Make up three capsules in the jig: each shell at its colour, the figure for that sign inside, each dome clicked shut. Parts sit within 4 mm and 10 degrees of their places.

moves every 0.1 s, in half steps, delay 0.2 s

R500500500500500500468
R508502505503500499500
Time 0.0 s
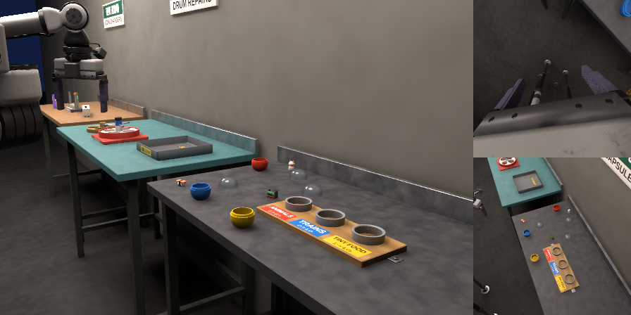C513 R399536530496600506599505485110e317497498

R523506512506502499500
R547512523511504498500e526496538
R573518535518504495500e544514569
R591524540522504495500e556510579
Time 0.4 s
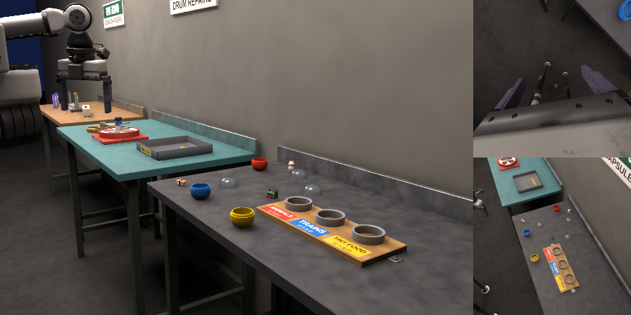C513 R404537532497599510598505483099e320496503

R599528538525506495500e565492568
R602528530525506495500e570486562
R602530526524506492500e576512570
R603534521524506492500e580516568
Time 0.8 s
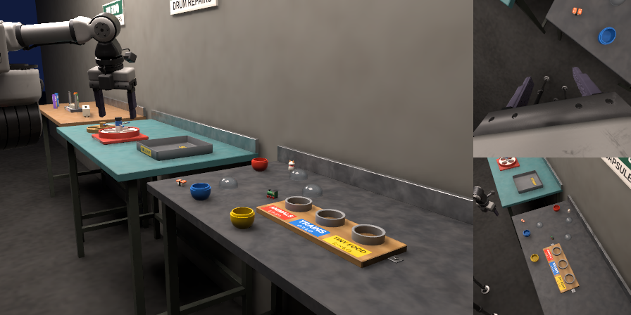C513 R425543540501596526598504480078e334496518

R605538515524506492500e587524568
R603542507526506493500e592528564
R600546500526506493500e595518552
R594552494524506492500
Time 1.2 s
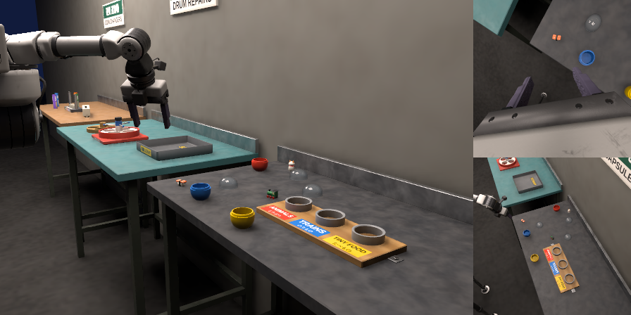C513 R447551543508590543597502476078e353500533

R591560485524506492500
R578568474524506492500
R565576466524506492500
R545572463522506492500
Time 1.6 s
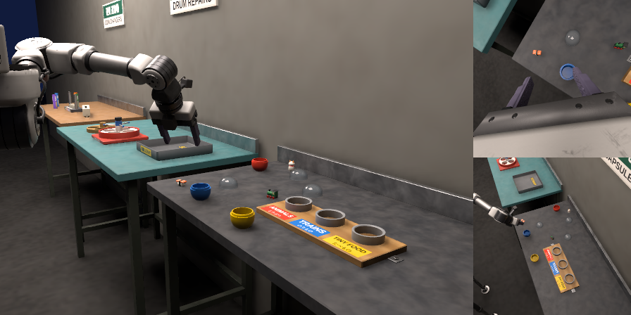C513 R467564539515580557596501473078e375502540

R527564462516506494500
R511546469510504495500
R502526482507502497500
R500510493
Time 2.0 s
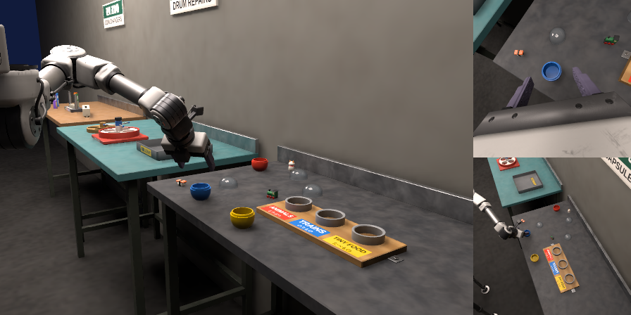C513 R473577531522572566595500469078e390507543

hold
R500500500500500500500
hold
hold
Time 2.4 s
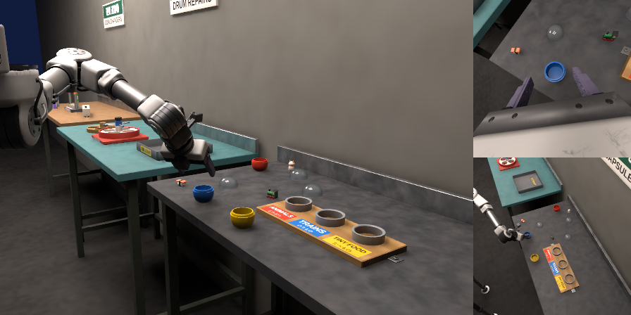C513 R473578530522571567595500469078e392508543

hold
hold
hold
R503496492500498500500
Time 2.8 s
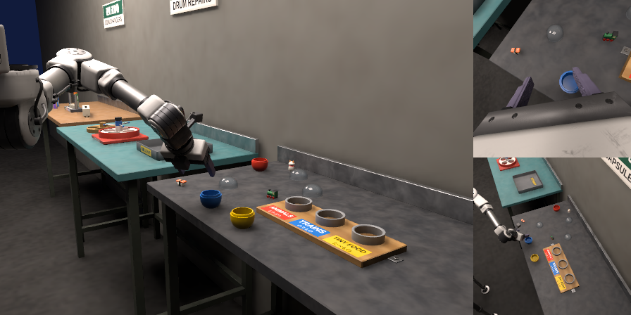C513 R473578530522571567595500469078e392508543

R507492478500496500500
R514492459500494500500
R520496446500490500500
R518502450500490500500
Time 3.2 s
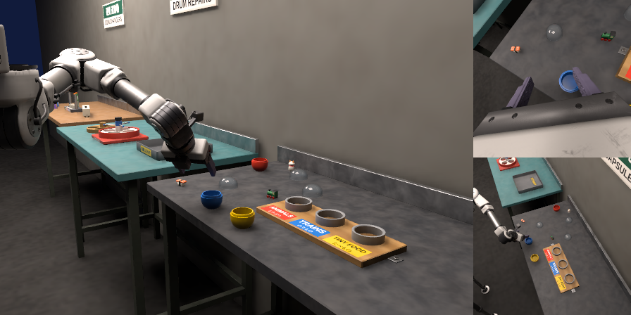C513 R475577526521571568596500471078e397509543

R513506461500494500500e558494487
R508508477500496500500e540480486
R505506489e525478487
hold
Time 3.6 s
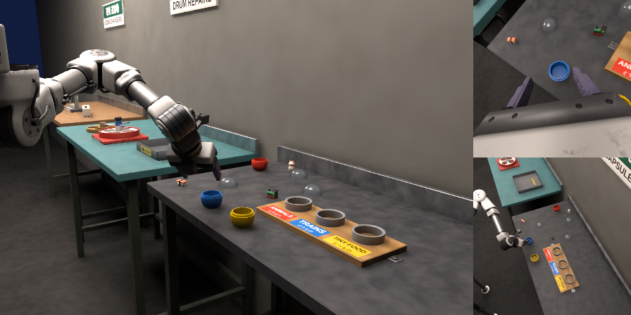C513 R478578517517571569597500477078e410508540

hold
R500500500
hold
hold
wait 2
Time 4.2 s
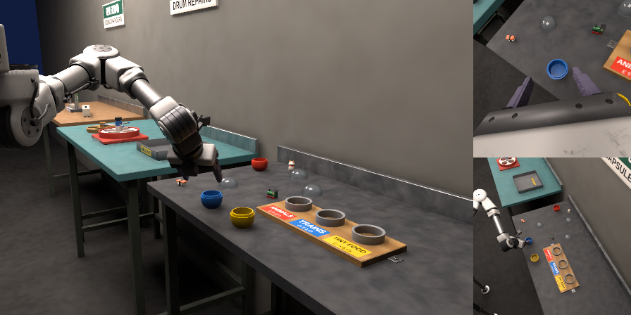C513 R478579517517571569597500477078e411506540

R504510500
R509522504
R515534510
R515538517
R511538524
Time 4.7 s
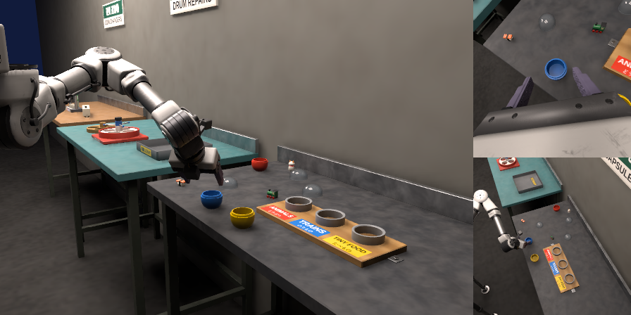C513 R480583518517571569597500477078e413509540

R509536530
R508534529
R506528528
R504520519
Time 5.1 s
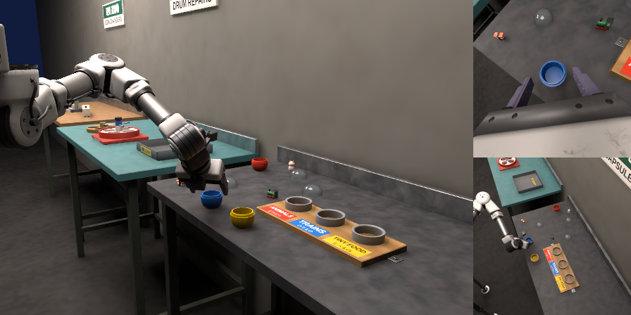C513 R482591523517571569597500477078e413513541

R502510511
R501504503
hold
R500500500500500500478
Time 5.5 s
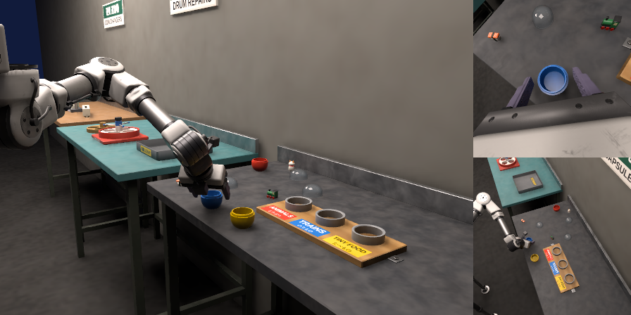C513 R483594526517571569597500477078e412515541

hold
hold
hold
hold
hold
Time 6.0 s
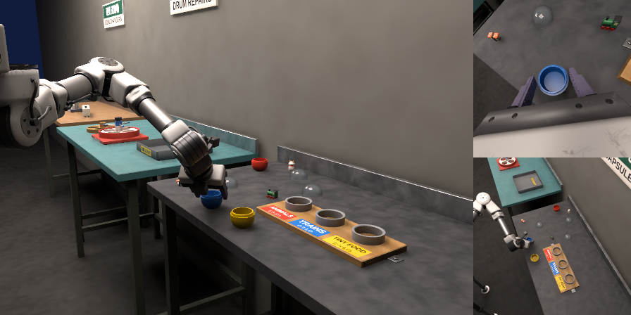C513 R483594526517571569597500477057e412515541

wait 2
R503484499
R508466495500504500500
R532452483500514500500
R560444470500524500500
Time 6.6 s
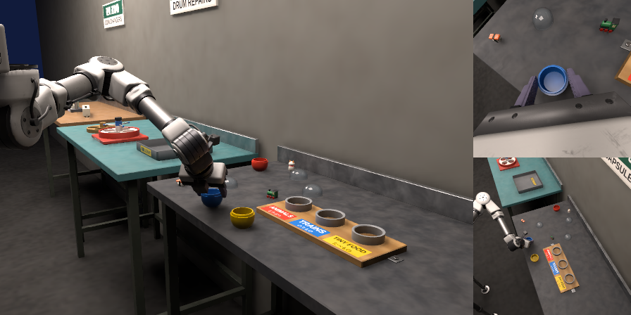C513 R484590526517571568597500476058e411513541

R579452458500528500500e538472482
R590464453500530500500e549480479
R596474450500530500500e554492480
R598480451500530500500e555498478
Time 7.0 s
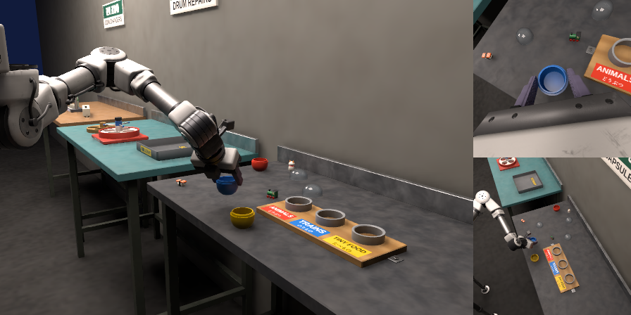C513 R499580517530571564590500457058e419507537

R598488451500530500500e552500479
R598490451501532498500
R597494449501532498500
R597500449500530500500
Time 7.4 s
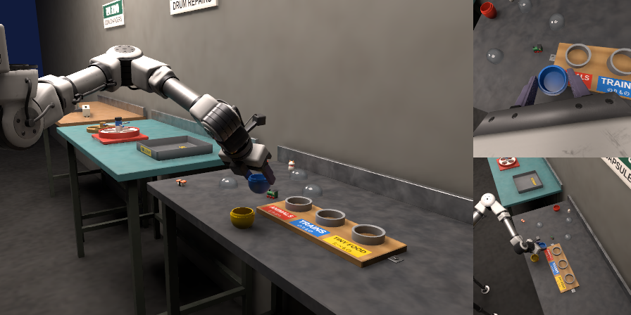C513 R520577506544571556578500438058e431507532

R599504450498530499500
R598508451498532499500
R598512451500532500500
R592516453501530498500e547522468
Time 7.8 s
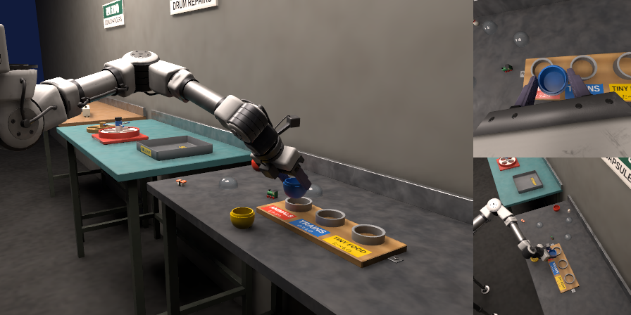C513 R541577495555571544562500422058e442512526

R581520459499526497500e541520469
R563522469498522499500
R539518480500514500500
R518512490500506500500
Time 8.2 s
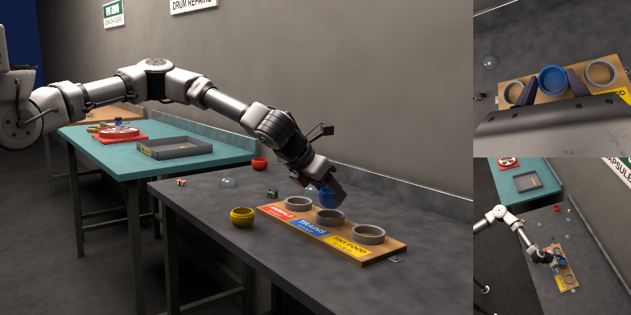C513 R559581485563571532546500411058e452516519

hold
hold
hold
hold
hold
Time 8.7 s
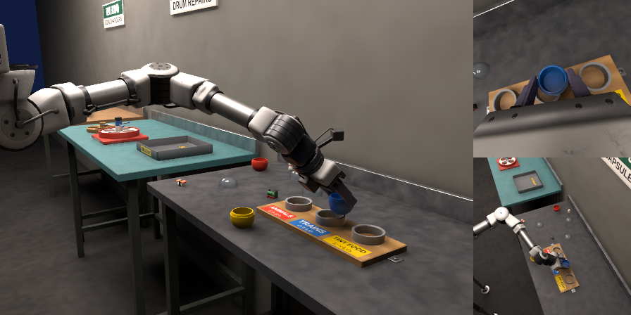C513 R561582484564571531543500410058e453518518

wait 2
R494500506
R487500509
R482500512
R483502515
R485508512
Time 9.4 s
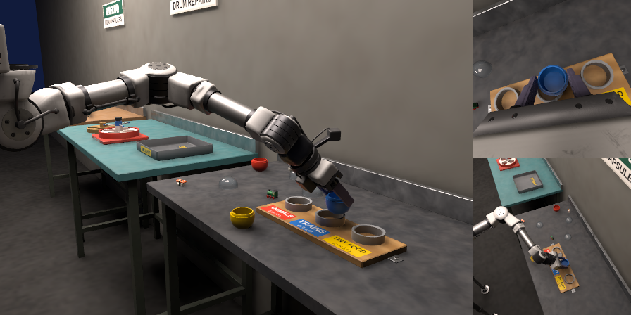C513 R559582486564571531543500410058e451517520

R487514509
R494524506
R499532502
R500528500
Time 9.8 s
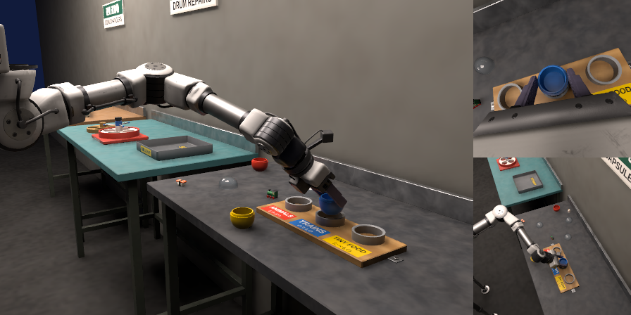C513 R556585488564571531544500410058e449519522

R498518499500502500511
R500508500
hold
hold
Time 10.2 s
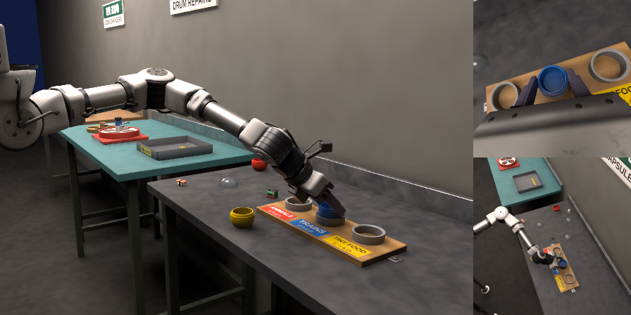C513 R556590488564571530543500410058e449521522

hold
hold
R500484500
R497466501500498500500
R481450500500494500500e489462502
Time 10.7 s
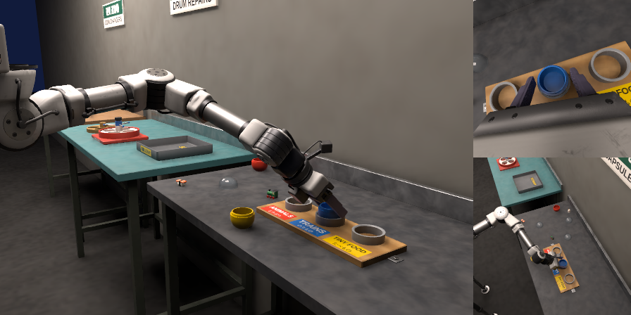C513 R556590488564571530543500410069e449521522

R462446497500488500509
R434452495500482500500
R408466495500480500500
R396482495500478500500
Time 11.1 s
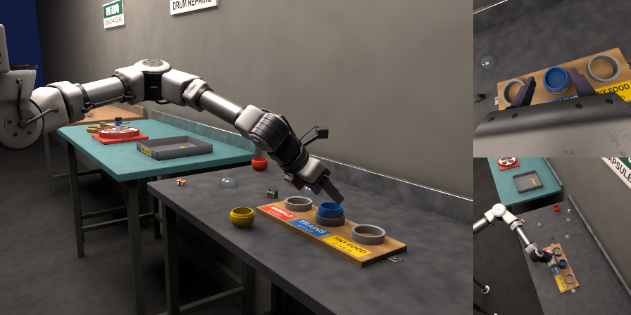C513 R550579488562571534548500412069e445513524

R393494496500476500500
R392506494500476500500e474480512
R392514494501476503500e479486510
R393524496501476503500
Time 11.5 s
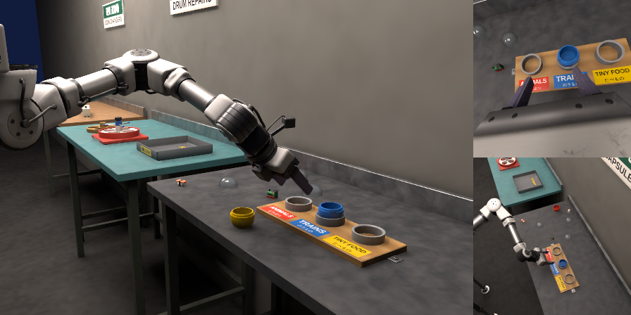C513 R528575487556570544562499421078e438508528

R401534495499476502500
R418540495500480500500
R438540496502484501500
R463530498501490503500
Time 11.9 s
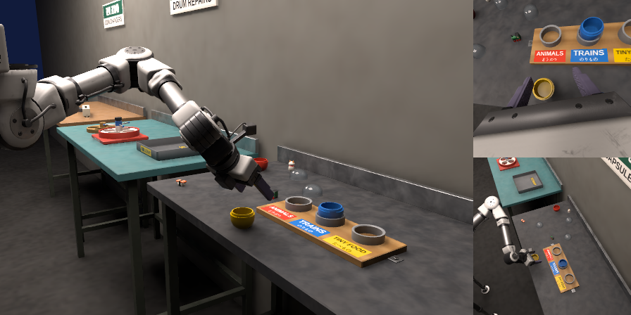C513 R506581486548571552574499433078e436510530

R484518499499494502500
hold
hold
R500500500
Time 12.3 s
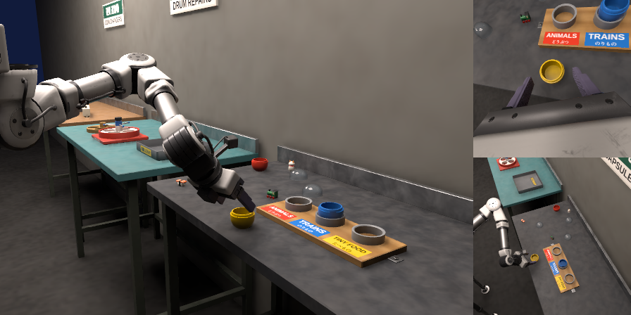C513 R499586486544571555578500438078e437513530

hold
R502502501
R506510509
R511520516
R515530524
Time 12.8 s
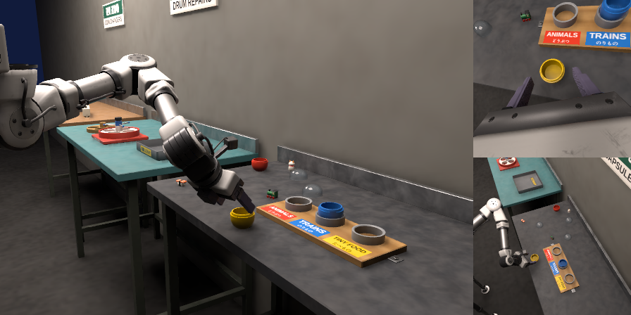C513 R500587487544571555578500438078e437513530

R517532525
R514524519
R510514511
hold
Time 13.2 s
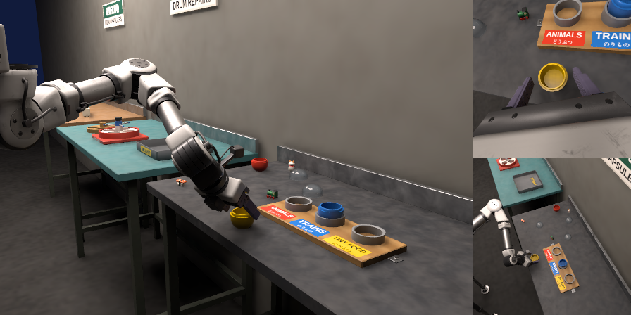C513 R503593491544571555578500438078e436516531

hold
R500500500500500500478
hold
hold
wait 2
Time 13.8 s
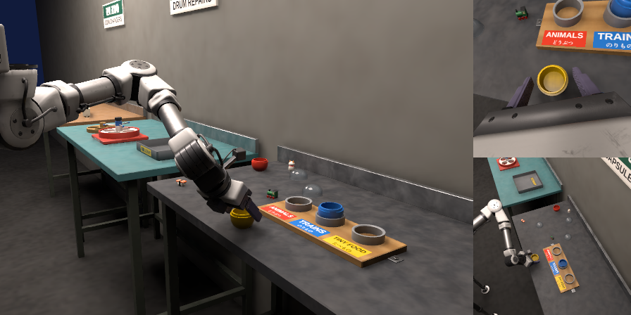C513 R504594492544571555578500438078e436517531

hold
hold
hold
R500482500
R506464499500504500500e492470497
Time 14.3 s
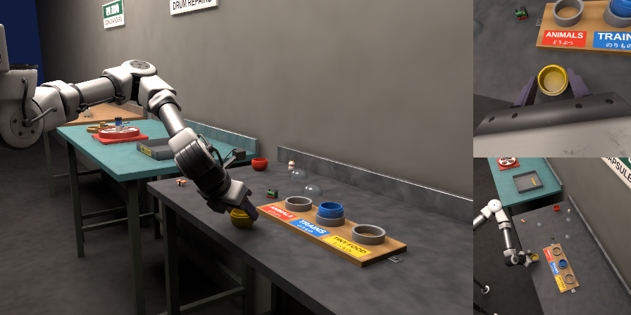C513 R504594492544571555578500438058e436517531

R526442488500510500500
R550430478500516500500
R574436469500520500500
R589450465500522500500
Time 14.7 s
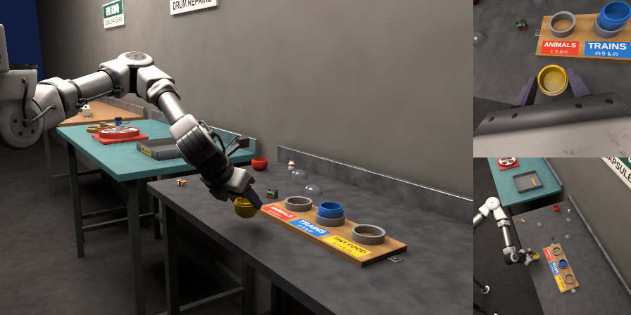C513 R509583489547571552574500433058e435509530

R596464462500522500500
R600474460501522498500
R603486459499522497500e546504465
R603494459498524499500
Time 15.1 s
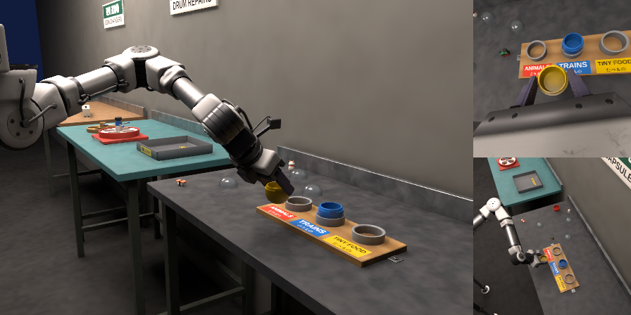C513 R530574481555571544562501422058e443508524

R603502459500524500500
R603510459500522500500
R600520460498522499500
R596528462499522497500
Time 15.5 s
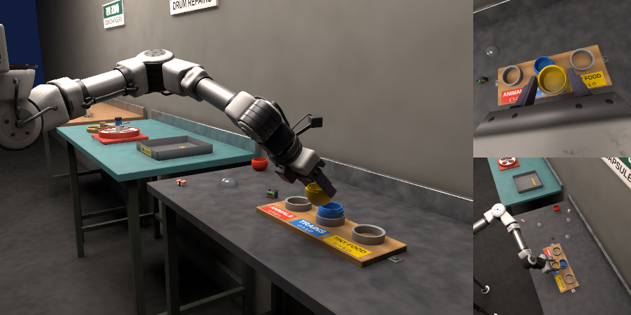C513 R552574472561571534548500412058e454511515

R580534468501520498500
R561538475500516500500
R538530486500510500500
R516518494
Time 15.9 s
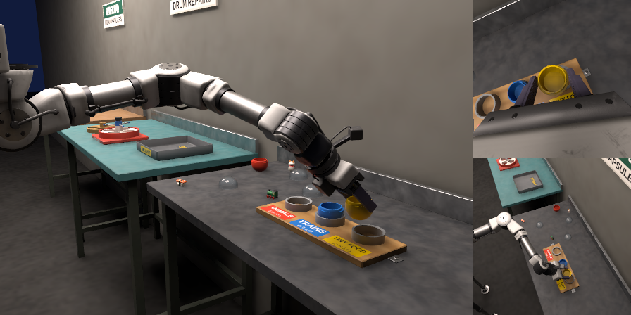C513 R569580464566571525536500407058e463519507

R506508499499502497500
hold
hold
hold
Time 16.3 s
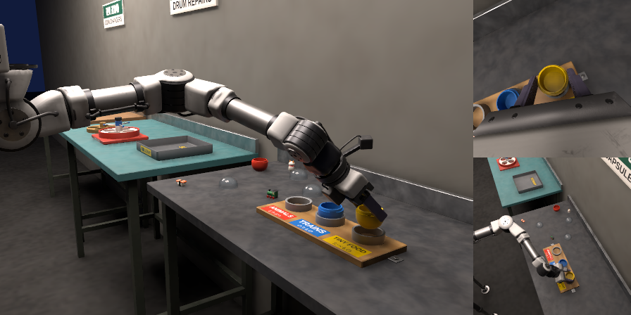C513 R571583463567571523533500406058e464521506

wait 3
R498510499
R498520499e502502497
R501528498
R501528498
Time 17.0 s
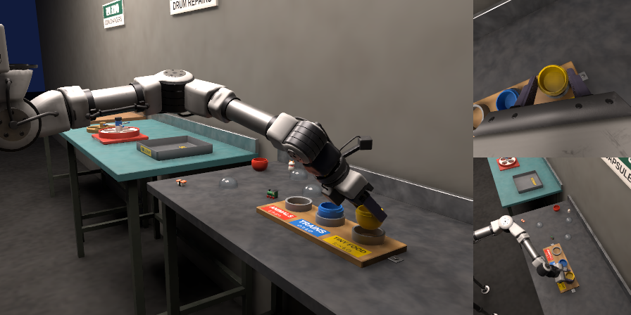C513 R571584463567571523533500406058e464522505

R500524500
R499516502502500501511
hold
hold
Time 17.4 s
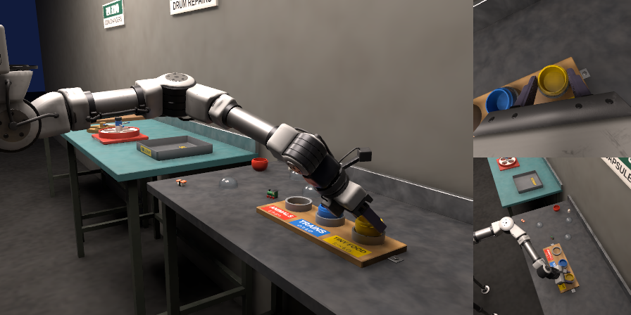C513 R571590463567571524534500406058e464524505

hold
hold
R500500500
hold
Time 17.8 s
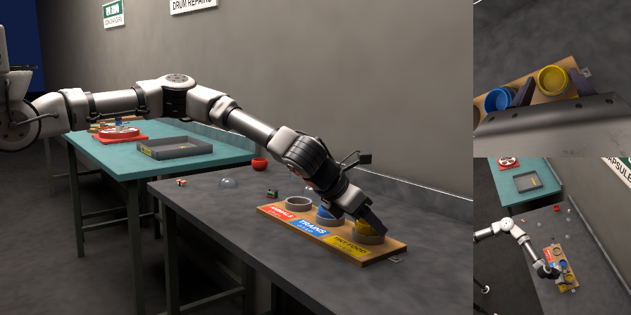C513 R571590463567571524533500406069e465524505

hold
R500484500
R500466500
R500450500
R500444500
R500456500
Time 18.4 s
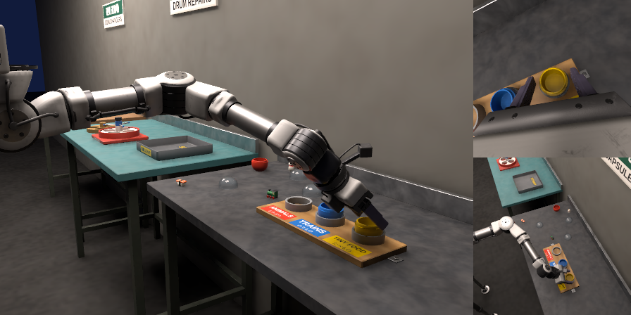C513 R571584463567571524533500406069e464521505

R500478500
R500492500
hold
hold
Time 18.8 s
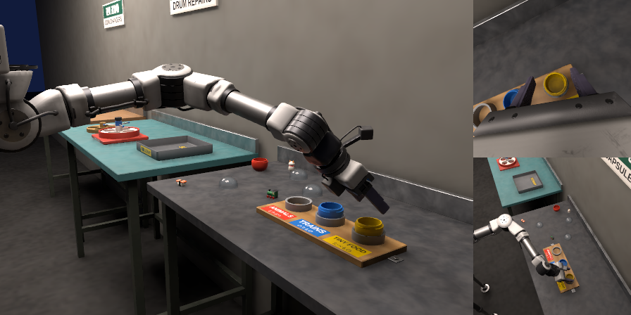C513 R571578463567571524533500406069e463518505

hold
B504501497
B517502488
B533503477
B545504469
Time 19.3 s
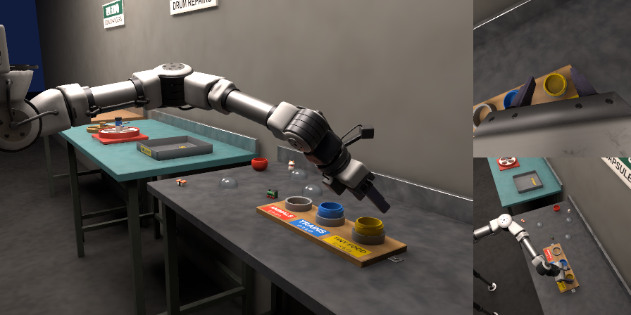C513 R573577462567570523532501405069e466518506

B547504467
B541504471
B527503481
hold
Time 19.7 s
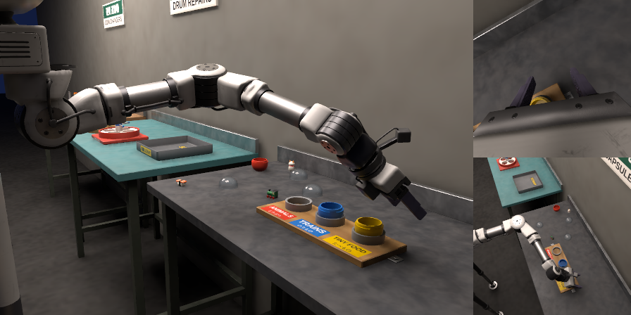C513 R591578453569571517523500403069e488518507

hold
hold
hold
hold
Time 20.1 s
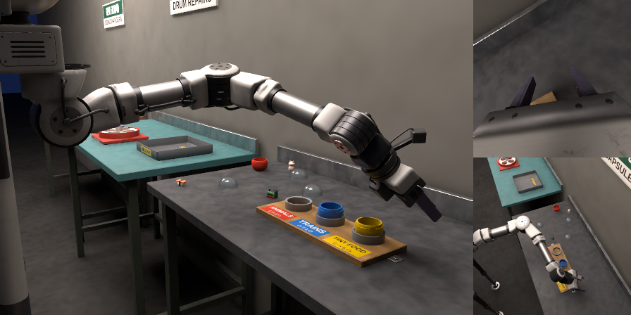C513 R593577452569570516522500402069e491518507

hold
hold
hold
hold
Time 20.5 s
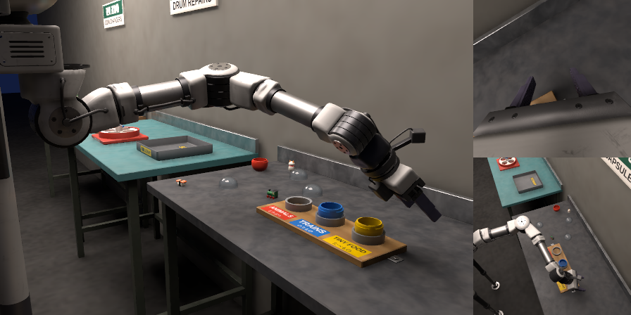C513 R593577452569571516522500402069e490518507

R493496515500498500509
R483492534500496500500
R470488561500494500500
R460488581500492500500
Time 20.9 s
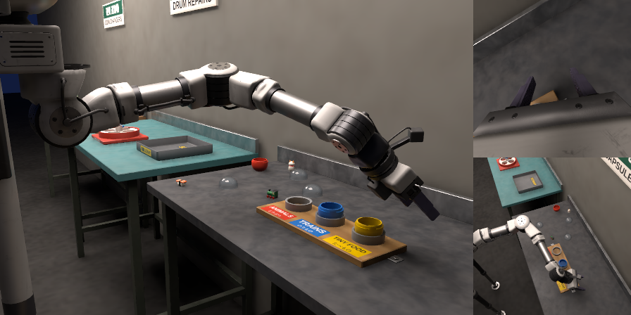C513 R591577455569571517524501403069e489517509

R454488594500490500500
R452488597500490500500e442476565
R452488600500490500500
R452490600499490502500
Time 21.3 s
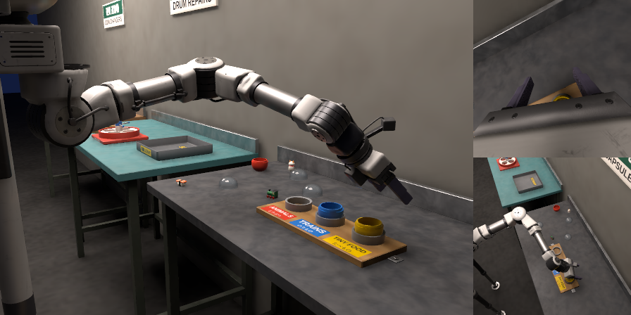C513 R582574475568570521530500405078e478513523

R452492597499490502500
R452496597500488500500
R452496600500488500500e433484545
R452496600500490500500e432482539
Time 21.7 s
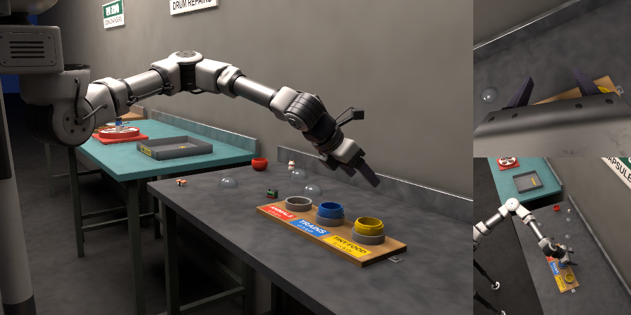C513 R572572496566571526537500407078e464510536

R450498599502490501500
R450500599502490501500
R452500600500490500500
R452500600500488500500e431492527
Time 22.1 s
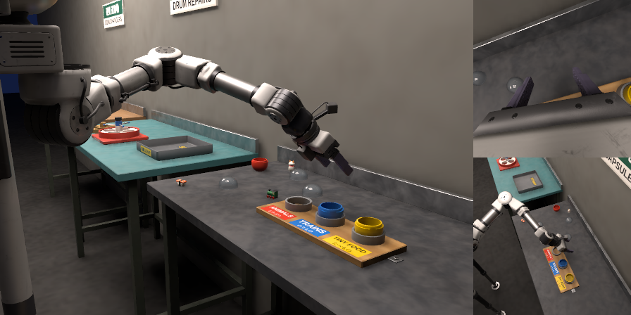C513 R562572518563571532544500410078e449508544

R450502599500488500500e431492522
R450502599500490500500e434492517
R450504599500490500500
R450504599500490500500
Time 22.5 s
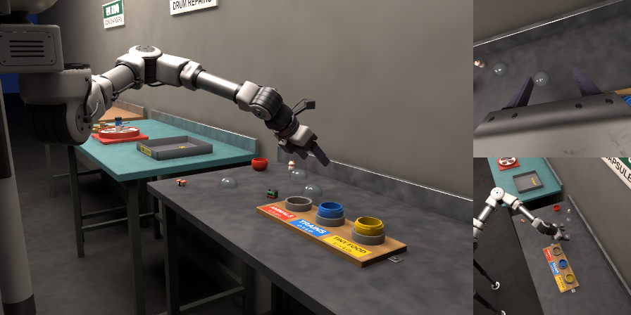C513 R551572540561570536551500414078e434506550

R450508599500490500500
R452508600500488500500e450504508
R450510599500488500500e455498504
R452510597500490500500e455504504
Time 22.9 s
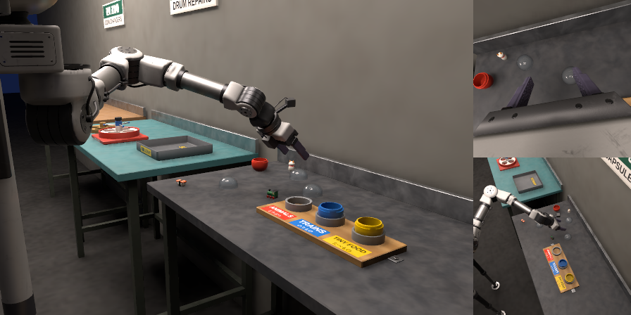C513 R541573562558571541558500419078e421508552

R450512599500490500500e459510505
R452516597500490500500
R452520597500490500500
R452522597500490500500
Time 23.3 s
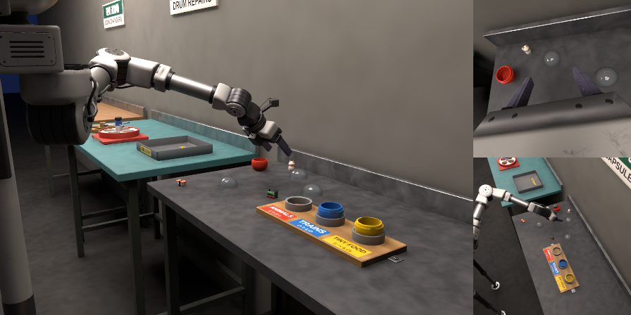C513 R531576583555571545564500423078e412509553

R453526596500490500500e479516503
R453530591500490500500
R459532578500490500500
R470530561502492501500
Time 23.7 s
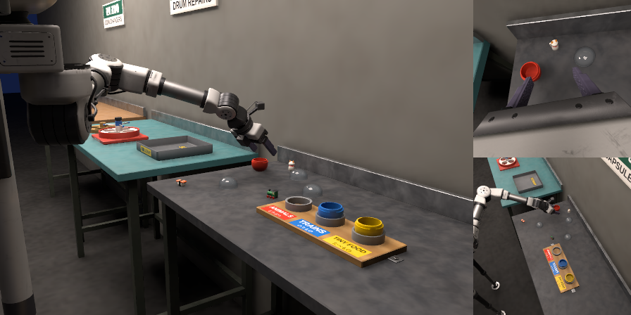C513 R521582604551571549570499428078e407513554

R482522536
R492512516500498500500
R496504507
hold
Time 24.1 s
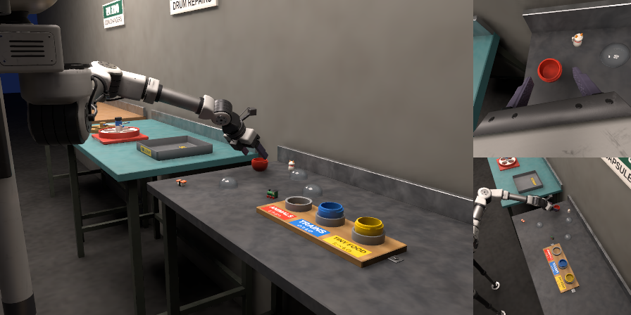C513 R517587613549571551572500431078e406518555

hold
hold
R508508510
R513518520
R517528525
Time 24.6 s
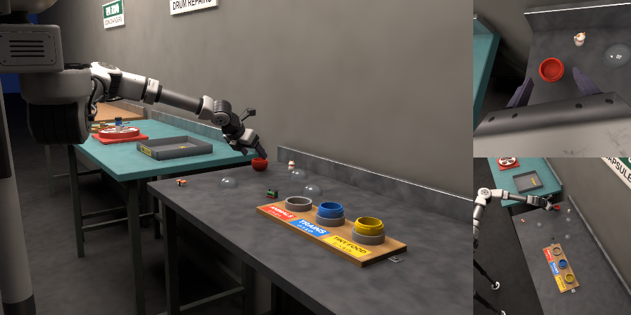C513 R517587614549571551572500431078e407518555

R520530525
R517524518
R510514511
hold
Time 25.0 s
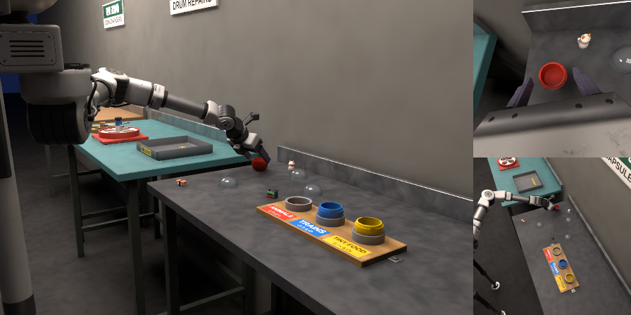C513 R521593619549571551572500431078e413523556

hold
R500498500500500500478
hold
hold
hold
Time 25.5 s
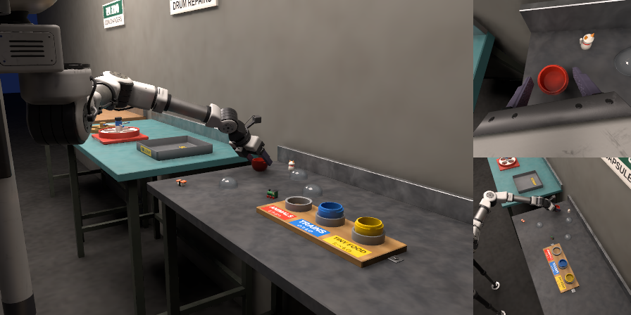C513 R522594619549571551572500431078e413524556

hold
hold
R500500500500500500497
hold
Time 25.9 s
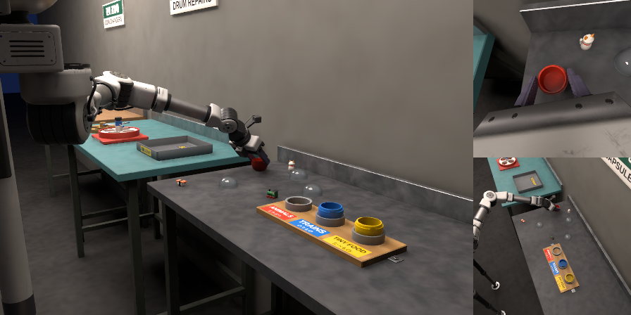C513 R522594619549571551572500431057e413524556

hold
R501486498500500500496
R503470492500500500508
R507456467500502500500e489464495
R512454437500506500500e485452493
R516458415500508500500
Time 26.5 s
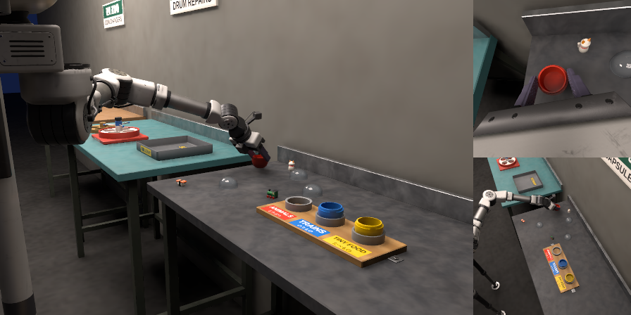C513 R522588616549571551572500431057e412520556

R520468406500510500500
R522476400500510500500
R521482397500508500500
R521486397500508500500
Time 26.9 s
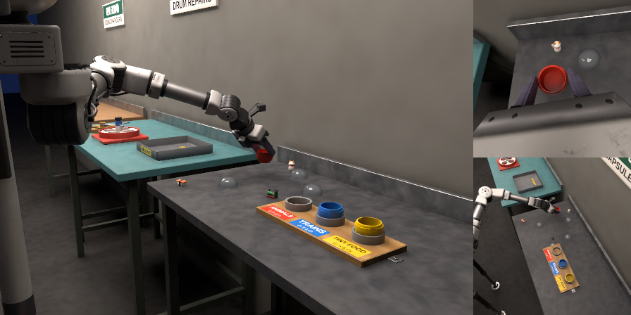C513 R526581597552571548567500426057e409513554

R521490397499510502500e509484497
R522492395499510502500e517484496
R522494395500508500500e521488497
R522498395500508500500e524494499
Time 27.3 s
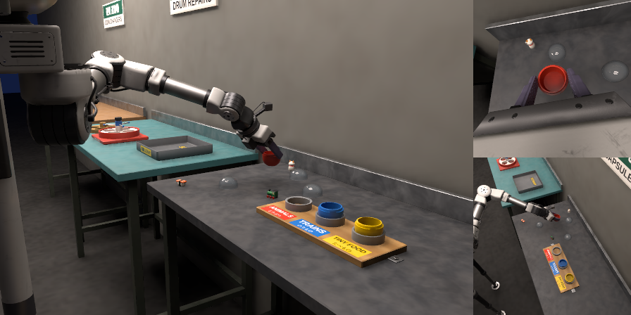C513 R530578574555571544562500422057e411509554

R522500395498510499500e530498498
R522502395498510499500e534500498
R522502395500508500500
R521504397500508500500
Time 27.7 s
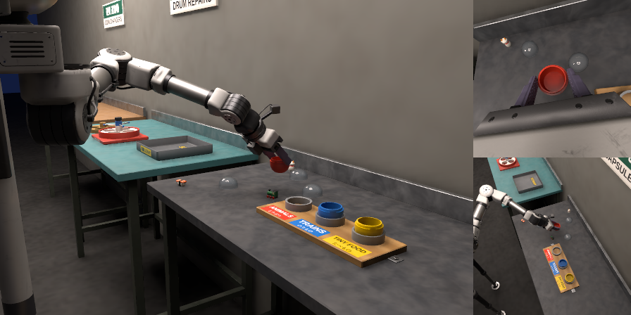C513 R534578551559571540557500418057e417509553

R521508397500510500500e554506494
R521512397499510502500e560506491
R522514400499508502500e563510491
R518516414500506500500e560514489
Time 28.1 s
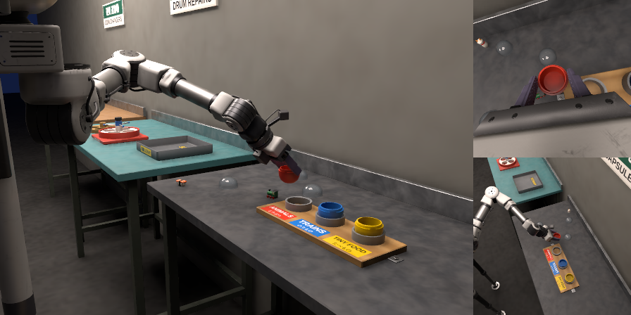C513 R538579528561571536551500414057e428510552

R513516435500506500500
R507512459
R503508481500502500500
R502504494
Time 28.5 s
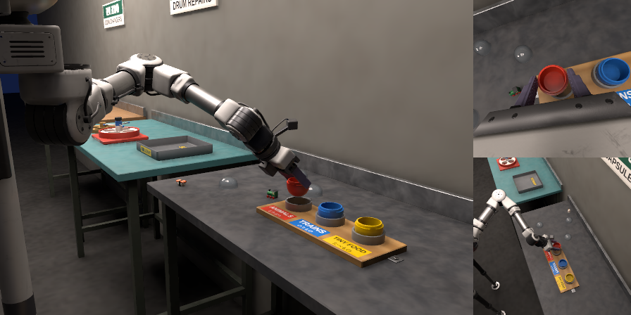C513 R541582514562571534548500412057e438513550

hold
hold
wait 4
R499510497
R499520497
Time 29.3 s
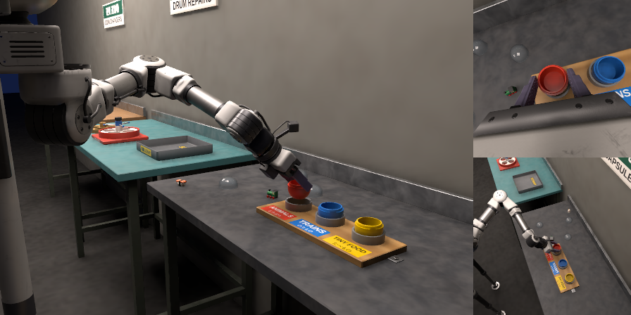C513 R541583513562571534548500412057e439513550

R501528498
R501530498
R500522500
R498514499500500500511
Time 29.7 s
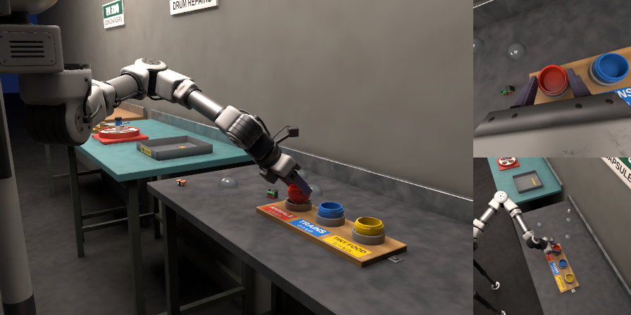C513 R541587512562571534548500412057e440517550

hold
hold
hold
hold
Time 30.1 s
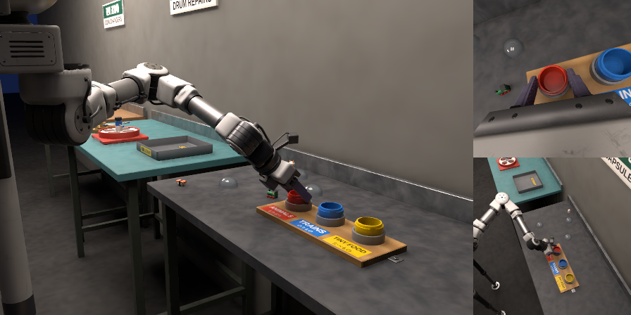C513 R541589512562571534548500412057e441518550

hold
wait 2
R500486500
R500470500500502500500e491474499
R498464506500508500500e477466502
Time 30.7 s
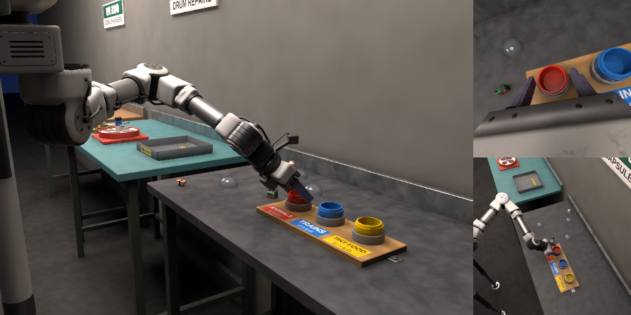C513 R541589512562571534548500412068e441518550

R494468513500516500464
R489476521500526500500
R483482530500534500500
R481488533500538500500
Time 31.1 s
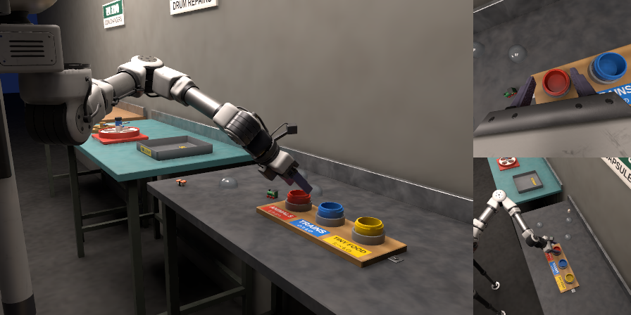C513 R540583514565571528540500408068e432511551

R480494535500538500500
R479498536500536500500
R479500536498536499500e443478496
R477504535497538501500e454480494
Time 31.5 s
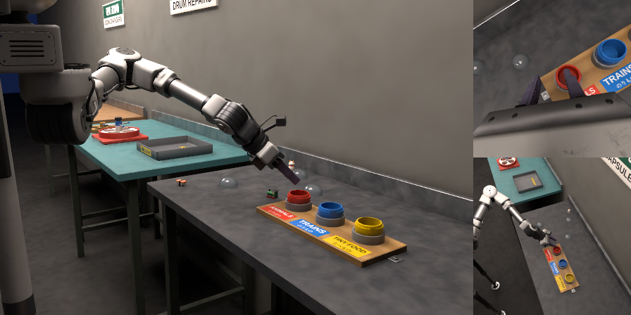C513 R536580521570571510513500401033e417505552

R480504535500536500500e470474490
R484502532501532498500e477486495
R485504531501530498500e469532508
R483508530500530500500
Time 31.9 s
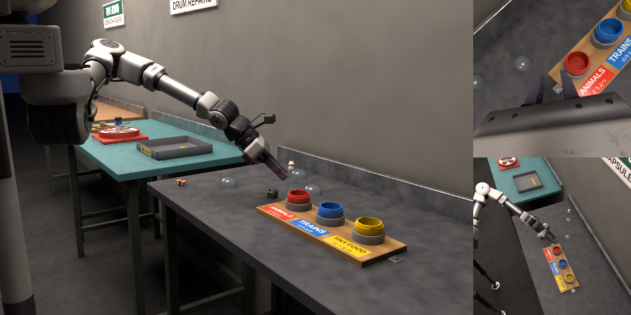C513 R532581529570571491487500401032e409501551

R482512529500534500500
R479514529500538500500
R480514530500538500500
R480516530500538500500
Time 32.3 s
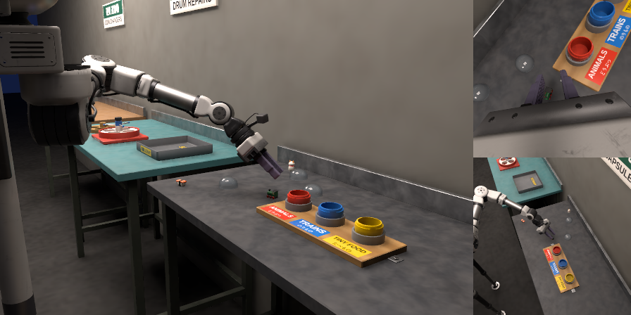C513 R528583536566571475464500407032e400523555

R482522529502538501500
R484522525500534500500
R488520518500528500500
R491516513500520500500
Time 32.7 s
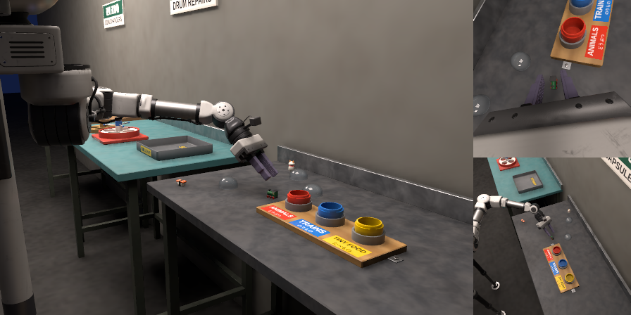C513 R524587543556571457440500420032e402537556

R497510508501512498500
R501506503503506499500
R500502500502502501500
hold
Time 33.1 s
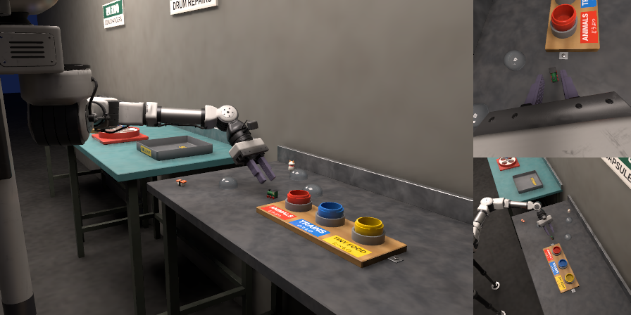C513 R523589545551570450430500429032e404541556

hold
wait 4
R505508496
R510516488
R515524484500498500500
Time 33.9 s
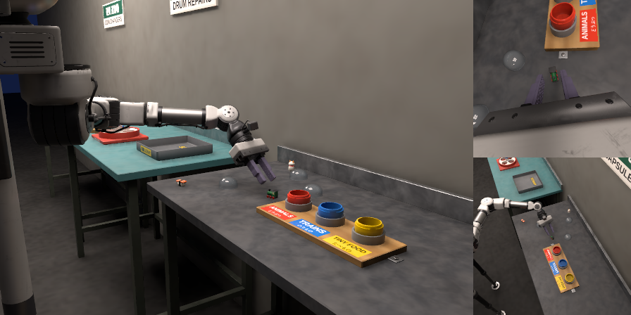C513 R523590545550571450430500429032e405541556

R516524482
R513518487
R507510493
R503504499
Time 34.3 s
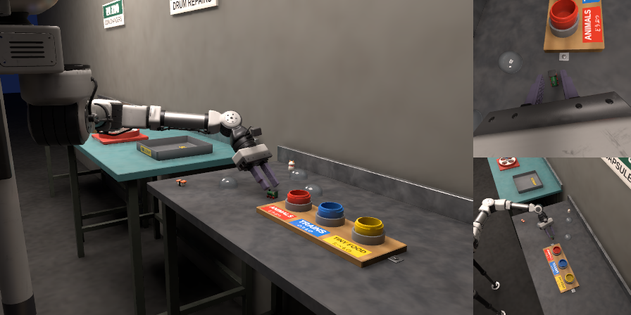C513 R526594541551571451430500428032e407543556

hold
hold
R500500500500500500480
hold
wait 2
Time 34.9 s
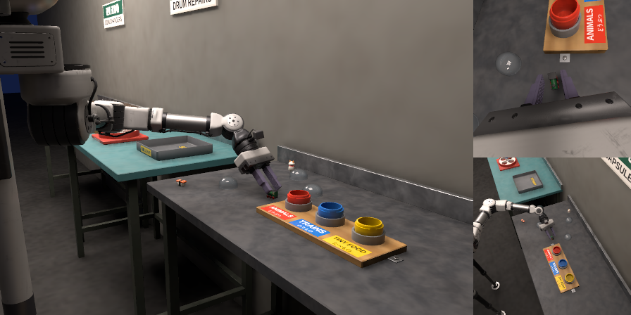C513 R526595541551571451430500428032e408543556

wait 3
R500500500500500500496
hold
hold
R500486500500498500500
R502470497500496500500
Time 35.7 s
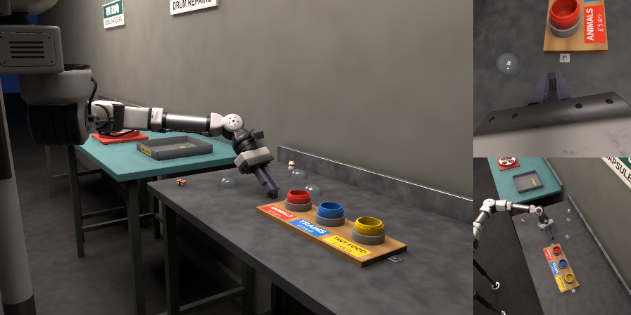C513 R526595541551571451430500428015e408543556

R507450485500484500500
R516440472500474500500
R524440459500468500500
R533448445498464499500e508408498
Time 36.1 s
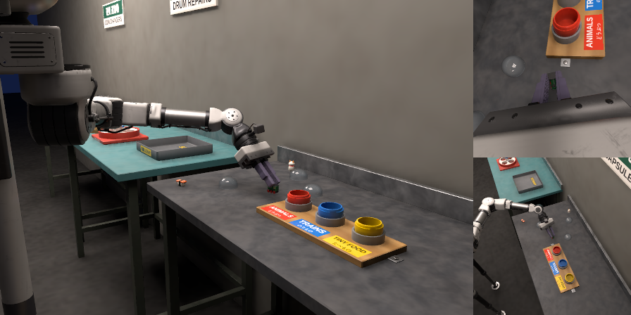C513 R528587539555571455437500423015e405535556

R537460436498464499500
R539468432500466500500
R535480439500470500500
R531488448500474500500
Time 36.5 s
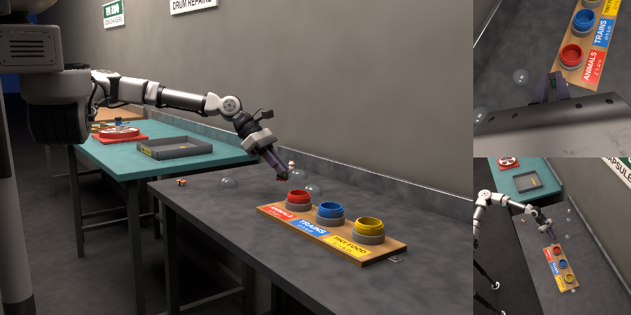C513 R534577527564571471458500409015e410512554

R526490455500476500500e566394452
R523494453500478500500e554442468
R524498451497478501500e536510499
R528500454497476501500e528562523
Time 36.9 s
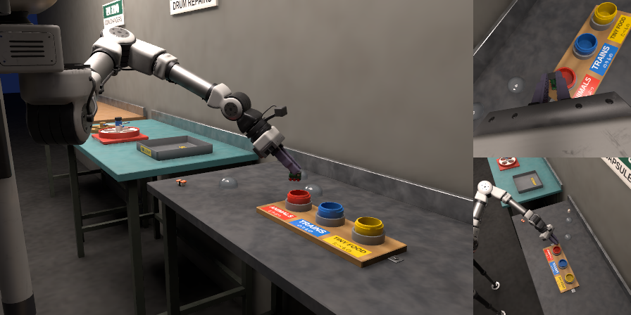C513 R540575515568571484476501403015e423491546

R532504447500472500500e541590529
R537506438501468498500e567582515
R537510438499468497500e581558495
R530514450500474500500
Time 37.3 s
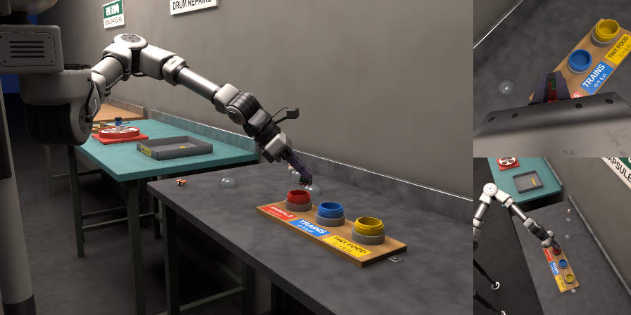C513 R546575504570571496494500400015e433506550

R519514467500482500500
R509510482500490500500
hold
R500502500500498500500
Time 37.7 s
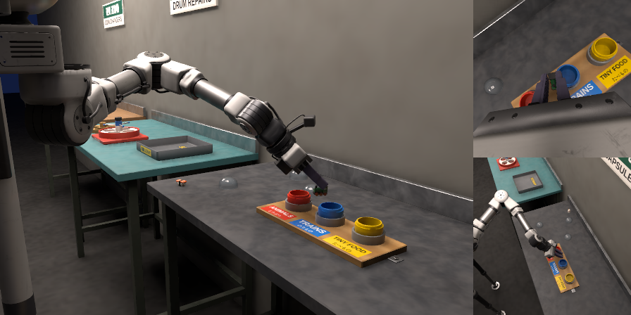C513 R552578494570571508512500401015e445512547

hold
hold
hold
hold
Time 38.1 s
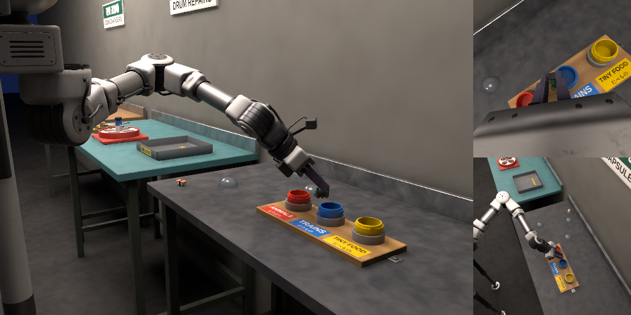C513 R552578494570571509513500401015e446512547

hold
R507502490
R514502478
R520506473
R520512473
R513522480
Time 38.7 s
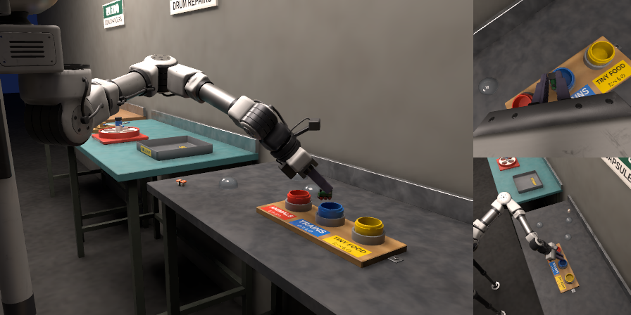C513 R555579490570571509513500401015e450513545

R507528490
R502530497e507516500
R500528500e506512499
R500522500
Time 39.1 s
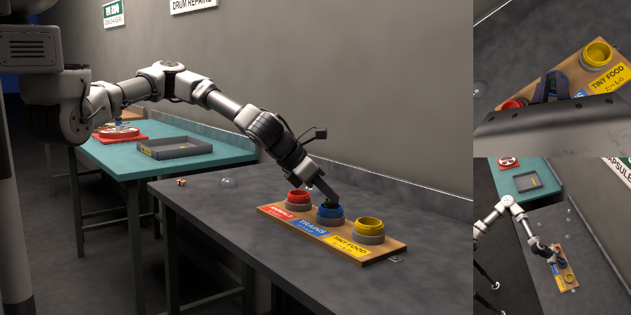C513 R556584487570571509513500401015e454517544

R500514500500500500510
R500506500500500500503
hold
hold
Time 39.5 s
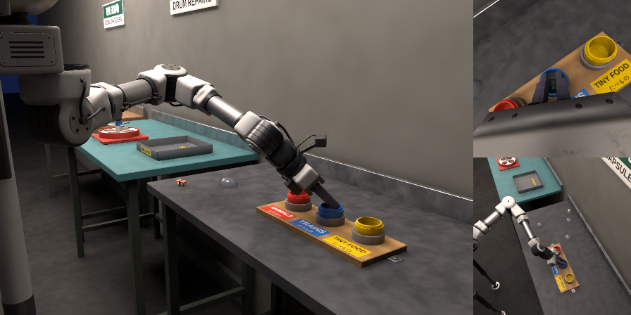C513 R557587487571570509513500401015e454519544

R500502500
hold
hold
R500484500
R496470502500498500500
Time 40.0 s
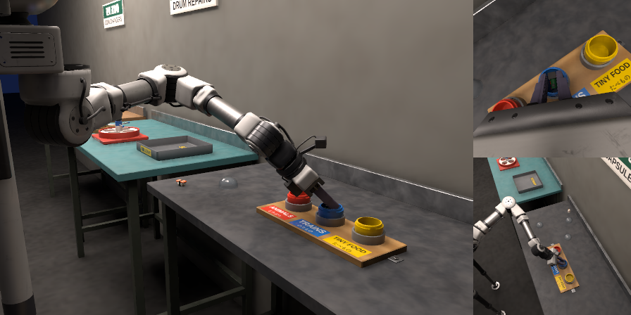C513 R556588487570571509513500401018e455519544

R483468515500488500500
R467476529499476502514
R455482540499466502500e482482505
R449486543500462500500e482482505
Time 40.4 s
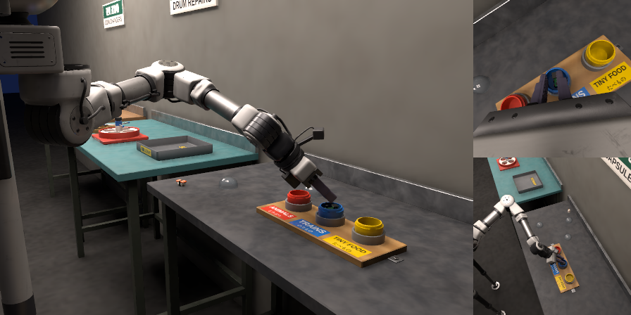C513 R553582491569571515522500402018e452516545

R445490545502462501500
R444494547501462503500
R446496546499462502500
R446498546500460500500
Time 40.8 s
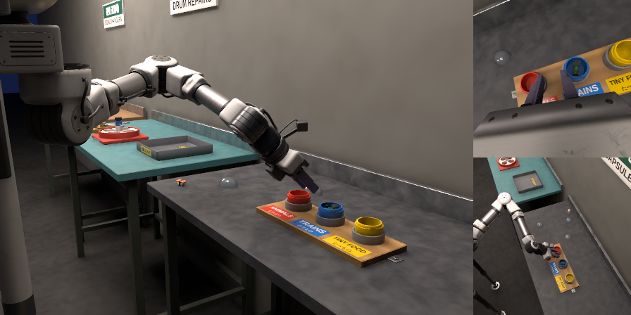C513 R541579500561571534548500412032e448513546

R445498545500460500500
R444500547501462503500e482490505
R444500547501462503500
R445500545500462500500
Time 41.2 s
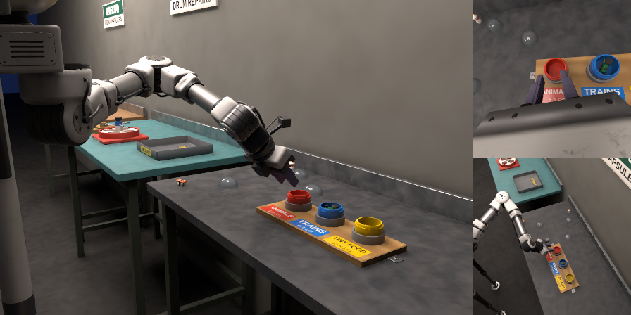C513 R530579511549572549571500430032e444512548

R446502546500462500500
R445502548499462502500
R444502547499460502500
R445504545499460502500
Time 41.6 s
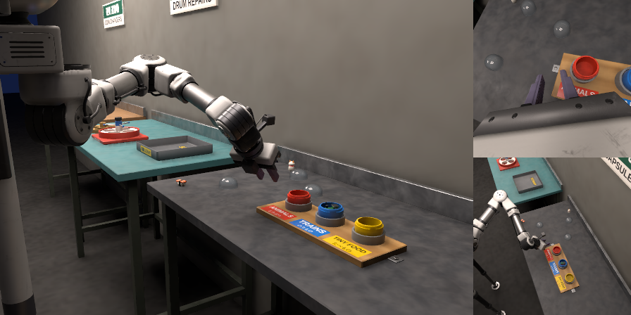C513 R518579521533572561588499453032e439513550

R445504545499462502500e479492503
R445504545500462500500e479468499
R445504548500462500500e477472499
R446504546499462502500
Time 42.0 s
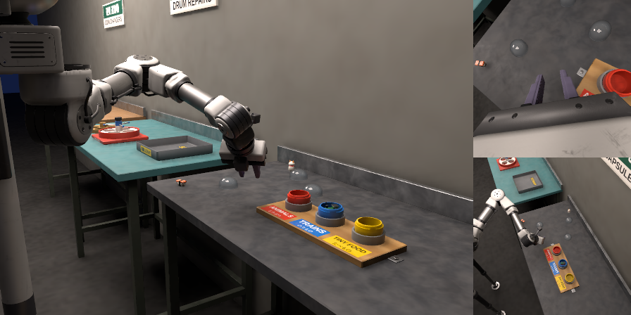C513 R506580531514573567598499480032e434510551

R445506545499462502500
R445506545500462500500
R444506547500462500500e475482498
R445508545500462500500e473470497
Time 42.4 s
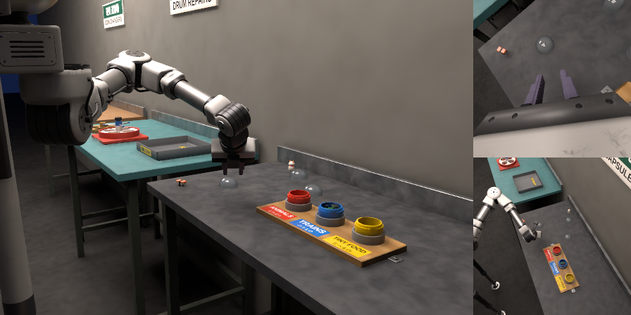C513 R494581542494573568600500509032e427510552

R446508546500460500500e470488502
R446510546497460501500e468504505
R445510545497462501500e466506504
R445510545500462500500e466508504
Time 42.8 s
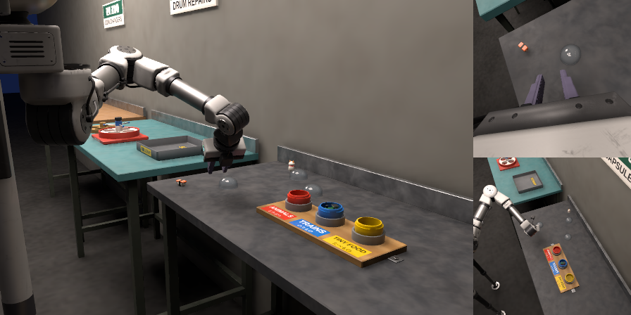C513 R482583552475574563593500537032e421507552

R445512545500462500500e466512504
R446514546500462500500
R447516545500462500500e477492499
R449518543500464500500e483486496
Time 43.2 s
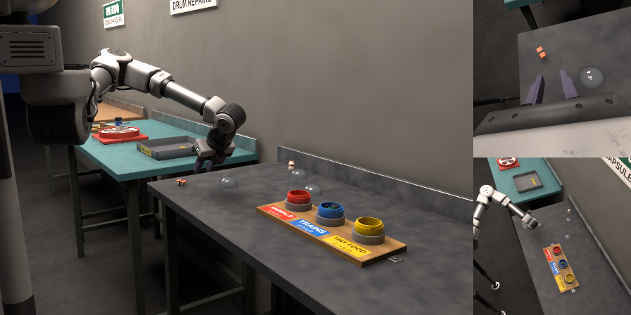C513 R471586562458574553578500562032e413509553

R456516538500468500500e481498500
R464516529500474500500
R479512518500484500500
R490508508500492500500
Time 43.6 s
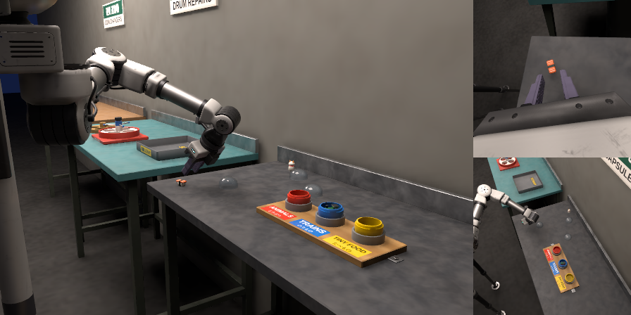C513 R461589571447574541561500579032e410509553

hold
R499500502
hold
R500500500
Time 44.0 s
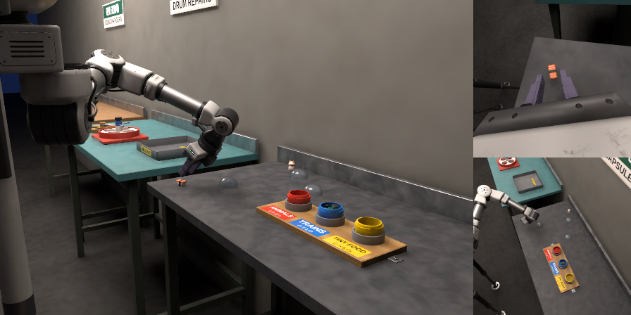C513 R460590572445574539558500582032e409510554

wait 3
R492508505
R485516509
R480524513
R480526513
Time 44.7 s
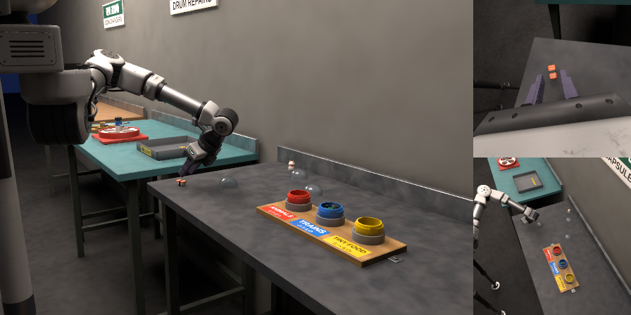C513 R459592572445574539558500581032e408510554

R484520511
R491510506
R496504502
hold
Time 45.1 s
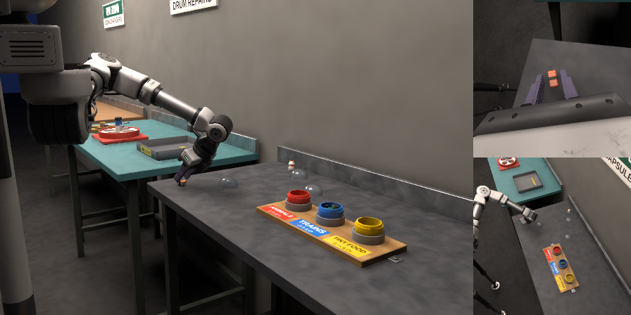C513 R455596575445574539558500581032e406512554

R500500500500500500481
hold
hold
hold
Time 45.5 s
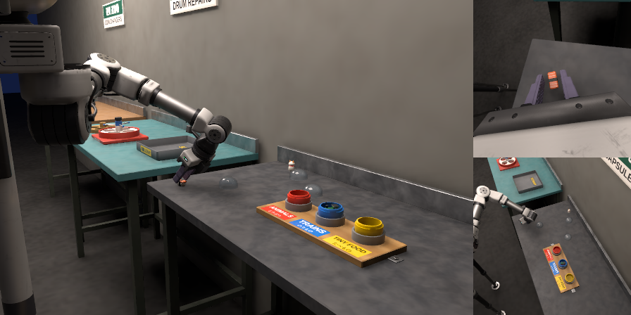C513 R455596575445574539558500581024e406512554

hold
hold
R501484498500502500500
R506466494500506500500
R524450477500516500500
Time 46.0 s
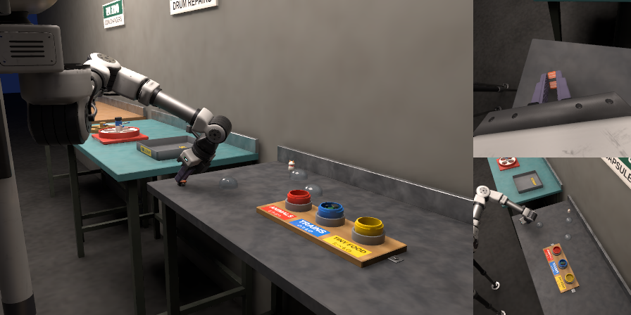C513 R455595575446574539559500581016e405511554

R546442458500528500500
R560446444500536500500
R568454435500538500500
R572464432500538500500
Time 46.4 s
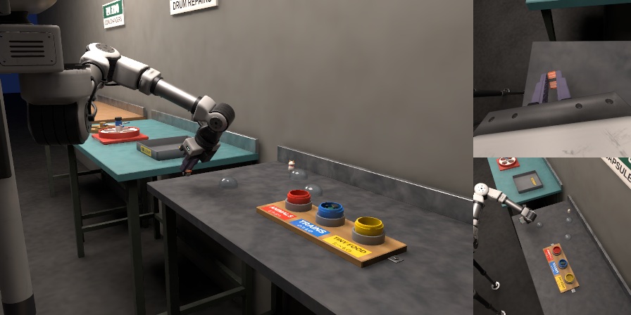C513 R463584567454574549573500569016e408503552

R574472429500538500500
R574478429500538500500
R576480430500536500500
R577482428498536499500
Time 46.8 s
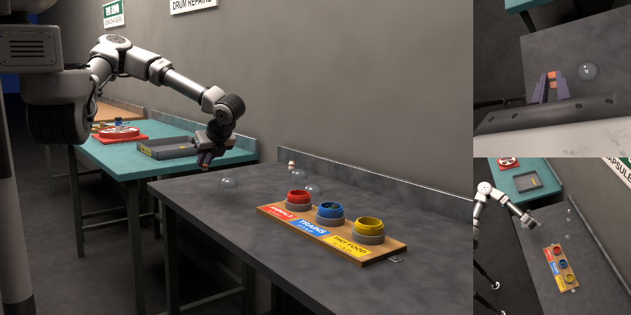C513 R479577551470574560589500545016e420499550

R578486427498538499500
R577490428500538500500
R575490427500538500500
R575492427500538500500
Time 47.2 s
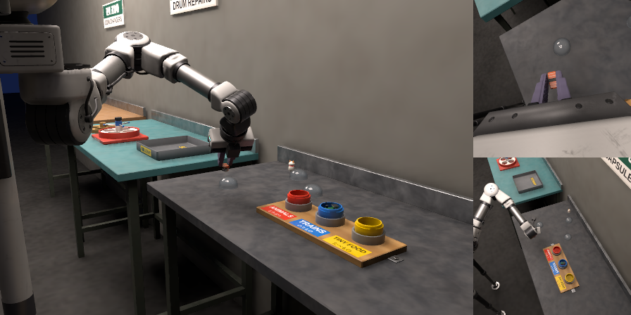C513 R495574535488574566598500519016e434498547

R577494428500538500500
R578496427500538500500
R578498427498538499500
R578498427498538499500
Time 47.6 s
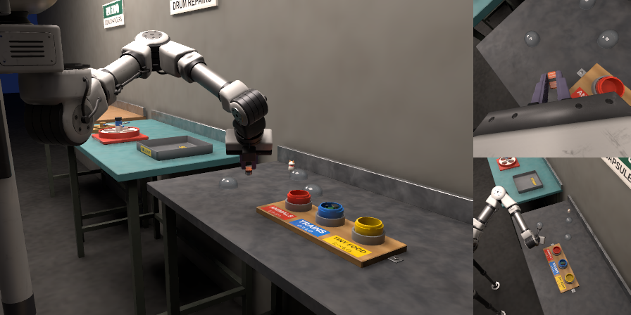C513 R512572519506574567600500490016e448498541

R575500427500538500500
R577500428500538500500
R578502427498538499500
R578504427498538499500
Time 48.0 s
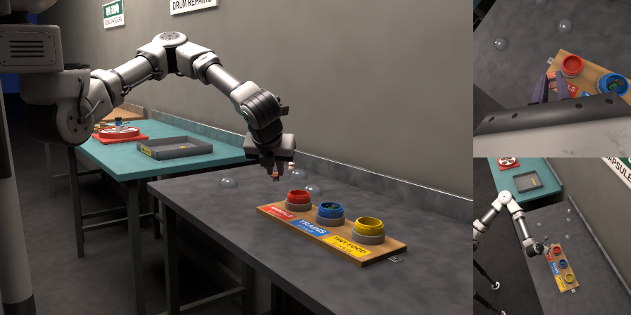C513 R528572503525574562593501462016e461499534

R575506427501538498500
R575508427501538498500
R577510428498538499500
R577514428498540499500
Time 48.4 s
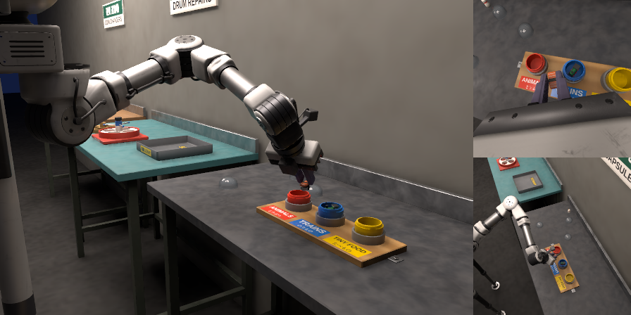C513 R545573487541574553579500438016e471502527

R573518431500538500500
R564518441500532500500
R549518453498526499500
R531512470498518499500
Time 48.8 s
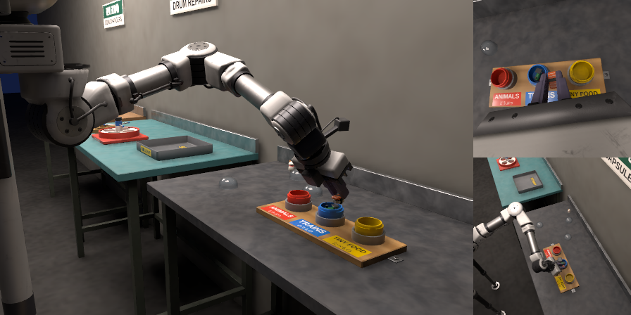C513 R560577472553575540559501419016e479507520

R516508486
hold
R501502498500502500500
R500500500
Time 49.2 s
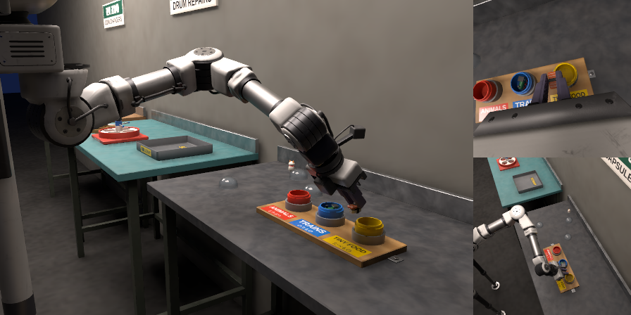C513 R564579467557575535552500415016e481509518

hold
hold
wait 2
R510500495
R521502490
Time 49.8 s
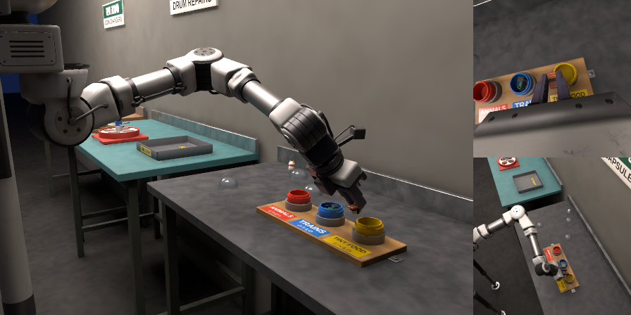C513 R564579467557575535552500414016e481509518

R529508485
R530512483
R521520490
R508528495
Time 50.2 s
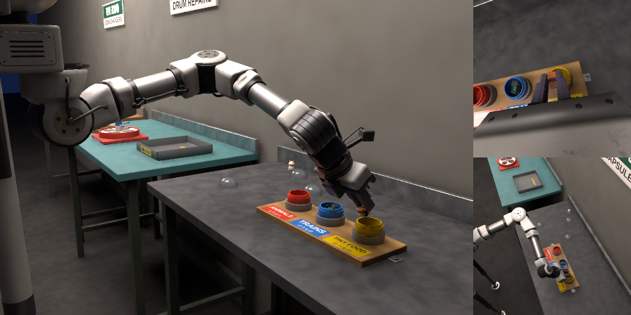C513 R570580464557575535552500414016e485511514

R503530499
R500526500
R500520500
R500514500500500500503
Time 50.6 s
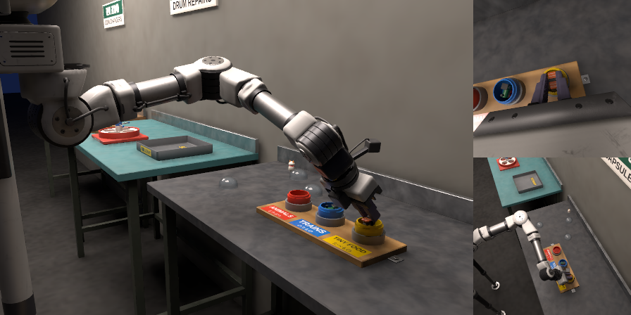C513 R571586464557575535552500414016e486515513

hold
R500502500
hold
hold
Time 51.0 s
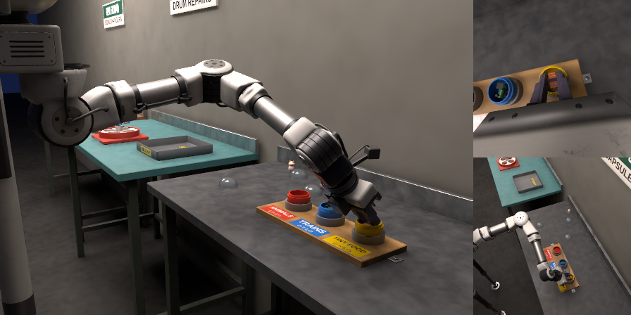C513 R571588464557575535552500415019e486516513

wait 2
R500484500e497482498
R498470506501498498500e493478503
R494466532501494498500e483480520
R488470563500490500519e470478535
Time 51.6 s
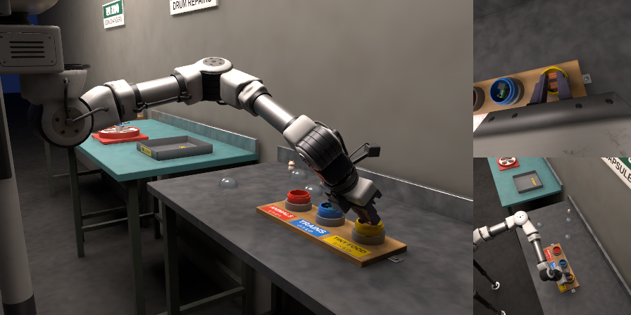C513 R571585464557574535552500415019e486514513

R485476590501486498500e459476545
R482482602501486498500
R480488608501484498500
R480490608501484498500
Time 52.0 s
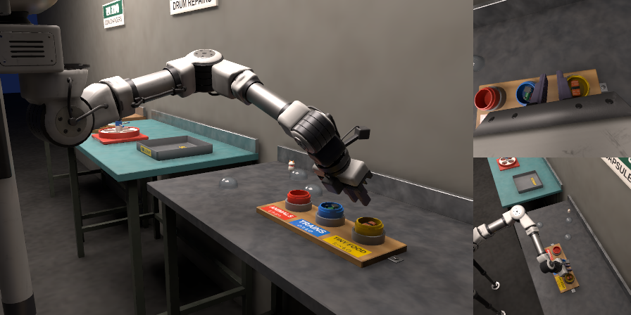C513 R568580482555573541560500420025e478509522

R482494610501484498500
R482496610501484498500
R480496608503484499500e458492532
R480498608503484499500e457490530
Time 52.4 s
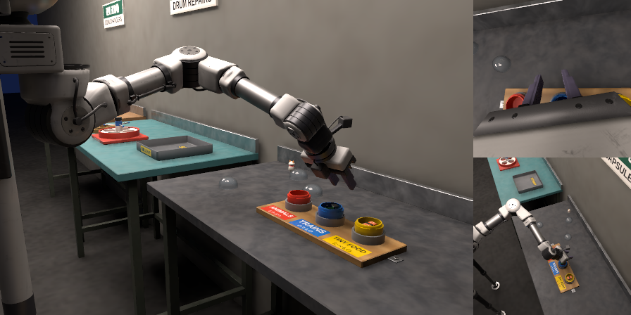C513 R564578505550573547569499427038e468508532

R480500608501484498500e457496530
R479502610501484498500e461502527
R480502608503484499500e463502524
R480502608504484498500e464504522
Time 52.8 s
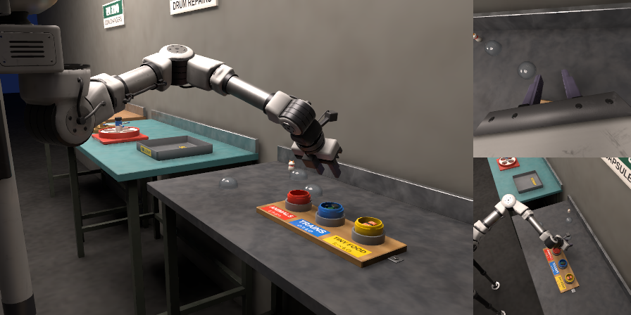C513 R560578529545572554577500436038e458507539

R480502608504484498500e468506520
R480504608501484498500e472508518
R480506608501484498500
R480508608503484499500
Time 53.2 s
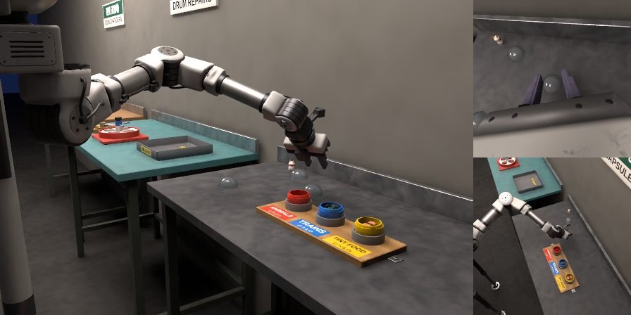C513 R557579553539570560584500446038e452508543

R481508607503484499500
R480510608503484499500
R480512608503484499500
R479514606501484498500
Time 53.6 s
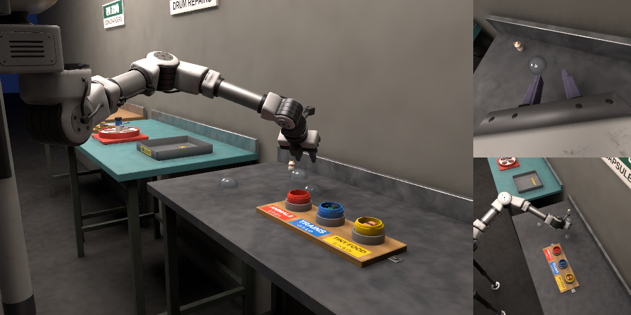C513 R553581577531569565590500456038e448512546

R479514606501484498500
R481518604503484499500e510526499
R485520590503488499500
R489518569503490499500
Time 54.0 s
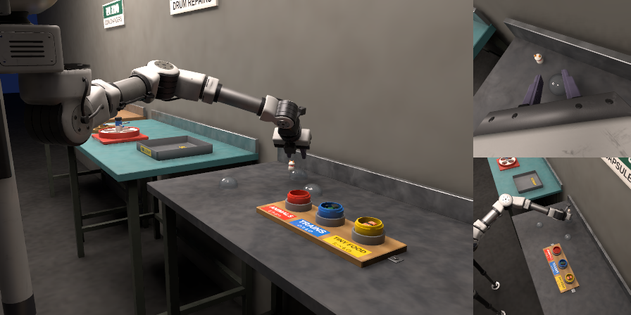C513 R549584600524568569595500468038e449518547

R492512542503494499500
R496508521
R500502507501498498500
R500500500
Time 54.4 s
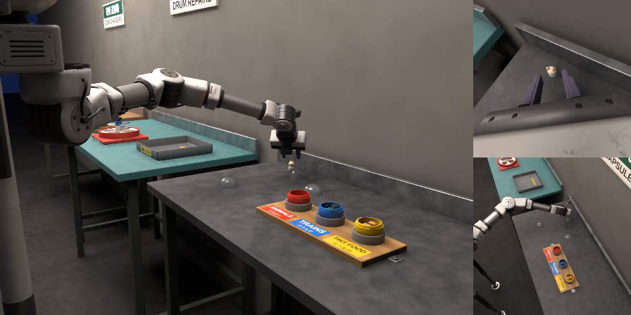C513 R547587611520567571596500472038e451523547

R501500498500500500500
R500500500
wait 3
R501510510
R503520521
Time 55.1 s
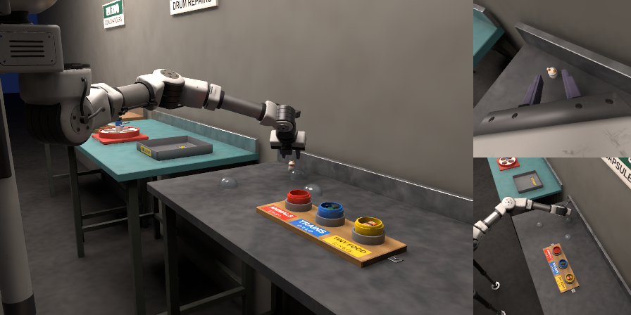C513 R547587611520567571596500473038e451523546

R508528529
R509528530
R505520522
R503512514
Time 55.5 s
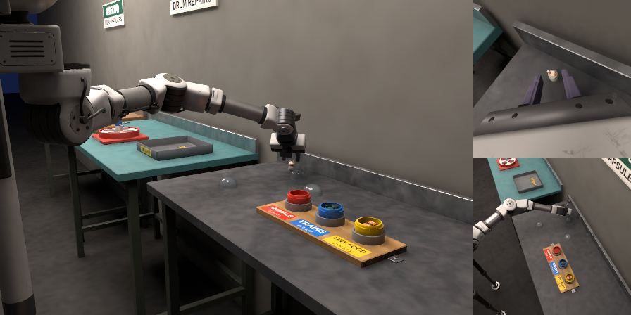C513 R549592615520567571596500473038e455528545

hold
hold
hold
R500498500500500500479
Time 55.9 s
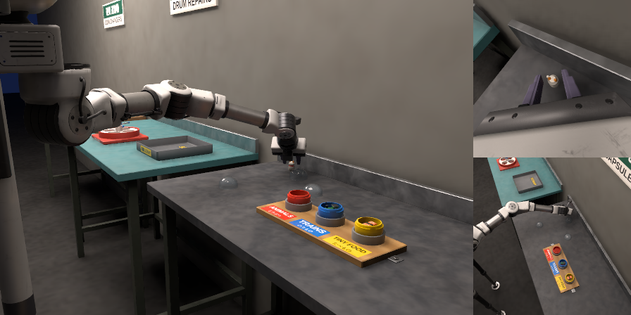C513 R549594618520567571596500473038e456530544

hold
hold
hold
hold
hold
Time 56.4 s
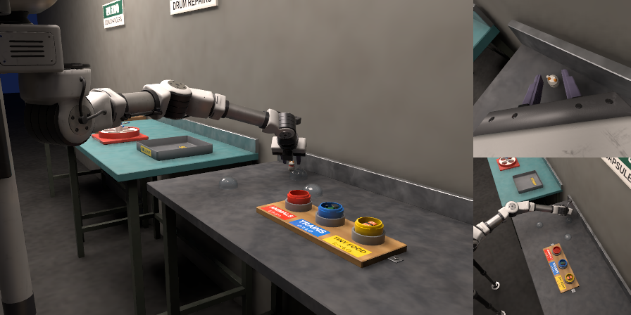C513 R549594618520567571596500473024e456530544

hold
hold
R500486500
R499470494500502500500
R497450472500508500500
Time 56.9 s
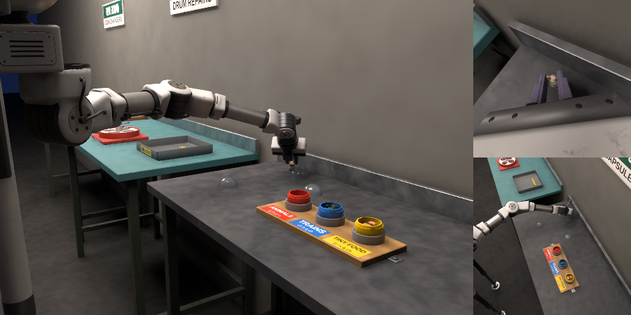C513 R549593618520567571596500473020e456530544

R493438448500514500500
R490440427500516500500
R488454411500516500500
R489466403500518500500
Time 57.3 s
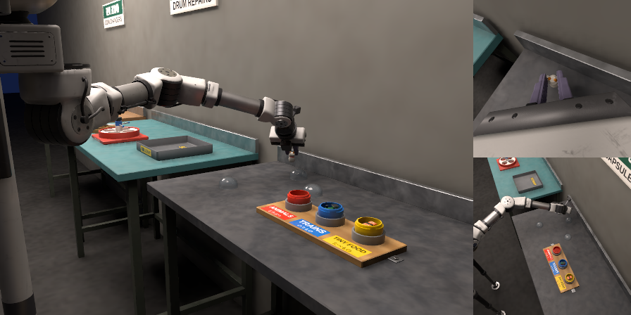C513 R548581608526567570594500465020e446518548

R487472401500518500500e458448502
R488478400499518502500
R488482397499518502500
R489486395500518500500
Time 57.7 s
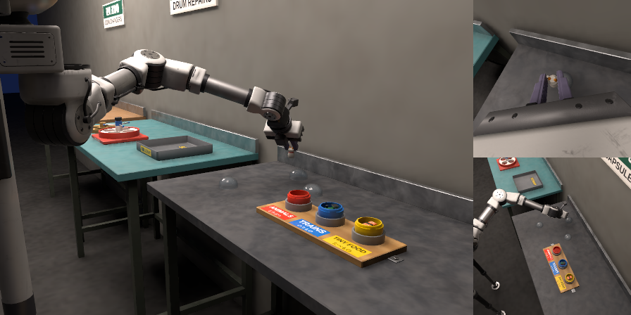C513 R544575587535567566588500453020e437508549

R486492396498518499500e471498508
R486494396497518501500e477510509
R488496397499516502500e486498503
R489498395500518500500e498488496
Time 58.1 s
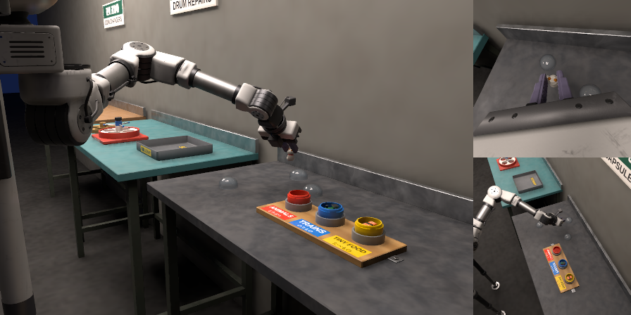C513 R541572564544567560581500441020e431505550

R487500394500518500500
R486504396500518500500e500512504
R488508397500518500500e506532509
R490512398499518502500
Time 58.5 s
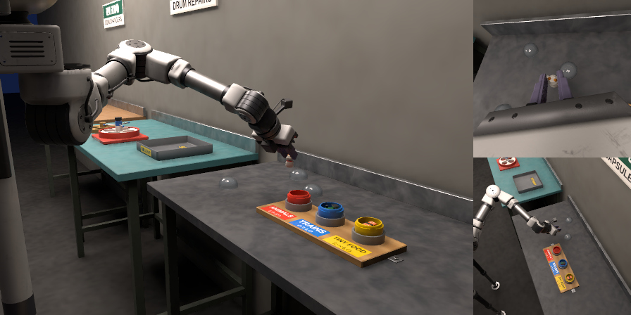C513 R538572542552567554572500431020e431504550

R488514400499516502500
R489514417500514500500
R492516438500512500500
R495512463
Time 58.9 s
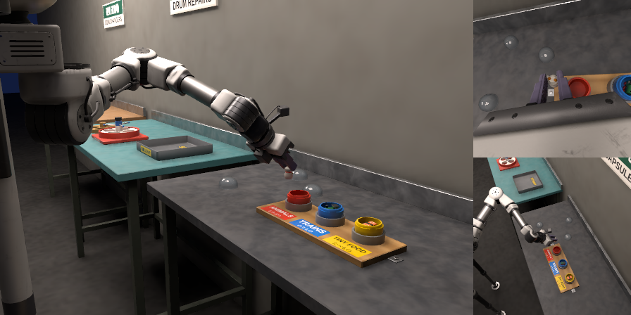C513 R535574521558567547563500423020e435508550

R499508480500504500500
hold
hold
hold
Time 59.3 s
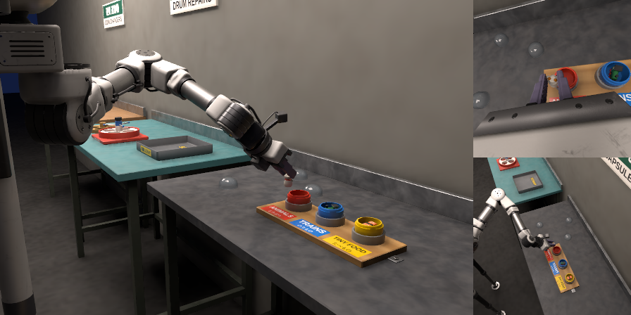C513 R534576516559567545560500420020e437510550

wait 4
R510500495
R522502488
R529506485
R531512485
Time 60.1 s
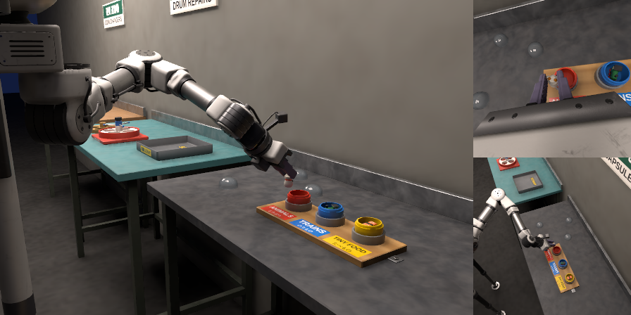C513 R535576515559567545560500420020e440510549

R522520488e530512491
R510528495e517512496
R503530499
R500528500
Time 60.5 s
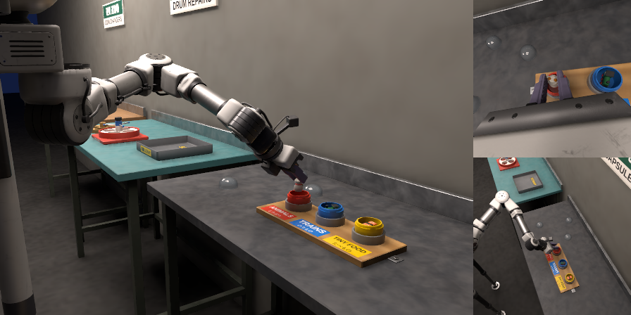C513 R541580512559567545560500420020e446513547

R500522500
R500514500500500500504
R500506500
hold
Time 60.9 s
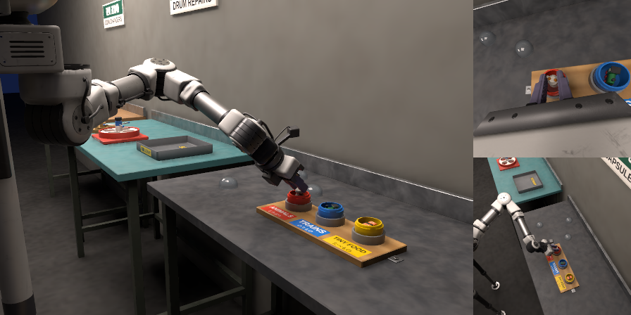C513 R541585512559567545560500420020e447516547

hold
hold
hold
R500486500
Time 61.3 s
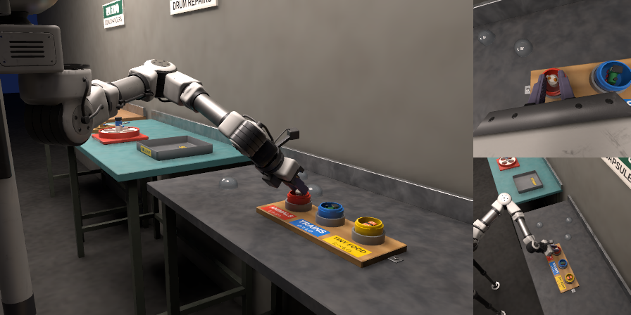C513 R541586512559567545560500420024e447516548

R501470503
R499464516499498502500
R494468534499496502540
R478474560497496501540e444474514
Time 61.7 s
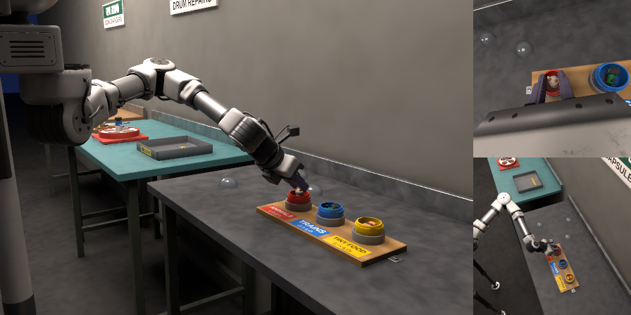C513 R541582513559567545560500420024e445513548

R459482578496496502540e423476517
R442492582498494503540e409482520
R435498579498494503540e408488514
R431504577498494503534e405490510
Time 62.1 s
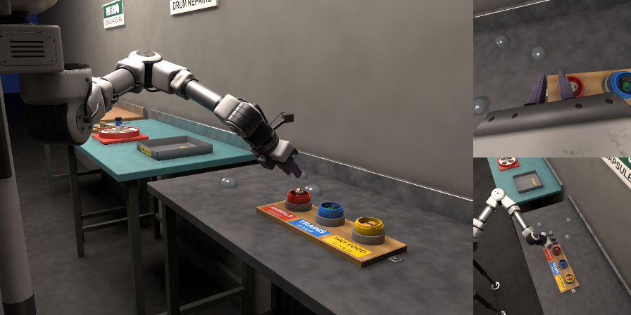C513 R535577526556569546563500423037e430509551

R428508575498494503500e403492506
R423512572498494503500e405494500
R422514569496494502500e406494494
R422518566496494502500e412494489
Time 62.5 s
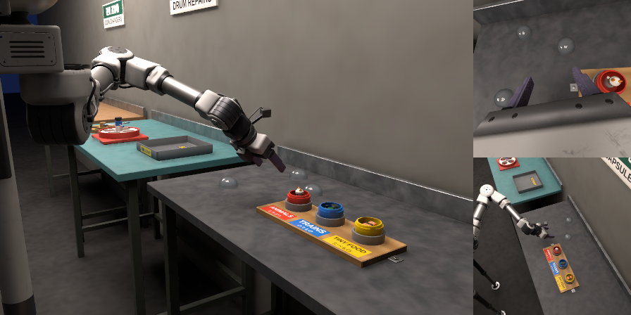C513 R520578543553571547567500425078e409507553

R420520561498494503500
R417526556498494503500
R418530550498494503500e424508482
R430530535499494502500e440506483
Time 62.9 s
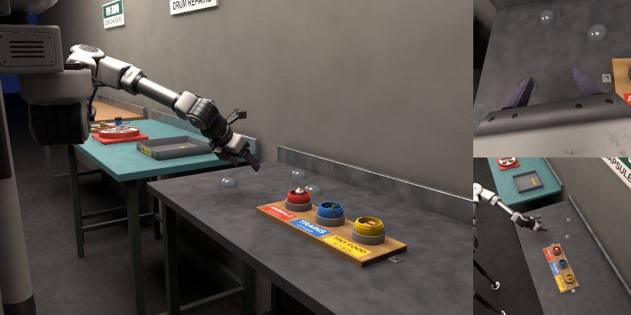C513 R503582557549573548570500428078e390507550

R445526522499496502500
R466518512
R482510505499498502500
R496506500
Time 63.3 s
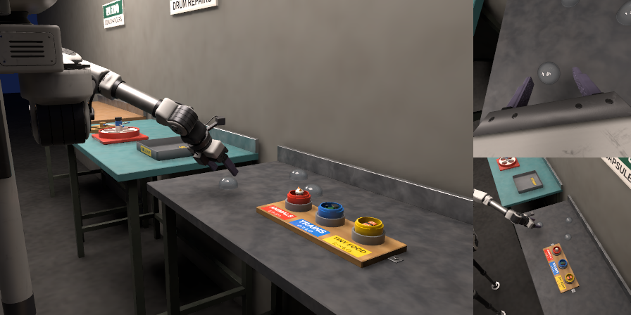C513 R489588564547574548572500431078e379508547

R500502500
hold
hold
R507508504
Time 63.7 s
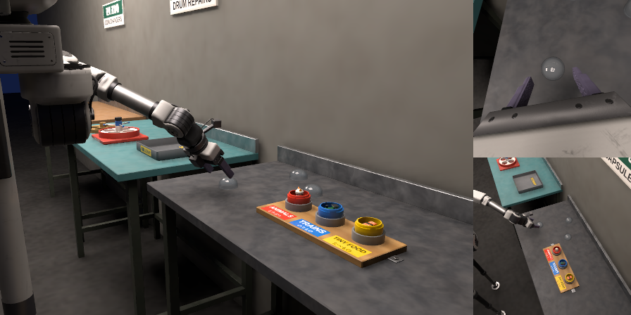C513 R488589565546574548573500431078e379508547

R512520510
R517530518
R519532522
R519532522e520524513
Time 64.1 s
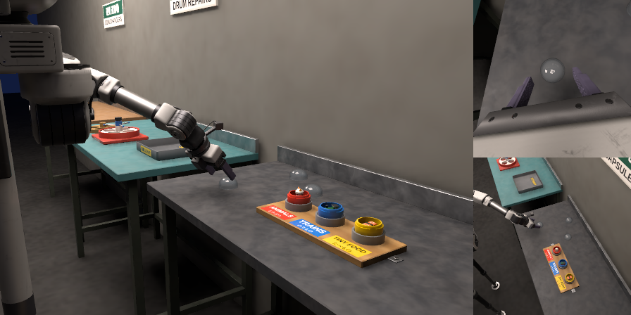C513 R490592567546575548573500431078e381512549

R519530519e521522511
R513522513e516516508
R507512507
hold
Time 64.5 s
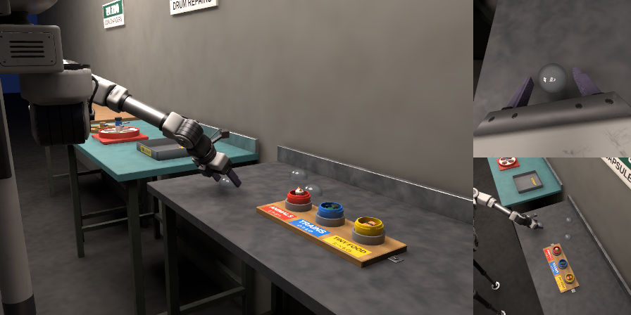C513 R494599571546575548573500431078e385517551

hold
R500500500500500500477
hold
hold
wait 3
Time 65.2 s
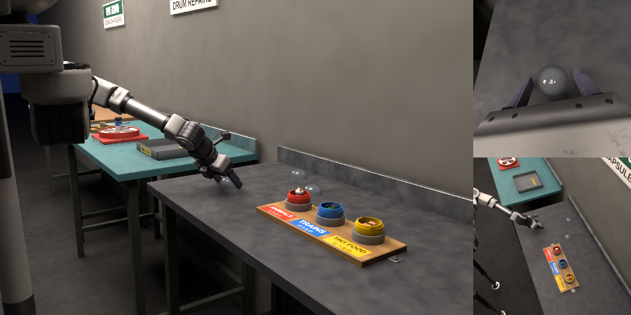C513 R495599571546575548573500431071e386517552

hold
hold
R500484500
R502464497500502500500
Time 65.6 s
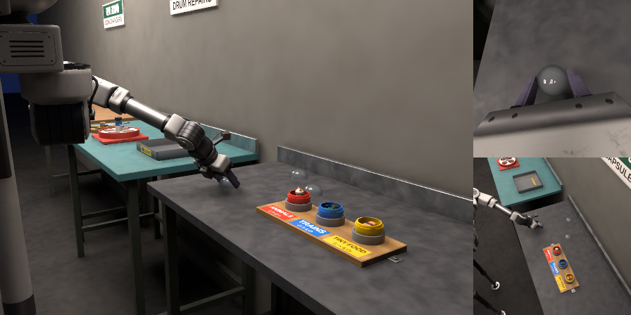C513 R495599571546575548573500431057e386517552

R510438488500506500500
R521420475500508500500e507434485
R536418459500510500500e513452491
R547424445500510500500e519480500
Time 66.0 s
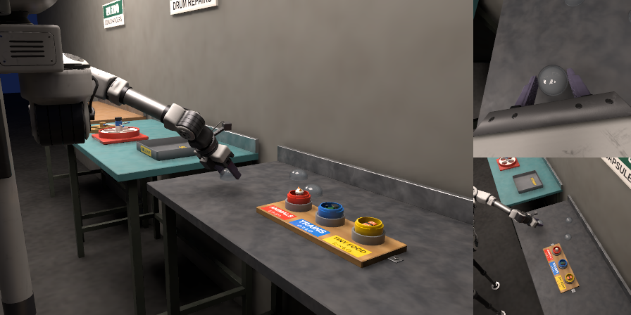C513 R497587568547575547570500429057e386508549

R557438434498510499500e534486506
R561452427500512500500e549500513
R566464424500512500500e556520520
R567474422500510500500e570514517
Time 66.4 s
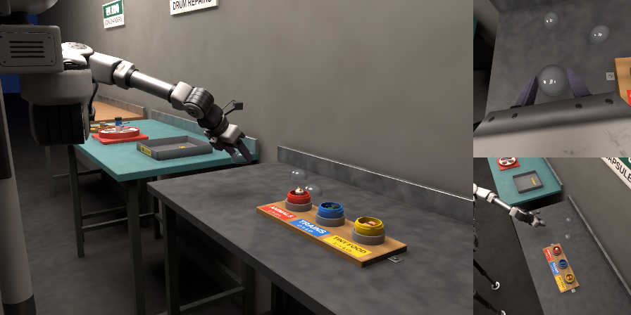C513 R508573555551574543564500423057e393505550

R568484420500510500500e582500510
R569492418500512500500e587498506
R569502418500512500500e592502502
R569510418501510498500e594504499
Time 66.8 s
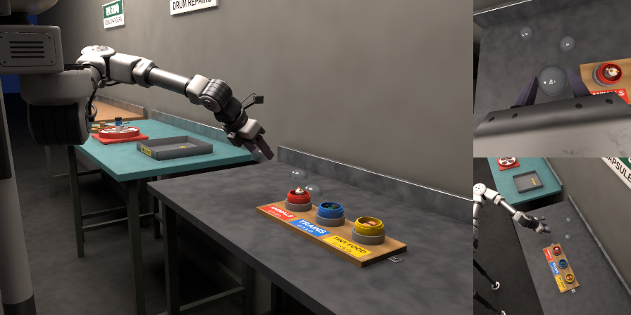C513 R522569537554575538558500418057e410506553

R566522419501510498500
R563530424500512500500
R552536438498510499500
R538536456500506500500
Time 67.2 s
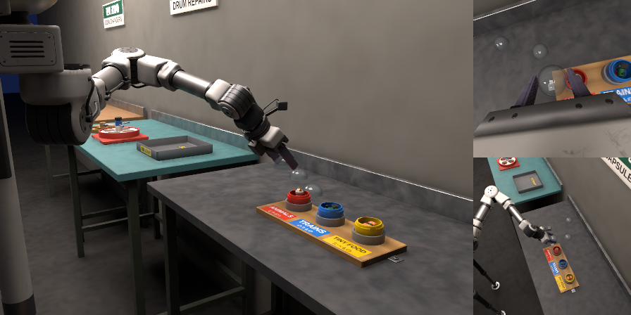C513 R536573519558574534551500414057e431509551

R521528475500504500500
R509516489
R502506497
R501502498500502500500
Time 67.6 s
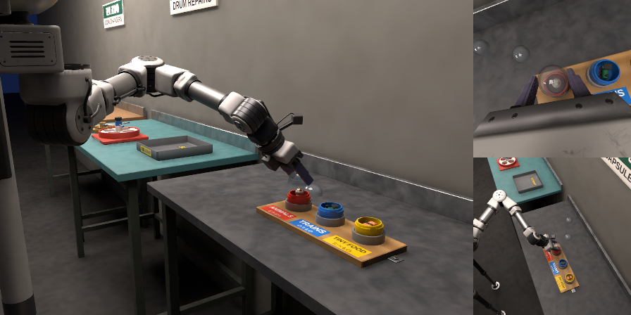C513 R542579513559574532548500412057e439514550

hold
hold
hold
hold
hold
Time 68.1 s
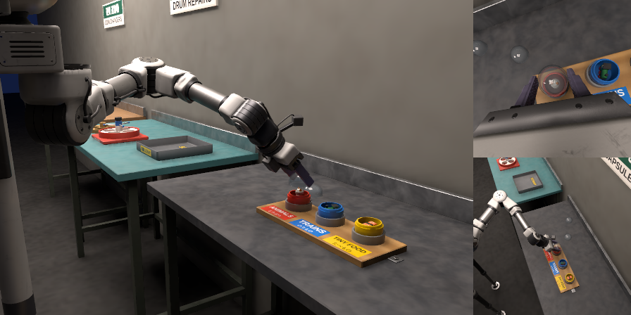C513 R542580513559574532547500412057e439514550

R496508500
R494516498
R496524500
R498524499
R500520500e506506499
R500512500500500500508
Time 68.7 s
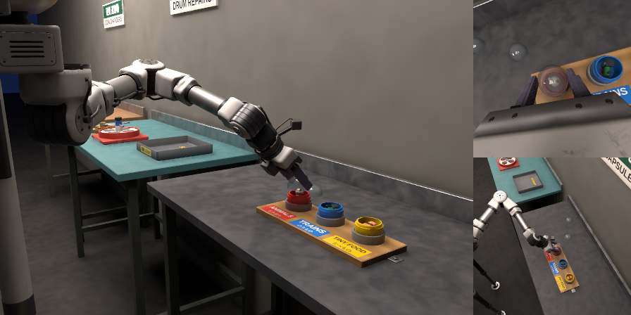C513 R541583513559574532547500412057e439517551

R500504500
hold
hold
R500498500
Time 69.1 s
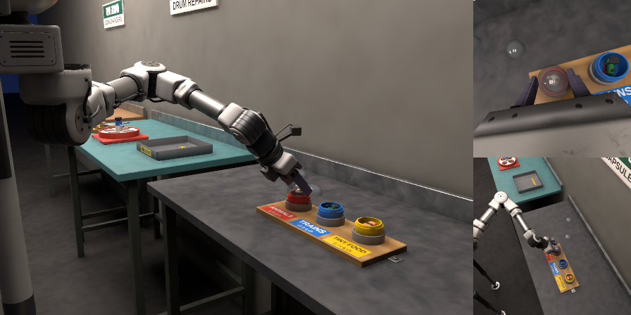C513 R541585513559574532547500412061e439517550

R500484500
R500470500
R500462500
R500464500
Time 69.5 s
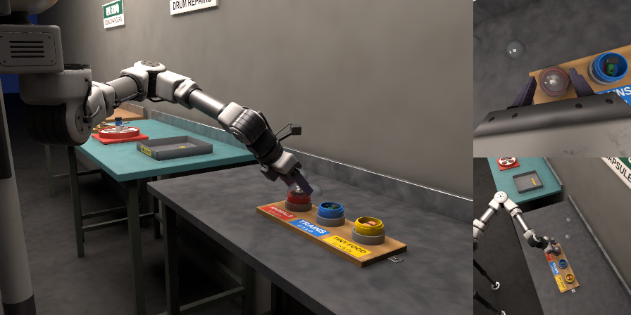C513 R541583513559574532547500412065e439515550

R500478500
hold
R500500500
hold
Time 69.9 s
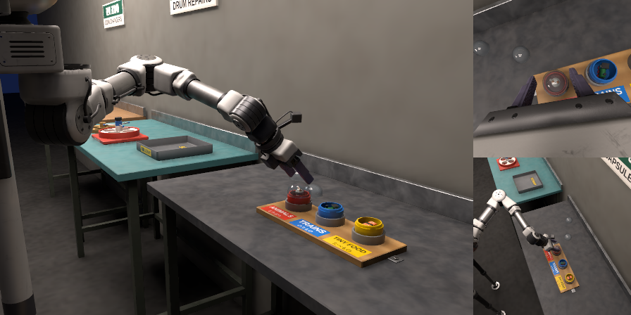C513 R541577513559574532547500412065e438512550

R500500500500500500460
R500500500500500500460
R500500500500500500460
hold
R500500500500500500460
R500500500500500500464
hold
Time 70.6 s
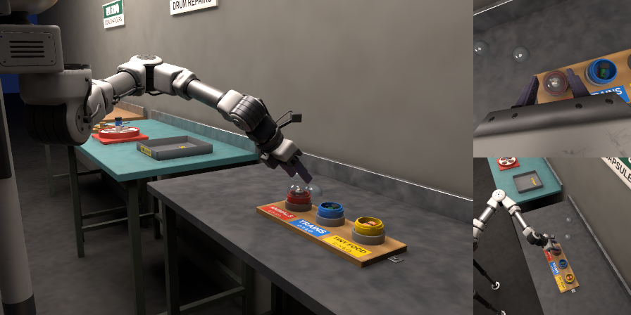C513 R541577513559574532547500412041e438512550

hold
hold
hold
hold
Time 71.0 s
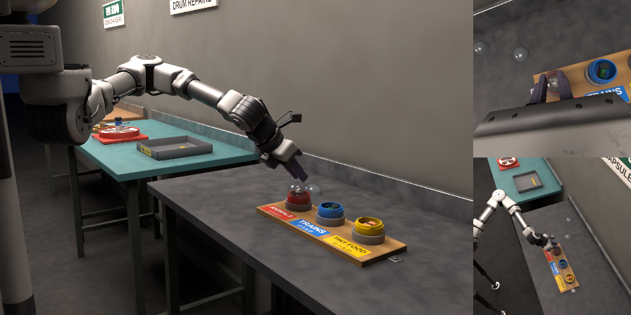C513 R541577513559574532547500412012e438512550

R500506500
R500512500
R500516500
R500516500
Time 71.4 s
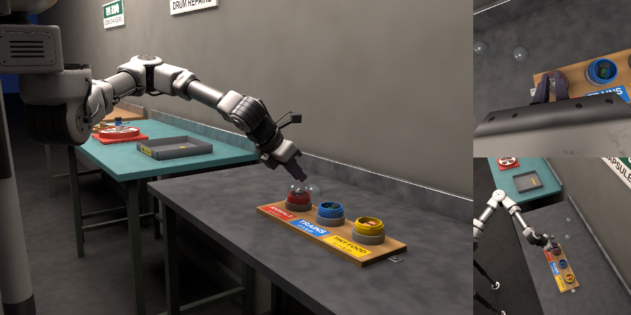C513 R541579513559574532547500412012e438513550

R500522500
R500528500
R500534500
R500538500
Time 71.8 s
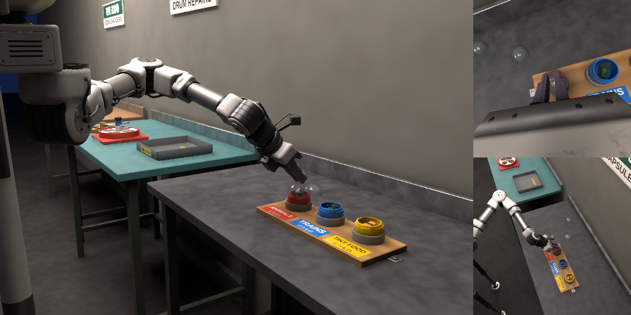C513 R541579512560573532547500412012e438514550

hold
R502538501
hold
hold
R500522500e508494495
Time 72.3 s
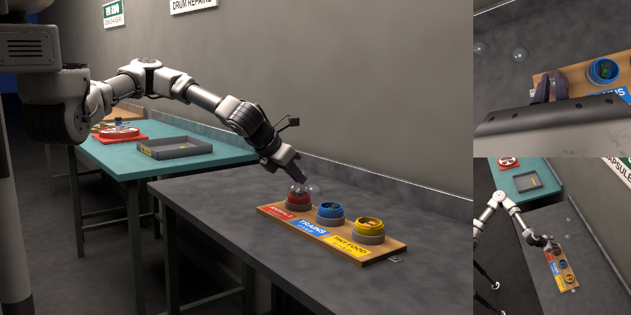C513 R541579513561572533547500412013e438515551

R499506502
R502486511
R502468527498498503500
R501462558500496500500
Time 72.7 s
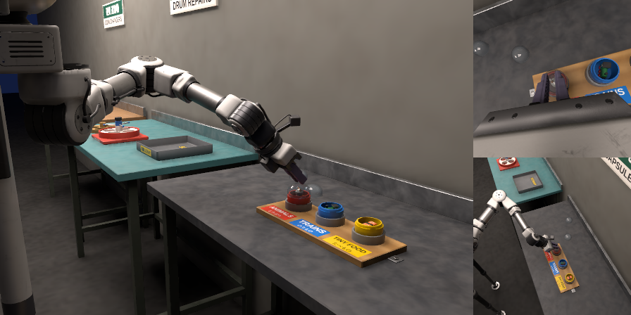C513 R541579513560574532547500412012e438513550

R502472585501494498540
R503488599501494498540
R502498604499496497540e460500507
R501504605501496498540e464506508
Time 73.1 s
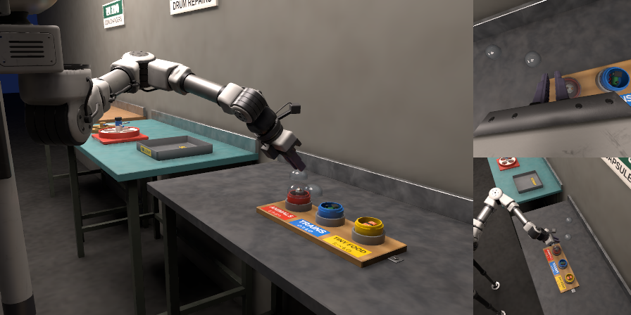C513 R542573527559573534550500413012e429510552

R501508605501494498540e471514508
R502516604501494498530e480516506
R502518604501494498500
R503522602501494498500
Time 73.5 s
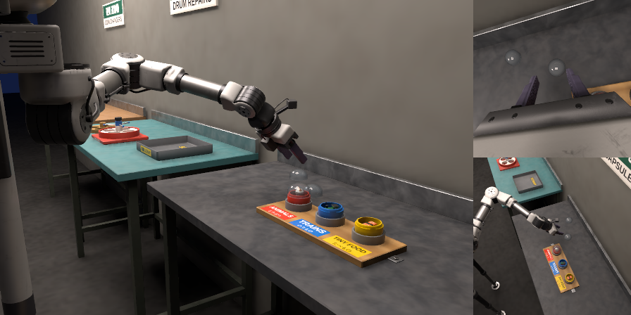C513 R543574549558573536553500415069e423512553

R503528599501494498500
R502534596502494497500
R501540594
R502540575501496498500e508526503
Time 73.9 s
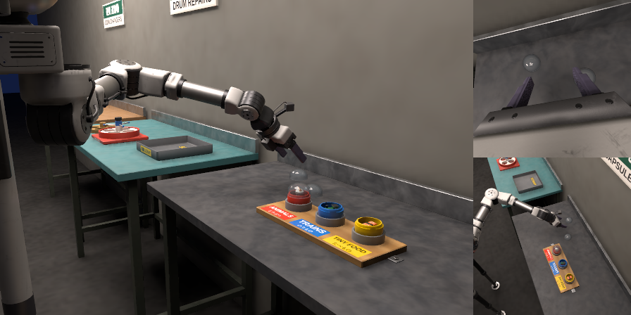C513 R544579571557572539557500418078e422519555

R501536553503496499500
R502526530
R500516514
hold
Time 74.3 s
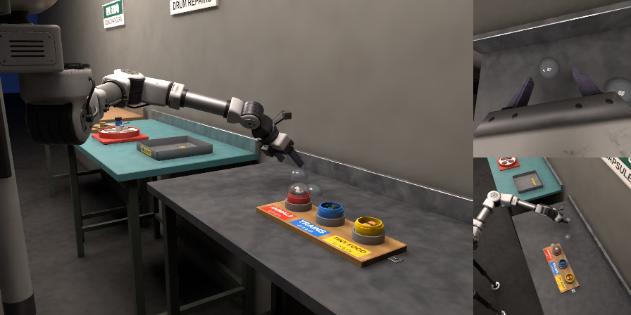C513 R545587586557571542559500419078e423524555

R499500502500498500500
hold
hold
R507510504
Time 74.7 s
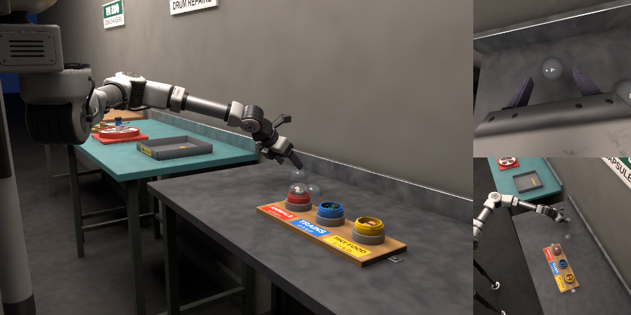C513 R545588587557571542560500420078e424524555

R514520511
R521530516
R525532521
R526532522
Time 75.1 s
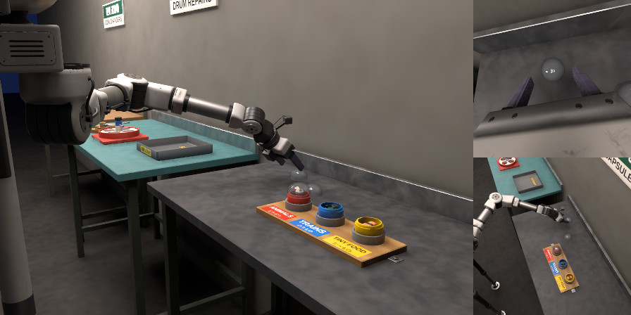C513 R547591589557571542560500420078e427527555

R524530518
R516522513
R508512505
R503504502
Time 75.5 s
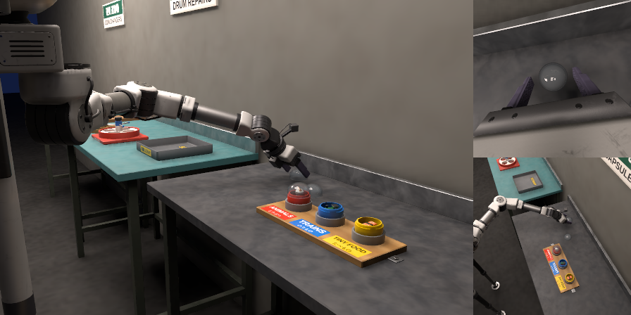C513 R552598593557571542560500420078e433532554

hold
hold
R500500500500500500478
hold
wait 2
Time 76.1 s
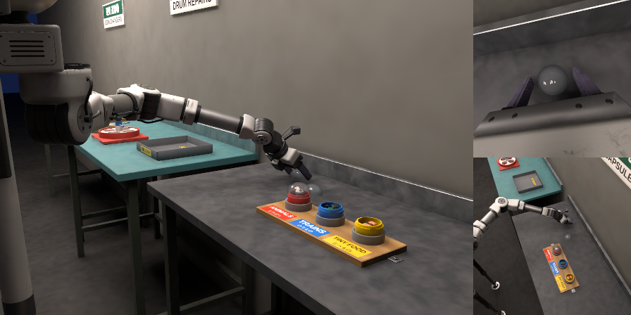C513 R553599593557571542560500420078e433533553

hold
hold
R500500500500500500496
hold
hold
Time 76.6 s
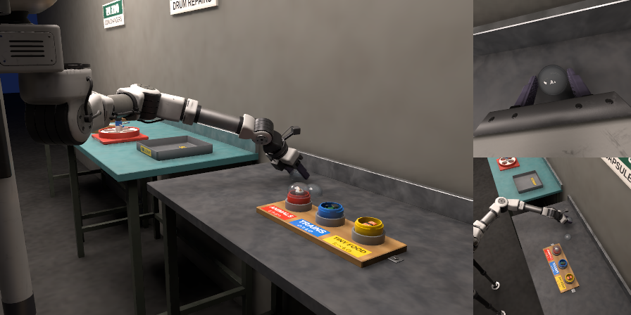C513 R553599593557571542560500420057e433533553

R500486500
R499466497
R501442484500504500500
R504426464500506500500e486448500
R504420446500508500500
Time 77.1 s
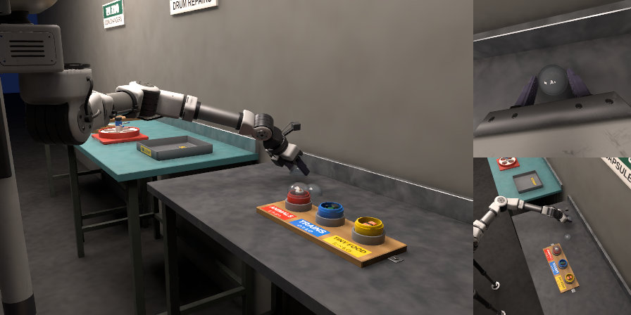C513 R553592592557571542559500419057e432529554

R503428428500508500500
R504440417500508500500
R505450411500508500500
R507460404498508499500
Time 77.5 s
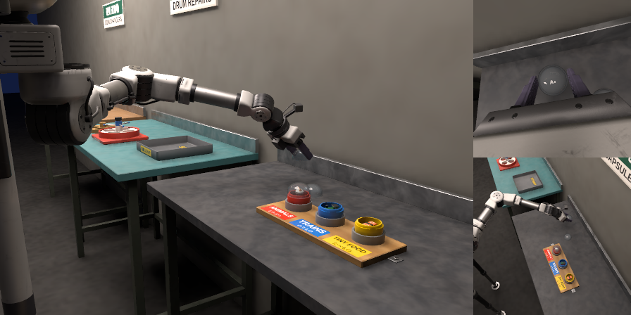C513 R553577577560570539554500416057e429518553

R507470400497508501500e507470493
R507476400499506502500e513472491
R507482397500506500500e518476490
R507488397500508500500
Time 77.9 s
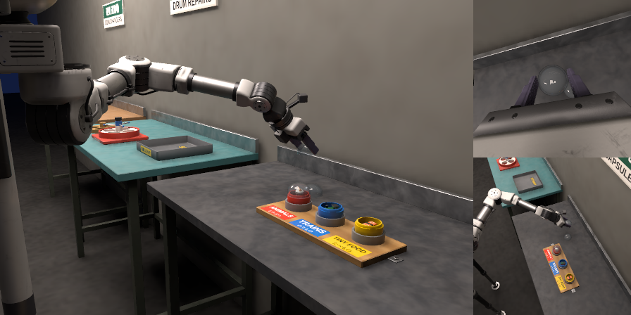C513 R554569556561571535549500413057e430512552

R508492396500508500500
R508498396500508500500
R507504397500508500500
R507508397499508502500
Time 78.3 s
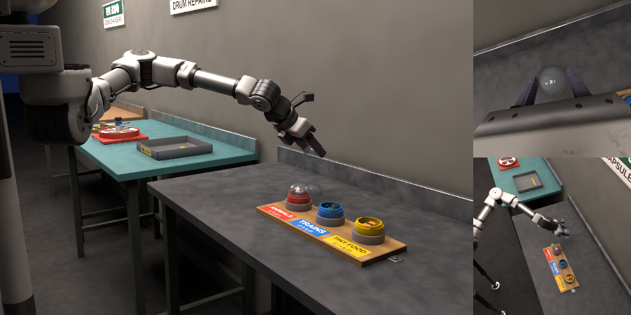C513 R555567534564570532544500410057e435509550

R507512397500508500500e546498484
R507520397500508500500
R506526399500508500500
R505536401499508502500
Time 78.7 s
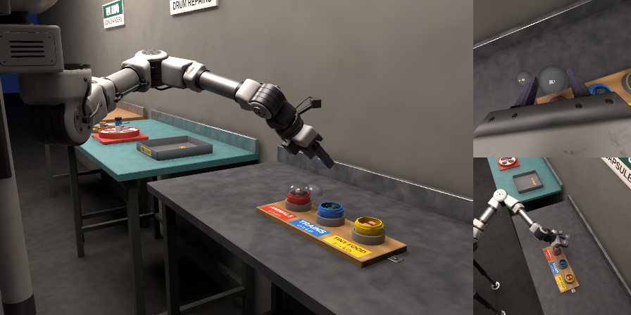C513 R556570511565570528539500408057e445509547

R505542408500506500500
R504542427500506500500e546520480
R502540449
R502526471500504500500
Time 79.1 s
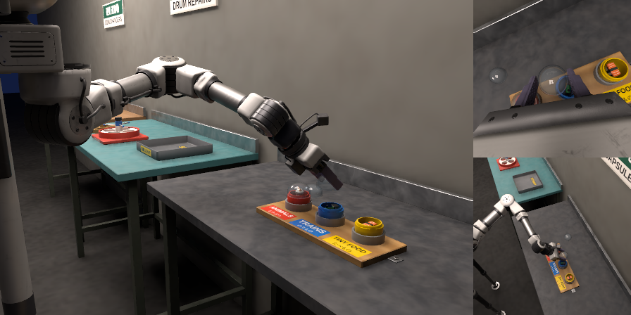C513 R556578492566571525535500406057e457514542

R501516487
R500506496
hold
hold
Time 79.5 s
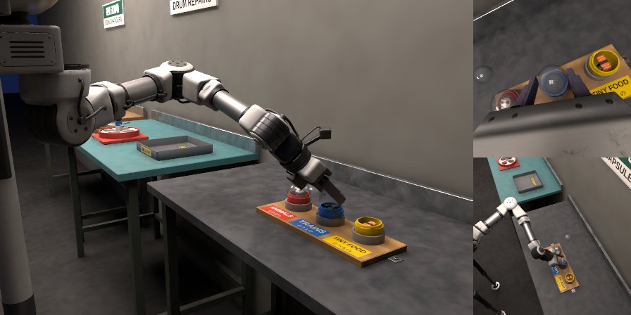C513 R557582488567571523533500406057e460517540

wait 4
R498508499
R497514501
R497514501
R499510502500500500510
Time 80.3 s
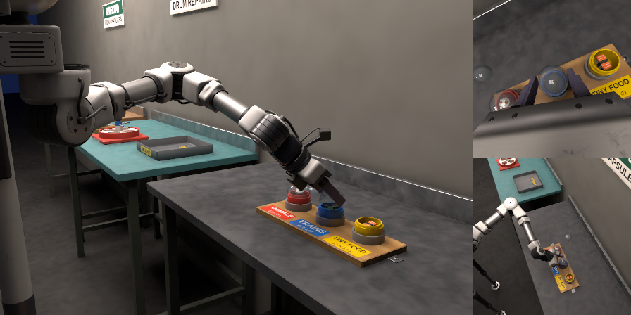C513 R556584488567571523533500406057e460518541

R500506500500500500508
hold
hold
hold
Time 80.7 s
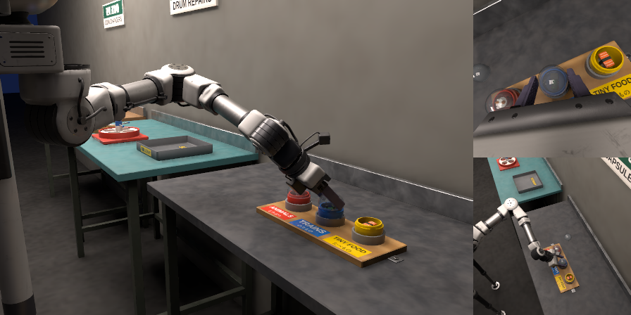C513 R556585488567571523533500406064e460519541

hold
R500498500
R500484500
R500470500
R500464500
R500466500
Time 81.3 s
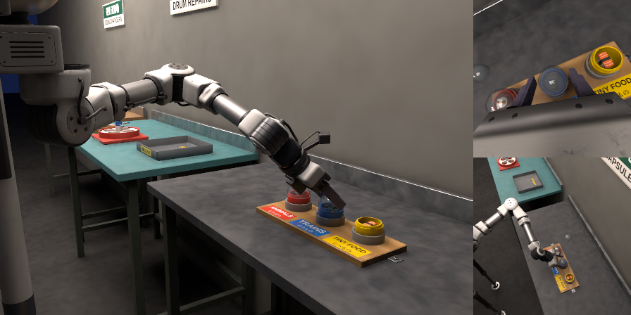C513 R556583488567571523533500406065e460517541

R500480500
hold
hold
hold
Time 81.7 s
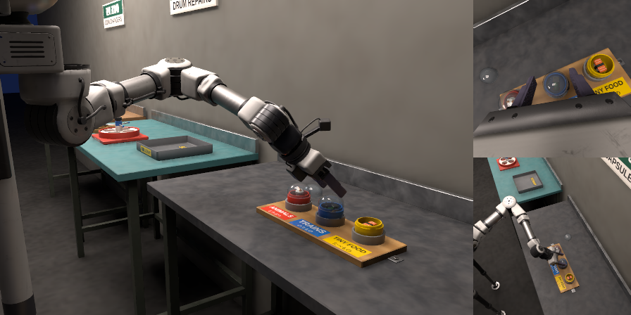C513 R556577488567571523533500406065e459514541

R500500500500500500460
R500500500500500500460
R500500500500500500460
R500500500500500500460
R500500500500500500471
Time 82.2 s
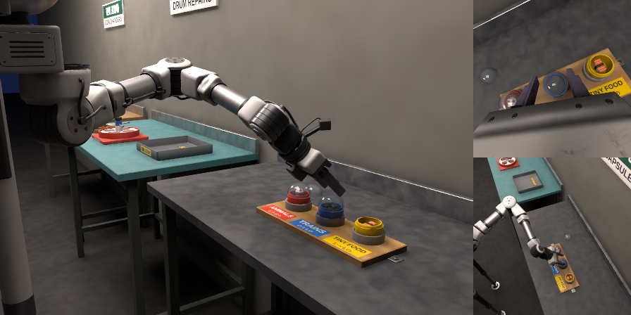C513 R556577488567571523533500406041e459514541

hold
hold
hold
R500504500
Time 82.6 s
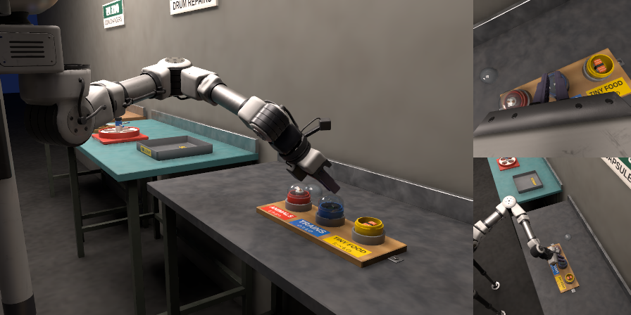C513 R556577488567571523533500406012e459514541

R500508500
R500512500
R500516500
R498518499e503502499
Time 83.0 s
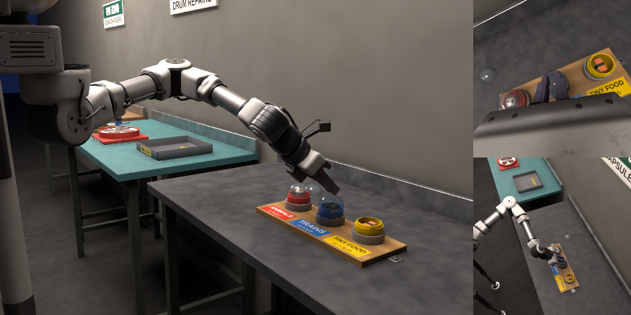C513 R556579488567571523533500406012e459515541

R498526499
R500532500
R500536500
R498536499
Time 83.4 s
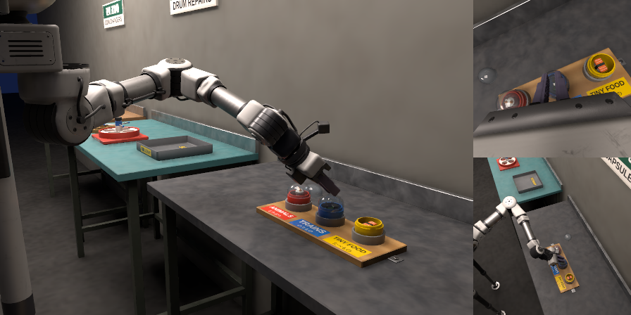C513 R556579488568569524533500406013e459516541

hold
R497536501
hold
hold
R498520499
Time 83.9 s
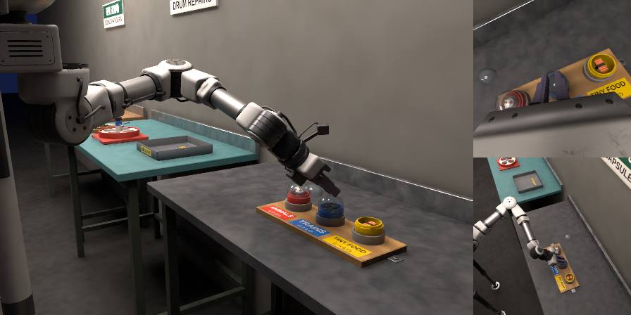C513 R556579488569568524533500406013e460516541

R496502502
R496482517
R493464536498498503540
R487464568499494502540
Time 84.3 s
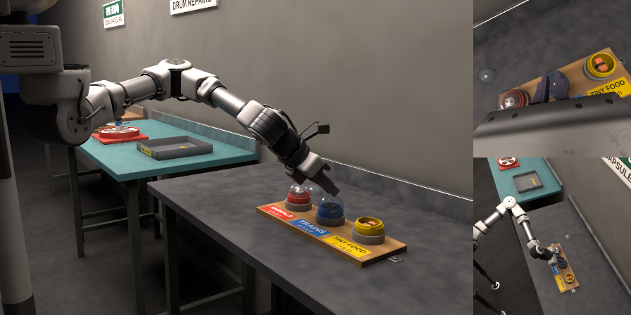C513 R556578489567570524533500406012e458514541

R484482595499494502540e433482530
R483498608500494500540e427490532
R481510611500494500540e432500528
R482518610500494500540e436510525
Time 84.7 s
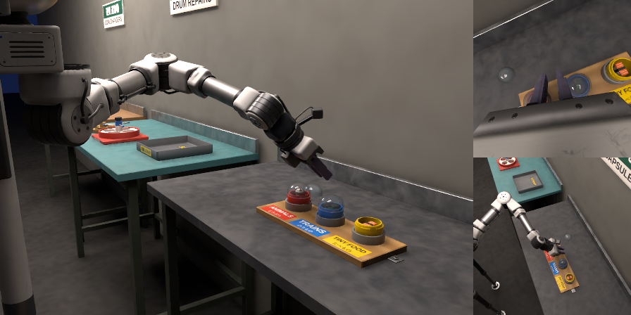C513 R553573508566571526537500407033e445511547

R482526610500492500530e444516521
R482536605500492500500e450520518
R484542599500494500500e457522515
R486546581500496500500
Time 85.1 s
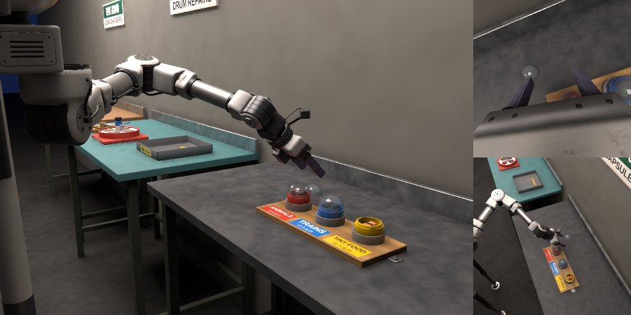C513 R550579531564571529542500409078e433514552

R489544562500496500500
R493534536501496498500
R496520517
hold
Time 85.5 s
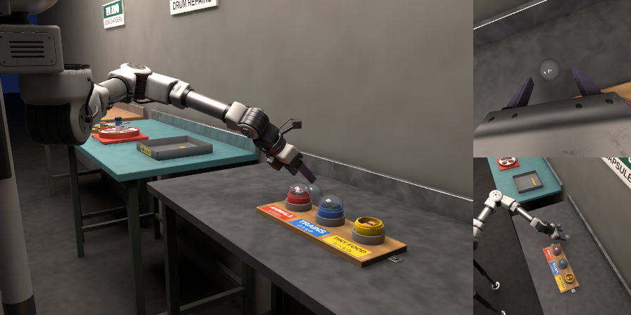C513 R548587545564571531544500410078e428520554

hold
hold
hold
R509510504
R518520509
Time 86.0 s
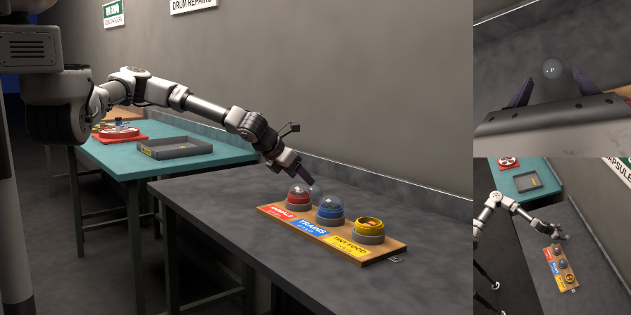C513 R548588545564570531544500410078e428521554

R525528513
R529532514
R529534514e529518495
R526530515e528514494
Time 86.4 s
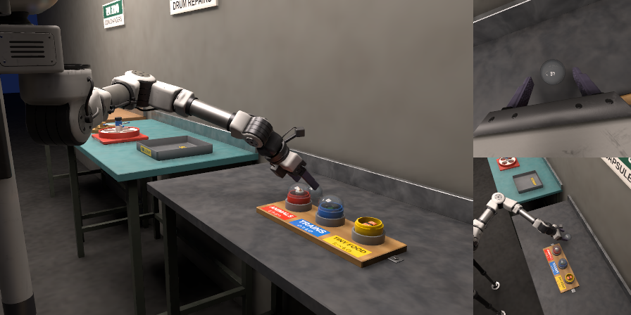C513 R553594548564570531544500410078e432525554

R520520510e519516496
R510514507
hold
hold
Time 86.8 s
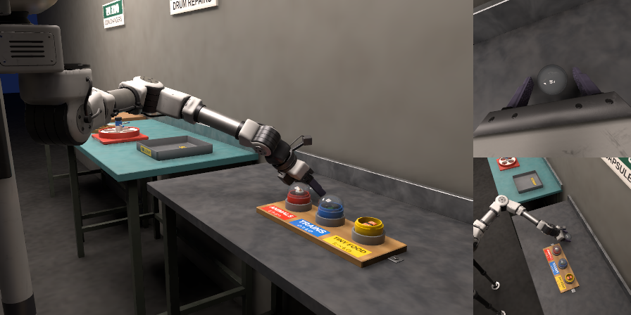C513 R557599550564570531545500410078e436528553

R500500500500500500477
R500500500
hold
hold
hold
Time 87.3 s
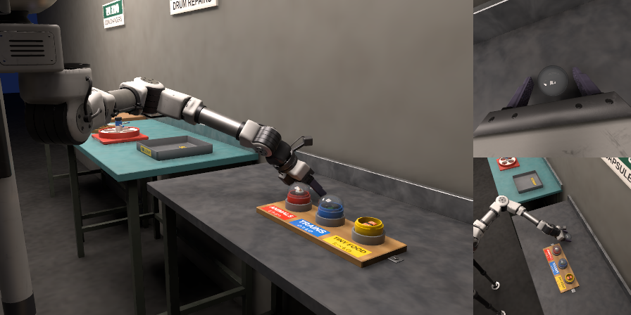C513 R557599550564570531545500410074e436528553

hold
hold
hold
R501484498
R500464496
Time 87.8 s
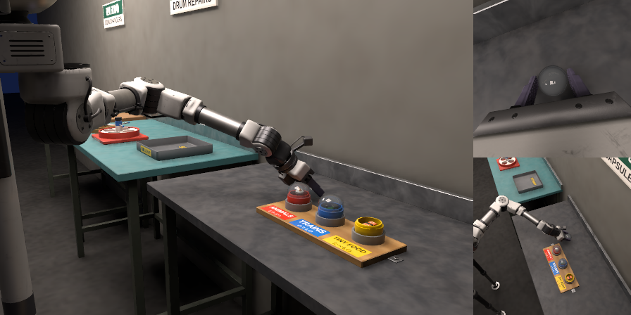C513 R557599550564570531544500410057e436528553

R502436482500502500500
R507416467e503438492
R511414445500504500500e513436487
R516422427499504502500
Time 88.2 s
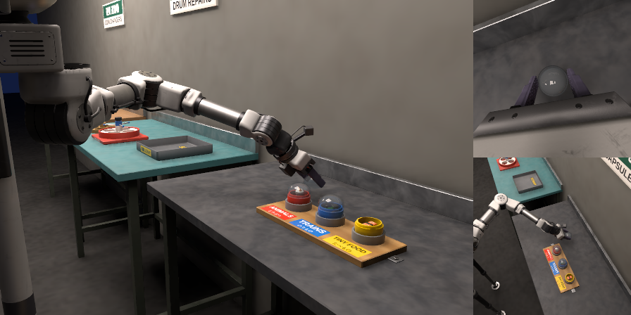C513 R558587546564570531544500410057e436520552

R518436414499504502500
R519448405500504500500
R520460399500504500500
R521472397500504500500
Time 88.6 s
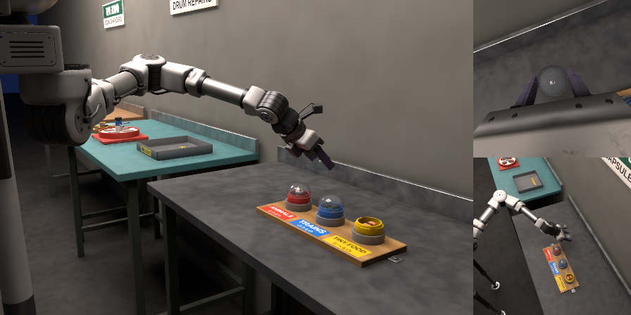C513 R561572528565571529541500409057e442511548

R521482394500504500500e557484470
R522488393500504500500e564486463
R522498393500504500500e565496461
R522508393500504500500e567506460
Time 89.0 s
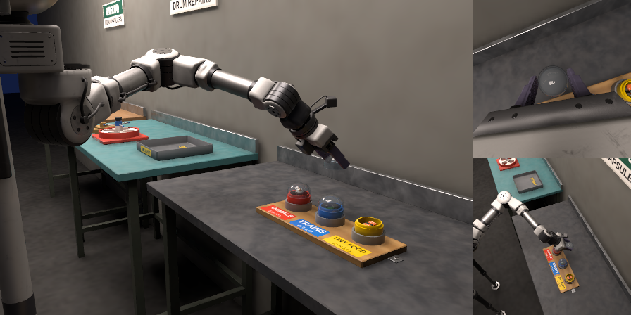C513 R565567506565571527538500408057e454507542

R522516393500504500500e569512456
R521524394500504500500e569516452
R520536399500504500500e566520450
R517546407500504500500
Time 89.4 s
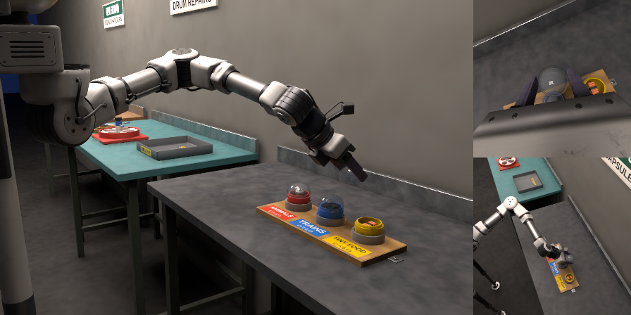C513 R569570482566571525536500407057e469510532

R514550423500504500500
R510546447
R506534468
R503518485
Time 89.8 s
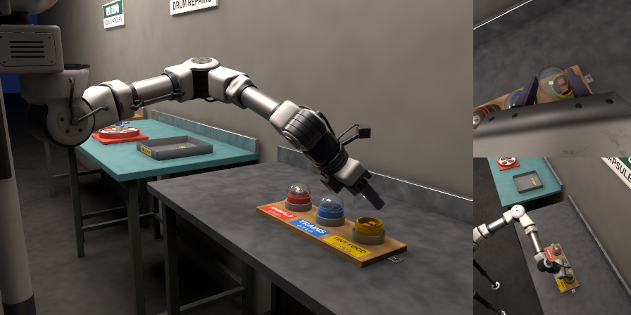C513 R572580466567571524534500406057e480516522

R500508496
hold
hold
hold
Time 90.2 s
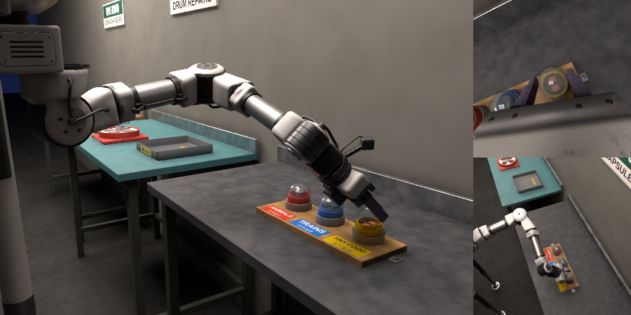C513 R572583464567571524533500406057e481518521

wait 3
R497506501
R496512500
R497514501
R500510500500502500508
hold
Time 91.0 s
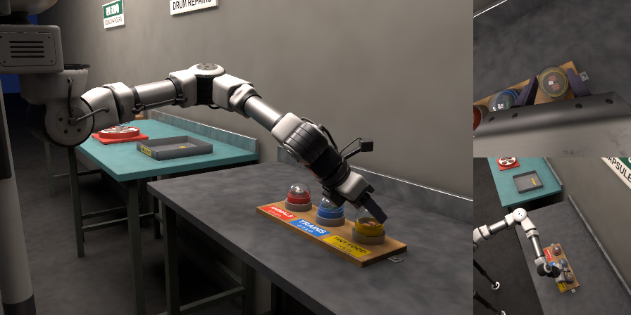C513 R571585464567571524533500406057e481519521

R500502500500500500500
hold
hold
R500500500
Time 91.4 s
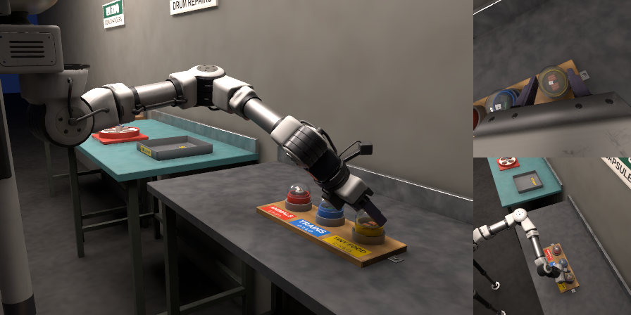C513 R572585464567571523533500406061e481519521

R500496500
R498484499
R497470501
R497462501
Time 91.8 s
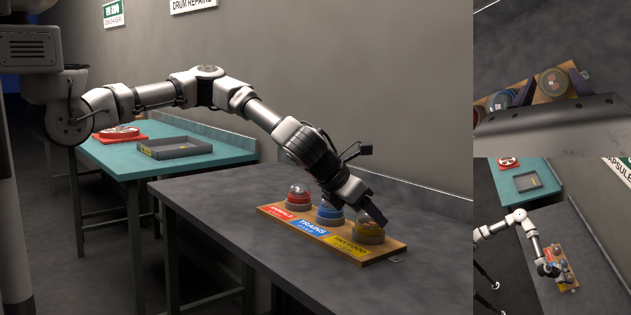C513 R571585464567571523533500406065e481519521

R500464500
R500478500
R500492500
hold
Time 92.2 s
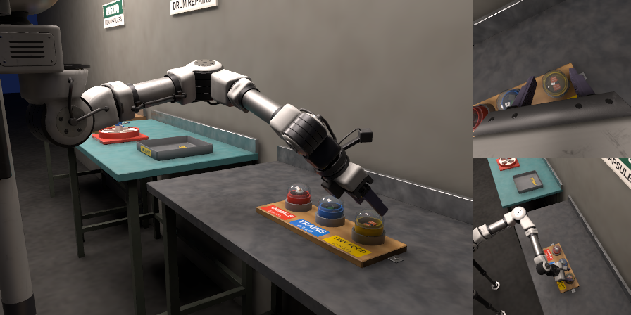C513 R571578463567571523533500406065e480515522

hold
R500500500500500500460
R500500500500500500460
R500500500500500500460
R500500500500500500460
R500500500500500500464
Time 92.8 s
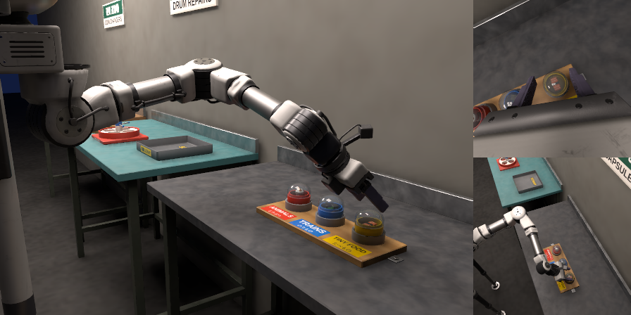C513 R571577464567571523533500406055e480515522

hold
hold
hold
hold
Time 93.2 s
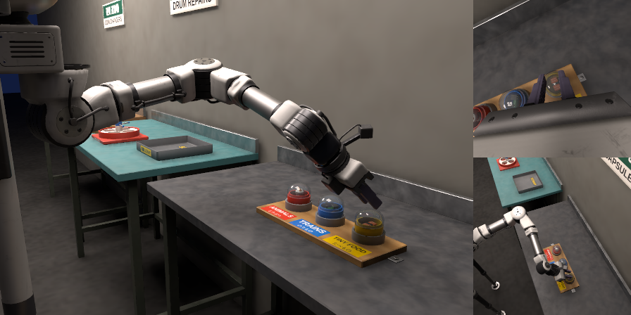C513 R571577464567571523533500406017e480515522

hold
R500504500
R500510500
R501514498
R501516498
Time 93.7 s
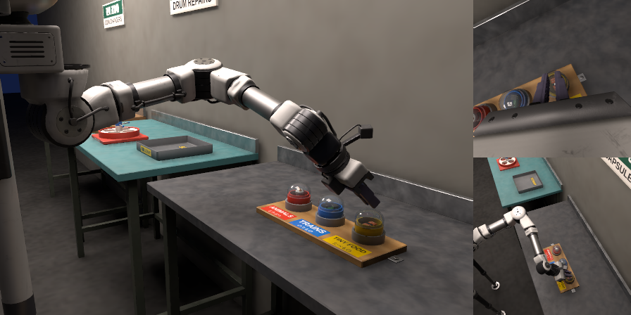C513 R571578464567571523533500406012e480516522

R498520499e505506496
R500528500e504508498
R500534500e504512498
R500540500
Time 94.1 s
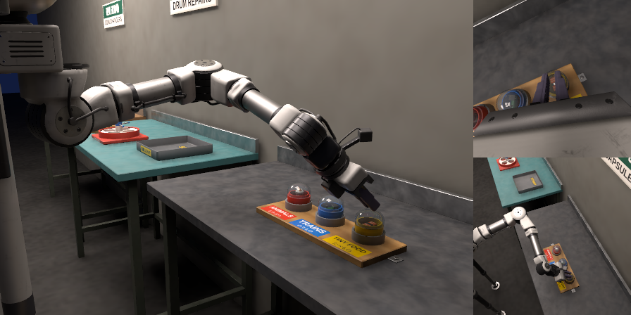C513 R571579463568570524533500406013e481516521

R500542500
hold
hold
R498526499
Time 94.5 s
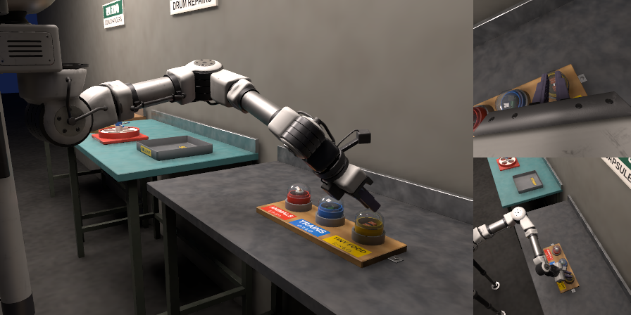C513 R571579463569568524533500406013e481516521

R498508499
R496484500
R489456495
R470436488
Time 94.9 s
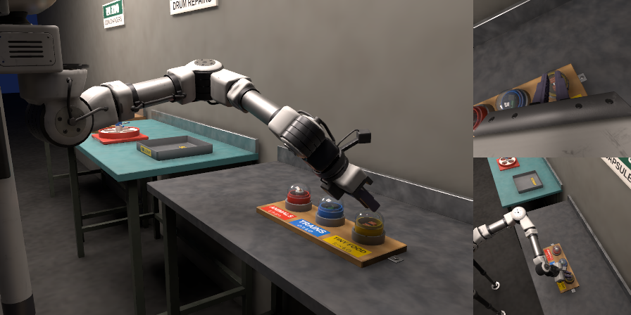C513 R571579463567570524533500406012e480515521

R448438481500500500540
R439446477500500500540e478456508
R436452478499500502540e481460504
R440458478499500502540e483468504
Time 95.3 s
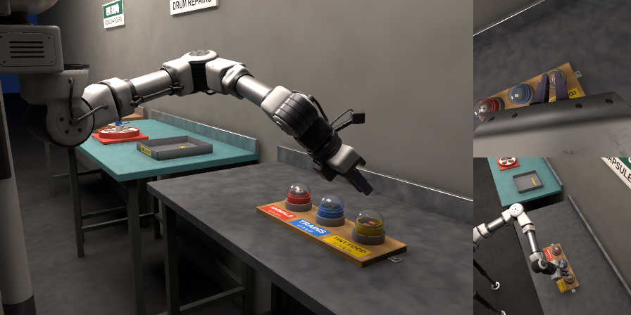C513 R563567460567570523533500406012e476507523

R450466482500500500540e490490505
R468478487500500500540e498510506
R485488493500500500531e503520507
R496496500
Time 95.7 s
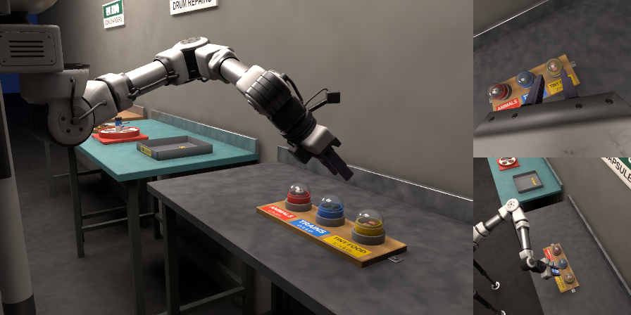C513 R551558456567570523533500405047e474504525

hold
R500500500
hold
hold
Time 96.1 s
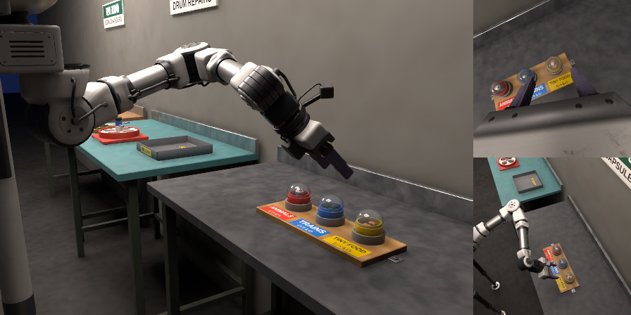C513 R550557456567570523533500405070e474505525

hold
hold
hold
hold
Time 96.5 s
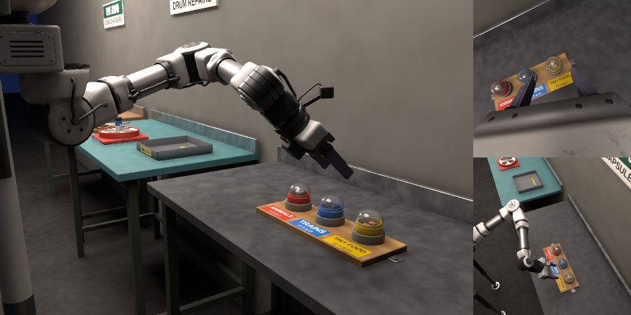C513 R550557456567570523533500405070e474505525

hold
hold
hold
hold
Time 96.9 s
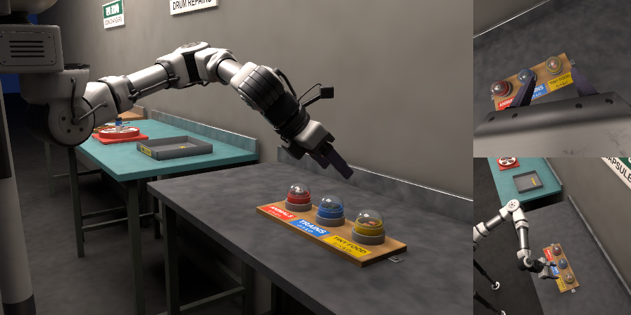C513 R550557456567570523533500405070e474505525

done
